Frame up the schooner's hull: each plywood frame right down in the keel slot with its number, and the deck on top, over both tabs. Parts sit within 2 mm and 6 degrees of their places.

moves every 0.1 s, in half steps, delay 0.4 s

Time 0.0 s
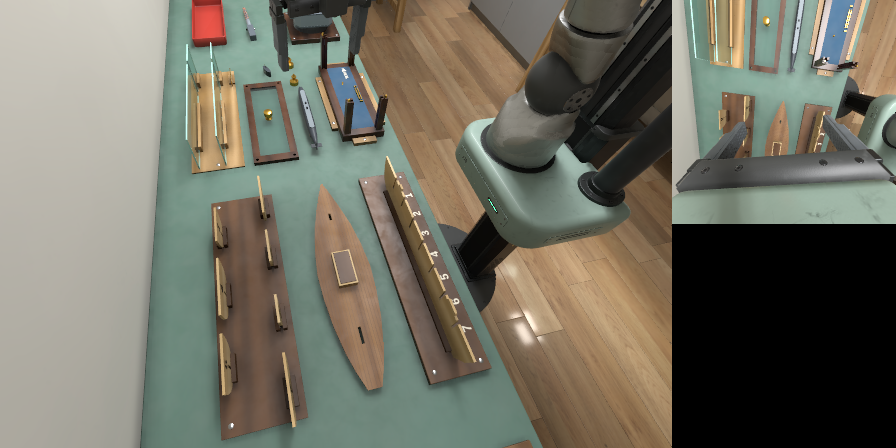C558 R496577375496600507589500545110e585499385

hold
R500506500
R500520500e500518500
R500536500e500536500
R500546500e500544500
R500546500e500542500
R500542500e500540500
R500530500e502540500
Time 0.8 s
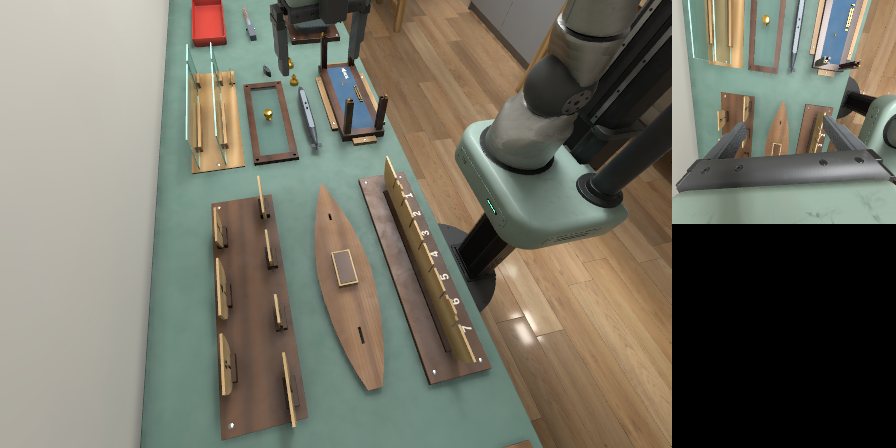C558 R496582375496600507589500545110e585503385

R500514500e502524500
hold
hold
hold
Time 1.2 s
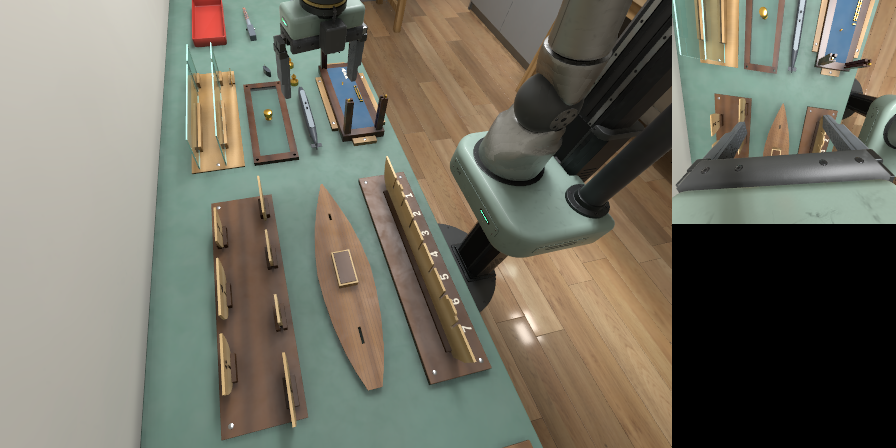C558 R496591375496600507589500545110e585512384

hold
R498502490496508501460
R496506478492518503460
R494510463491526506461
R491514447489532506500
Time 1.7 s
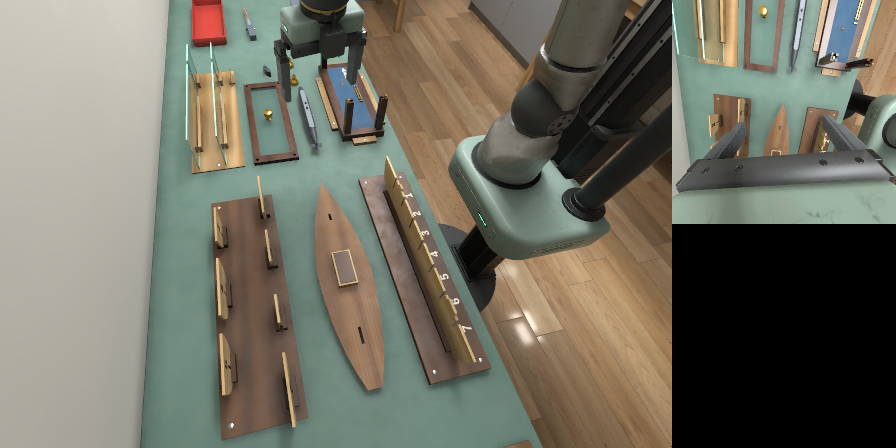C558 R496591375496600507589500545110e585512384

R489518437487534506500
R489520437485534507500
R491518435485534507500
R489518435485534507500
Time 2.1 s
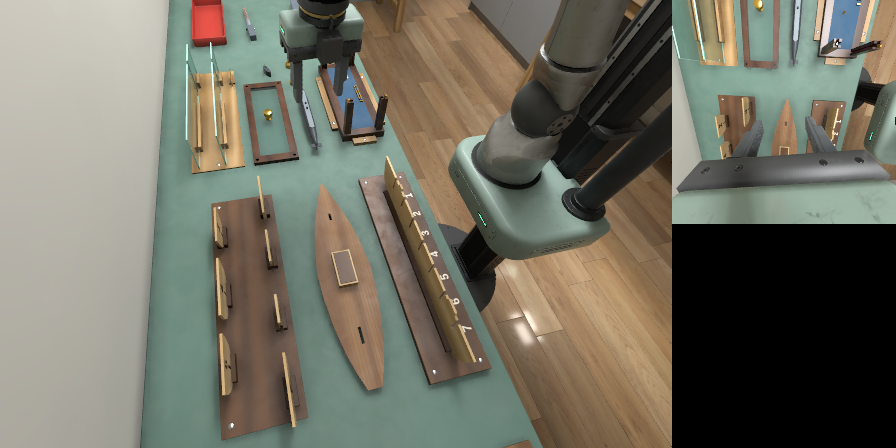C558 R495592368494600502595505531060e585513383

R487518435487534506500
R487516437487534506500
R489516437485534507500
R489518437485534507500
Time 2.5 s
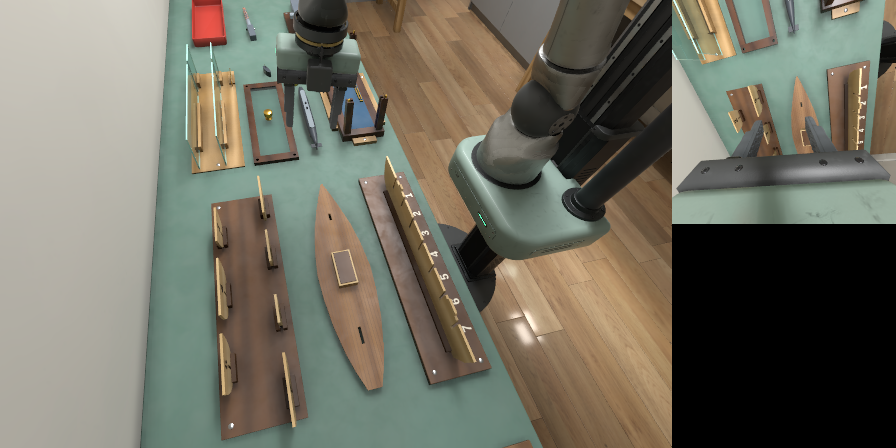C558 R493596354488599493599512504060e583513381

R487518437487534506500
R487518437487534506500
R489518439485534507500
R487522439485534507500
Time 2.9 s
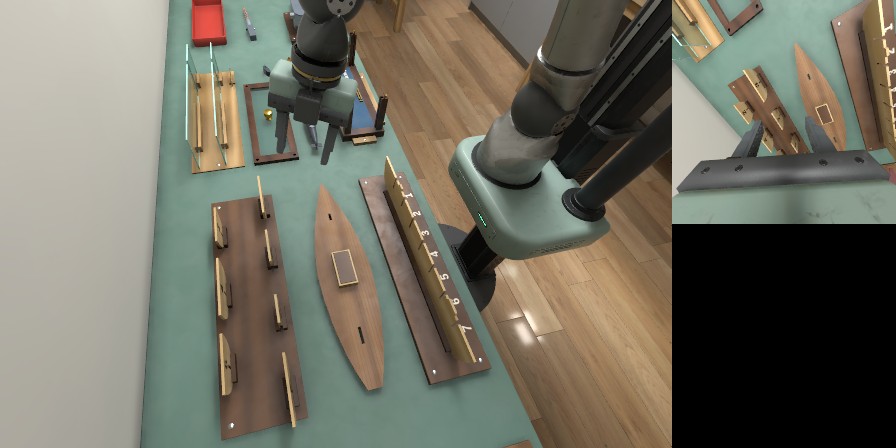C558 R490600340481597487596516477060e581514378

R487522439487534506500
R487520439487534506500
R488522441485534507500
R488524443485534507500
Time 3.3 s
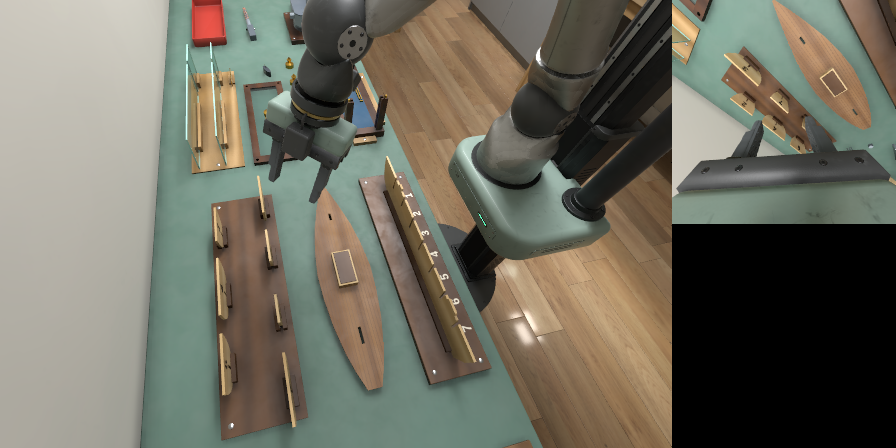C558 R487605325471594482584516448060e578516373

R488528443487534508500
R488528443487534508500
R489530445485534507500
R489534449485534507500
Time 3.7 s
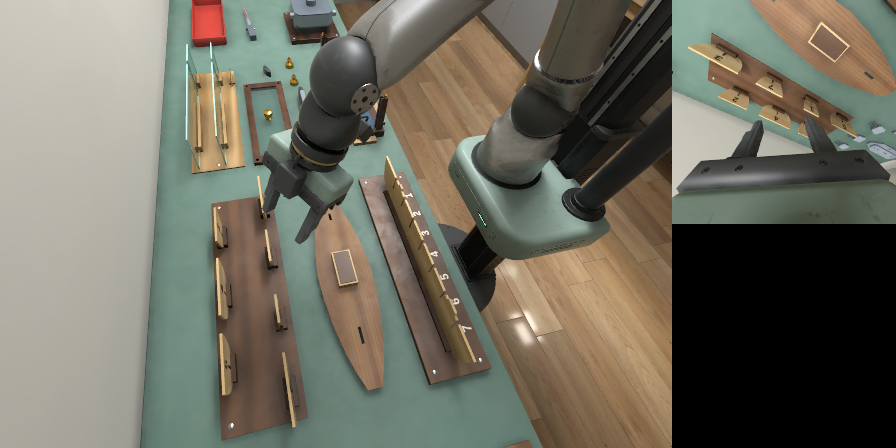C558 R485609313463591481569513429060e576518365

R490542455487536506500
R491544459487534506500
R493542471489526506500
R497536484493520505500
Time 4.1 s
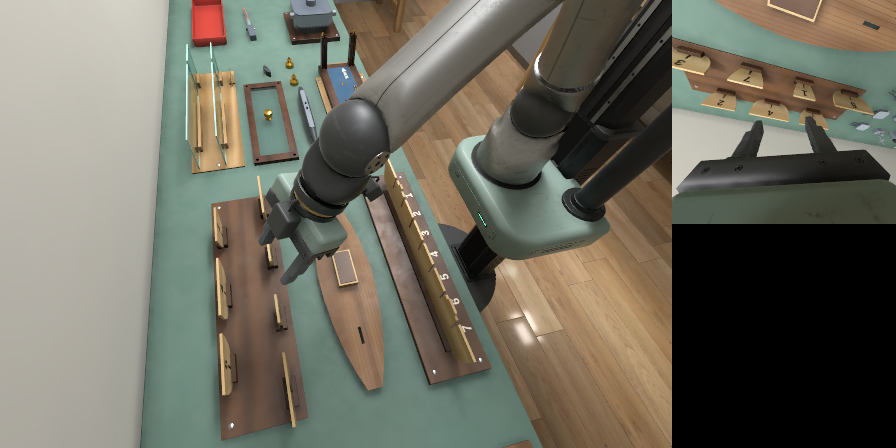C558 R482616301454587482548508413060e576523353

R499528492
R499518496498502500500
hold
hold
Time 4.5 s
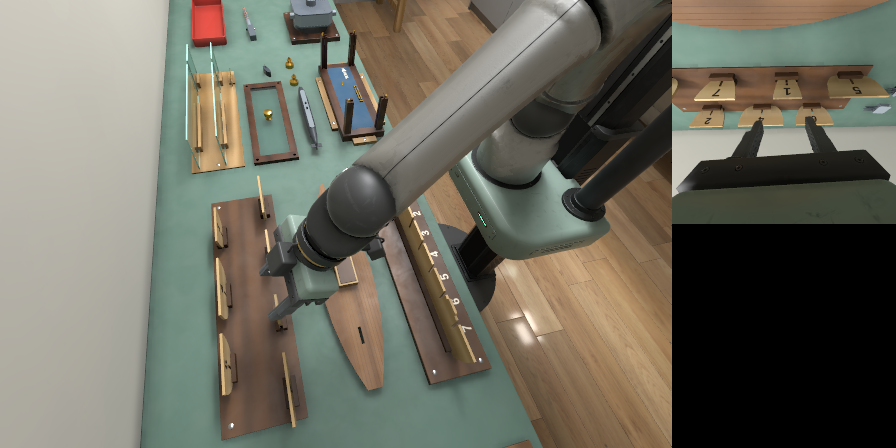C558 R480625293447584486527501404060e577529341

R500500500500500500500
hold
R500502500
R502516500
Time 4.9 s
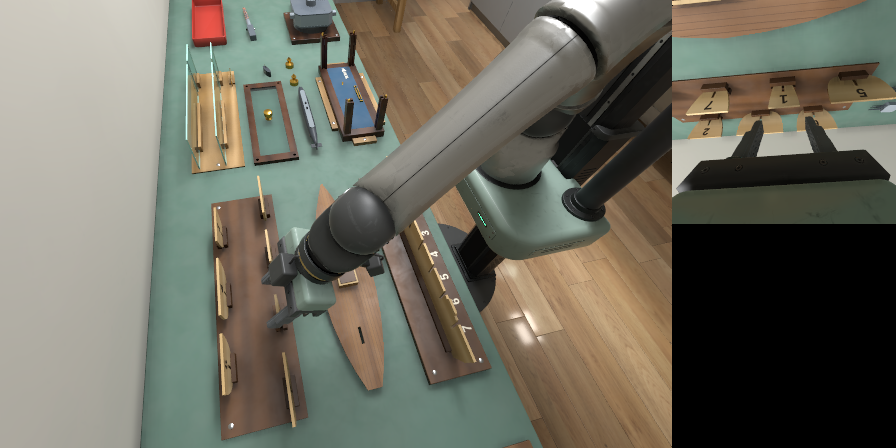C558 R480628293446583486525500403060e577530339

R502530498
R502536498
R502534500
R500524502
R500516500
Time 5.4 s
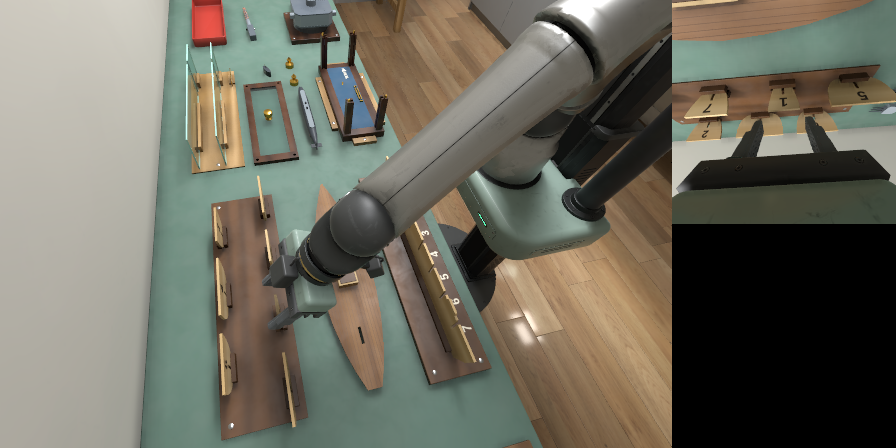C558 R480632292446583486525500403060e576531338

hold
hold
R500500500500500500460
R500500500500500500460
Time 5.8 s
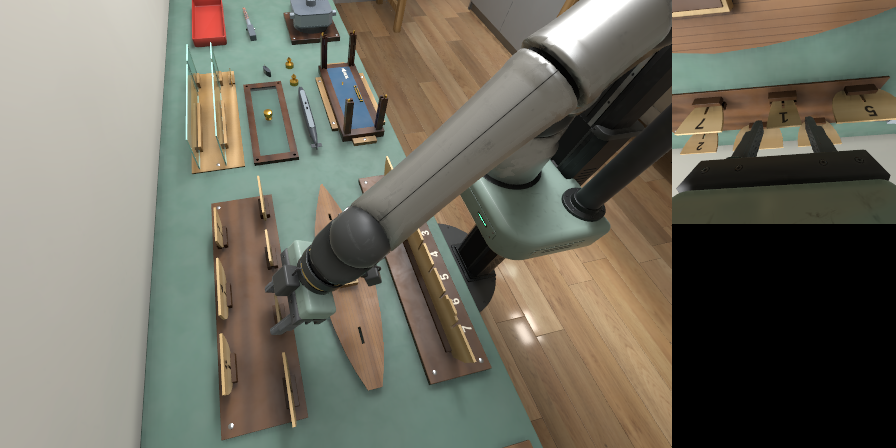C558 R480637293446583486525500403060e575534336

R500500500500500500460
R500500500500500500490
R500498500500500500490
R500488500500500500490
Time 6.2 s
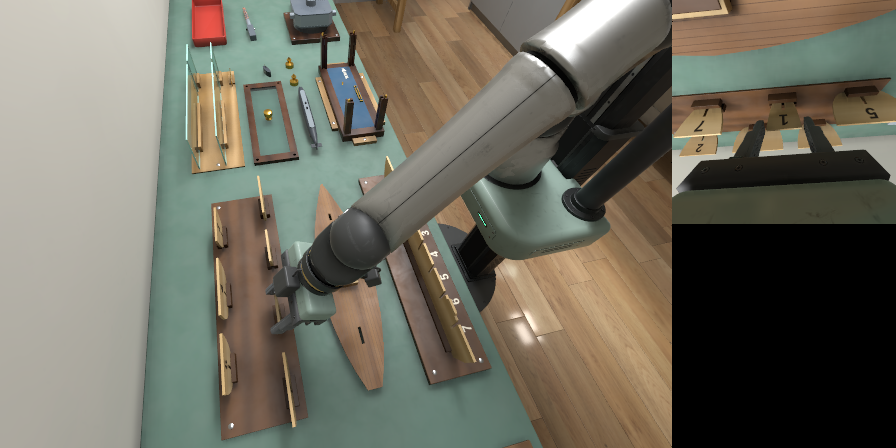C558 R481637292446583486525500403047e575534335

R500472500
R500448498500492500500
R502428498500482500500
R505418507500472500500
R515420514498466500500
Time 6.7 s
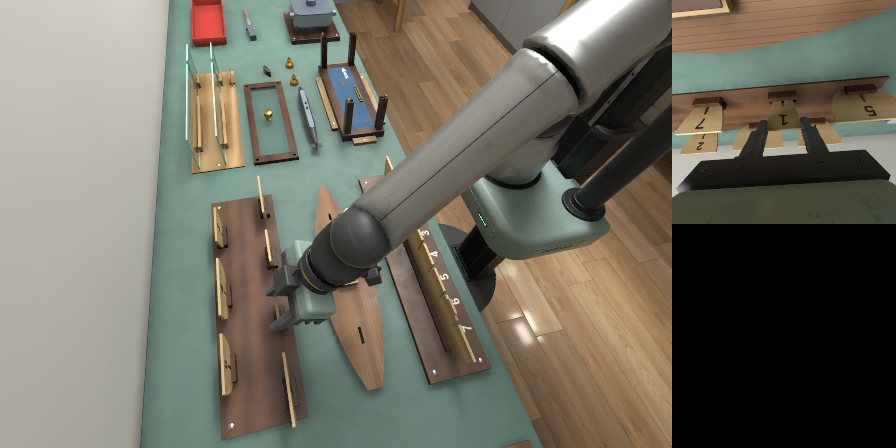C558 R481634292446583486525500403047e576532337

R530438533498464500500
R543460551500462500500
R551480562500462498500
R554492564500462498500
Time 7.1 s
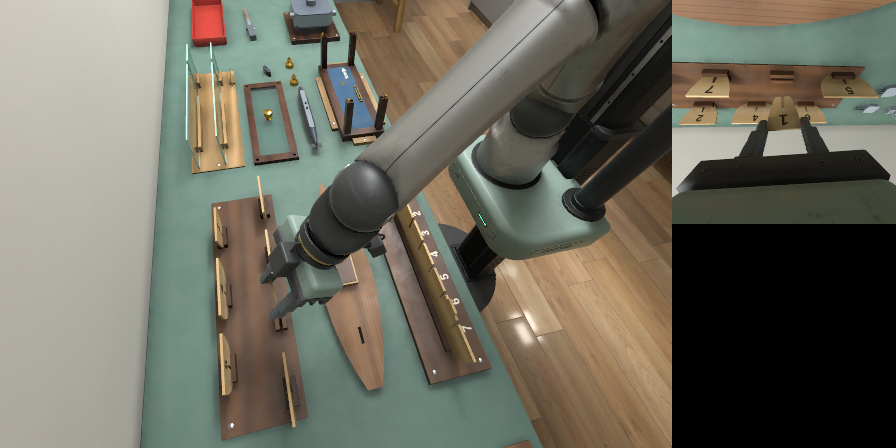C558 R482618294449583476543500410047e576523352

R556498565500462498500
R558500567500462500500
R556502567498462500500
R556502567500462498500
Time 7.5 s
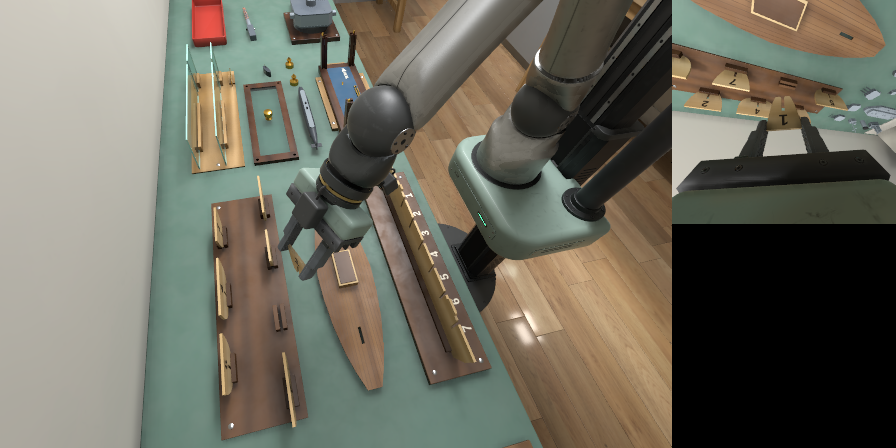C558 R494612308459583461569500428047e579515373

R556500567500462498500
R556500567500462500500
R557500569500462500500
R557502569500462498500
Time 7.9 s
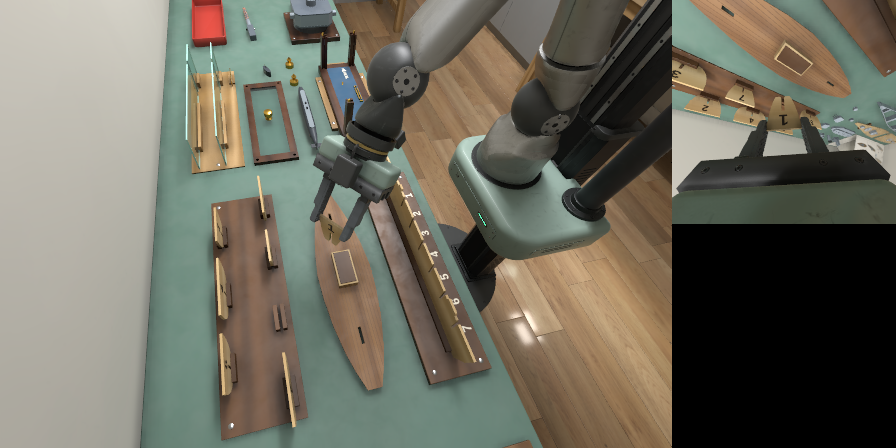C558 R505612321470583453585500447047e588512385

R557502571500462498500
R557502571500462500500
R557502571500462500500
R555506570502462500500
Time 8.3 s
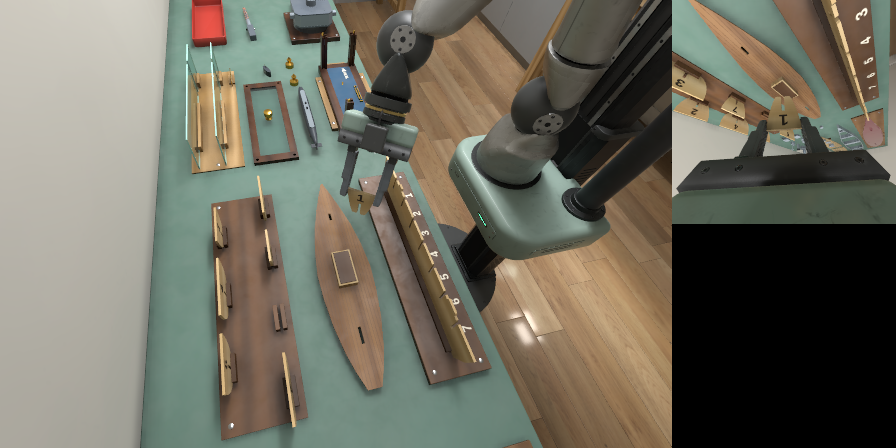C558 R519612338486583445597500476047e597510387

R547510561502462498500
R539516550502464498500
R526518532500470498500
R513514516500478500500
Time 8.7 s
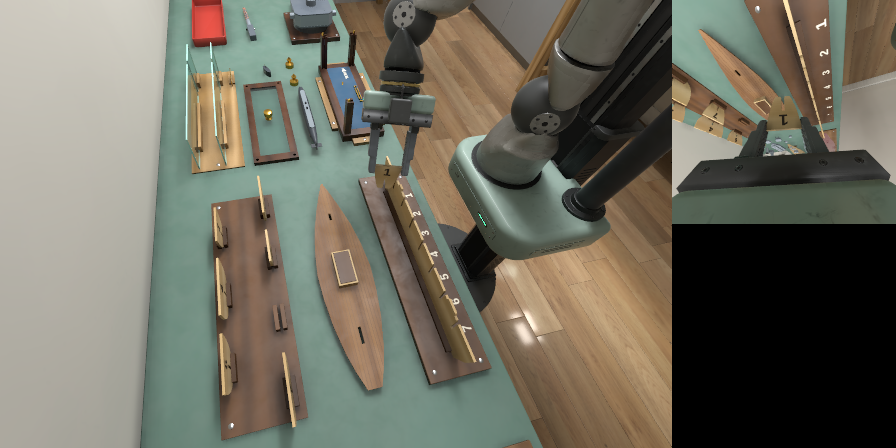C558 R532613353502583444600501504047e603510387

R505508505502488500500
R502504502
hold
hold
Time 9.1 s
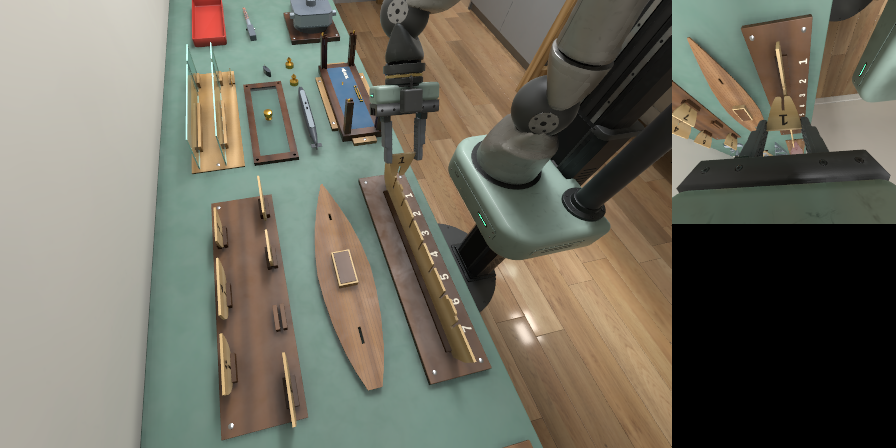C558 R536616359513583445597500524047e599510389

R500510500500500502500
R500520502503502504500
R500526502
R500528500
R498530500
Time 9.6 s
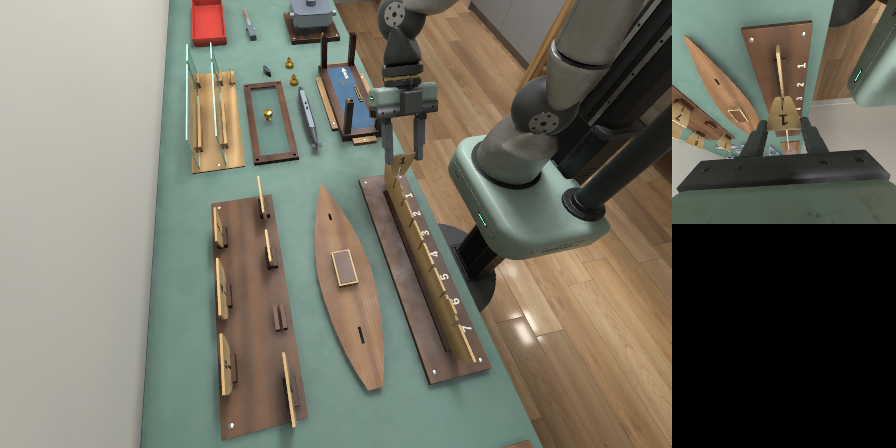C558 R537616359514583446597500524047e598510390

R500530500
R500532500
R500532500
R500532500
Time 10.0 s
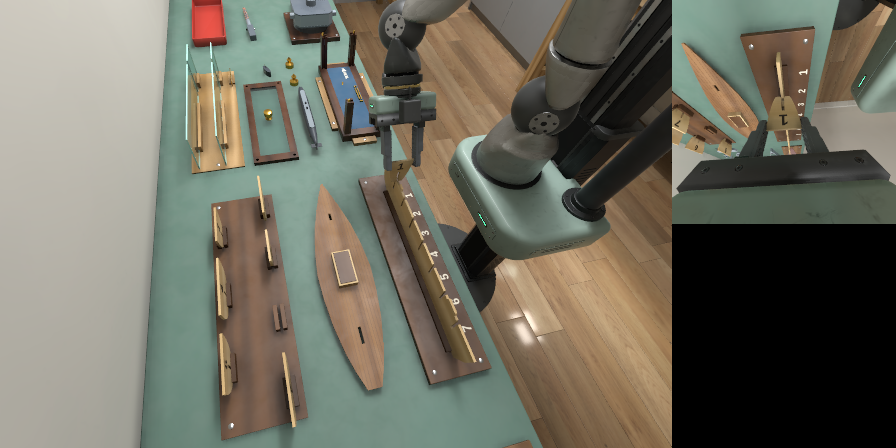C558 R537622359512584447597501524047e594511391

R500530500
R500526500
R500520500
R500512500
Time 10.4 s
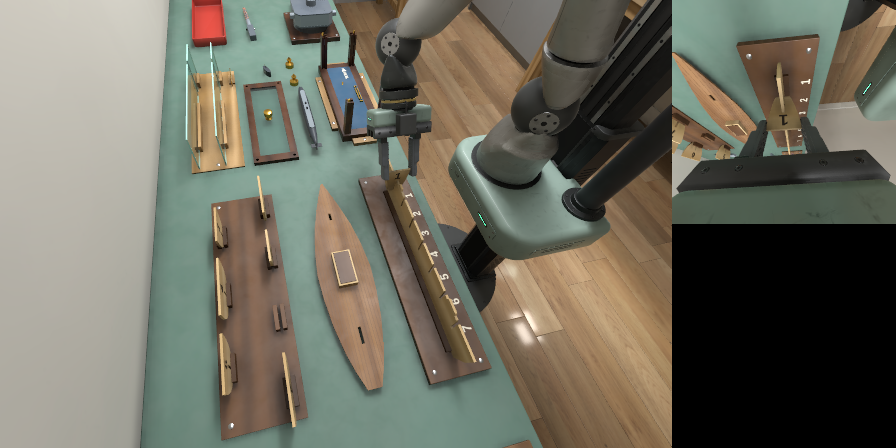C558 R537629359512584447597501524047e587512393

hold
hold
R500506500500500500512
hold
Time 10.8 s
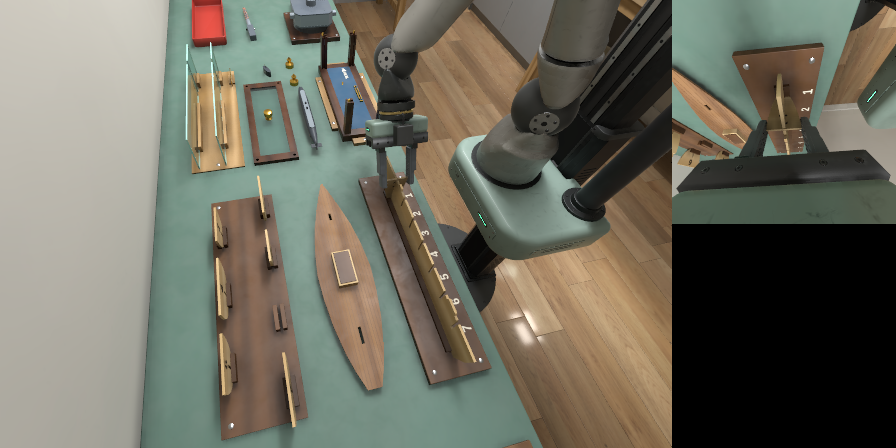C558 R537634359512583446597501524047e584513394

hold
hold
R500492500
R500482500
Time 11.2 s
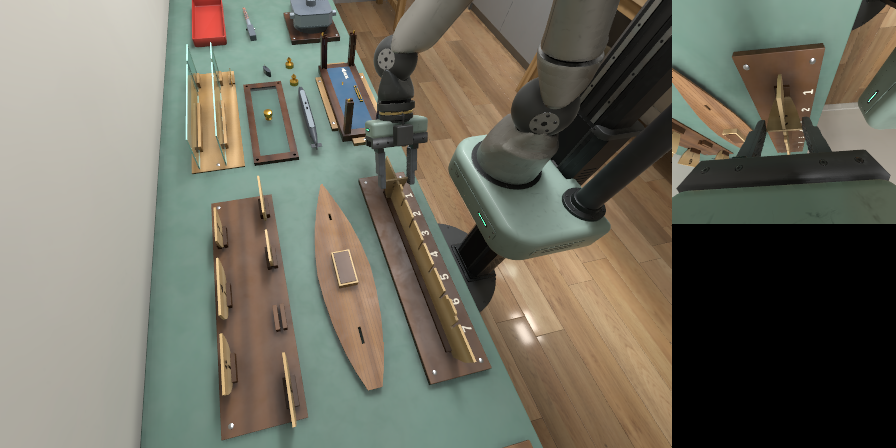C558 R537635359512583446597501524059e583513394

R496466499500504500500
R485446496500512500500
R463446488500522500500
R439466478500532500500
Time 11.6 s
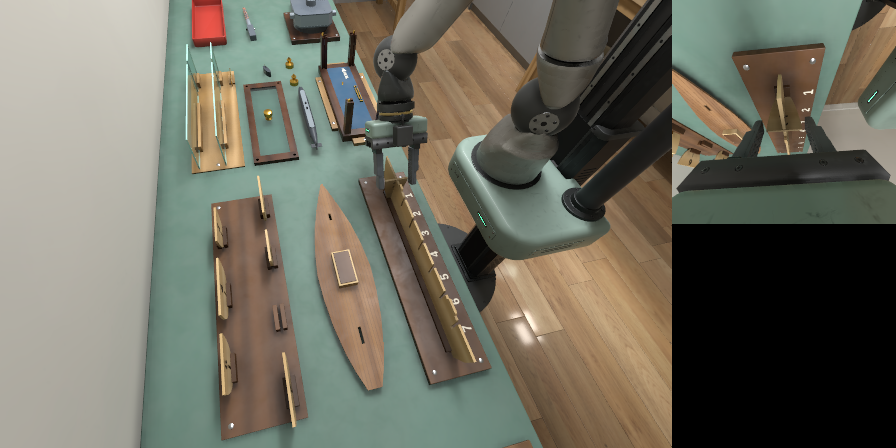C558 R537632359512583446597501523059e585513394

R420484473500536500529
R416494472498536500500
R416500472498536500500
R416502472498538500500
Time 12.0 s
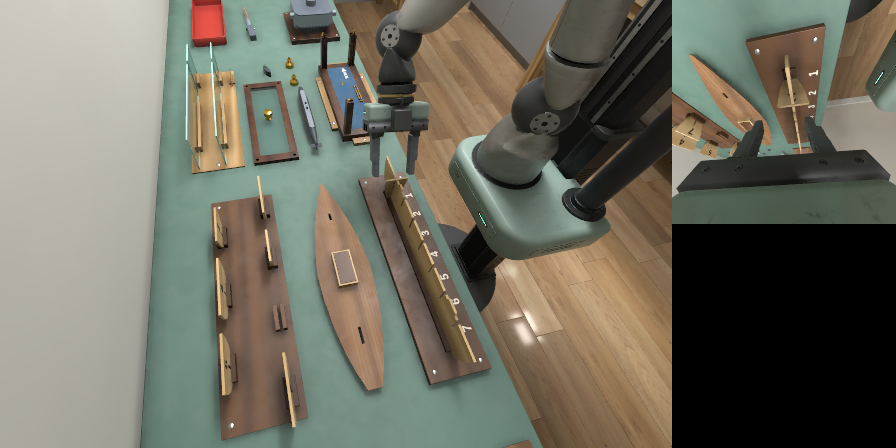C558 R526623356501584445600501504059e591511391

R418500472500538500500
R416500474500538500500
R417500476498538502500
R417500476498538502500
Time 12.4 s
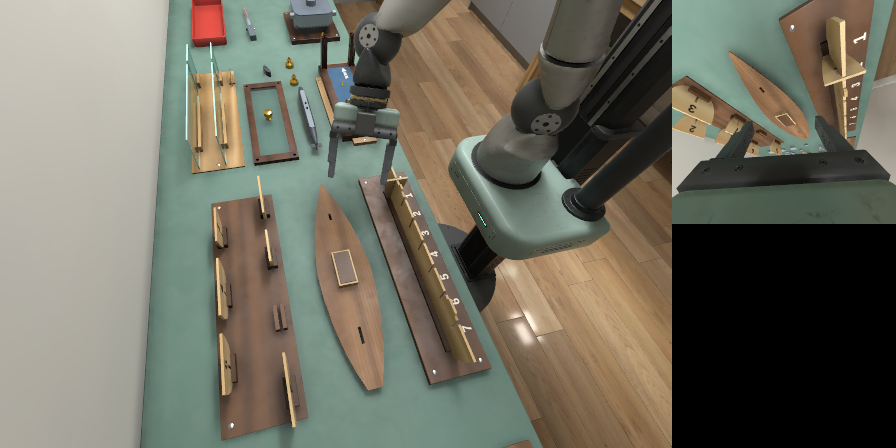C558 R510622350488583445598501480088e583513392

R418500474500536500500
R416502474500536500500
R417502476500538500500
R419500477500538500500
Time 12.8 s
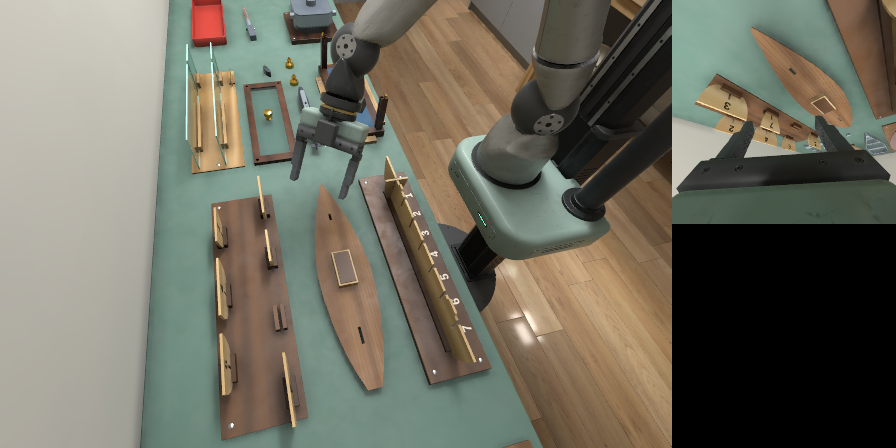C558 R492622345473583450588501453088e575516391

R419502475500538502500
R419506475500538502500
R419510477500538500500
R421514479500538500500
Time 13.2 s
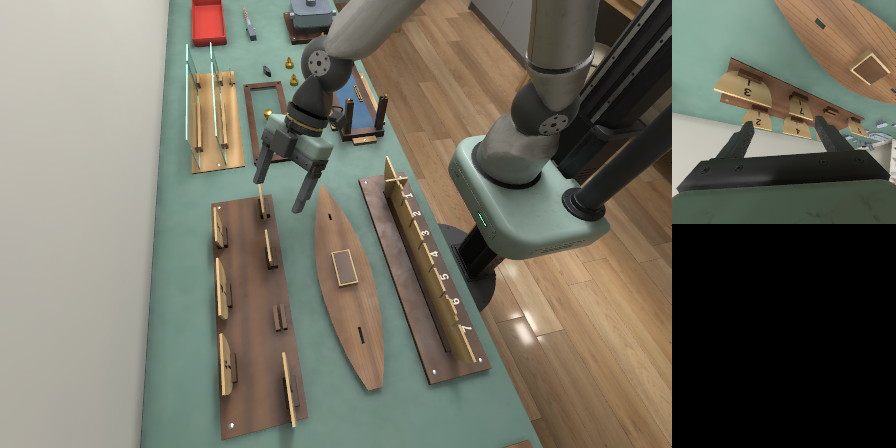C558 R472622338459583461570500428088e566520384

R430520482500538500500
R445526485500536500500e481540416
R466526494500532502500
R486522498500526502500
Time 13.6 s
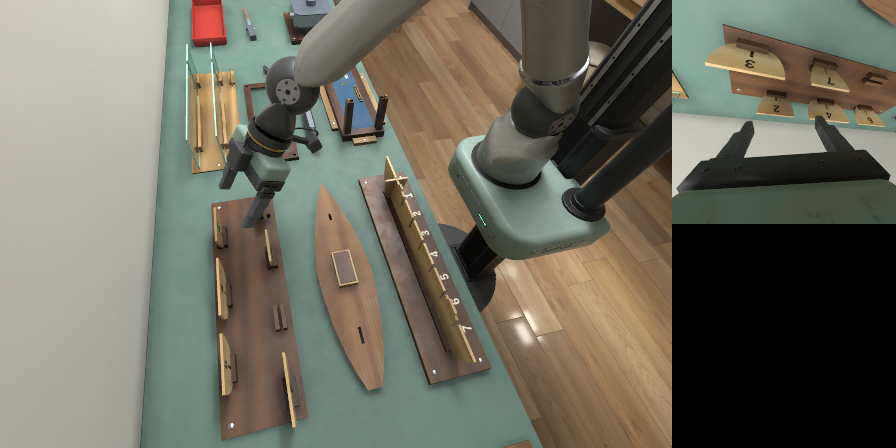C558 R456624334451582472549500413088e558526370

R494514503500516502500
hold
R500500500500502500500
hold
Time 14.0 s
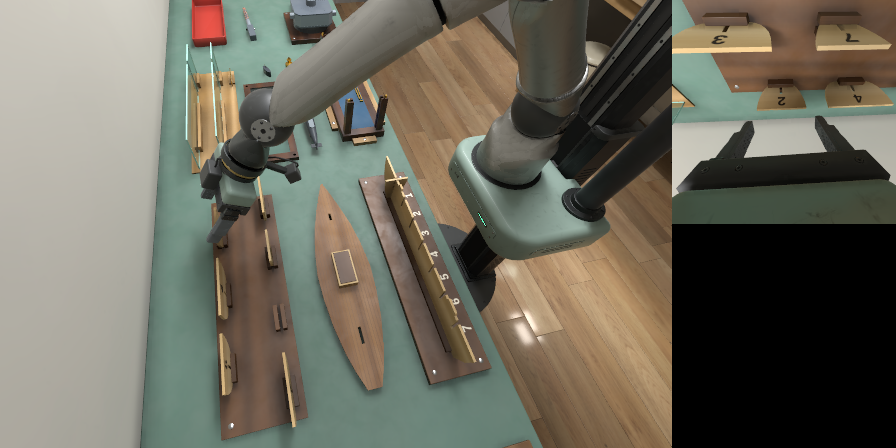C558 R448630332445582485526500403088e555533355

hold
R500514502
R500524502
R500528502
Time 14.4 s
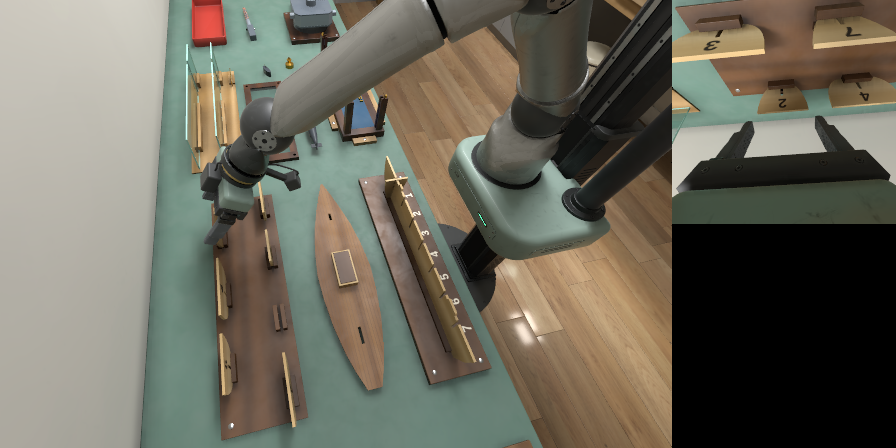C558 R447630332444582486524500403088e555534353

R502526500
R502520500
R500512500
hold
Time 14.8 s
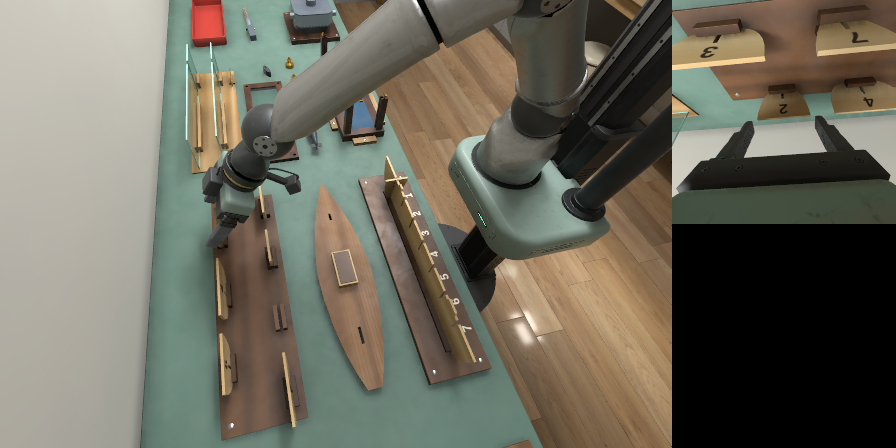C558 R447635332444582486525500403088e554535353

hold
R500500500500500500460
R500500500500500500460
R500500500500500500460
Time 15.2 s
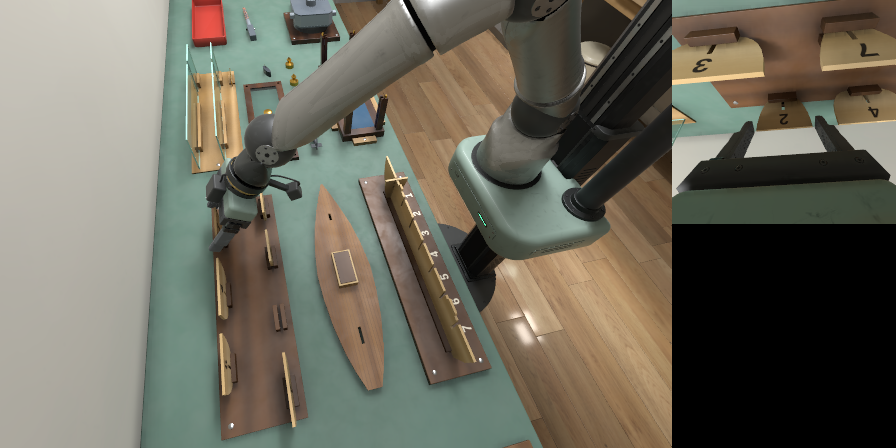C558 R447637332444582486524500403088e552536353

R500500500500500500490
R500498500500500500490
R500488500500500500490
R500474500
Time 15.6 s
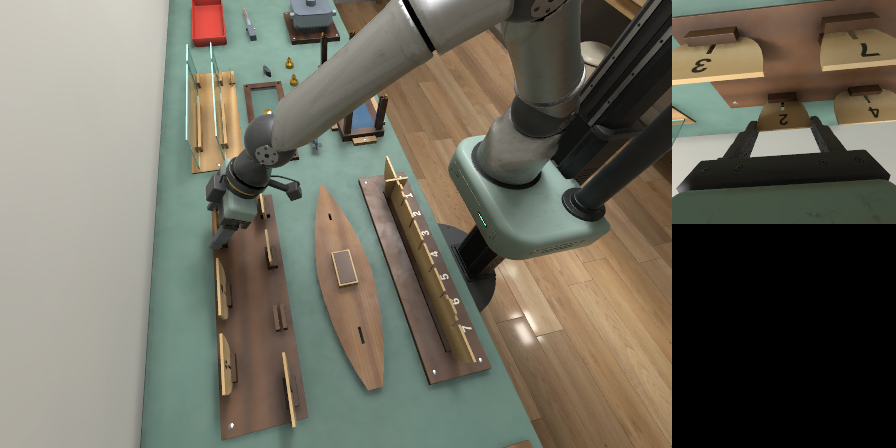C558 R447637332444582486524500403075e552536353

R502448498500492500500
R504424497500482500500
R512416500500472500500
R528422499500466500500
R554440505498464500500
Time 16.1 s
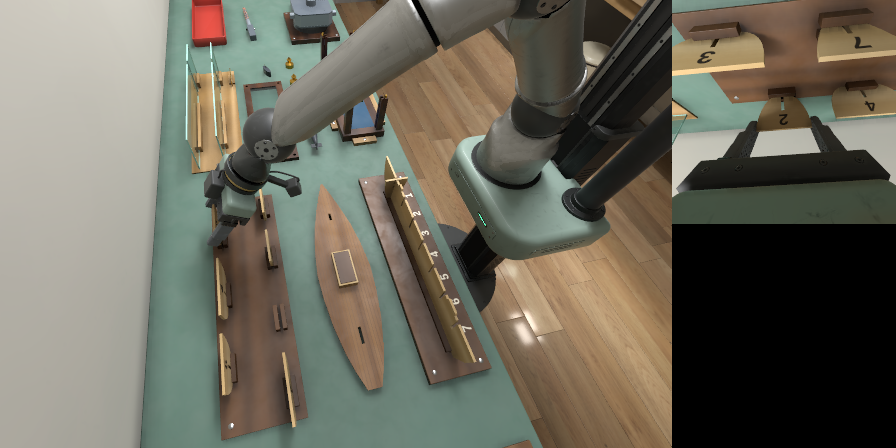C558 R448631332445582485527500404075e555534355

R575462511498462498500
R586482514500462498500
R591494513500462500500
R593500512500462500500e548474541
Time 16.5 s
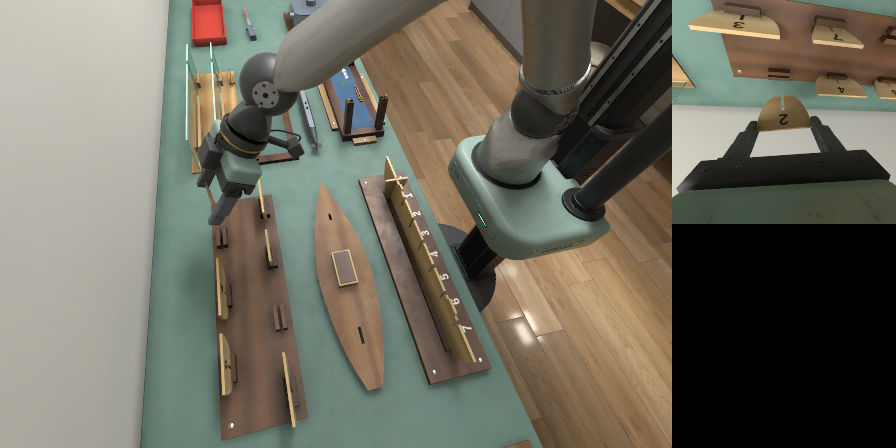C558 R456614332451582470552500414075e561525368

R592502515500462498500
R591502513500462498500
R594500516500464498500
R594500516500464498500
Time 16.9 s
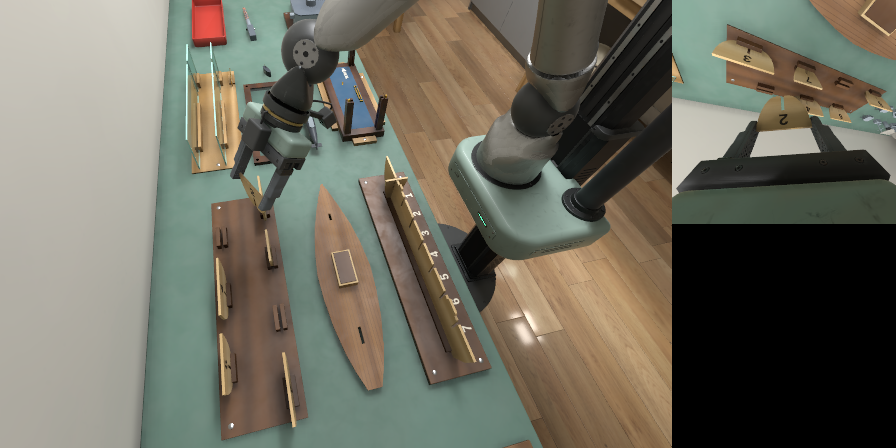C558 R476612336461582458574501433075e572517380

R594502514500462500500
R592502515500462500500
R592500517500462498500
R594500518500462498500
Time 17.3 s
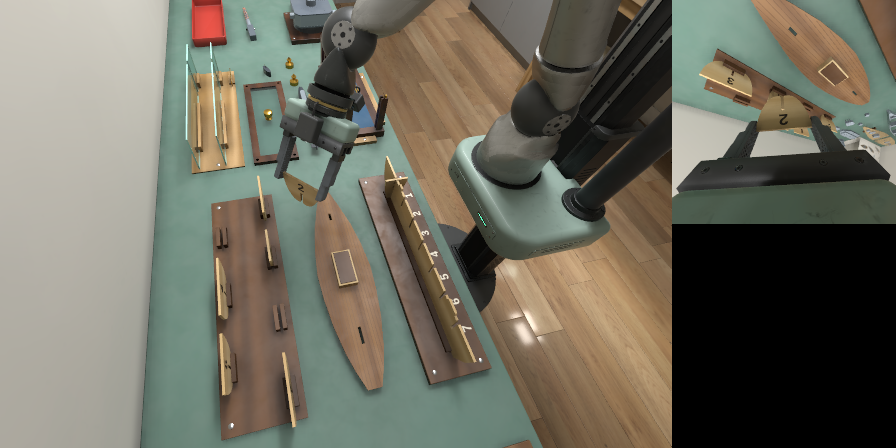C558 R497612339474582449590500456075e583513386

R594502518500462500500
R592504519502464500500
R589506519502464498500
R578510517500462498500
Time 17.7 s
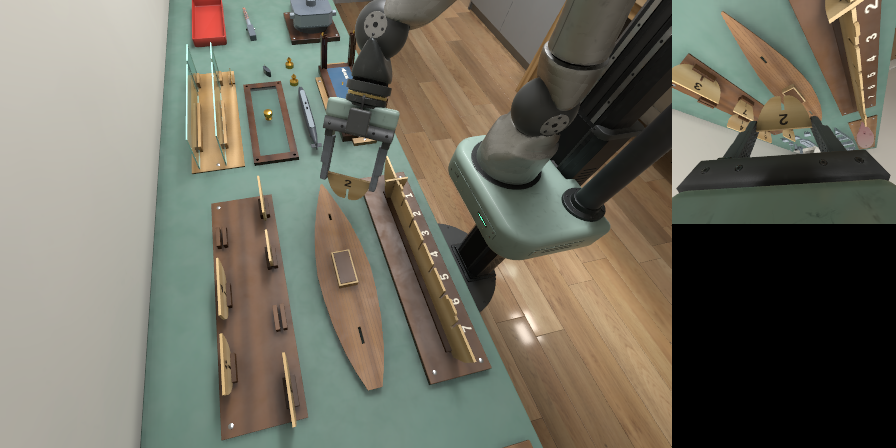C558 R515612342488582444598500480075e593511388

R561514512500464498500
R538516508502470498500
R521514504500478500500
R507508503500488500500
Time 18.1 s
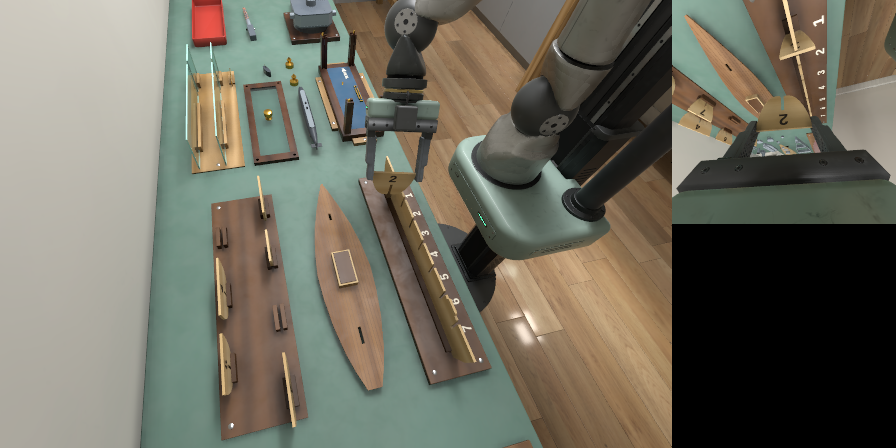C558 R534614346504582443600500508075e602510388

hold
hold
hold
R500508500
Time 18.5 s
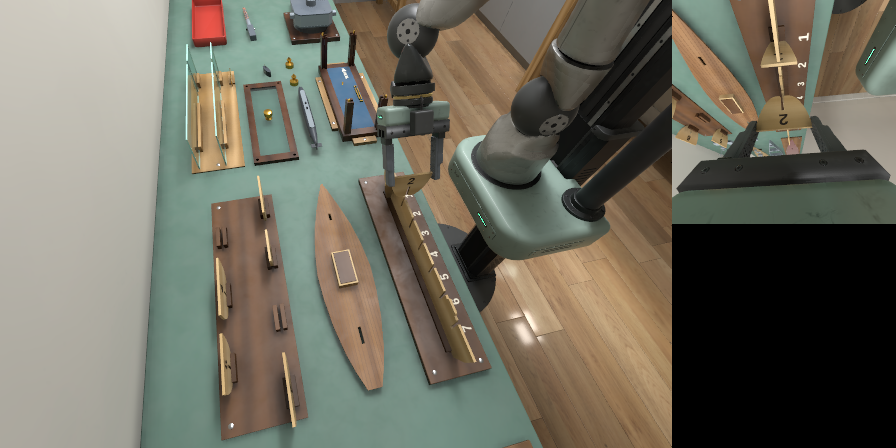C558 R540616347514582445597500525075e600510388

R500516500
R500524500
R500528500
R500530500
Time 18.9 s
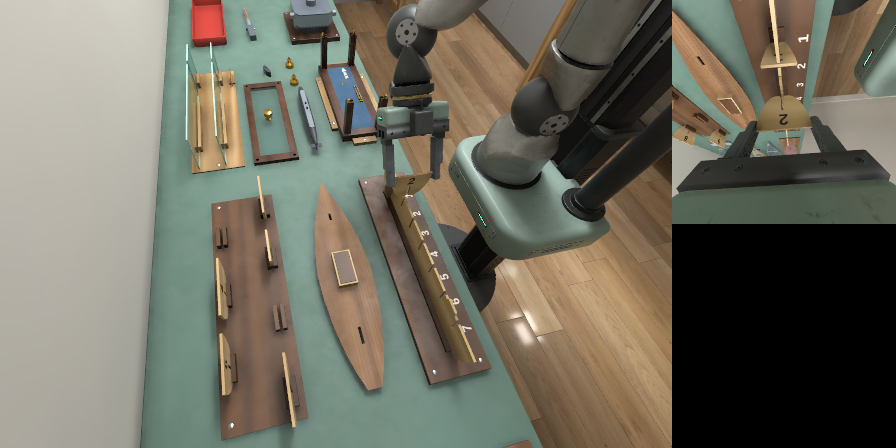C558 R540618347514582445597500525075e599510388

R500532500
R500532500
R500532500
R500530500
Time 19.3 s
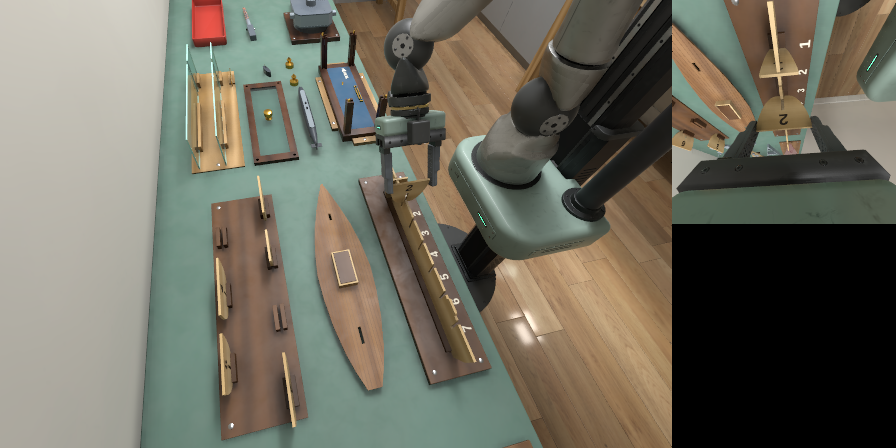C558 R540624347514582445597500525075e594511388

R500530500
R500526500
R500520500
R500512500
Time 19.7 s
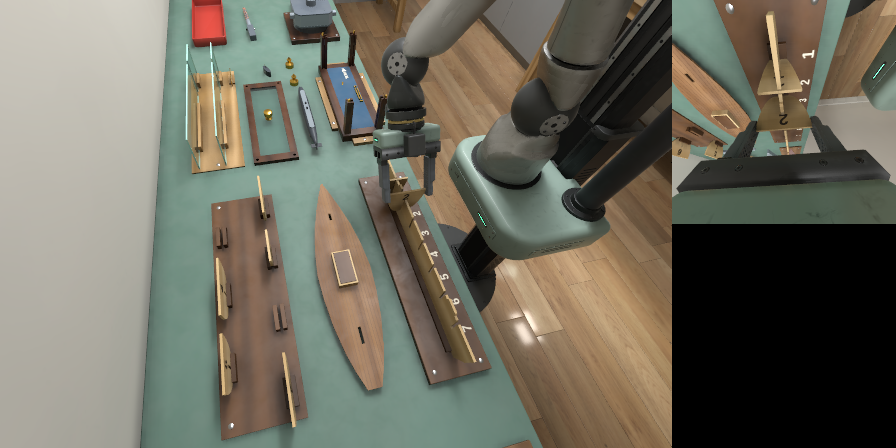C558 R540631347514582445597500525075e588512388

hold
hold
R500508500500500500512
hold
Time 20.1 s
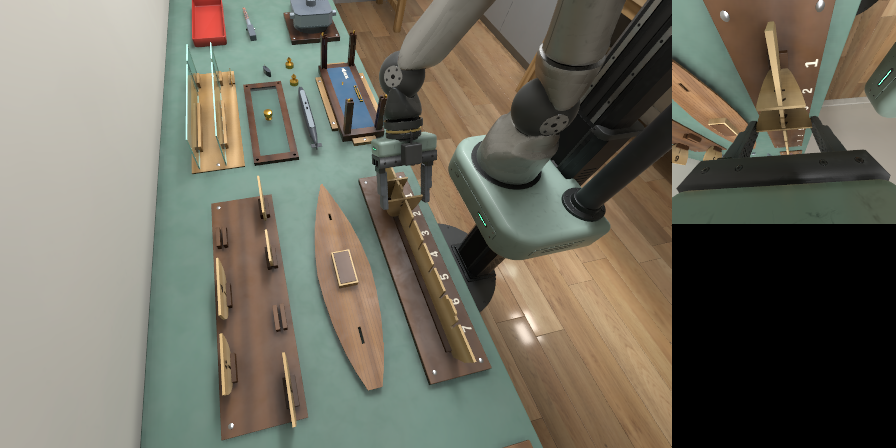C558 R540634347514582445597500525075e584513388

hold
hold
R500494500
R500486500
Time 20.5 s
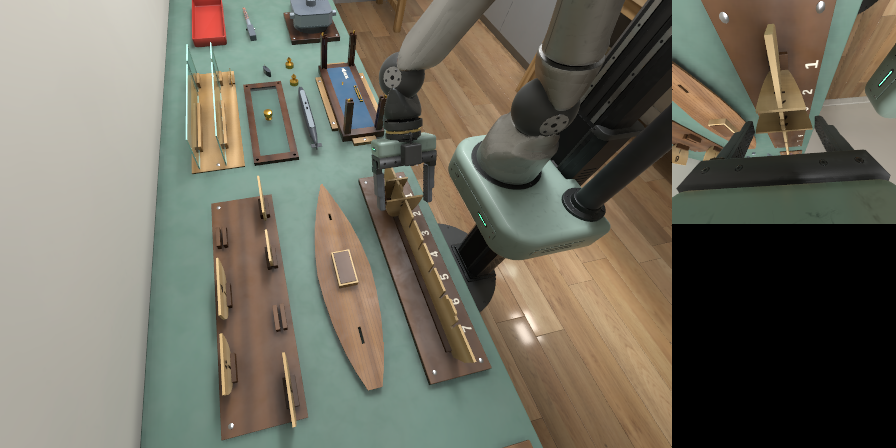C558 R540635347515582444597500525087e583513388

R498470500502506502500
R494452499502514500500
R480450499500522500500
R455462500500530500500
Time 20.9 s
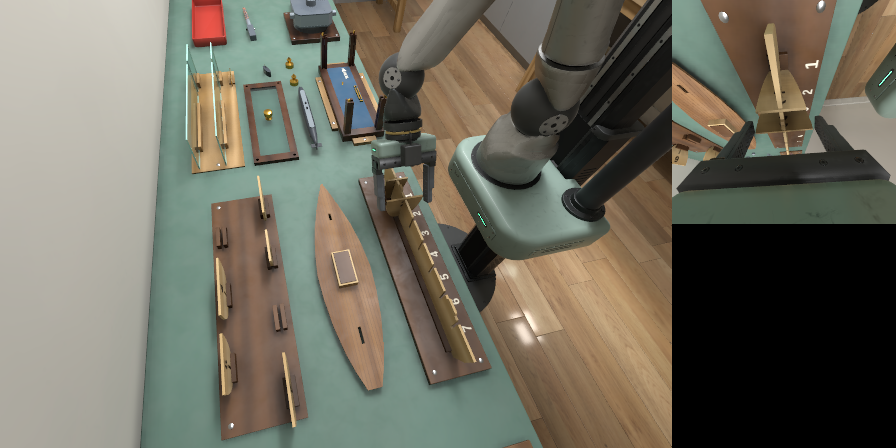C558 R540633347514582445597500525087e585513388

R437476501500536500519
R431488502500538500500
R429496502502538498500
R429500500502536498500
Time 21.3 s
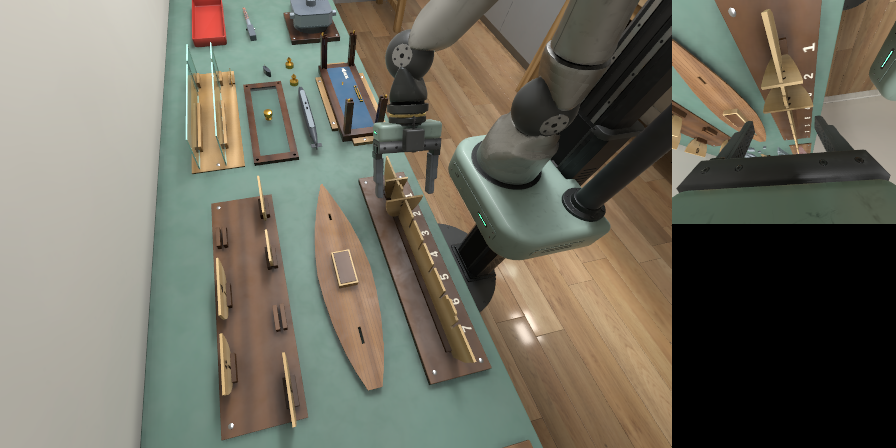C558 R533623347503583444600500505087e594511388

R427502500500536500500
R429502502500536502500
R430500504502538502500
R429500502502538500500
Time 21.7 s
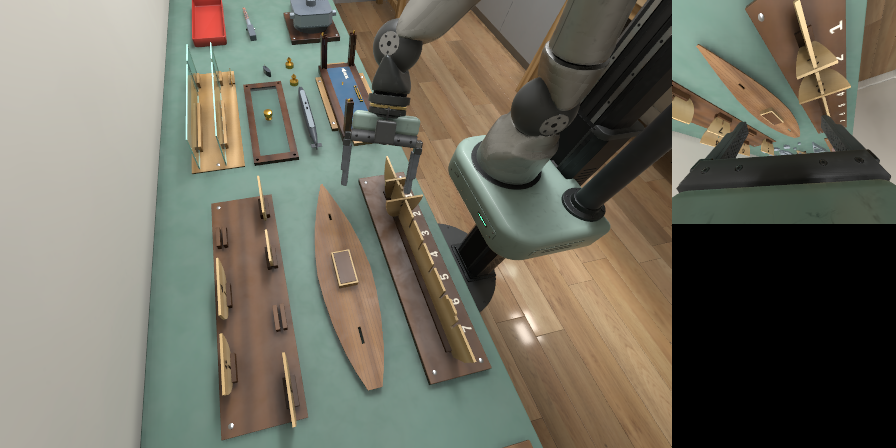C558 R519622347490583445598499480106e590511388

R429500502500536500500
R430500504500536500500
R430500504500538500500
R430502504502538500500
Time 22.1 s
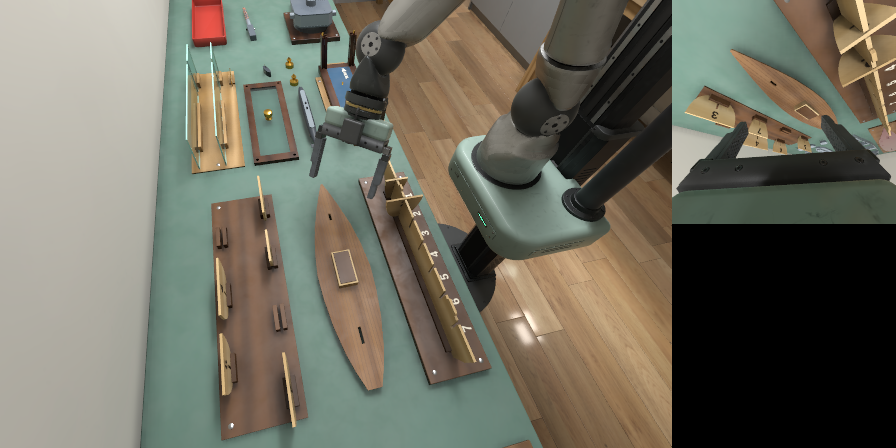C558 R502622348474583452587499450106e584513387

R430506506502536500500
R432506504500536500500
R432510506502538500500
R434514505502538500500
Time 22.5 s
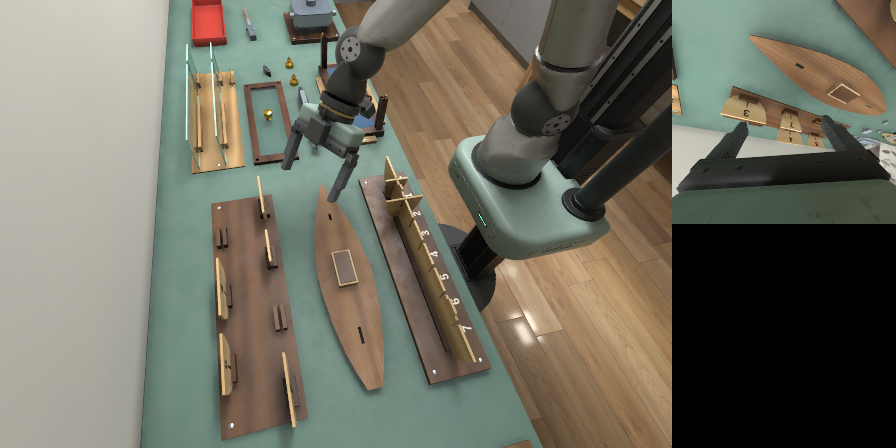C558 R488623349463584460572499431106e577515385

R442520504502538502500
R454524506502538502500
R472524505500532500500
R489520504500524500500
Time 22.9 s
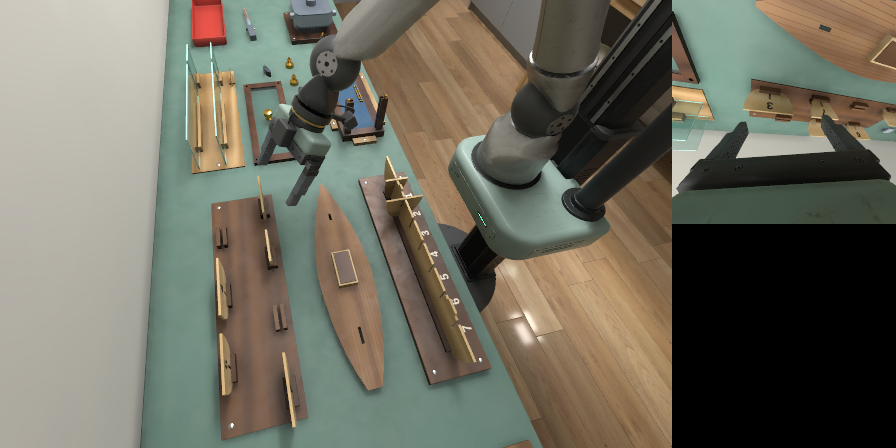C558 R473625350454584472550499413106e569519378

R497510505500516500500
hold
R500502502500502500500
R500500500
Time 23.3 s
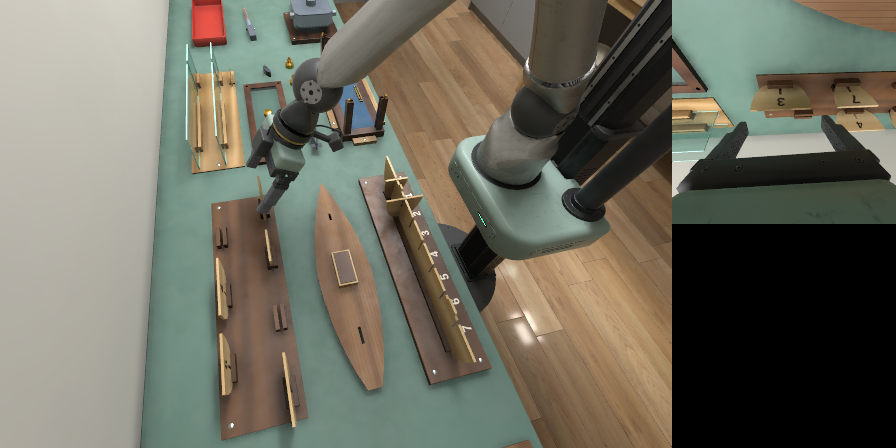C558 R466629351448584485528500404106e565522368

hold
R500506500
R500518500
R500526500
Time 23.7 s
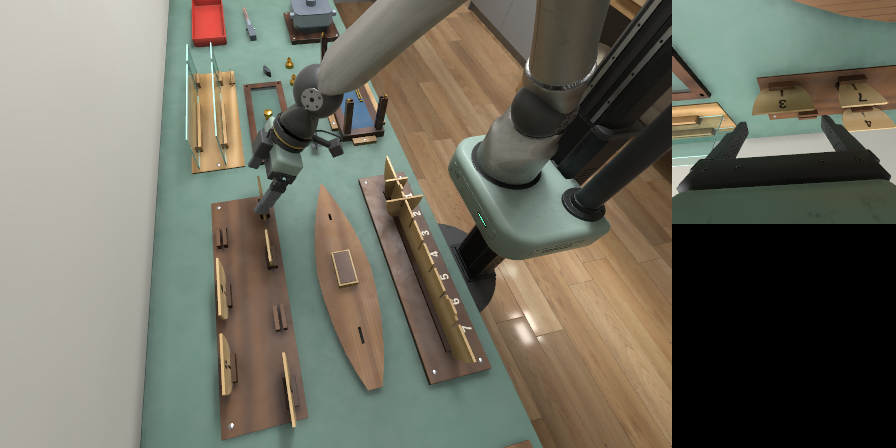C558 R466630351448584486525499403106e565523367

R502528500
R502524500
R500516500
R500508500
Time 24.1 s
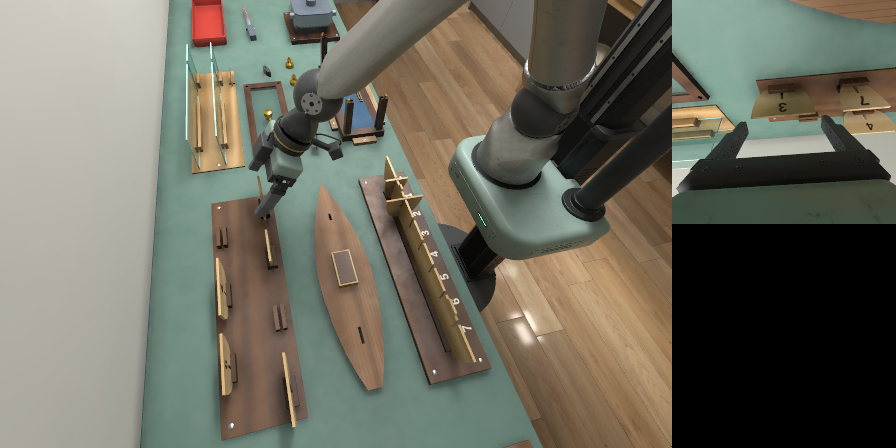C558 R466633351448584486525500403106e563524367

hold
hold
hold
R500500498500500500460
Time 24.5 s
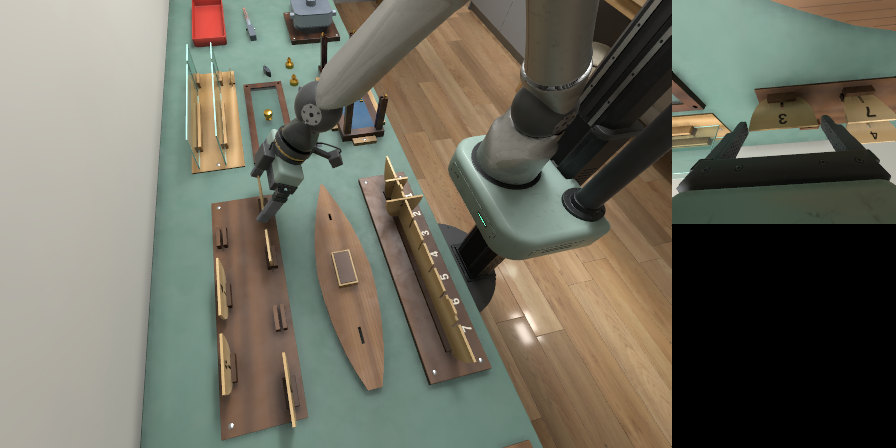C558 R466637351448584486525500403106e561525368

R500500498500500500460
R500500500500500500460
R500500502500500500490
R500494500500500500490
R500484500500500500490
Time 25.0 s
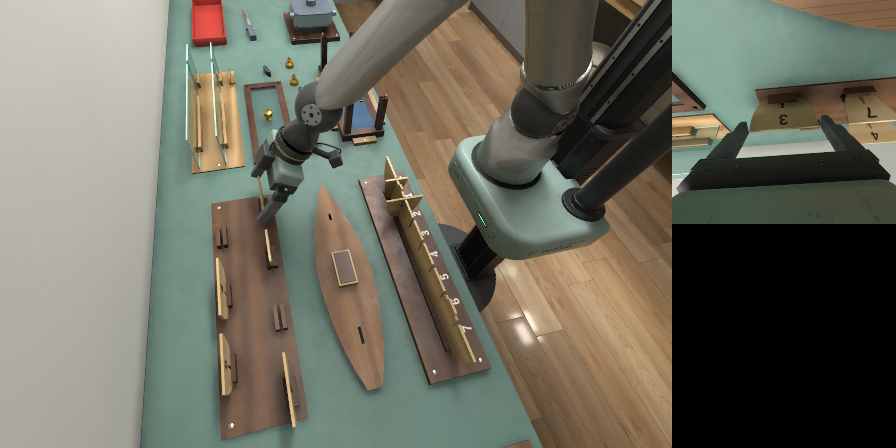C558 R466637351448584486525500403093e561525368

R500466500500496500500
R500446500500488500500
R504432497500478500500e534478519
R507424495500468500500
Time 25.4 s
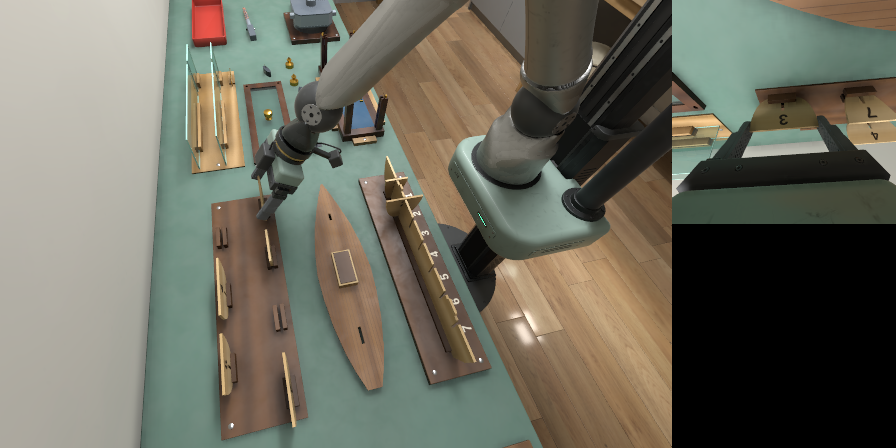C558 R466636351448584486525500403093e562524368

R523430490500464500500
R545446488500464500500
R562462483500462500500
R572480483500462500500
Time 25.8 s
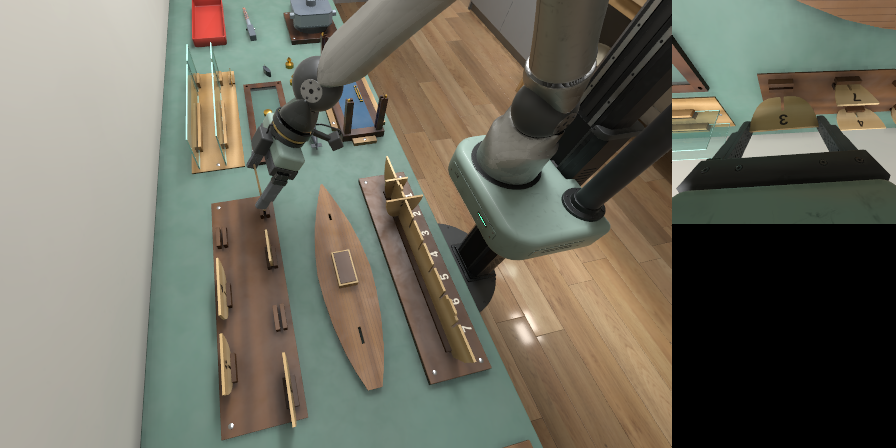C558 R467624350450584480537500407093e569520372

R576492483500464500500
R578498482500464500500
R580500482500462500500
R580500484500462500500
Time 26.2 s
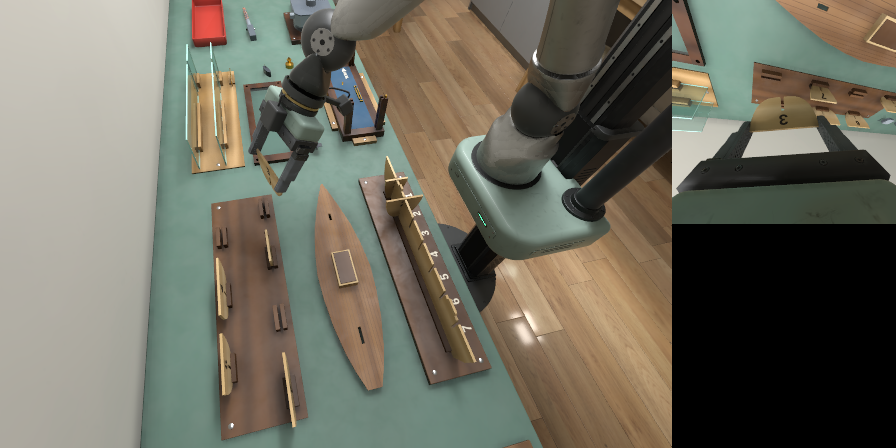C558 R477613347457584467561500421093e579515380

R580500484500464498500
R578500482500464498500
R578500484500462500500
R581500486500462500500
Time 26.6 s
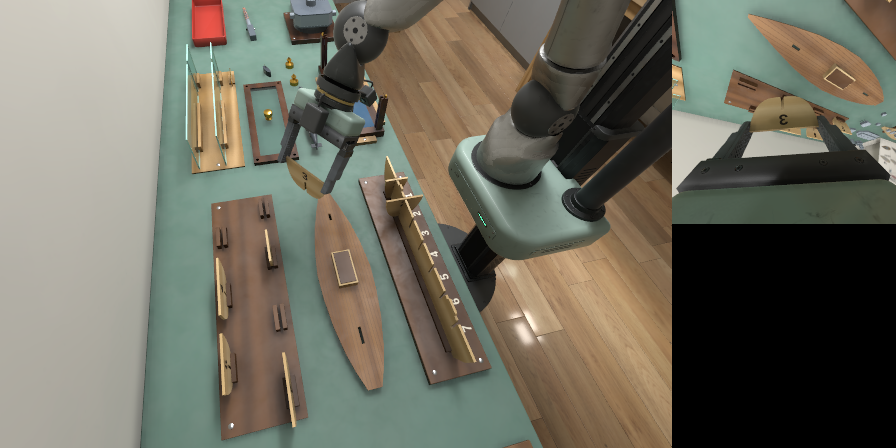C558 R495613344468584457581501441093e588512384

R580500484500464498500
R580500484500462498500
R581502486500462500500
R581504486500464500500
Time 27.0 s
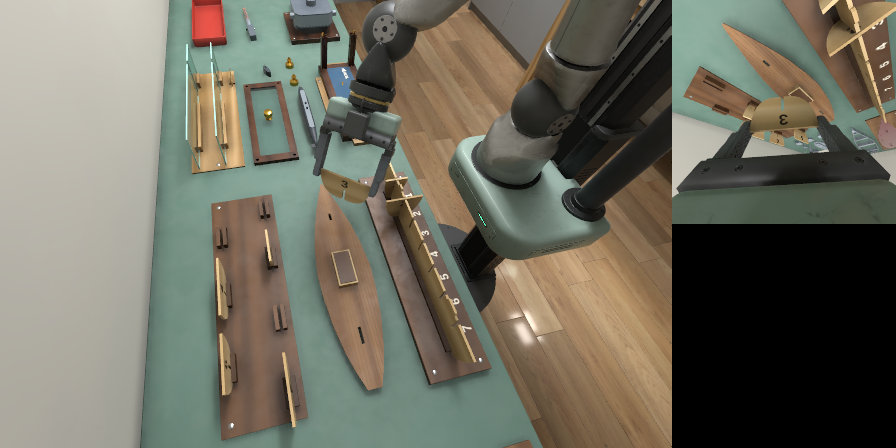C558 R513613340481584449594501466093e596510387

R573508487500464500500
R559514490500462500500
R541514493500466500500
R524514496502474498500
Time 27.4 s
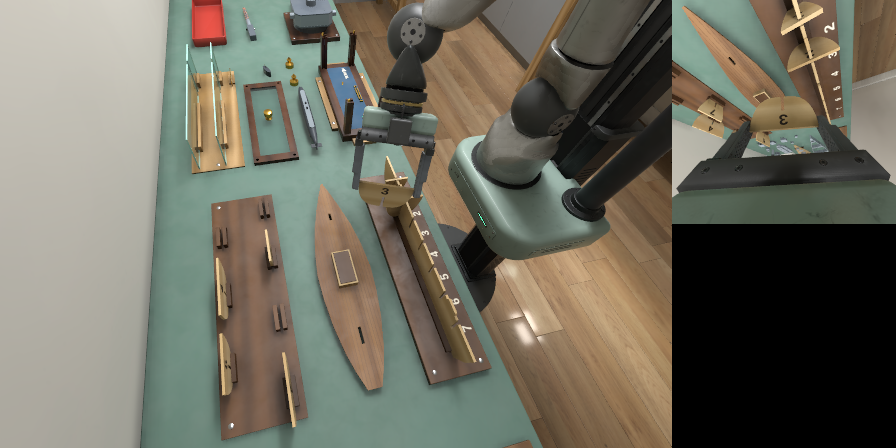C558 R533613336498584446600501497093e603510388

R512510500502484500500
R504506499500494500500
hold
R498500500
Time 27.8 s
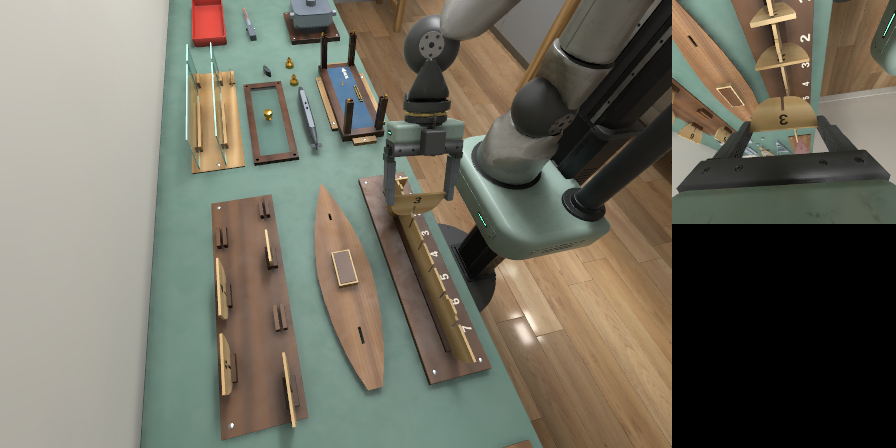C558 R542616335510584447598501520093e602510388

hold
hold
R500506500
R500514502
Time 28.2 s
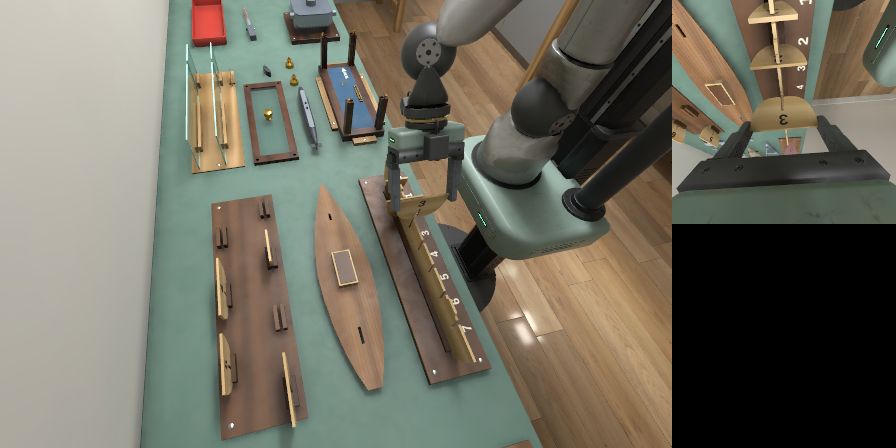C558 R543617335513584448597501524093e602510387

R500522502
R500528500
R500530500
R500530500
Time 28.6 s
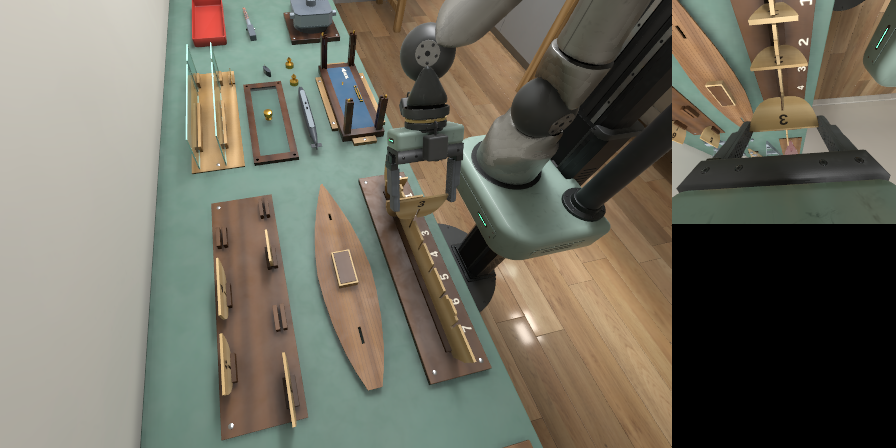C558 R543619335512584448597501524093e601510387

R500532500
R500532500
R500532500
R500530500
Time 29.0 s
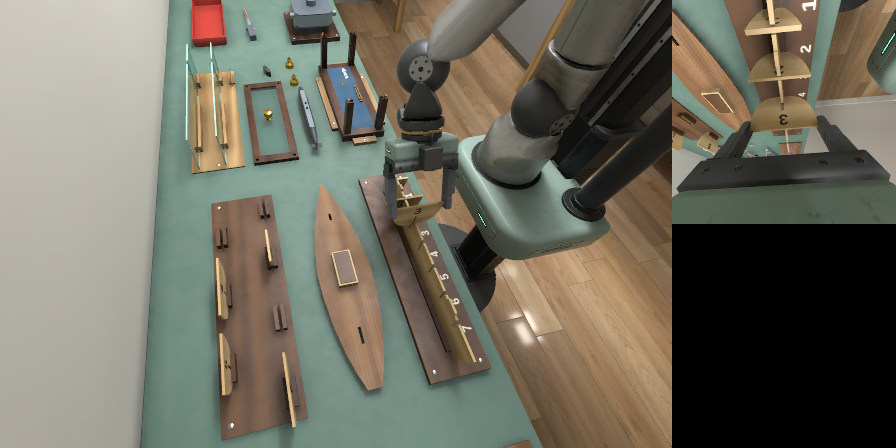C558 R543625335513584448597500524093e596511385

R500526500
R500522502
hold
R500506500
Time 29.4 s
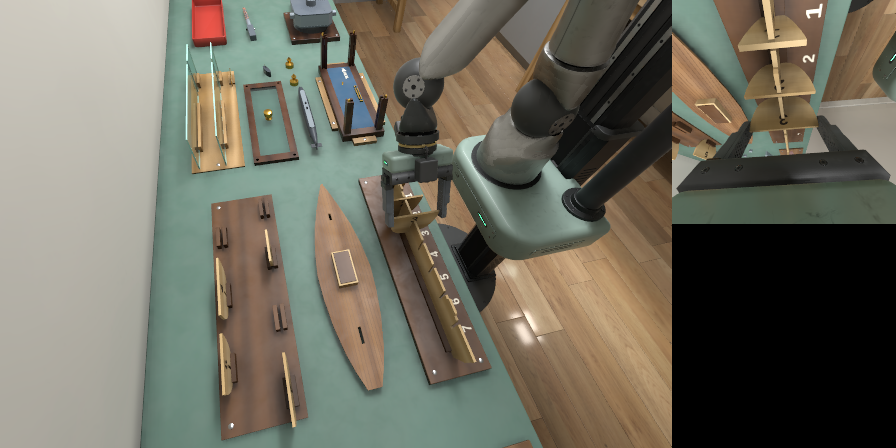C558 R543632335513584448597500524093e589512383

R500506500
hold
R500506500500500500512
hold
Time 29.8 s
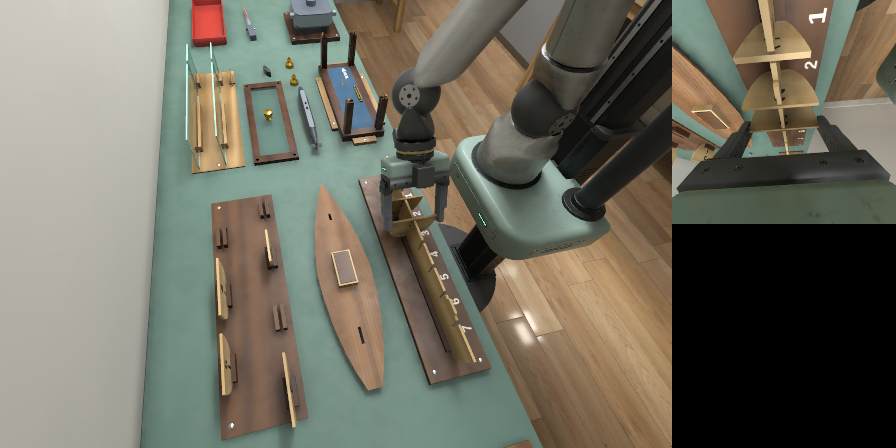C558 R543634335513584448597501524093e587512383

hold
hold
R500498500
R500488500
R498474500500502500500
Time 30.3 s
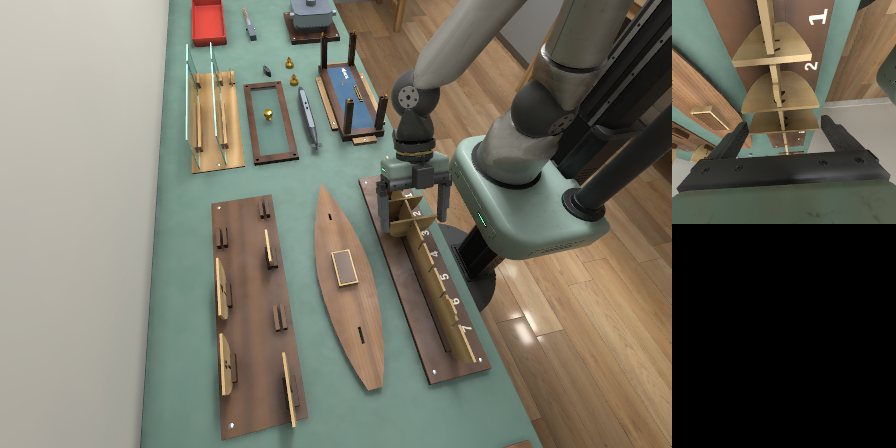C558 R543635335513584448597500524105e586512382

R489456496500510500500
R476444490500518500500
R452456480500526500500
R430476469498534500505
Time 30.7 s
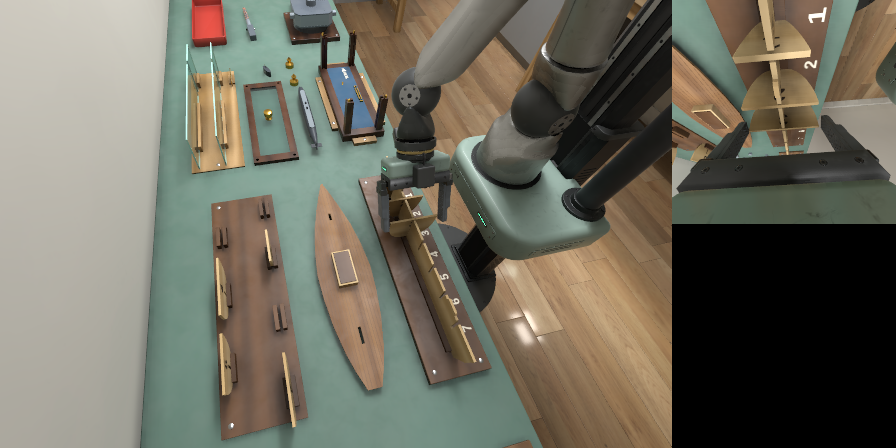C558 R543632335512584448597501524105e589512383

R419492465498536500500
R419496465498536500500
R417500466498538500500
R417502468498538502500
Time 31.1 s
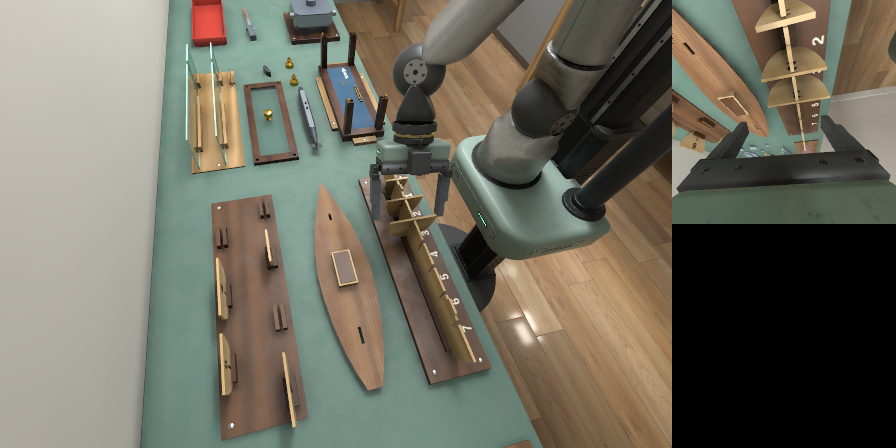C558 R533623331502584446600501505110e593511384

R417500468500538502500
R417500468500538500500
R420500469498538502500
R420500469498536502500
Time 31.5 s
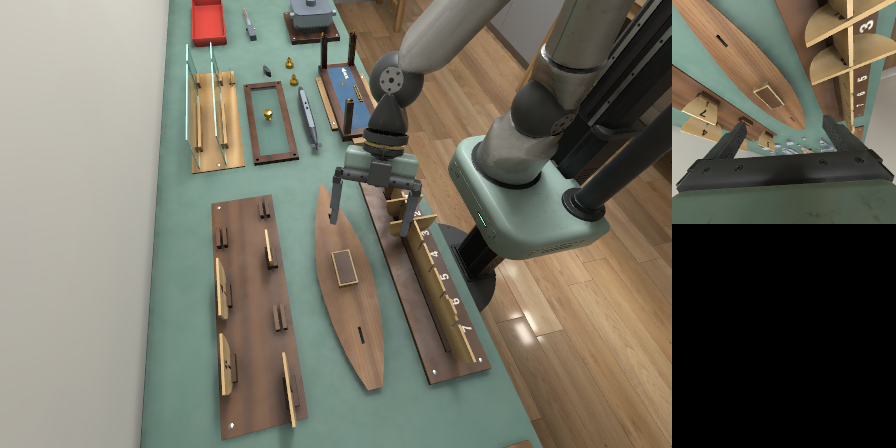C558 R515622323486583447597501477110e585513380

R420500469498536500500e470518456
R420502469498538500500
R420500469500538502500
R418500472500538502500
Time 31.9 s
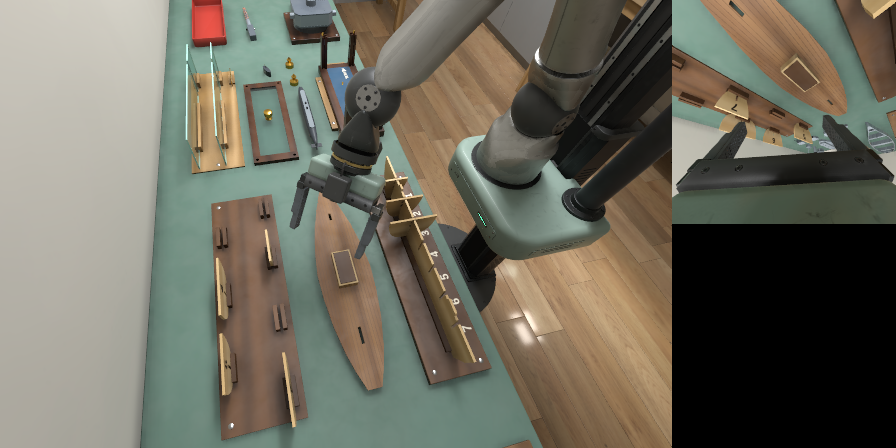C558 R497622317471583452587501450110e577516374

R420504469498538502500
R422508471498538500500
R422512473498538500500
R425518474500538502500
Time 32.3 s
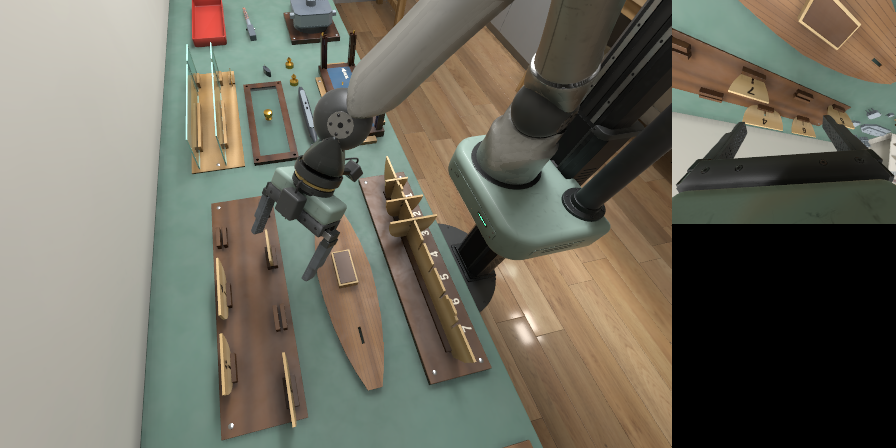C558 R479622310459583461569501428110e571522361

R437524478500538502500
R457528485498536502500
R477524496498528502500
R490518500500520500500
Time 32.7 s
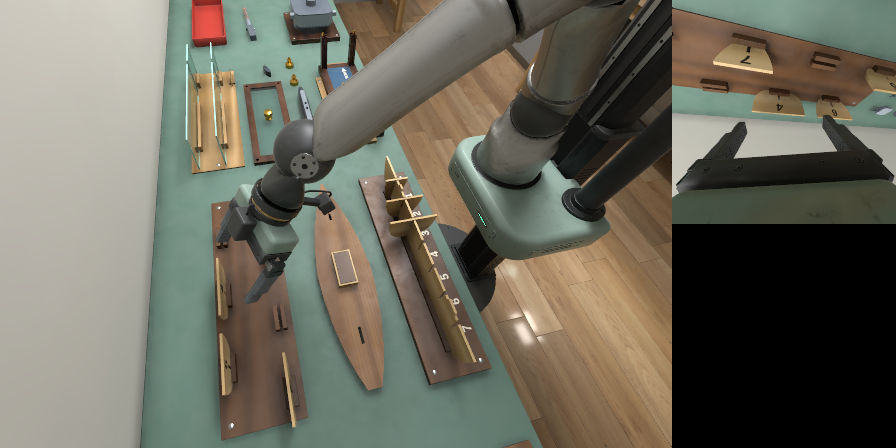C558 R461625304449582474546500411110e566533343

R496510501500512500500
hold
R500500502
hold
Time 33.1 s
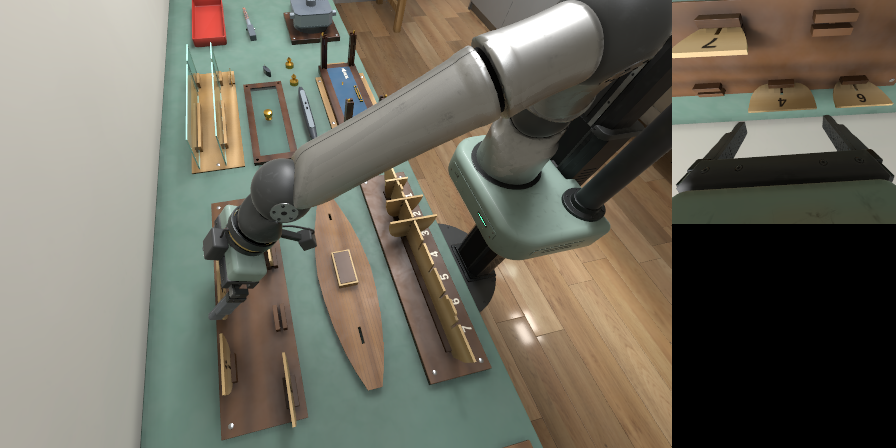C558 R455630302444582485526500403110e566542331

R502502500
R502512500
R500522500
R500526502e493510493
R500526502e493510495
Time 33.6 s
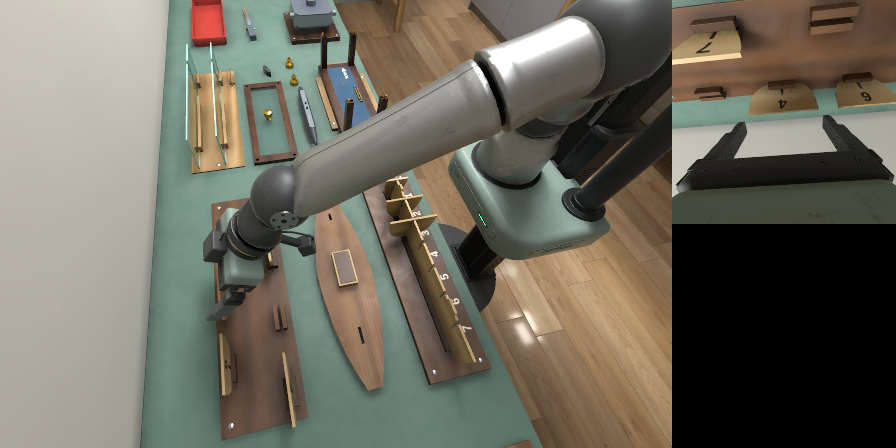C558 R455630302444581486524500403110e567543330

R500520500e493508497
R498512500e496504499
R500504500e498500500
hold
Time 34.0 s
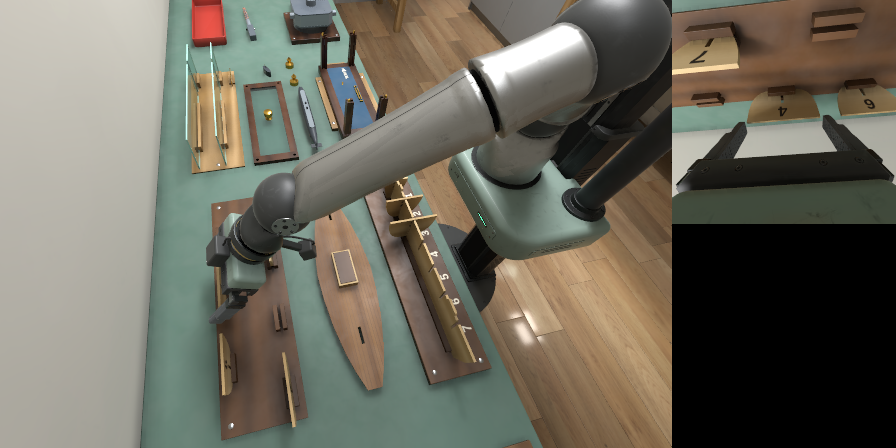C558 R455634302444581486524500403110e565545329

hold
R500500500500500500460
R500500500500500500460
R500500500500500500490
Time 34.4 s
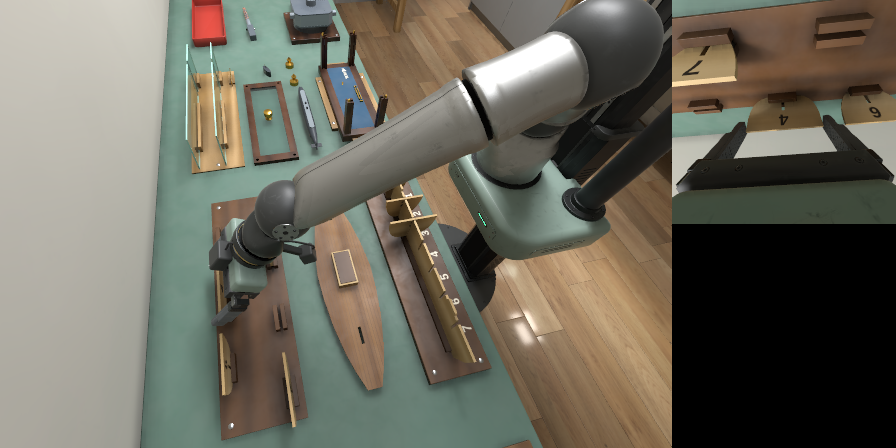C558 R455637302444581486524500403110e565545329

R500500500500500500490
R500498500500500500490
R500488500
R500472498500498500500
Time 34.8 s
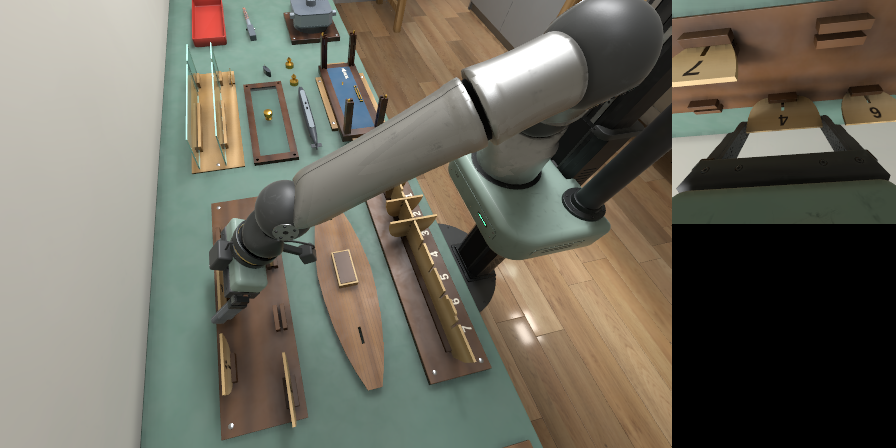C558 R455637302444581486524500403103e565545329

R502448498500490500500
R504426497500482500500
R512416500498474500500
R527422503498466500500e515444564
R553440511500462500500e525440573
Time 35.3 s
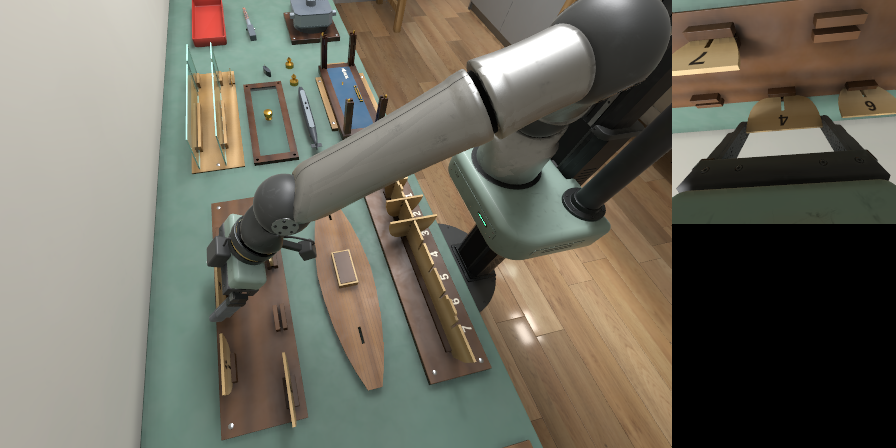C558 R455631301444581484527500404103e566542331

R575464513500462500500
R586482518500464500500
R589494519500464498500
R591500519500462498500
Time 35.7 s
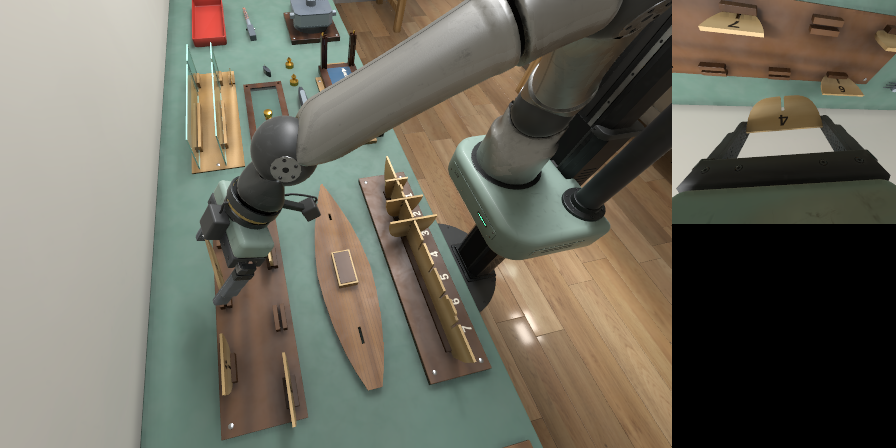C558 R464614303450581469552500415103e570530345

R589500521500462498500
R589500521502462500500
R591502521502462500500
R593502521500464498500
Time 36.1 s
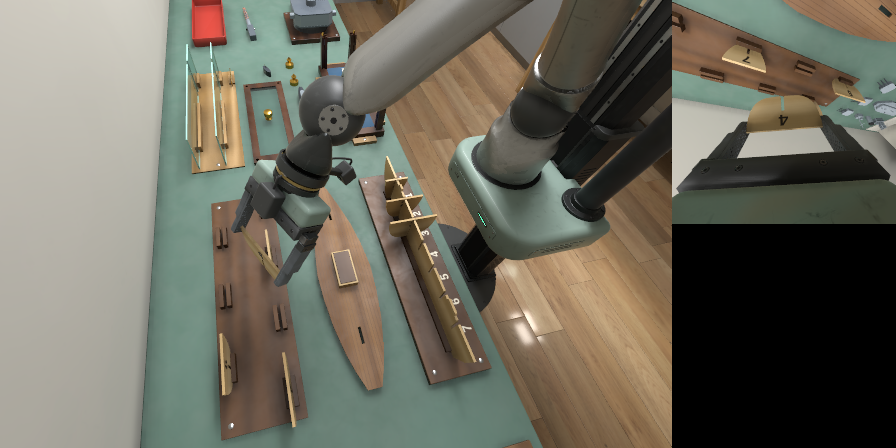C558 R481612307459581458571500430103e577519362

R591500521500464498500
R591500521500462500500
R591500523500462500500
R591500523500462498500
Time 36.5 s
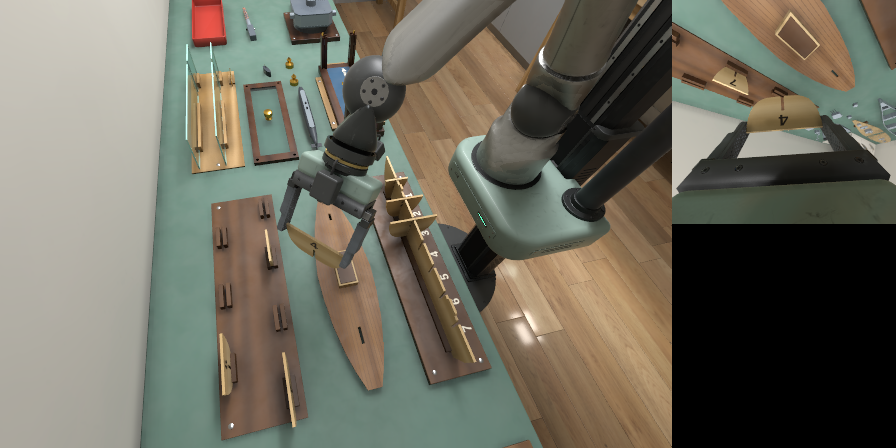C558 R501613311472581449588500453103e584514374

R591502523502462498500
R592504525502462500500
R590506525500464500500
R577510521500464498500
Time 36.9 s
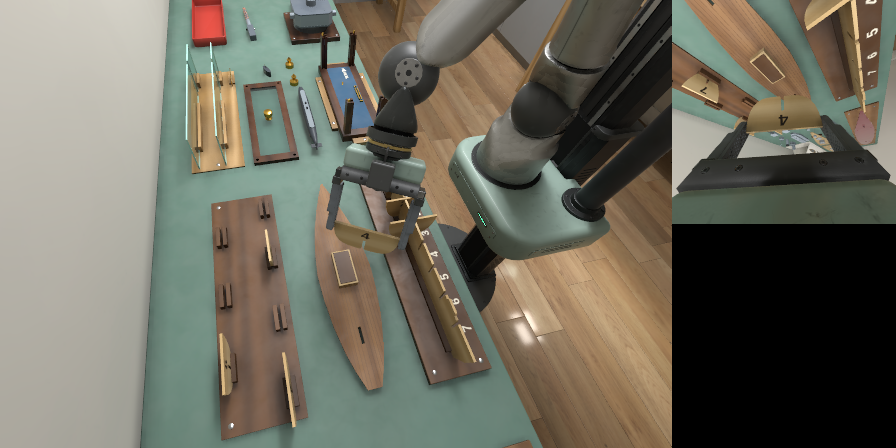C558 R521612316488581443598500479103e594511382

R559514514500464498500
R536516510502470500500
R517514505502478500500
R506508501
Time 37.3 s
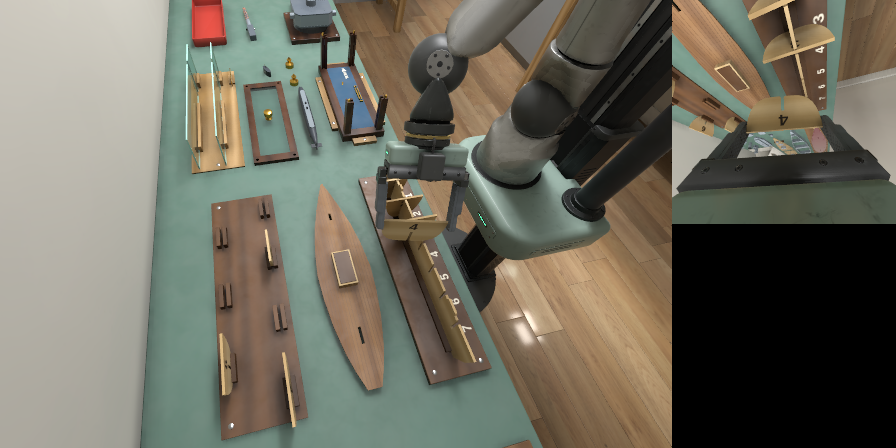C558 R540614321504581442600500507103e601510387

hold
hold
R500500500
R500502500
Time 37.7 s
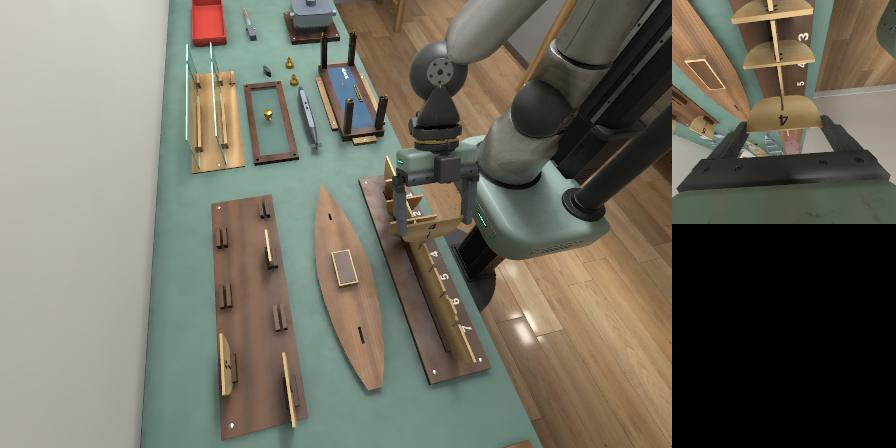C558 R546617322514582444597500524103e599510386

R500508502
R498516502
R498522502
R500526500
R500530500
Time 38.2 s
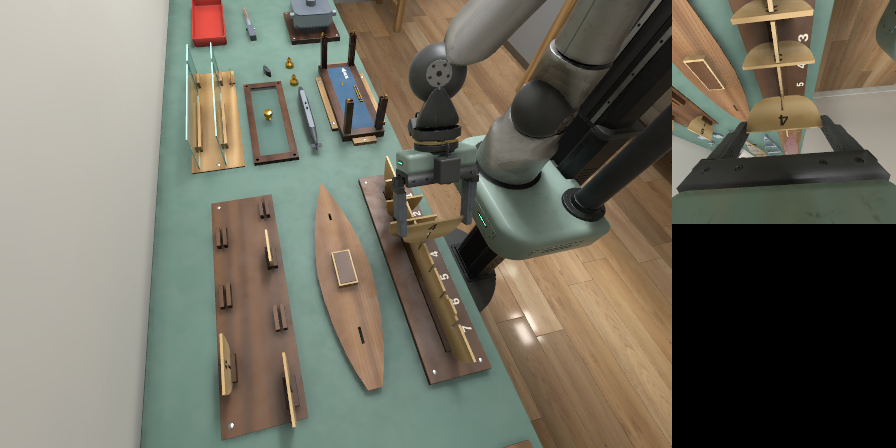C558 R546617323514582444597500524103e599510385

R500532500
R500532500
R500530500
R500532500
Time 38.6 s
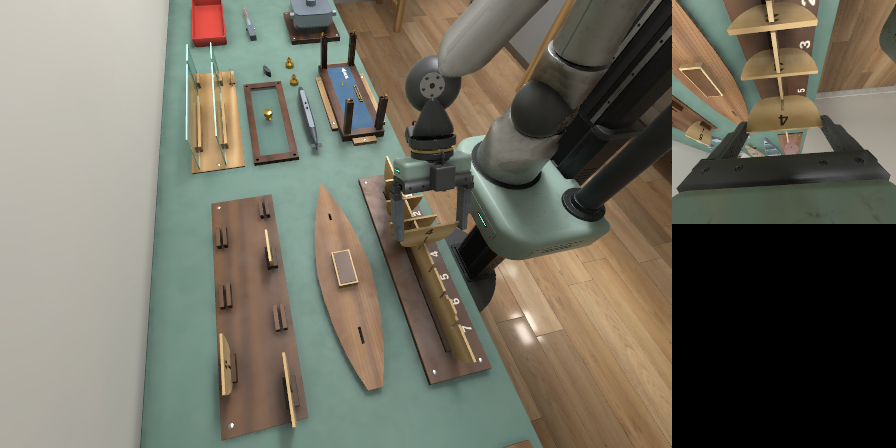C558 R546624323514582444597500524103e595511383

R500530500
R500526500e480506479
R500520500
R500512500
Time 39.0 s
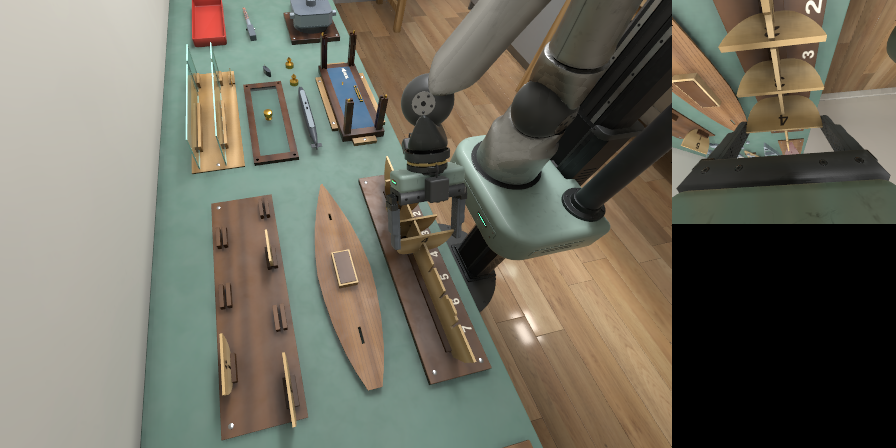C558 R546630323514582444597500524103e589512379

hold
hold
R500506500500500500510
hold
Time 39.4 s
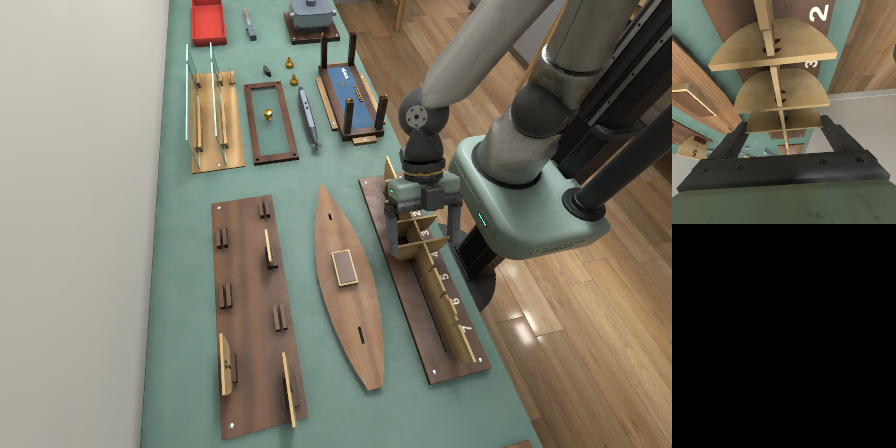C558 R546634323514582444597500524103e586513376

hold
hold
R500494500
R500484500
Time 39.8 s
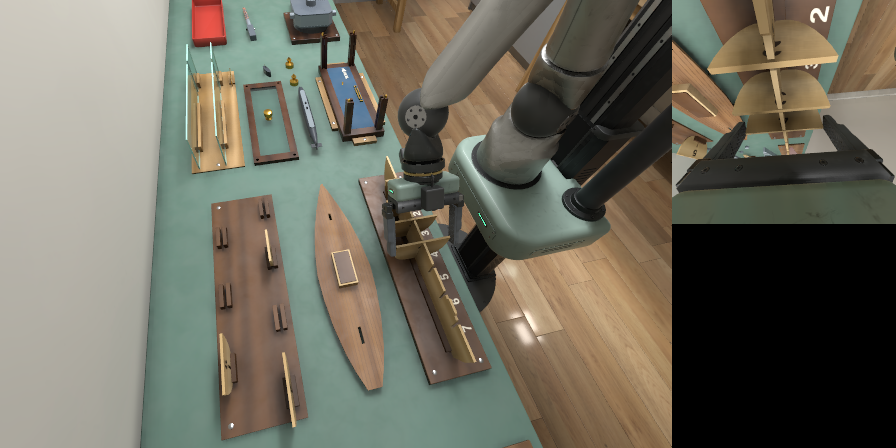C558 R546634323514581444597500524110e586513376

R498468498500504500500
R491448493500512500500
R478446477500522500500
R462462458500532500500
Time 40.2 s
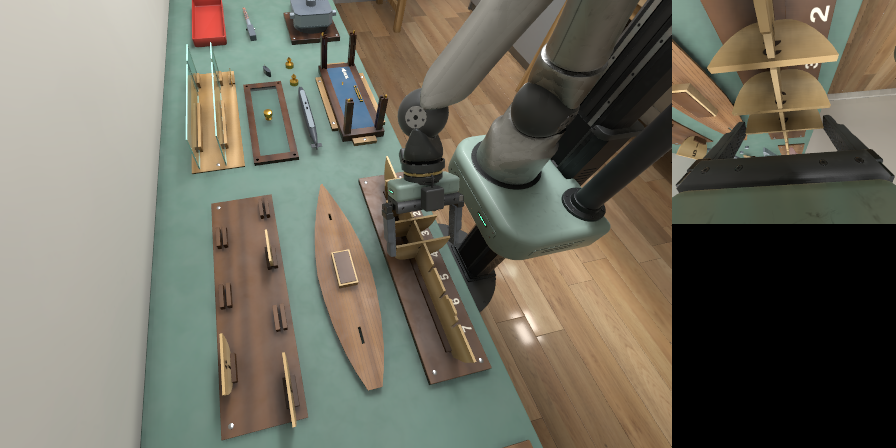C558 R546633323514581444597500524110e587513377

R450482446500536500500
R445494442500536500500
R445500440500538500500
R445500440500538500500
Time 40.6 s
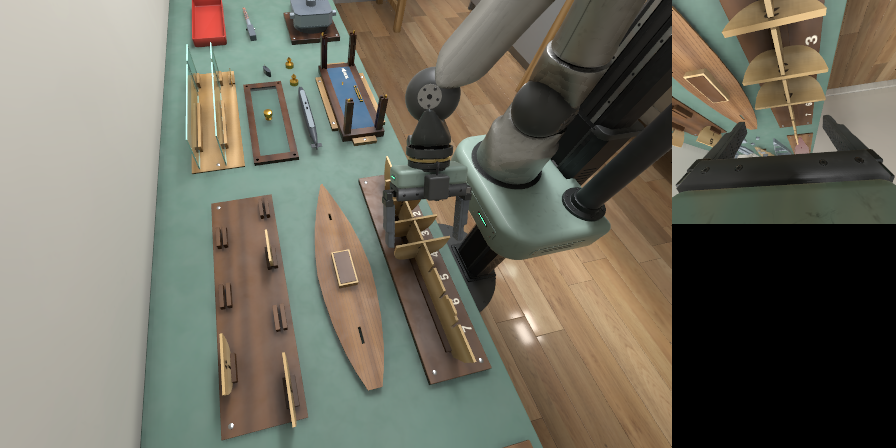C558 R541623318505581442600500508110e594511381

R445500442500538500500
R445500442500536500500
R445500442500536502500
R446500444500538502500
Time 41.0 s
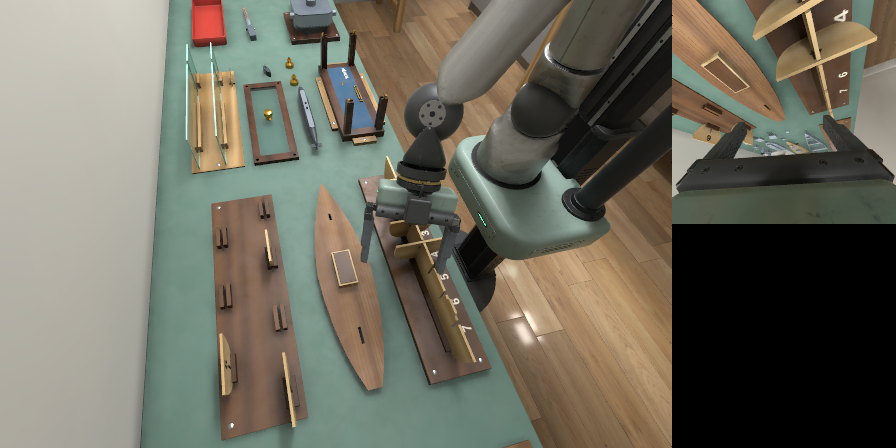C558 R529622305489582443598500480110e590512375

R446500444500538500500
R446500444500538500500
R446502446500538500500
R448502446500538500500
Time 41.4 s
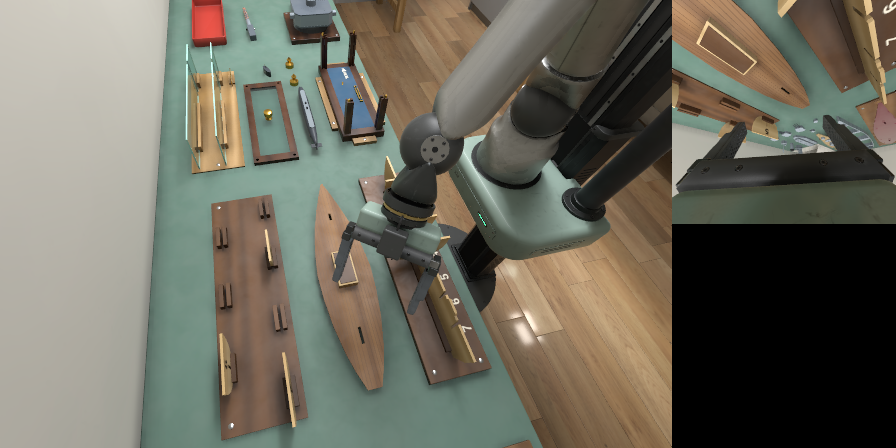C558 R515622291471582450587500450110e585515366

R446504446500538500500e531548395
R446506446500538500500
R448510446500538502500
R448514448500538502500
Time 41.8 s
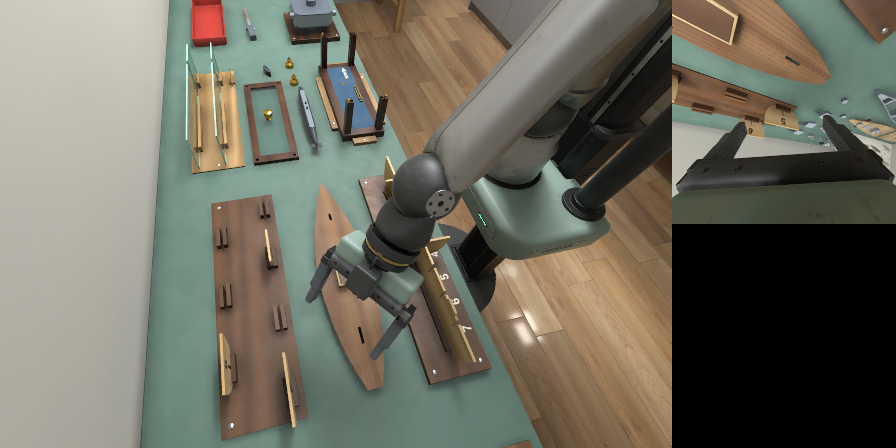C558 R503622279459582460570500428110e587522348

R456520455500538500500
R466526467500538500500
R479526481498534502500
R488522492498526502500
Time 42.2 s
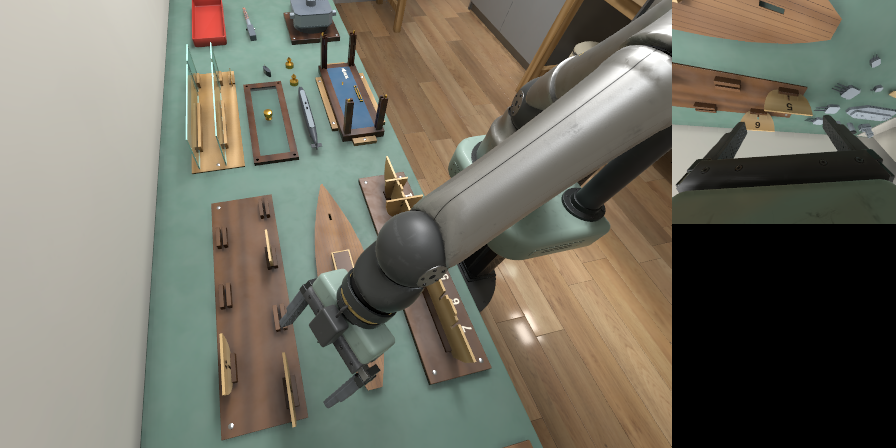C558 R492625267449582473546500411110e593537325

R496512501500516500500
R498506502
R500502500
hold
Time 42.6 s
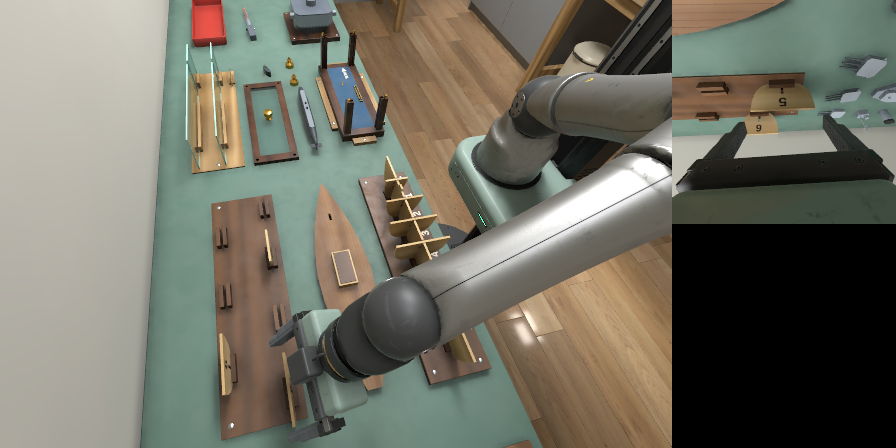C558 R488629263444581484527500404110e596552311

hold
R500512500
R500522500
R500528500
R500526500
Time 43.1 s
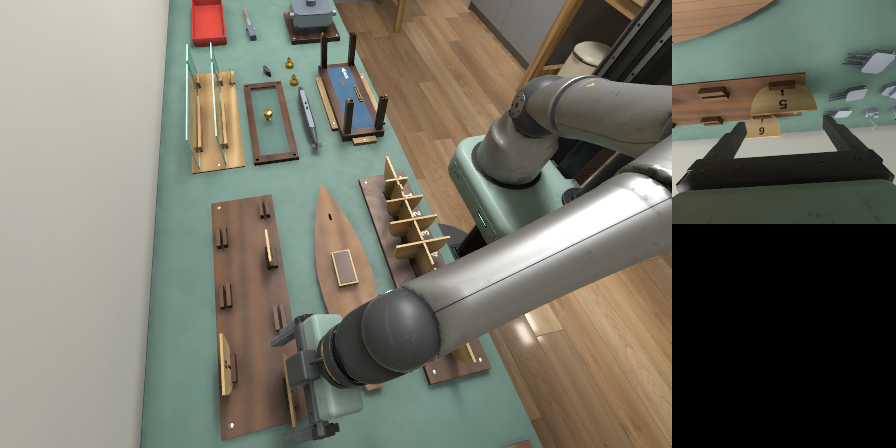C558 R488630263444582486524500403110e597553310

R500520500
R500512500
hold
hold
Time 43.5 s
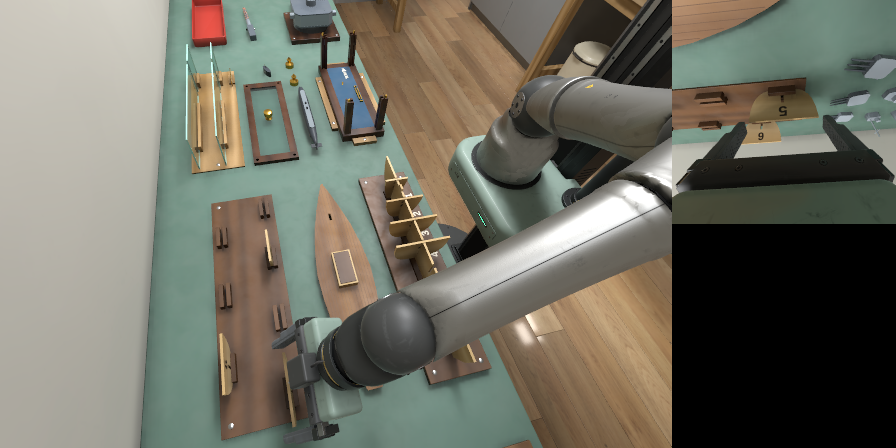C558 R488635263444582486524500403110e596555309

R500500500498500500460
R500500500498500500460
R500500502500500500460
R500500500502500500490
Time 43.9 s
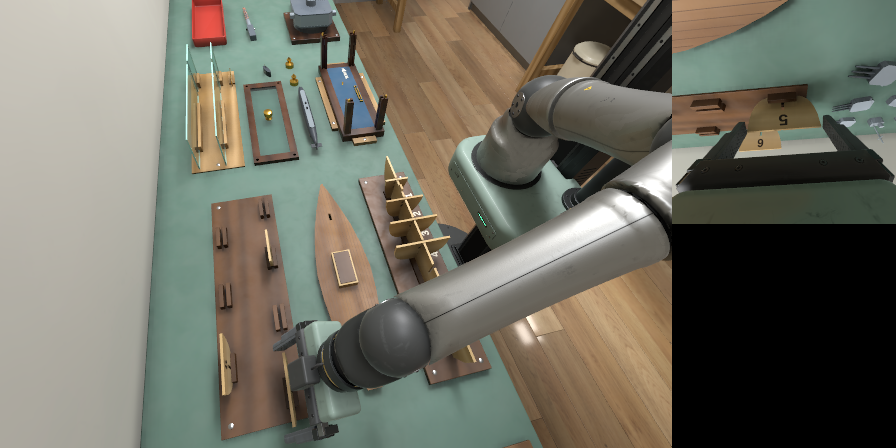C558 R488637263444582486524500403110e596556309

R500498500500500500490
R500490500500500500490
R500476500
R500454498500492500500e504478513
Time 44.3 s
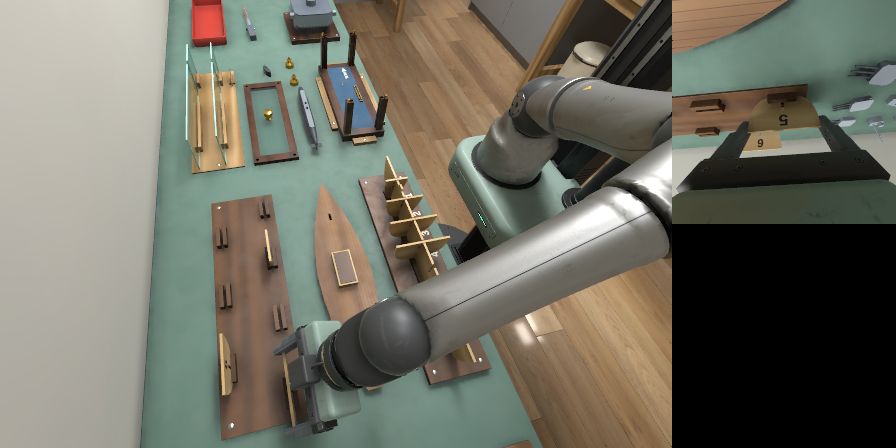C558 R488637263444582486524499403098e596555309

R502434498500482500500
R506424501500472500500
R513426504500466500500
R527438518500464500500
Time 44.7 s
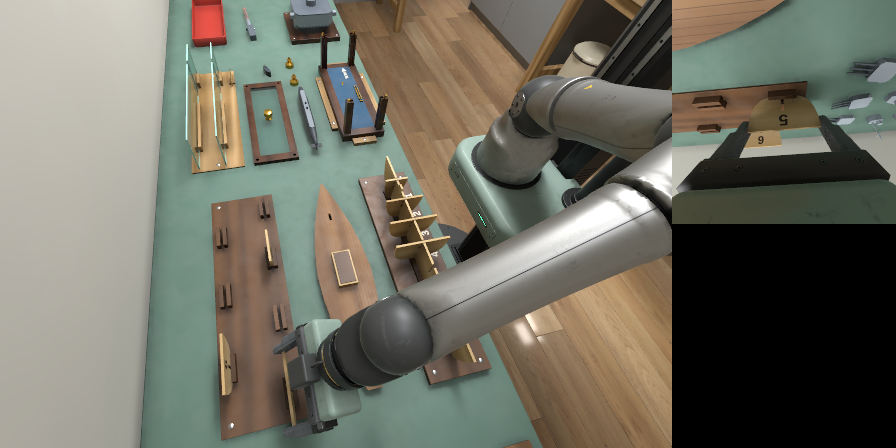C558 R488633263444582485525500403098e596553310

R544454531500462500500
R554474543500462498500
R559488547500464498500
R563496548500464500500
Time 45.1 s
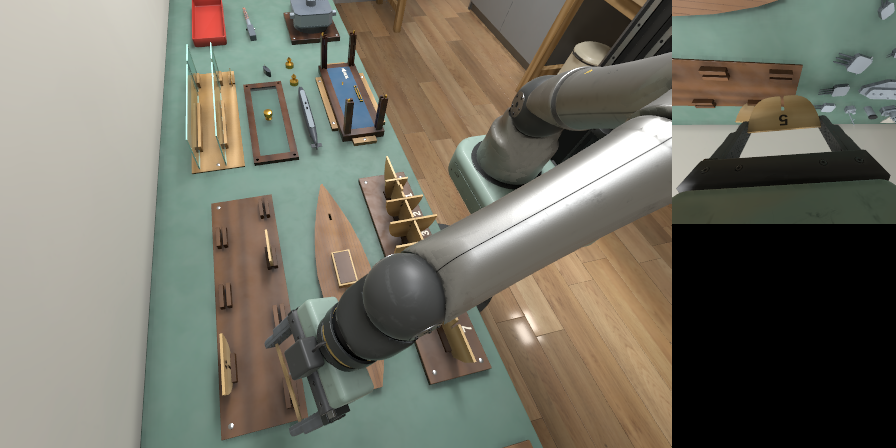C558 R490617264448581474546500411098e594538323

R565498548500462500500
R563498548500462498500
R561500548500462498500
R563500550500462500500
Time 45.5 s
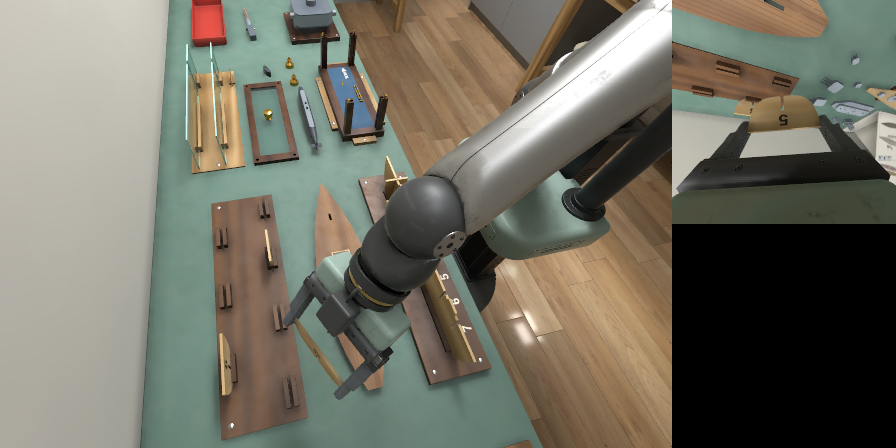C558 R504613275459581459571500430098e593522344

R563500550500462500500
R563500550502462500500
R561500550502462500500
R563500550500462498500
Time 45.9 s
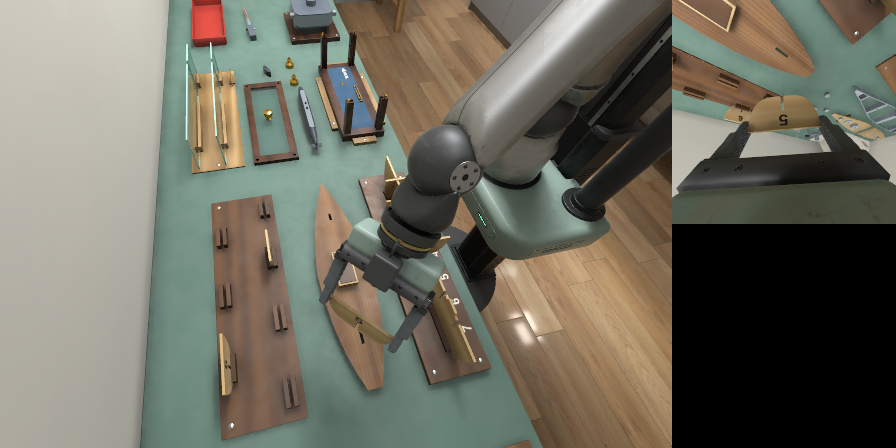C558 R516612284471581450586500449098e592515364

R563502550500464498500
R562504552502464500500
R561506550502462500500
R552510544500462500500
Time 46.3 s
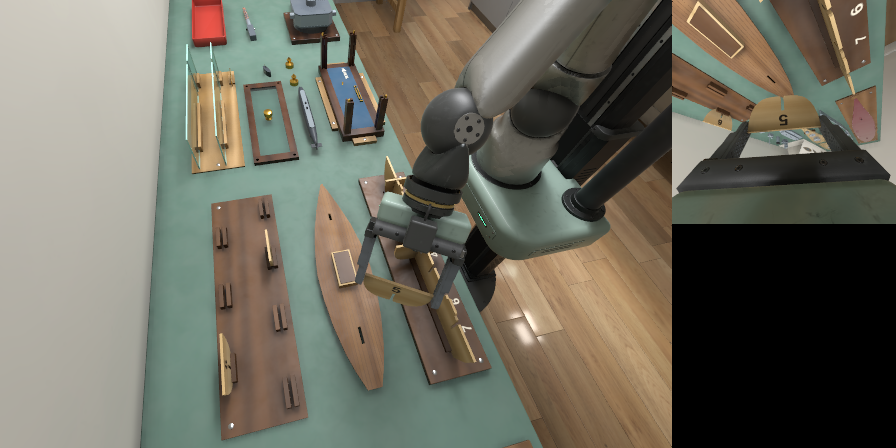C558 R530612295486582444597500476098e596511376

R540514534500464500500
R526516522502472500500
R512514510502480500500
R505508503500488500500
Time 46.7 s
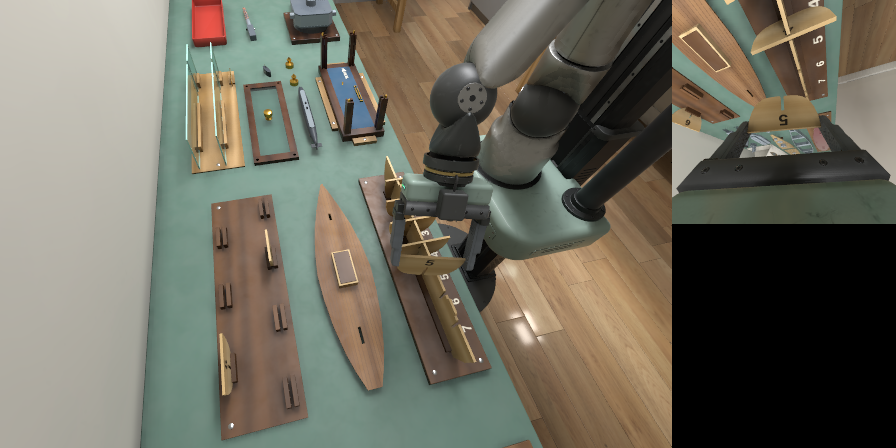C558 R544613306502582442600500504098e600510383

hold
hold
hold
R500508500
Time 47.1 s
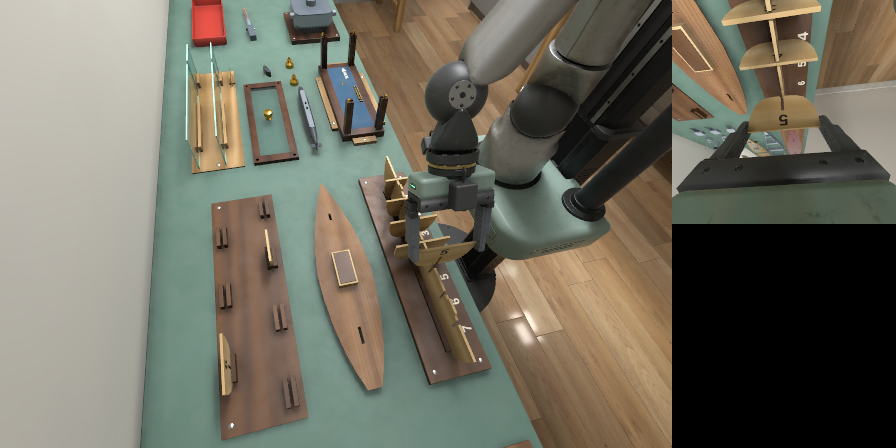C558 R549616310513582444597500523098e598511382

R500516500
R500524500
R500528500
R500530500
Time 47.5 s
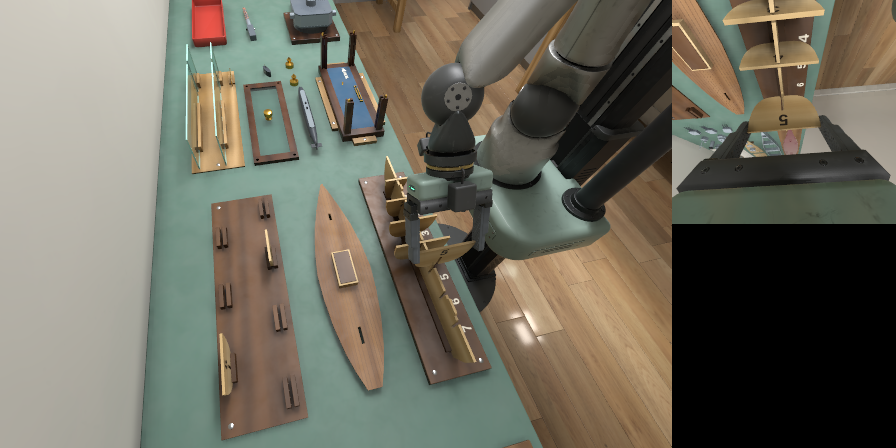C558 R549617311514582444597500524098e598511381

R500530500
R500532500e487506470
R500532500
R502532500
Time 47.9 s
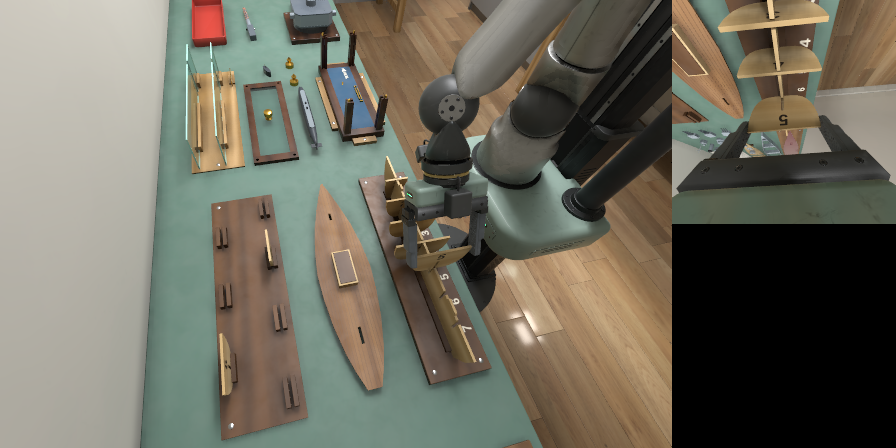C558 R549622310514582444597500524098e595511378

R500532500
R500526500
R500520500
R500512500
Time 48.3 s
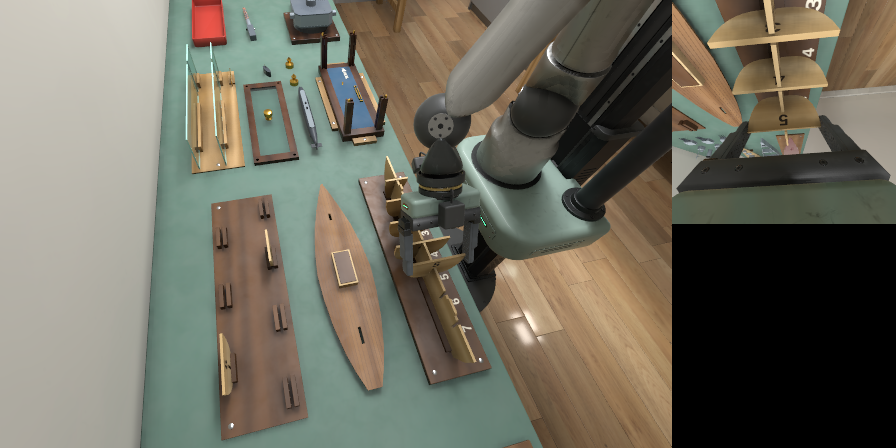C558 R549629310514582444597500524098e592513372

hold
hold
R500506500502500500512
hold
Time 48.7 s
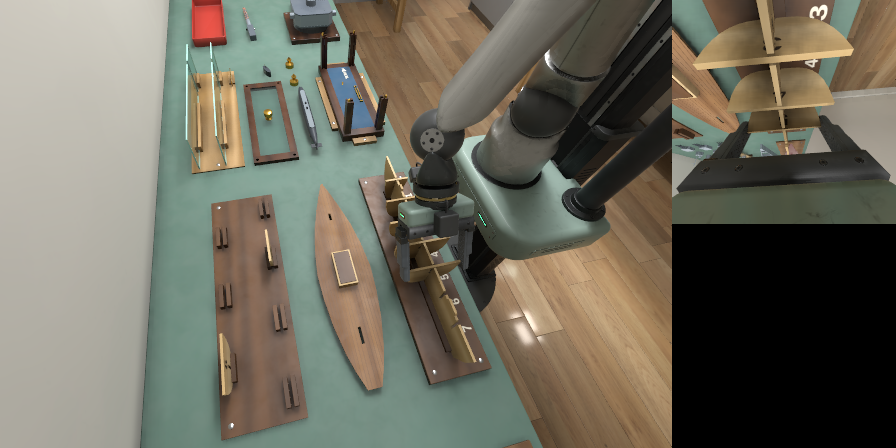C558 R549634311514582444597500524098e589514368

hold
R500500500
R500498500
R500488500
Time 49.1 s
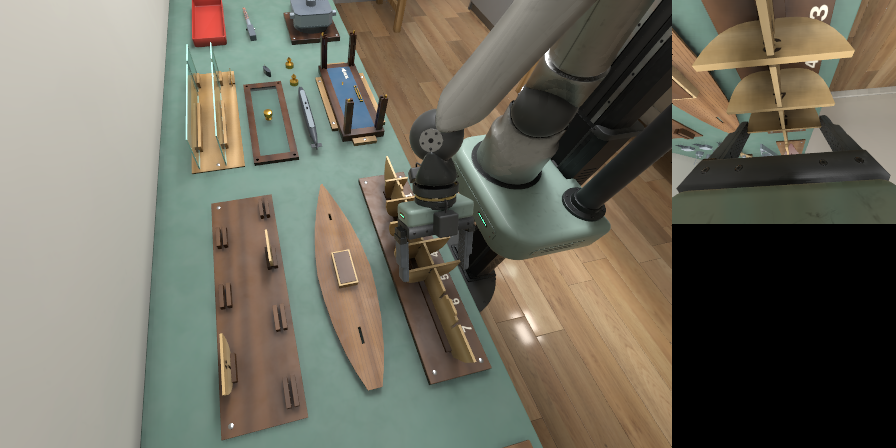C558 R549634311514582444597500524110e589514368

R498474500500502500500
R489454496500510500500
R478442488500518500500
R454454478500526500500
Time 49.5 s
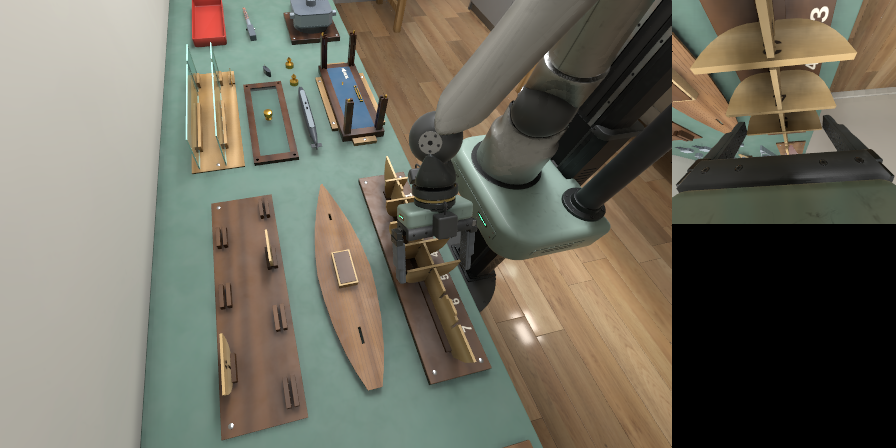C558 R549634311514582445597500524110e589514369

R431476465498534500489
R422492461498536500500
R420498461500536500500
R418500461500538500500
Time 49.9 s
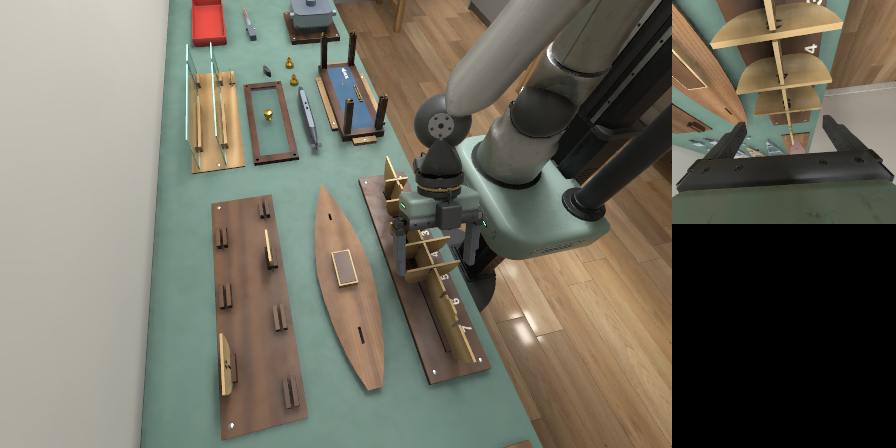C558 R543623308507582443599500512110e594512375

R418502461498538502500
R420500461498538502500
R420500461500536500500e483520448
R421500463500536500500e486524444
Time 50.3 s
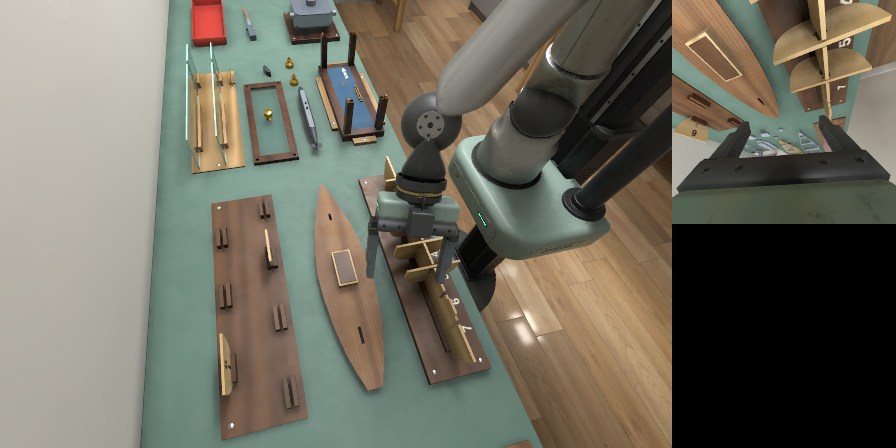C558 R528622300493582443599500487099e589514367

R421502463500538502500e486526444
R421500465498538502500e487530439
R421500463498536502500
R421502465500536500500
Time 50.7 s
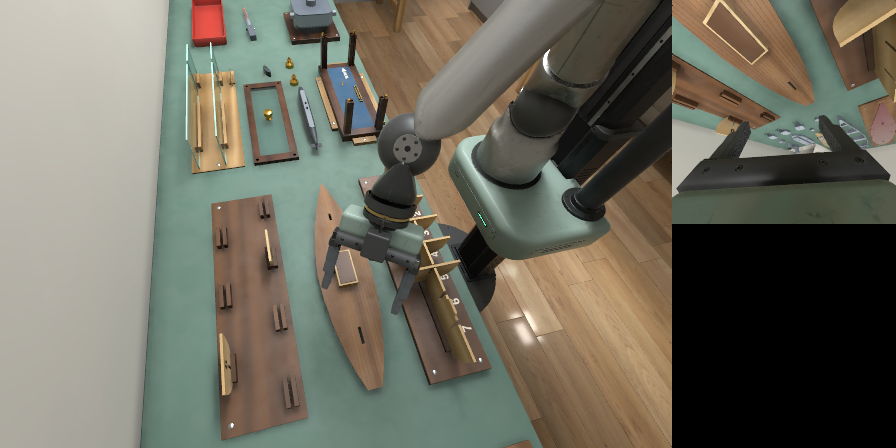C558 R510622292477581447592500460099e585519356

R419502465500538500500
R419504465500538502500
R423506465500538502500
R423512467498538502500e492582416
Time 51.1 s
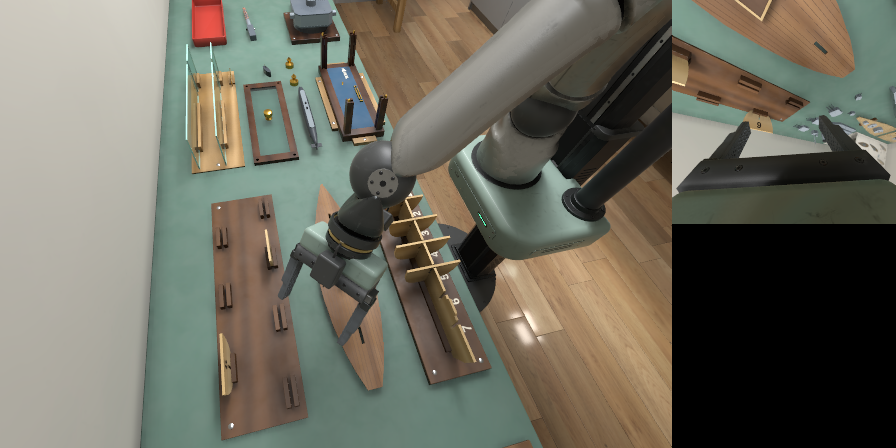C558 R493622284462581455577500436099e582527341

R426516468498538500500e486592421
R439524476498538500500
R457528483500536502500
R476524492500530502500
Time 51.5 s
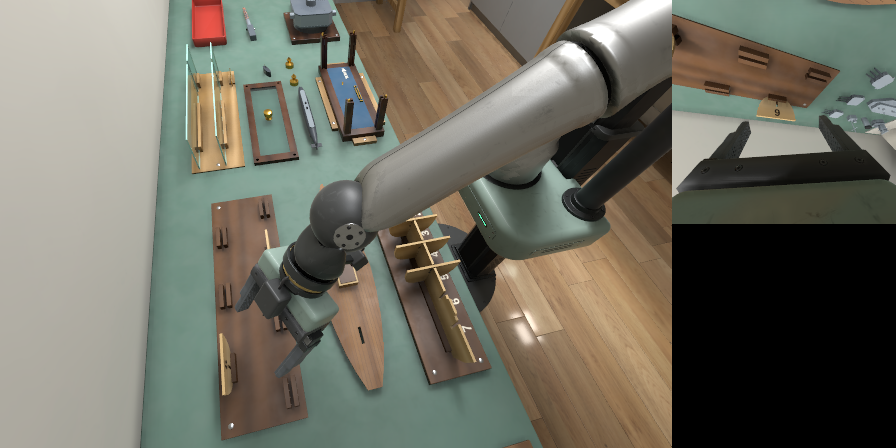C558 R475623276451581468556501417099e581542323

R489520498498522502500
hold
R500502502500502500500
hold
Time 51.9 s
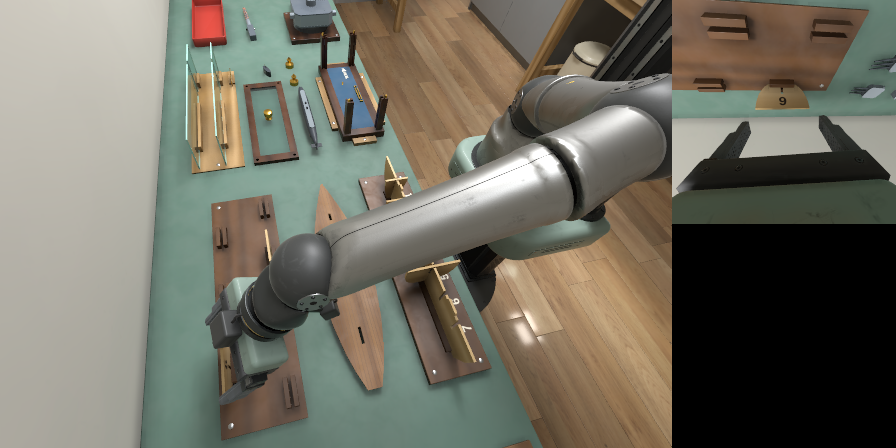C558 R463628271444580482531501405099e579560311

hold
R498512502
R498524502
R498530500
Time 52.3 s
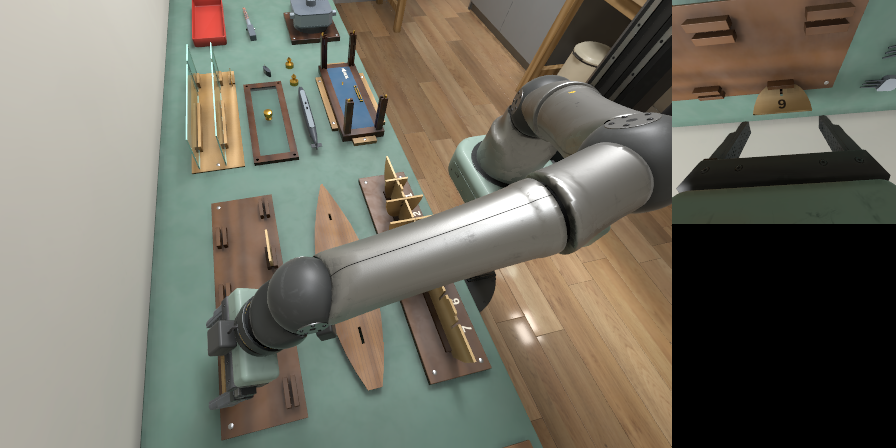C558 R463630271442580485525500403099e579562309

R500526500
R500518500
R500510500
hold
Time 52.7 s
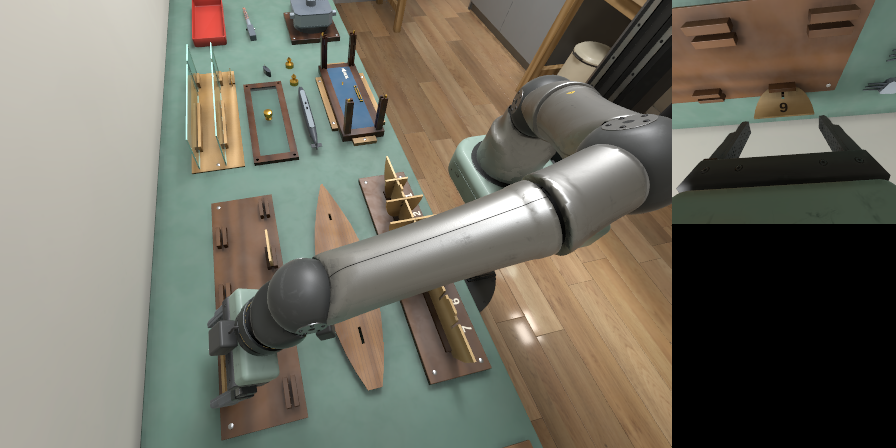C558 R462633272442580485525500403099e578563309

R502502498
R502500498500500500460
R500500500500500500460
R500500500500500500460
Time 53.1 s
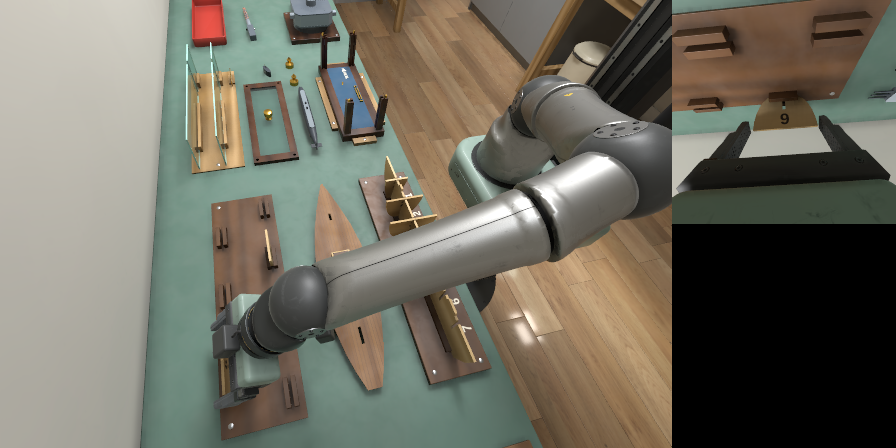C558 R462637272442580485525500403099e578564308

R500500500500500500490
R500498500500500500490
R500488500500500500490
R500472500
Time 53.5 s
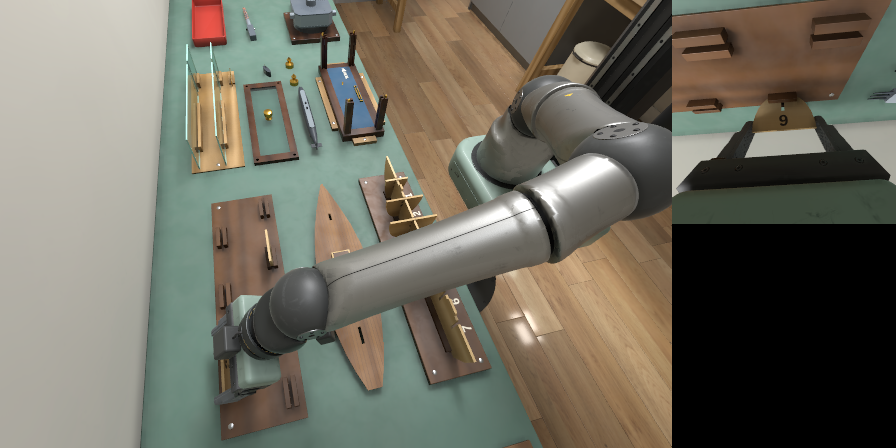C558 R462637271442580485525500403086e578564308

R500446498500492500500e504474513
R502426498500482500500e500454526
R514418502500472500500e503432540
R529422505500466498500e509420551
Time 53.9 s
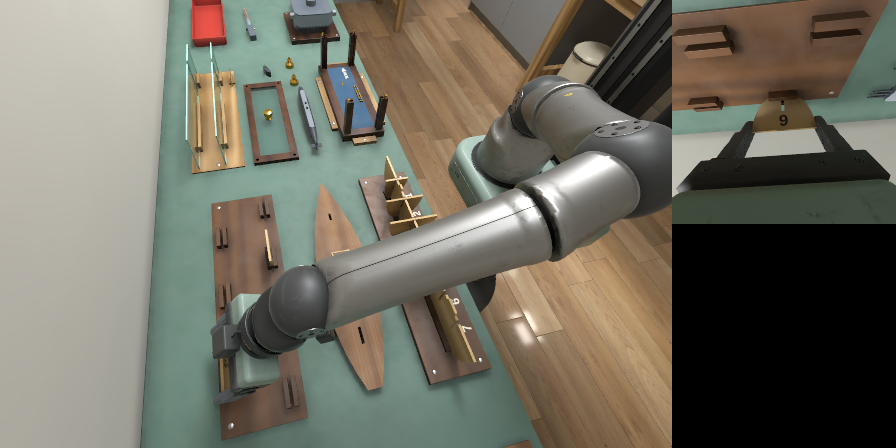C558 R463632271442580485525500403086e578563309

R553440511500464500500e521414561
R572464520500462500500e532412568
R585482524500462500500
R588494525500464498500
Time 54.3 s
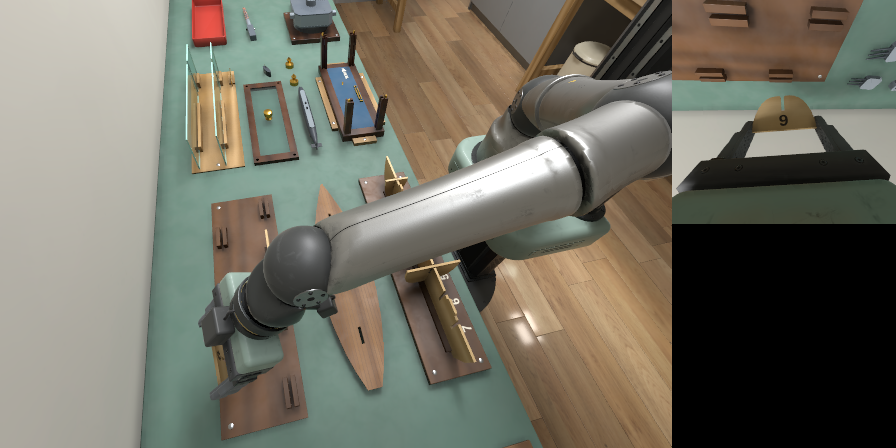C558 R466617272446580474543500410086e580549317

R590500525500464498500
R590500527500462500500
R590498527502462500500
R588498527502462500500e518462568
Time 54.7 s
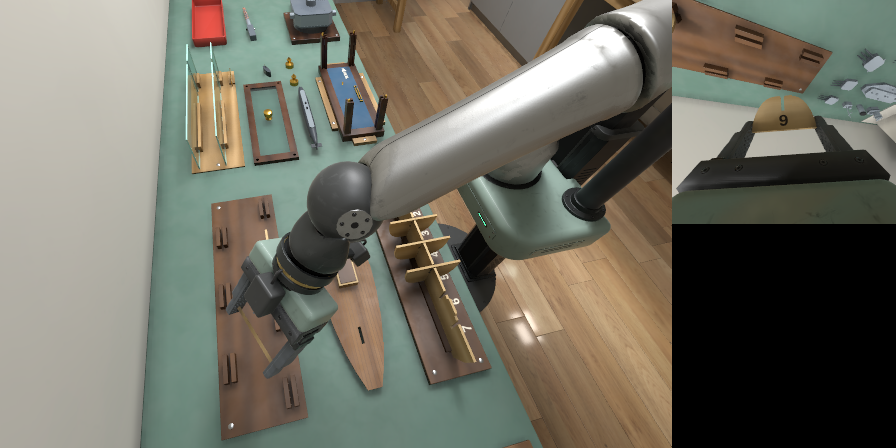C558 R483612277455580460566500425086e586531333

R590500525500462498500e519468564
R590500527500462498500
R588500529502464500500
R590500529502464500500
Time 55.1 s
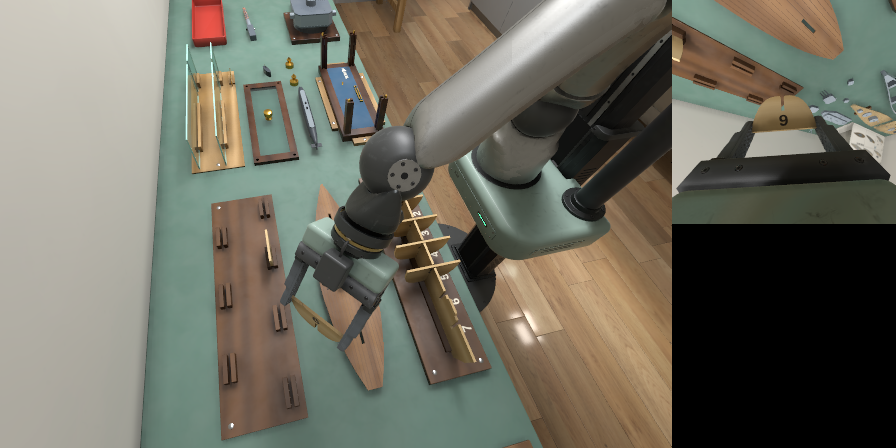C558 R503612283468580450585501447086e590520351

R590500529500462498500
R588500529500462498500
R588504529500462500500
R588506529500462500500
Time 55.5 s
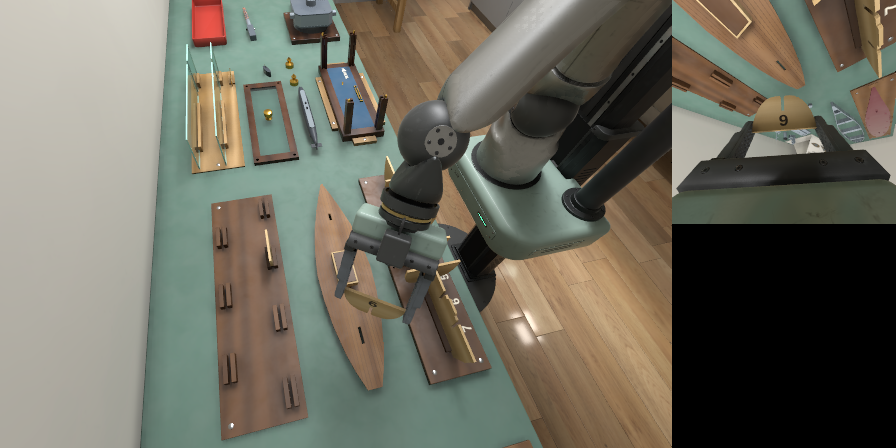C558 R525612290485580442597501476086e594514365

R575510526502464500500
R558514518502464500500
R537516512500470498500
R517514507500480498500
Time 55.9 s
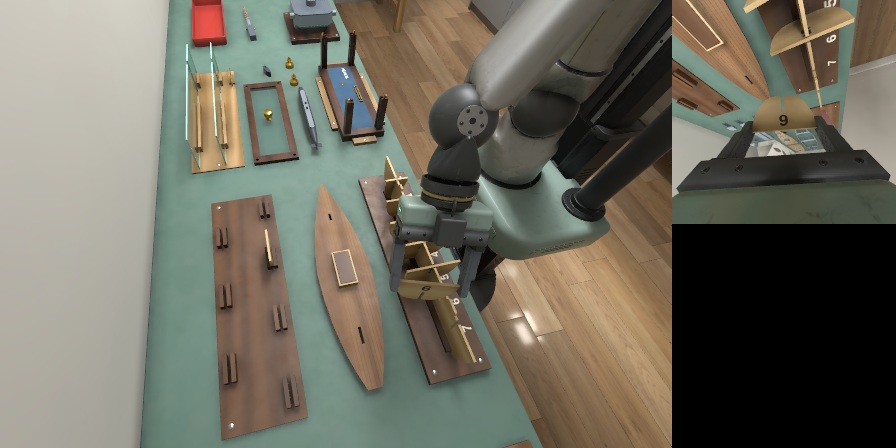C558 R543613295500580440600501501086e598511376

R507508503500490500500
hold
hold
hold
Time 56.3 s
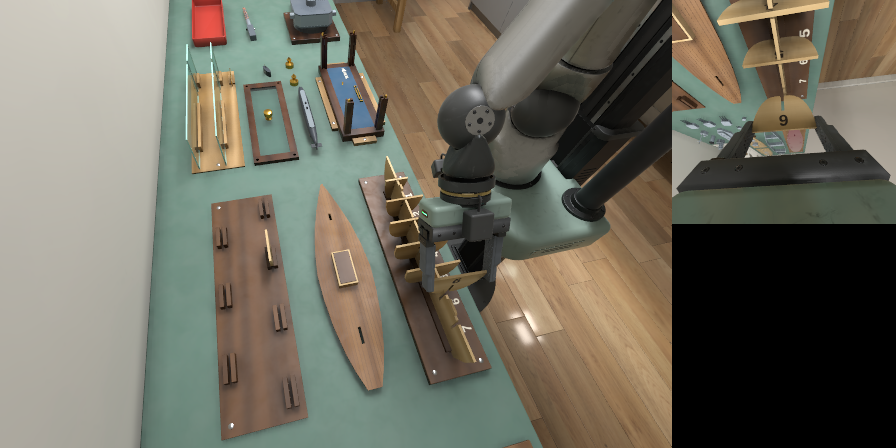C558 R552616298514581442597500524086e598511376

R500508500
R500518500
R500526500
R500528500
R500530500
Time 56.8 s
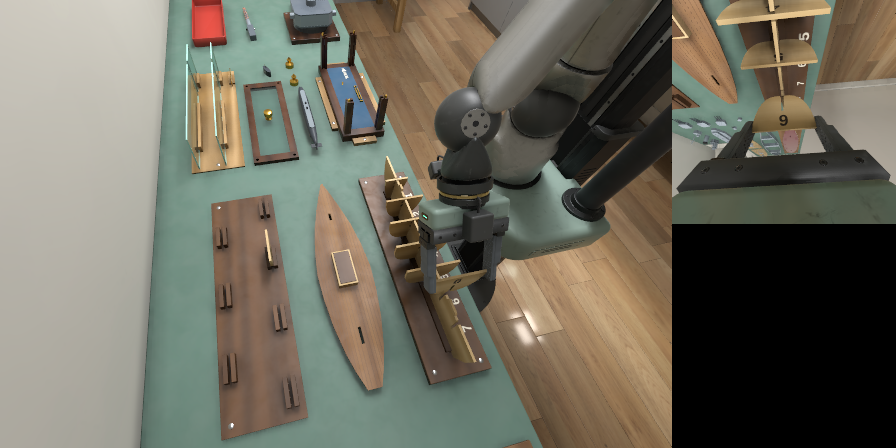C558 R552617298514580442597501524086e597511375

R500530500
R500532500e493508469
R500532500
R500532500
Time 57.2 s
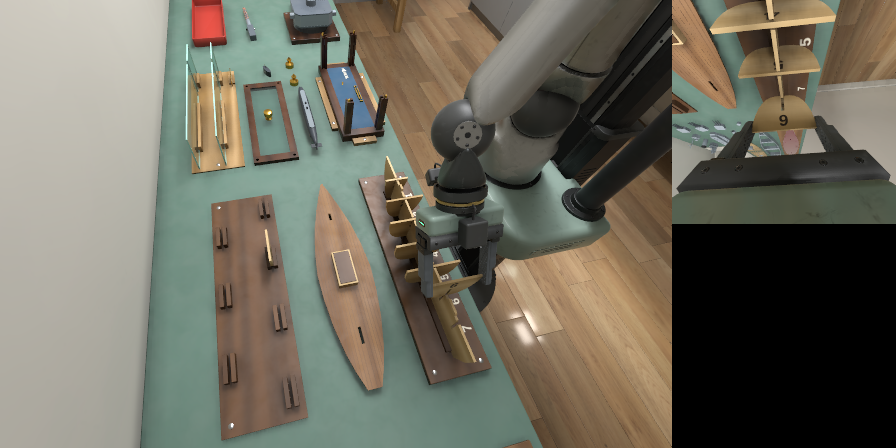C558 R552622298514581442597500524086e595512371

R498530500
R500528500
R500522500
hold
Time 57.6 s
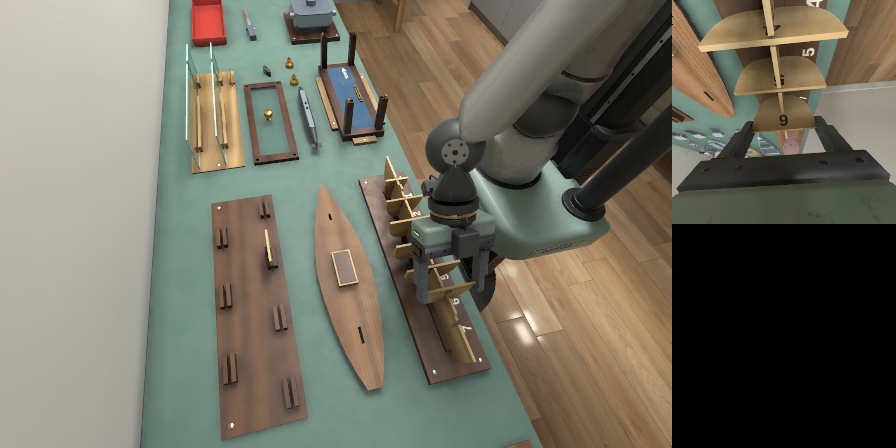C558 R552630298514581442597500524086e593514364

hold
R500508500502500500512
hold
hold
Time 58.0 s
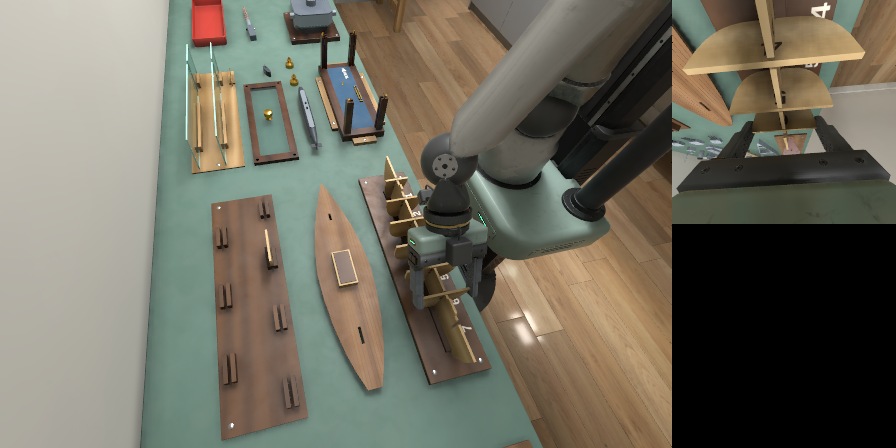C558 R552634298514580442597500524086e591516361

hold
R500496500
R500488500
R498478500
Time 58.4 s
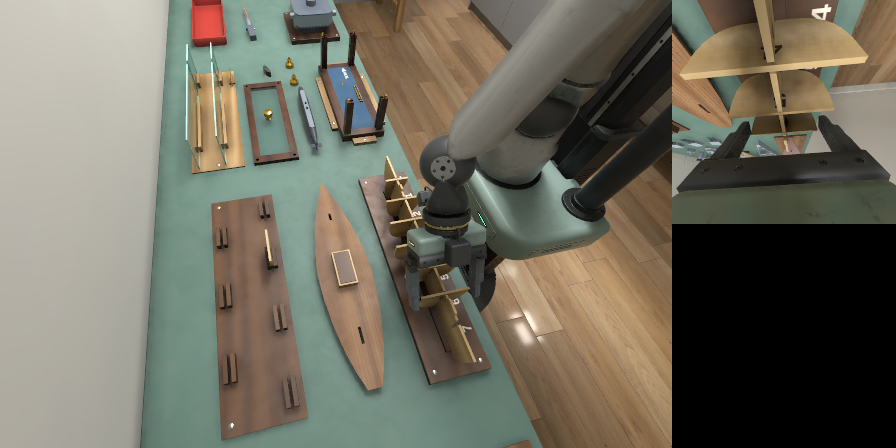C558 R552635298514581443597500524098e591516360

R494460501500508500500
R486444502500518500500
R465452508500528500500
R442470514502534500480
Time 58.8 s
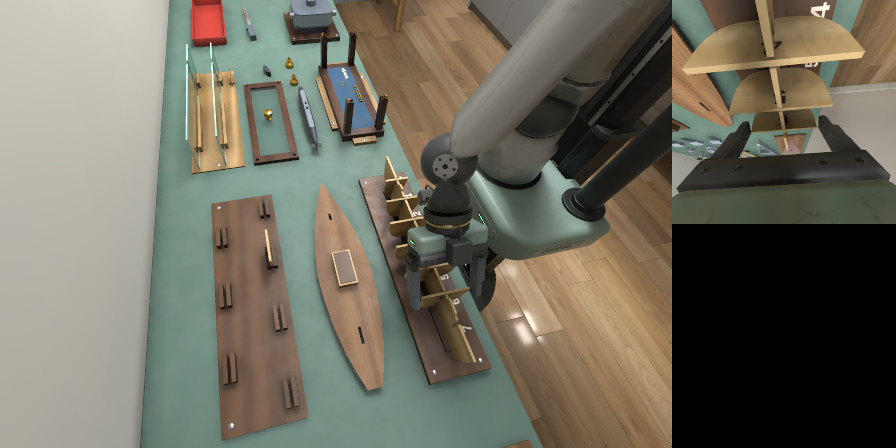C558 R552631298514581443597500523098e592515363

R428486517502536498500
R424494519502538498500
R422500520502538500500
R424500521500536500500
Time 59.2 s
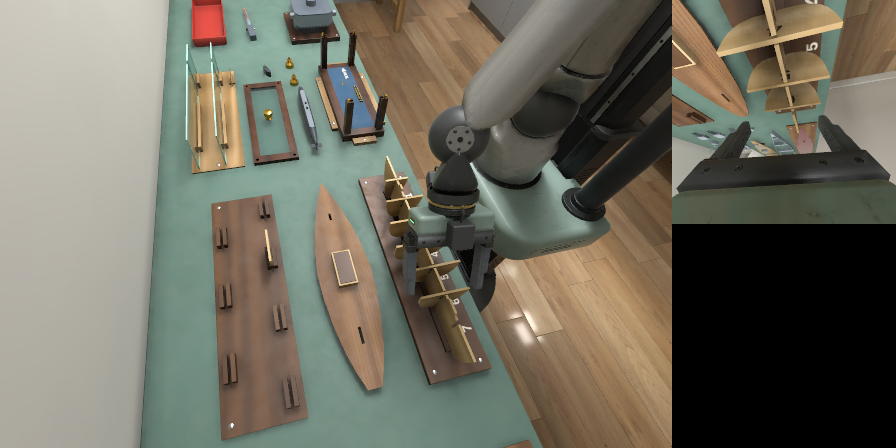C558 R542622301501581441600500501078e595512372

R426500521500536500500
R424502521502538500500
R424502521502538500500e489508471
R424500521502536500500
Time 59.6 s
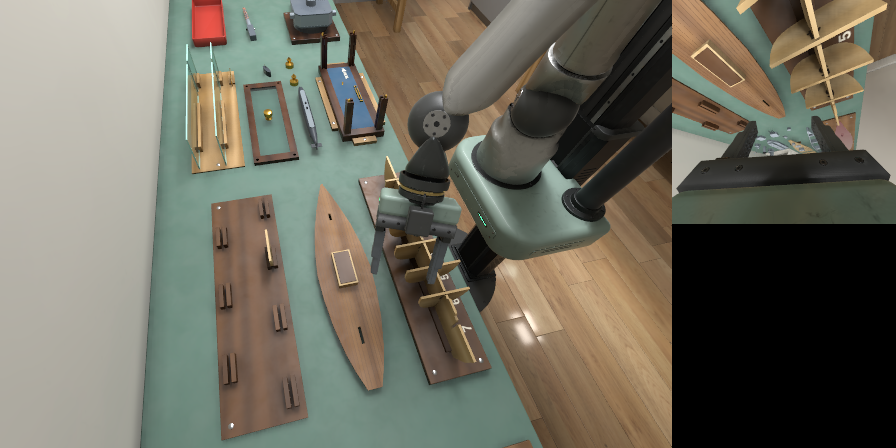C558 R528622305488581443597499477078e593513370

R426500521502536500500
R425500523502538500500
R426502521502538500500
R426502521502536500500
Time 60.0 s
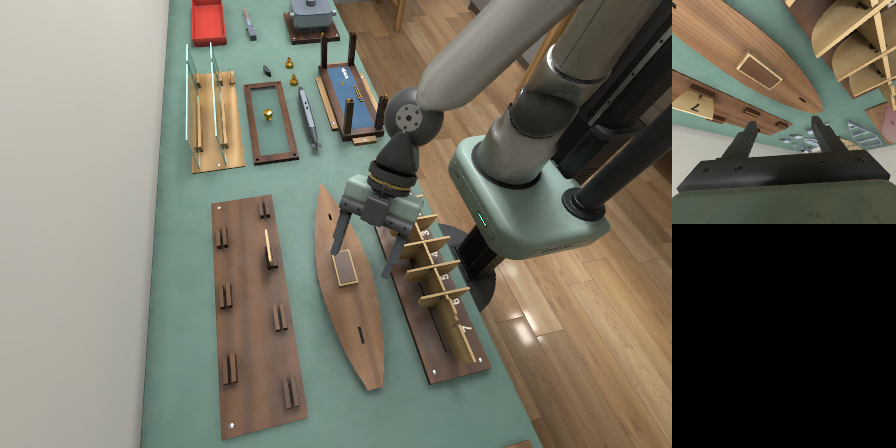C558 R511622309473582450587498451078e590515364

R427506523502536500500
R427508525502538500500e483528446
R429512522502538500500e481534438
R433516522502536500500e479540439
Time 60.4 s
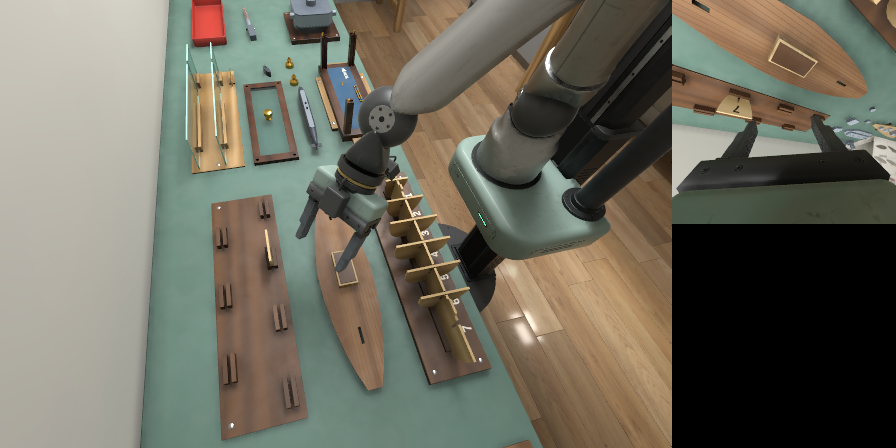C558 R495622314461583460570499428078e586518356

R445522520500536500500e485542438
R462526515500536502500e493542438
R479522510502530502500e501534449
R491516506502522500500
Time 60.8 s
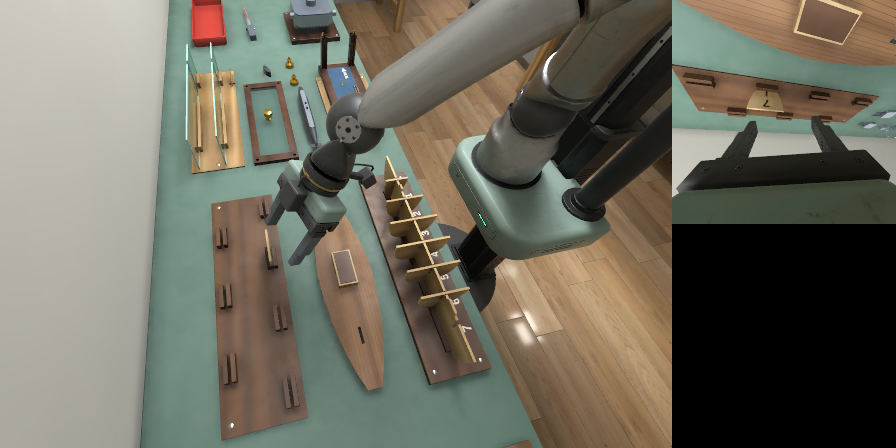C558 R479625319452584474547499412078e581526344

hold
R500504500
hold
hold
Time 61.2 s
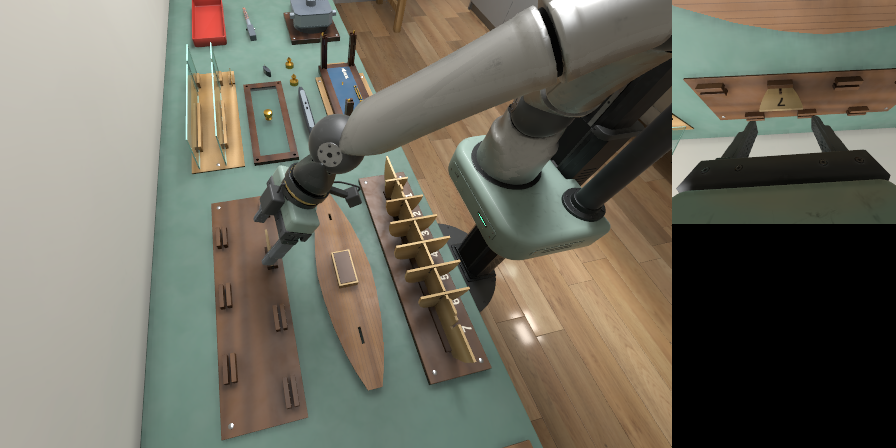C558 R473630322447584486525500403078e581533333

R502512500
R502524502
R500528502
R500526502
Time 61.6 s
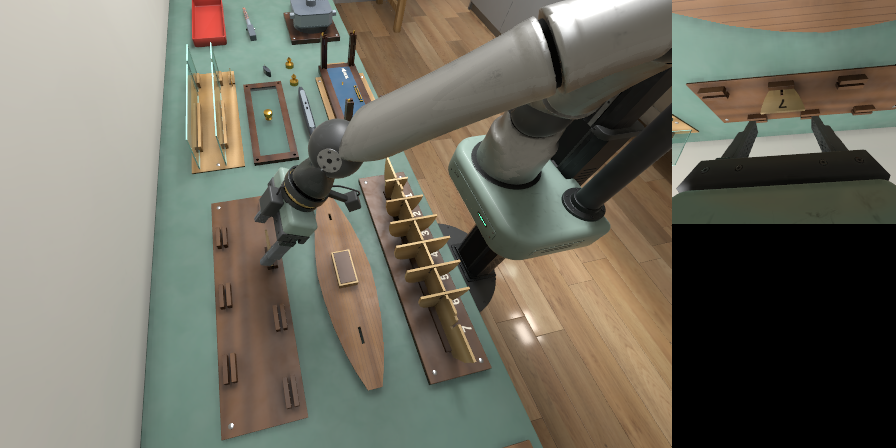C558 R473630322447584486525500403078e581534332

R500520500
R500512498
hold
hold
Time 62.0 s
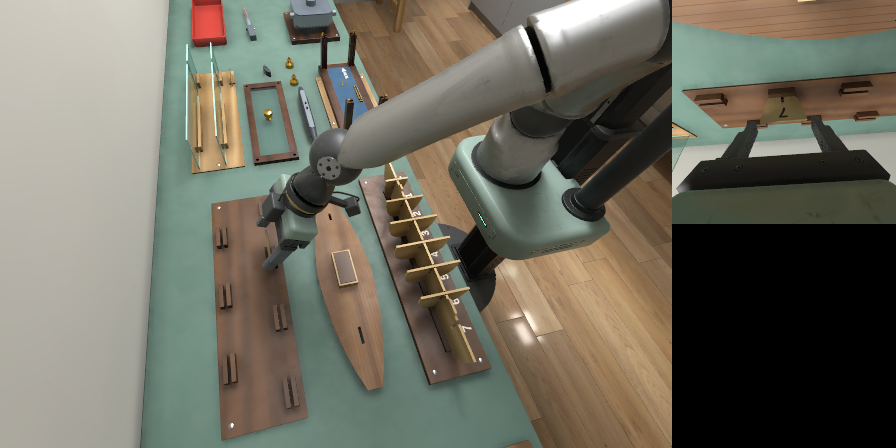C558 R473636322447584486525500403078e578534333

R500500500500500500460
R500500500500500500460
R500500500500500500460
R500500500500500500490
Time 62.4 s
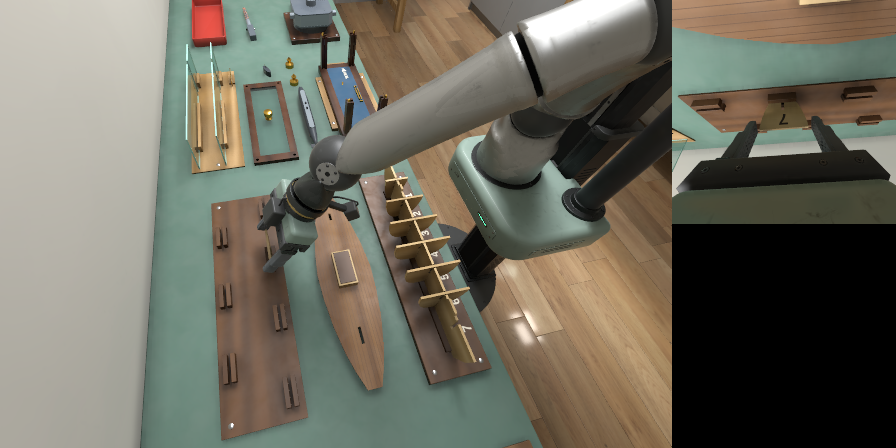C558 R473637322447584486525500403078e577535333

R500498500500500500490
R500490500500500500490
R500476500
R502450500500492500500
R502428498500482500500e523472527
R509420494500474500500e523464541
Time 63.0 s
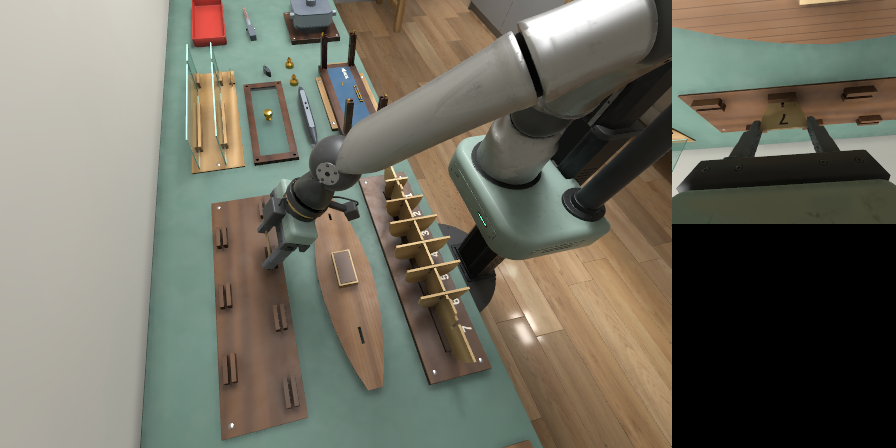C558 R473637322447584486525500403065e578535333

R520424486500466500500e523458553
R543438478500462500500
R564458469500462500500
R577480462500464500500
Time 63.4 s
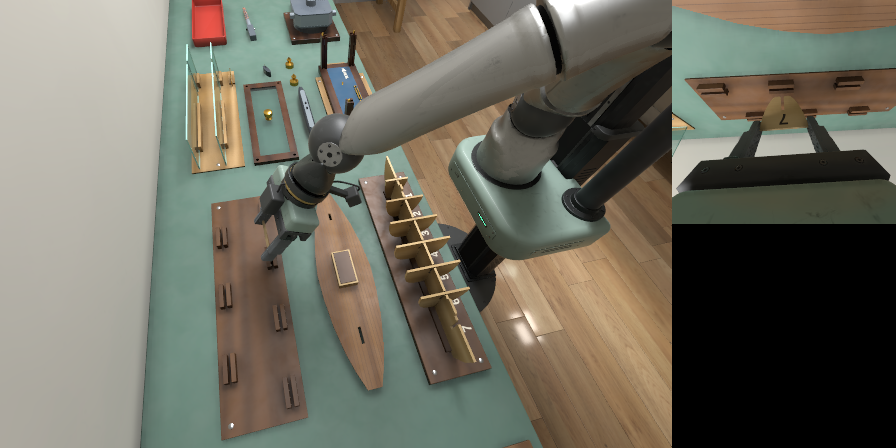C558 R474622321449584480536500407065e582529338

R581494462500464500500
R583498463500462500500
R583498463500462498500
R583500463500464498500
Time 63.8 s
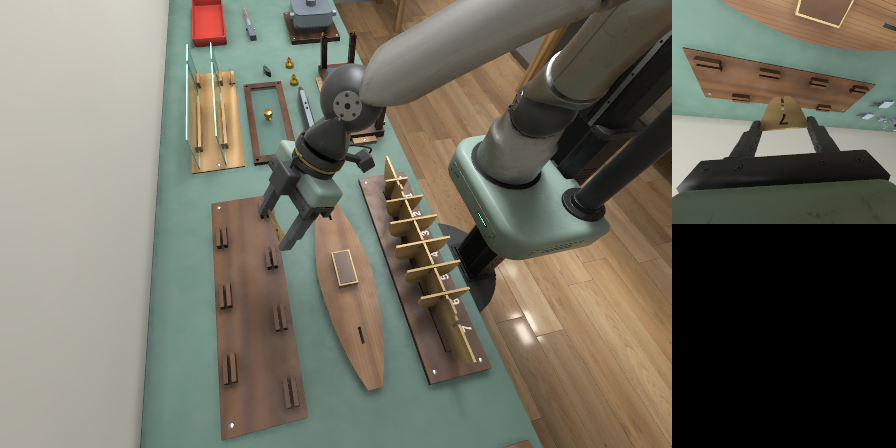C558 R485613316455584468558500419065e589520351

R583502463500464498500e520486531
R583500463500462500500
R583500463500462500500
R581500466500464500500
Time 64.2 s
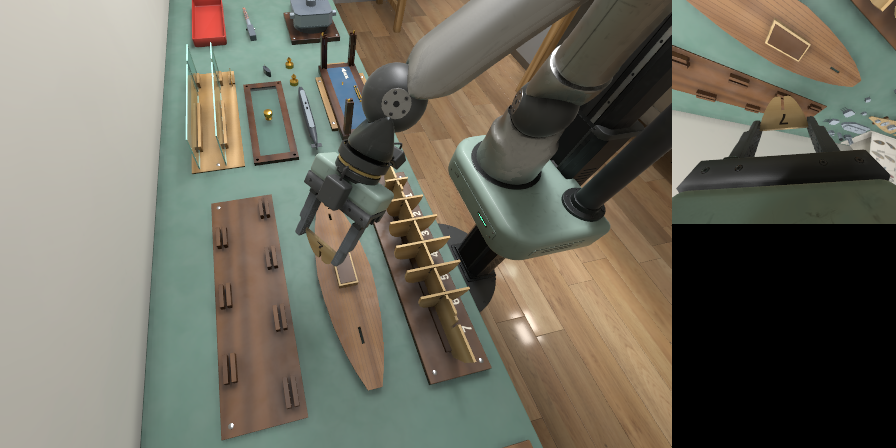C558 R505612307468584456581500441065e594515362

R583500465500464498500
R585500465500462498500
R584500467500462500500
R582502468500464500500
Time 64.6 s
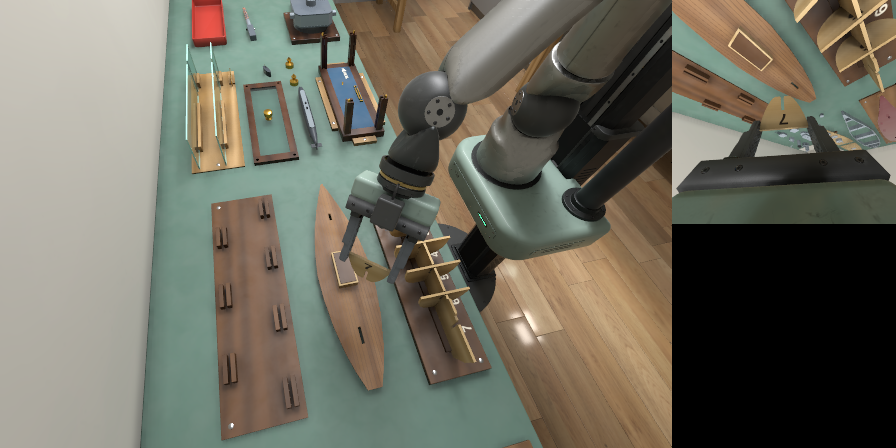C558 R521613300479584450593500463065e598513369

R582506468500464500500
R570510472500462500500
R555514478500464498500
R532514488500472498500
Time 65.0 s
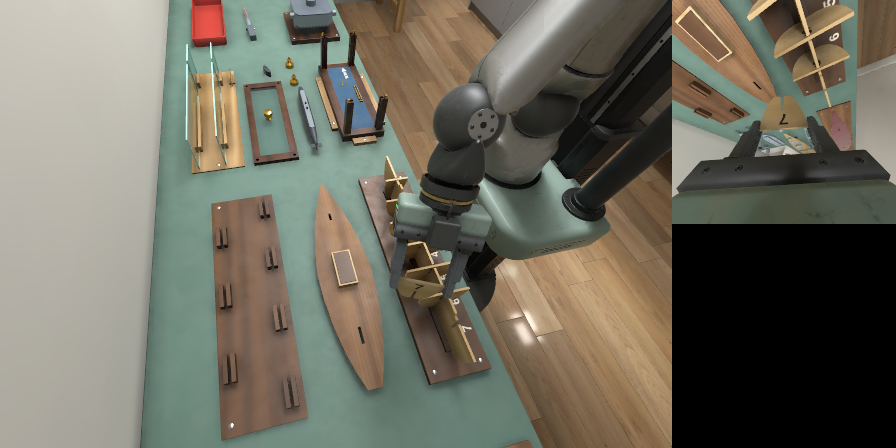C558 R542613291496584446600500493065e599512372

R517512495500478500500
R506508497
hold
R500500500500500500500
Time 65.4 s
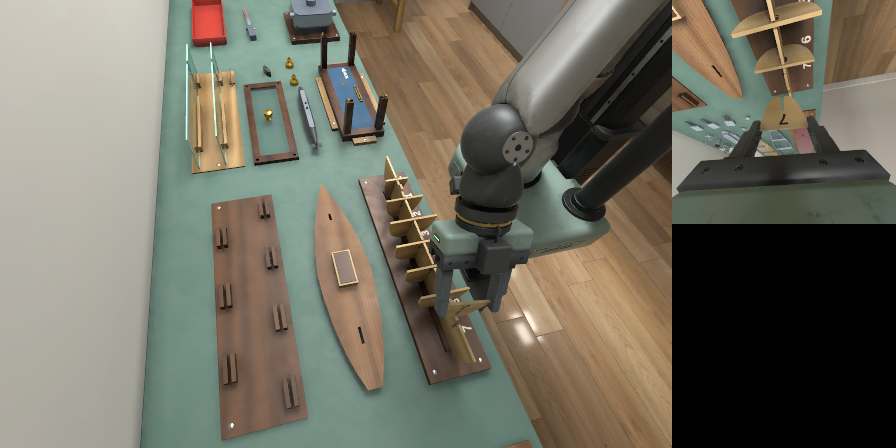C558 R553615287509584447599500517065e599512369

hold
hold
R500506500
R500514500e504504485
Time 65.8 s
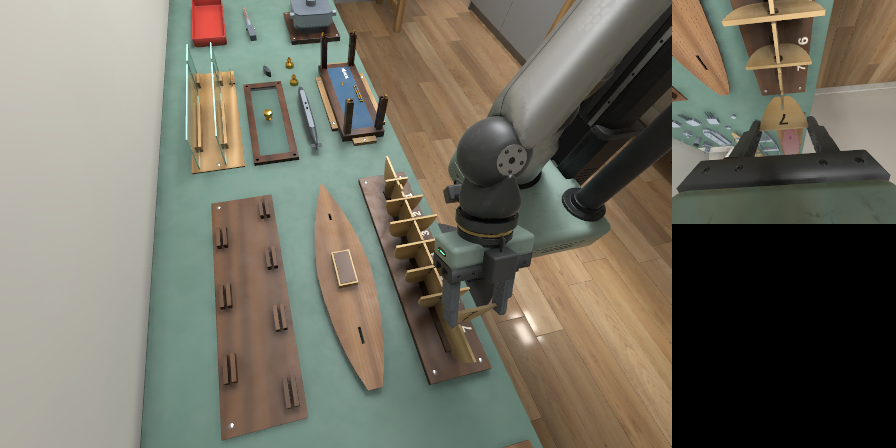C558 R555617286513584447597500524065e599513367

R500522500
R500528500
R498530502
R500532502
R502532500
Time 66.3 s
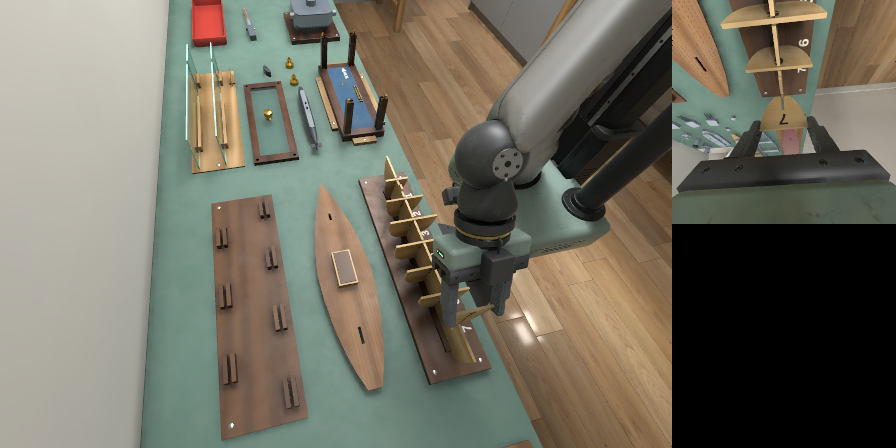C558 R555620286513584447597500524065e599513364

R500532500
R498532500
R500530500
R500526500
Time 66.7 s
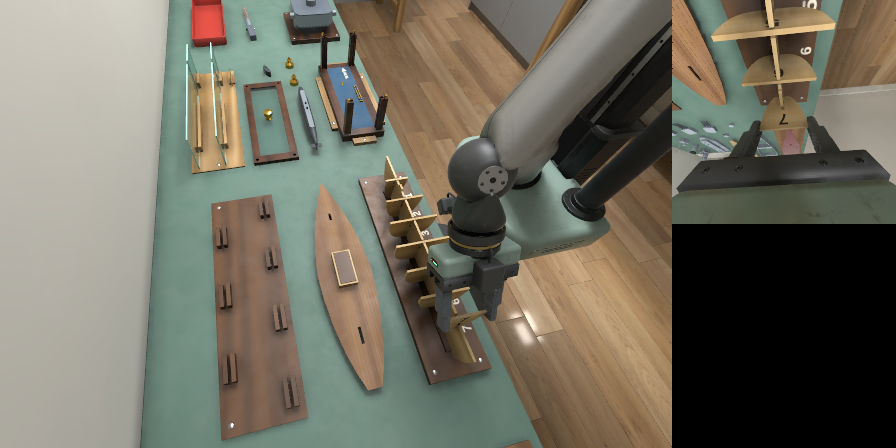C558 R555626286513584448597500524065e598515360

R500522500
R500512500
hold
hold
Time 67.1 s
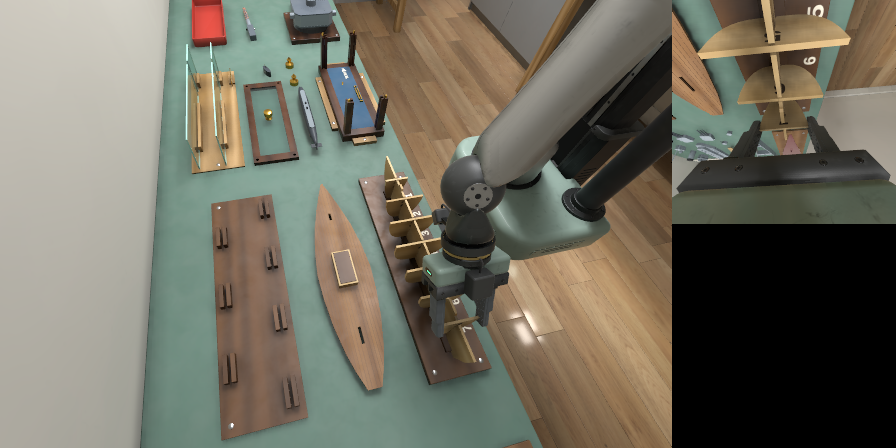C558 R555633286513584448597500524065e596517355

R500508500502500500512
hold
hold
hold
R500490500
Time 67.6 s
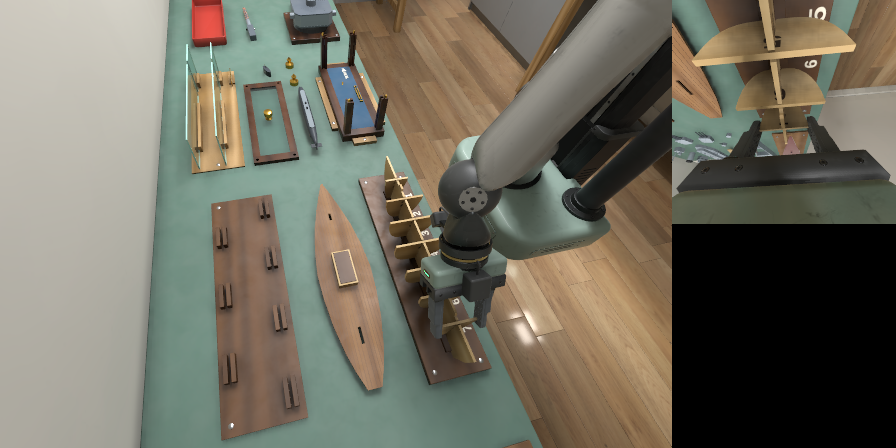C558 R555633286513584447597500524065e595517354

R500476500
R489460508
R471444519
R447448535
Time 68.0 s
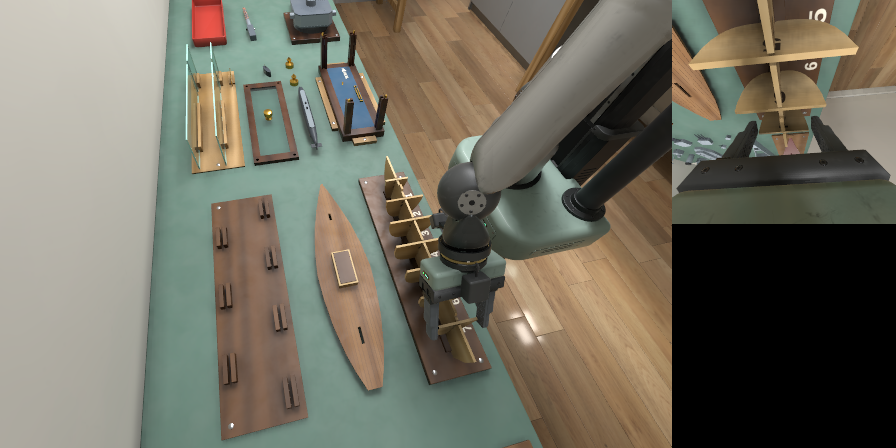C558 R555634286513584448597500524077e595517354

R423470550e485500507
R411492558500500500479e473508486
R409500560e464514478
R407504561
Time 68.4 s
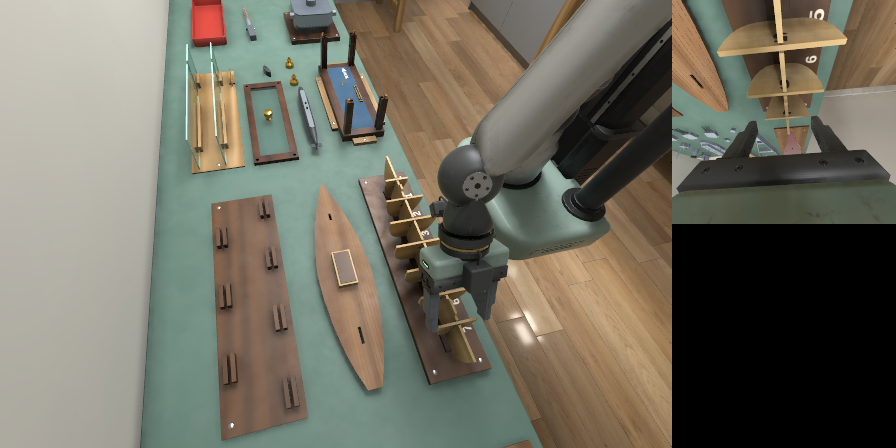C558 R551625289513584448597500524077e596515361

R407508559
R411518558
R418532555
R438548541502502502500
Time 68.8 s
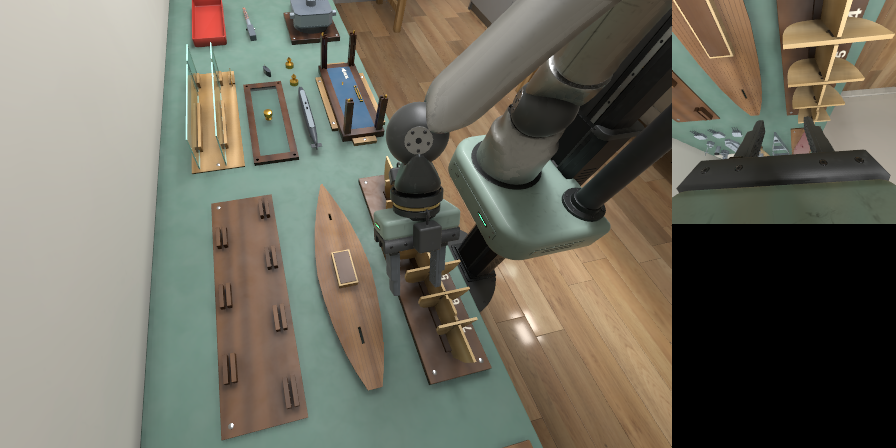C558 R529623304513584448597500524056e588517357

R471560519e458532467
R492556503
R500540500
R500520500
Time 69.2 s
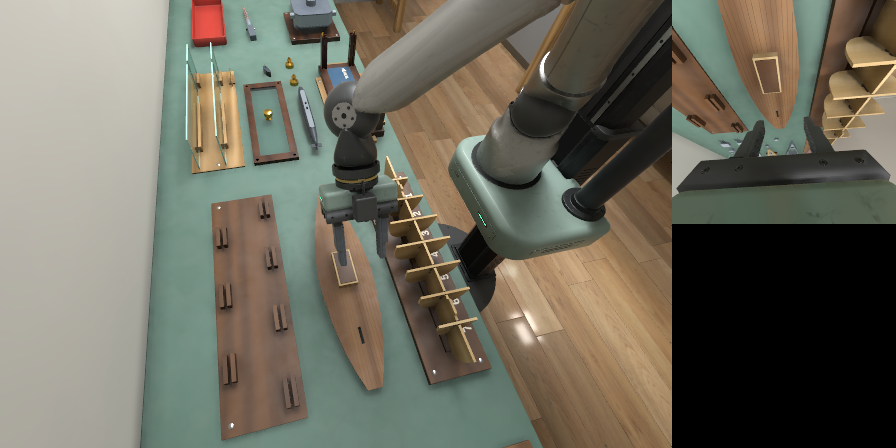C558 R513628314513584448597500524056e575524351

R502508500
hold
hold
hold
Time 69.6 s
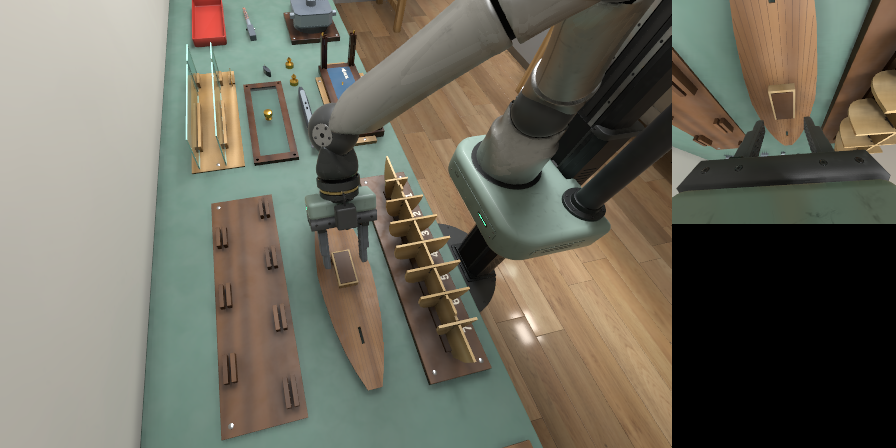C558 R510638316512585448597500524056e570528347

R500512500
R500522500
R500528500
R500526500
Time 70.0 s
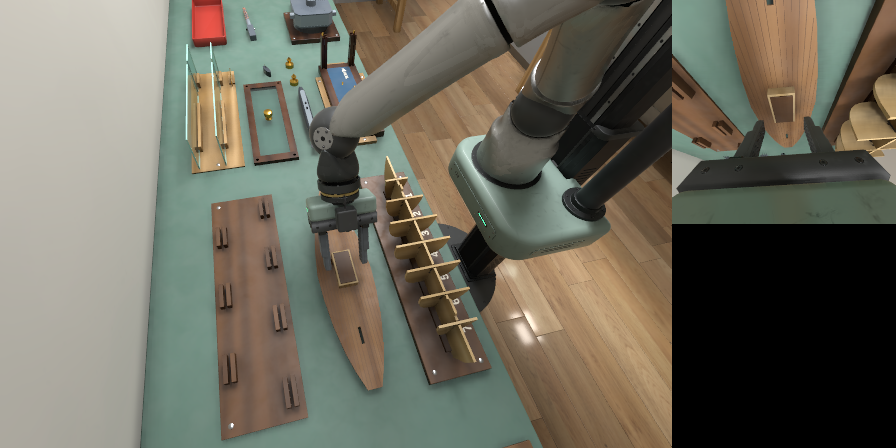C558 R511638316512585449597500524056e570528347

R500520500
R500510500
hold
R500502500
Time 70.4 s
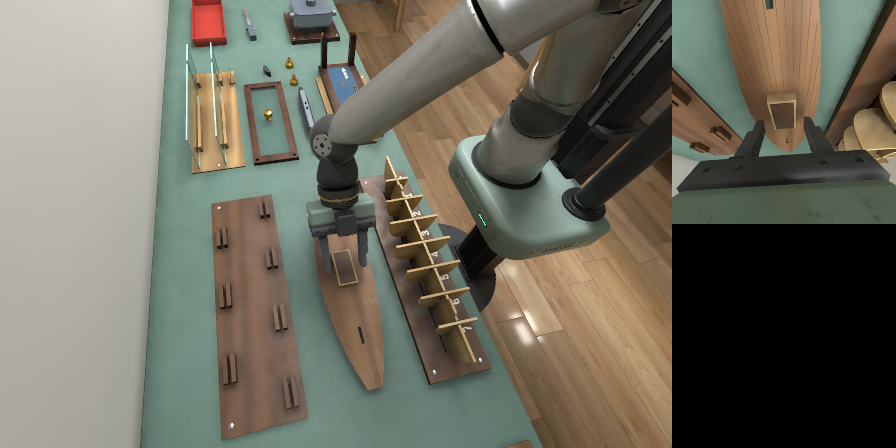C558 R511643316512585449597500524056e567531345

R500500500500500500460
R500500500500500500460
R500500500500500500460
hold
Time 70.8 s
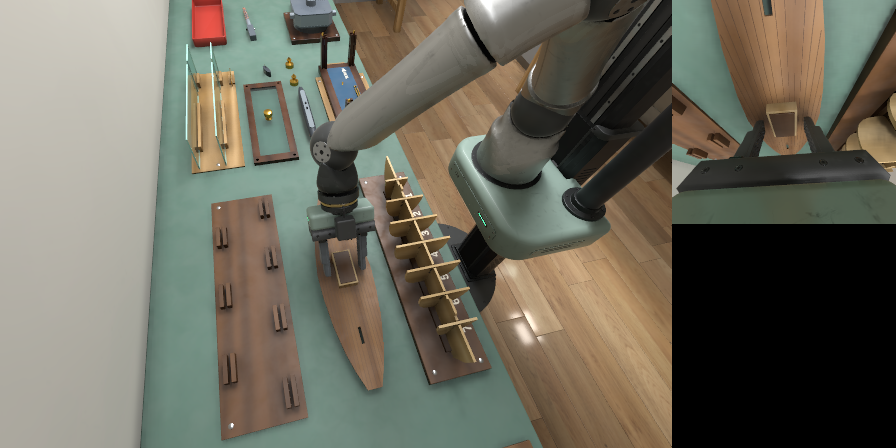C558 R511645316512585449597500524056e567531345

R500498500
R500486500
R500468500
R500440500e531476517
R504418501e543466527
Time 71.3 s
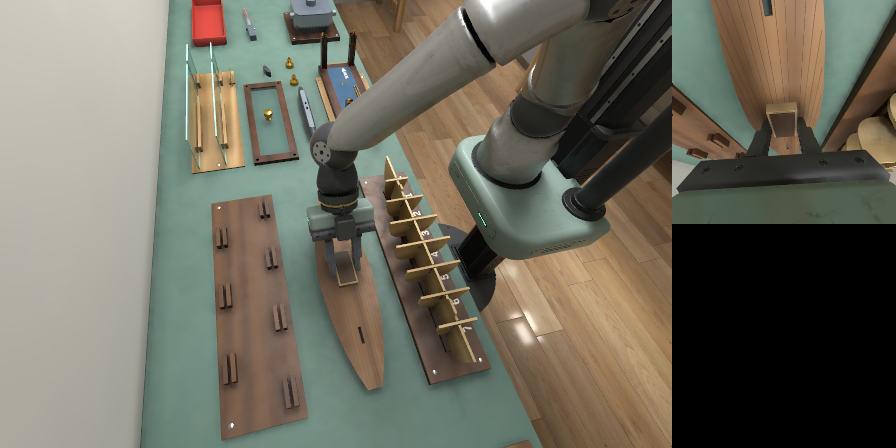C558 R511645316512585449597500524035e567531345

R521412504e554458541
R542422509
R569448514
R589474519
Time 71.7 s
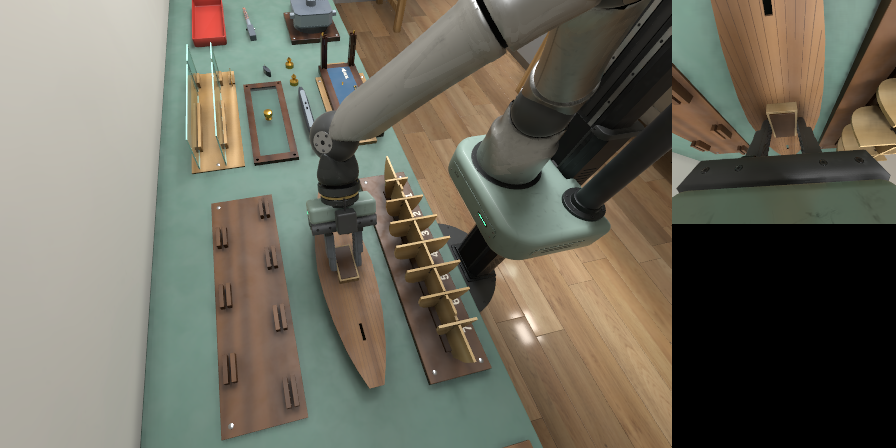C558 R511636316512585449597500524035e573526349

R597494522
R597502522502498498500
R582508518
R564514515
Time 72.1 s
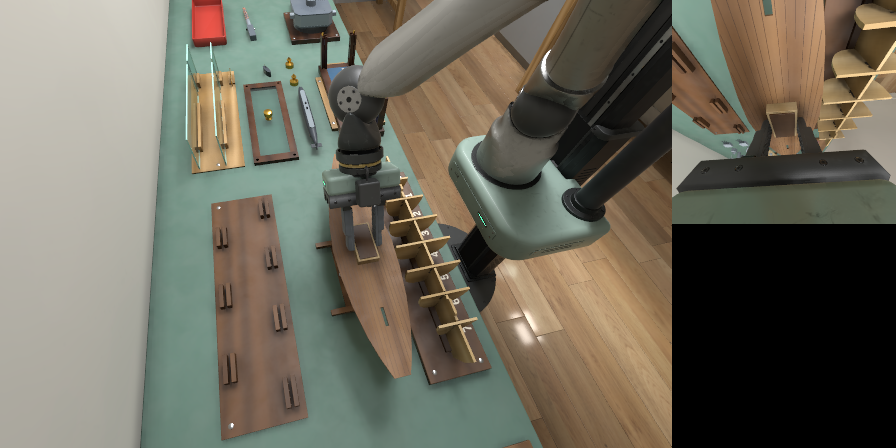C558 R522622318512585448597501523035e587516363

R538516510
R519514505
R506510501
hold
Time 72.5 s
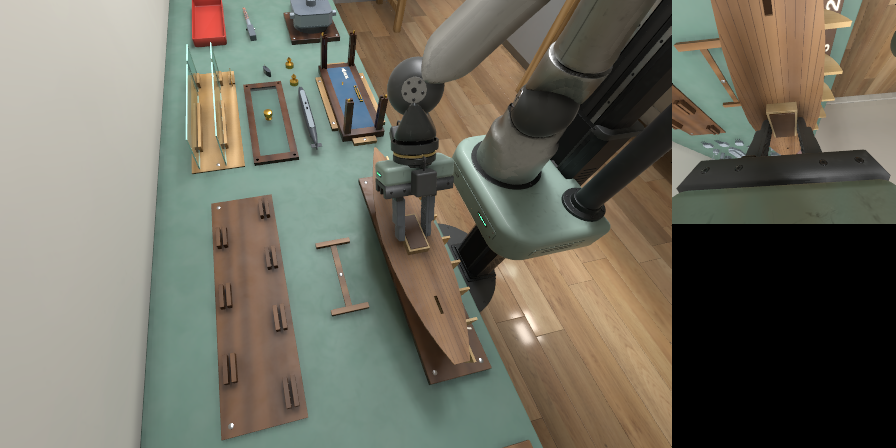C558 R543623323513585449597500524035e596511378

hold
hold
R502504500498500500500
R504508499
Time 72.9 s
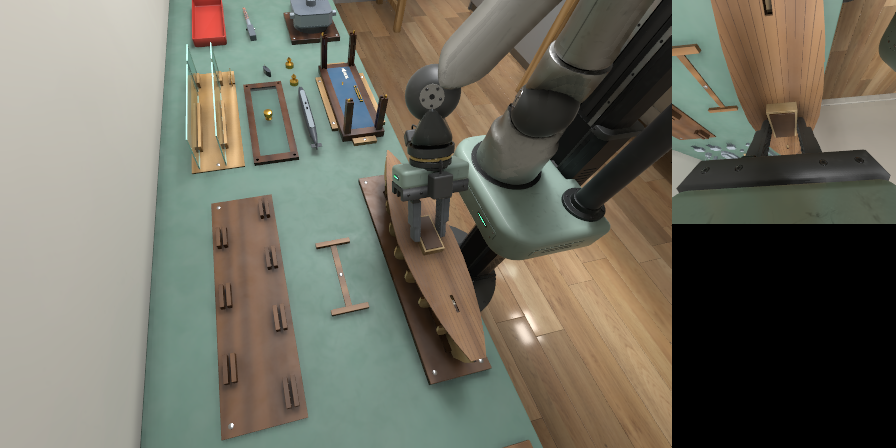C558 R546625323513585449597499524035e596511378

R504508499498500502500
R502506500
R500504500
R498504500
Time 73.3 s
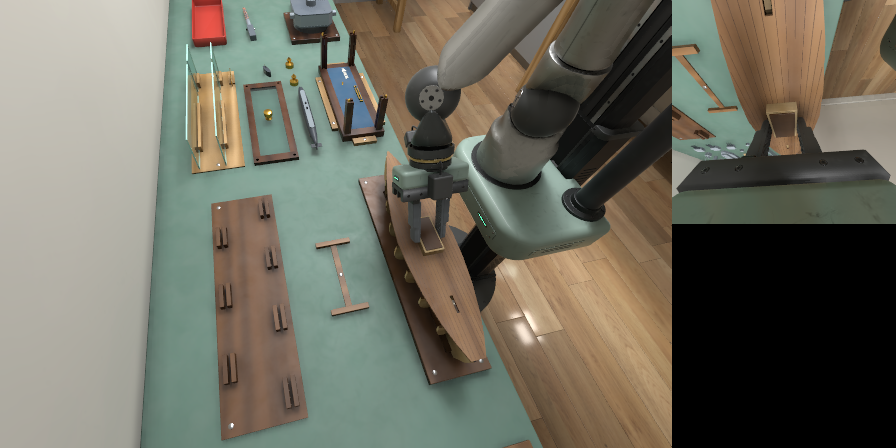C558 R546626323513585448597500524035e596511377

R496504499
hold
R496504499
R496502499
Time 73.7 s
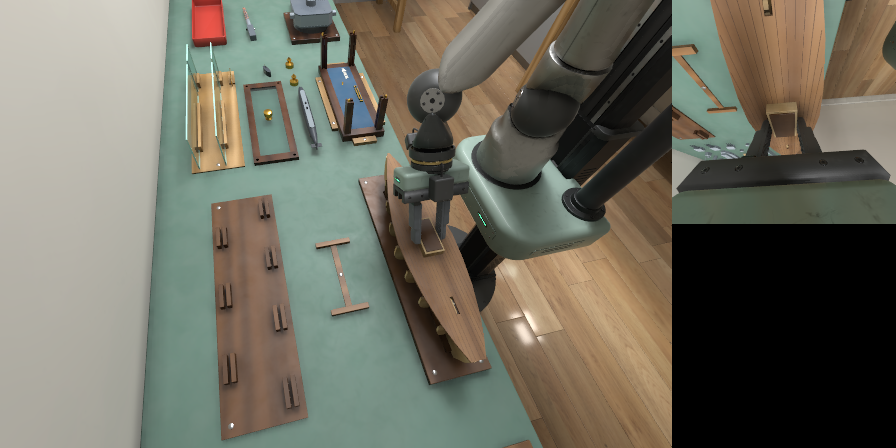C558 R546627323512585448597501524035e596511377

hold
R494500499
R496502501
R498504500
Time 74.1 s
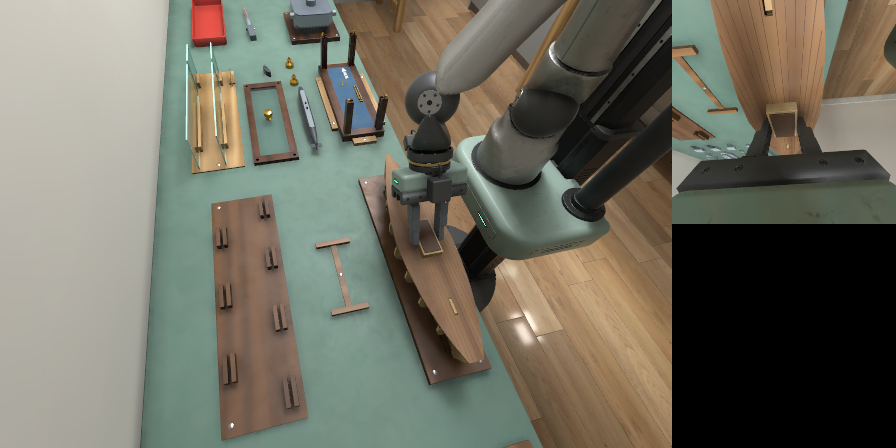C558 R546627323513585448597500524035e595512376

R500506500
R500506500
hold
hold
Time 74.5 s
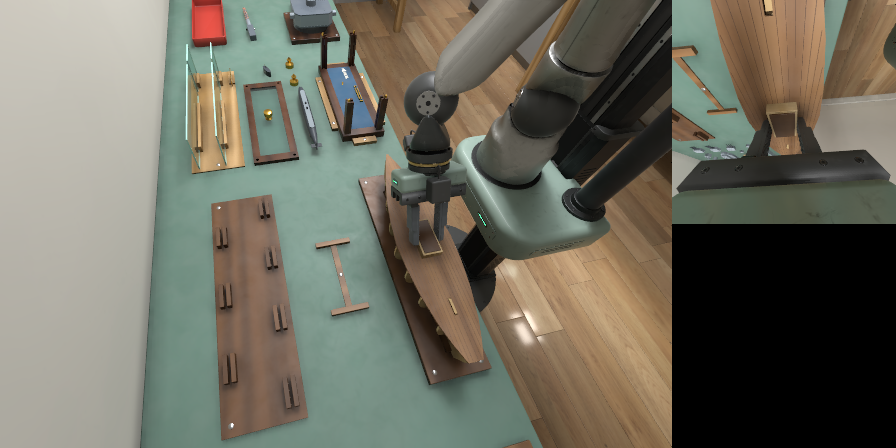C558 R546628323513584448597500524035e595512375

R500504500500500500519
hold
hold
hold
R500494500
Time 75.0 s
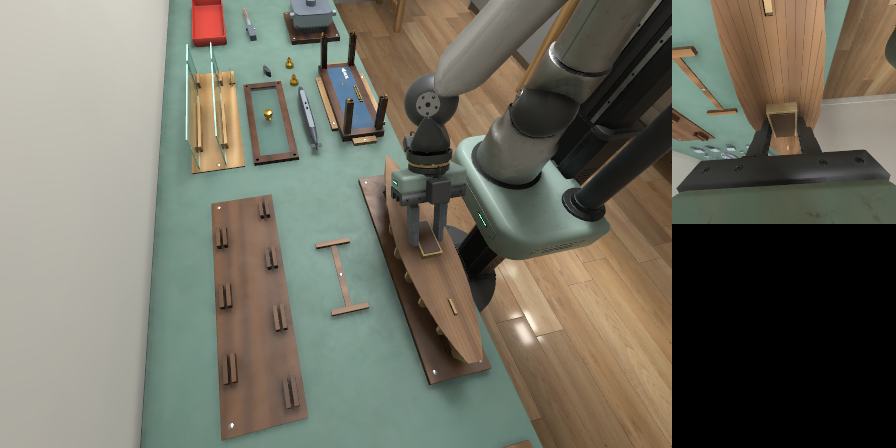C558 R546629323513584448597501524054e595512375

R500480500
R501458504500500500540
R498436513500500500540
R494428525500500500540
R491432540500500500523
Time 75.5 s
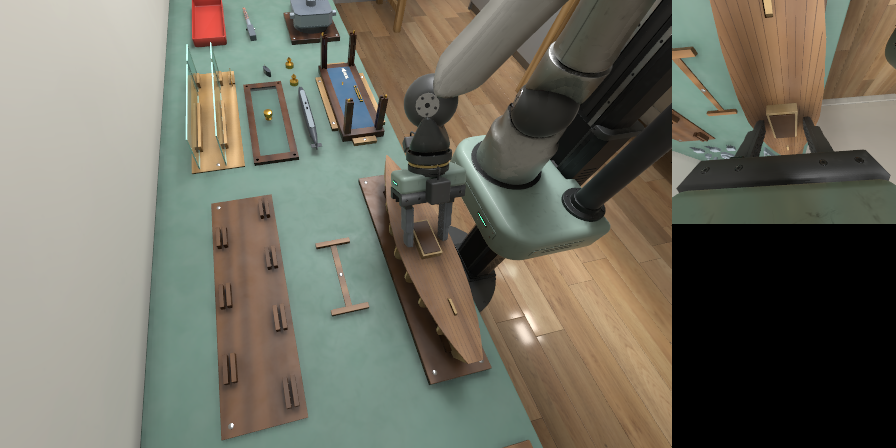C558 R546627323513584448597501524054e596511377

R489448542
R491466532e511502541
R494482515
hold
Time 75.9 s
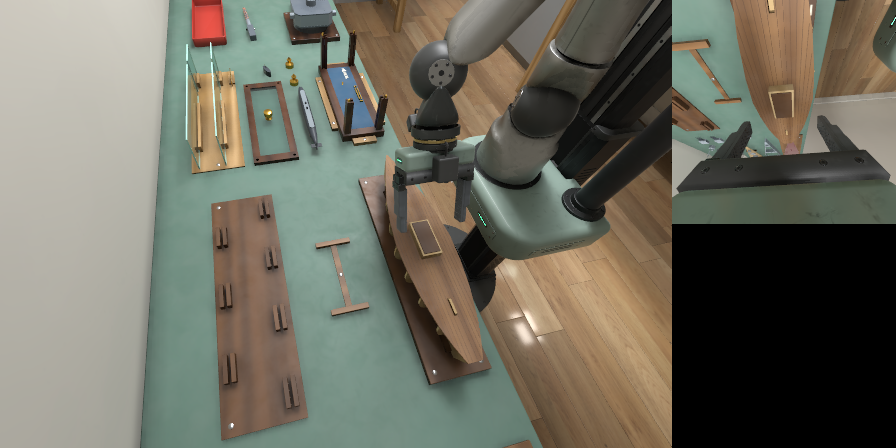C558 R544612328512584448597501524110e602510393

R500500502502500500500
hold
hold
hold
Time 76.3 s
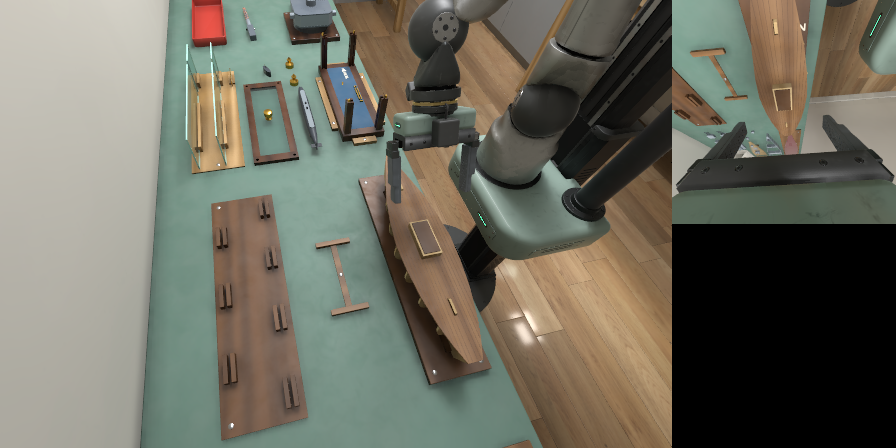C558 R543607333512584448597501524110e604510399

hold
hold
hold
hold
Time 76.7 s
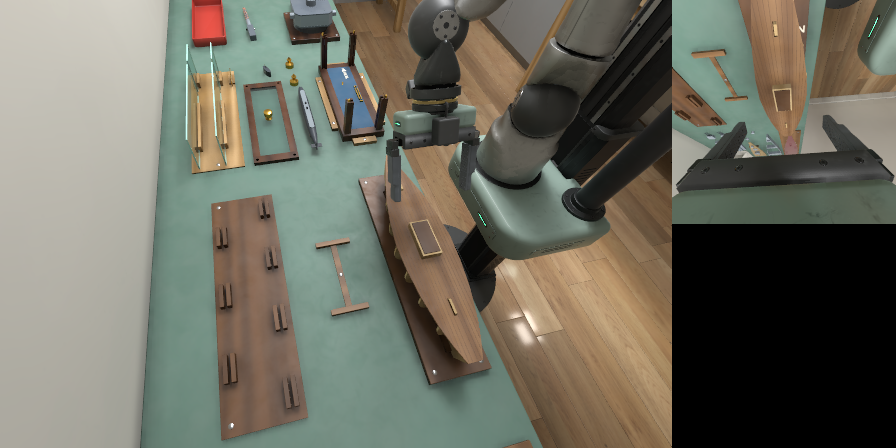C558 R543608333513585448597500524110e604510399

hold
hold
hold
hold
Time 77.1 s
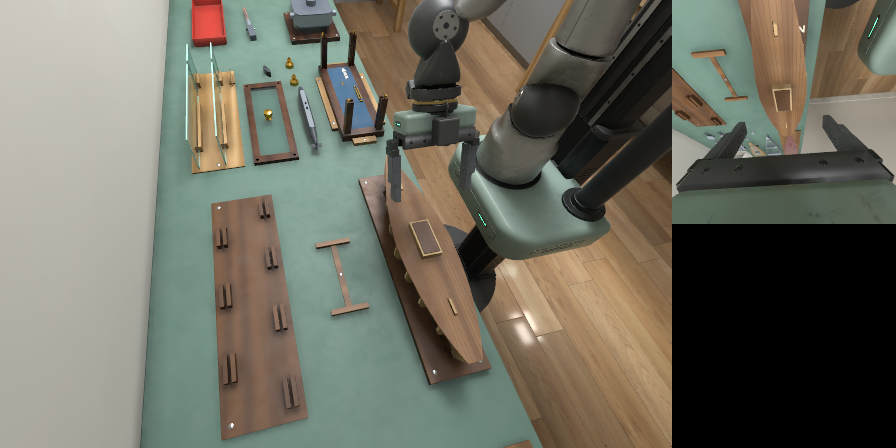C558 R543608333513585448597500524110e604510399

hold
hold
hold
hold
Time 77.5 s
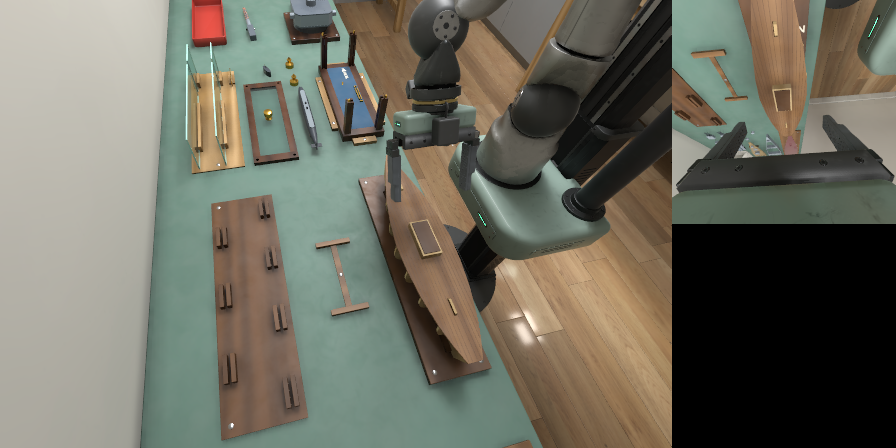C558 R543608333513585448597500524110e604510399

done
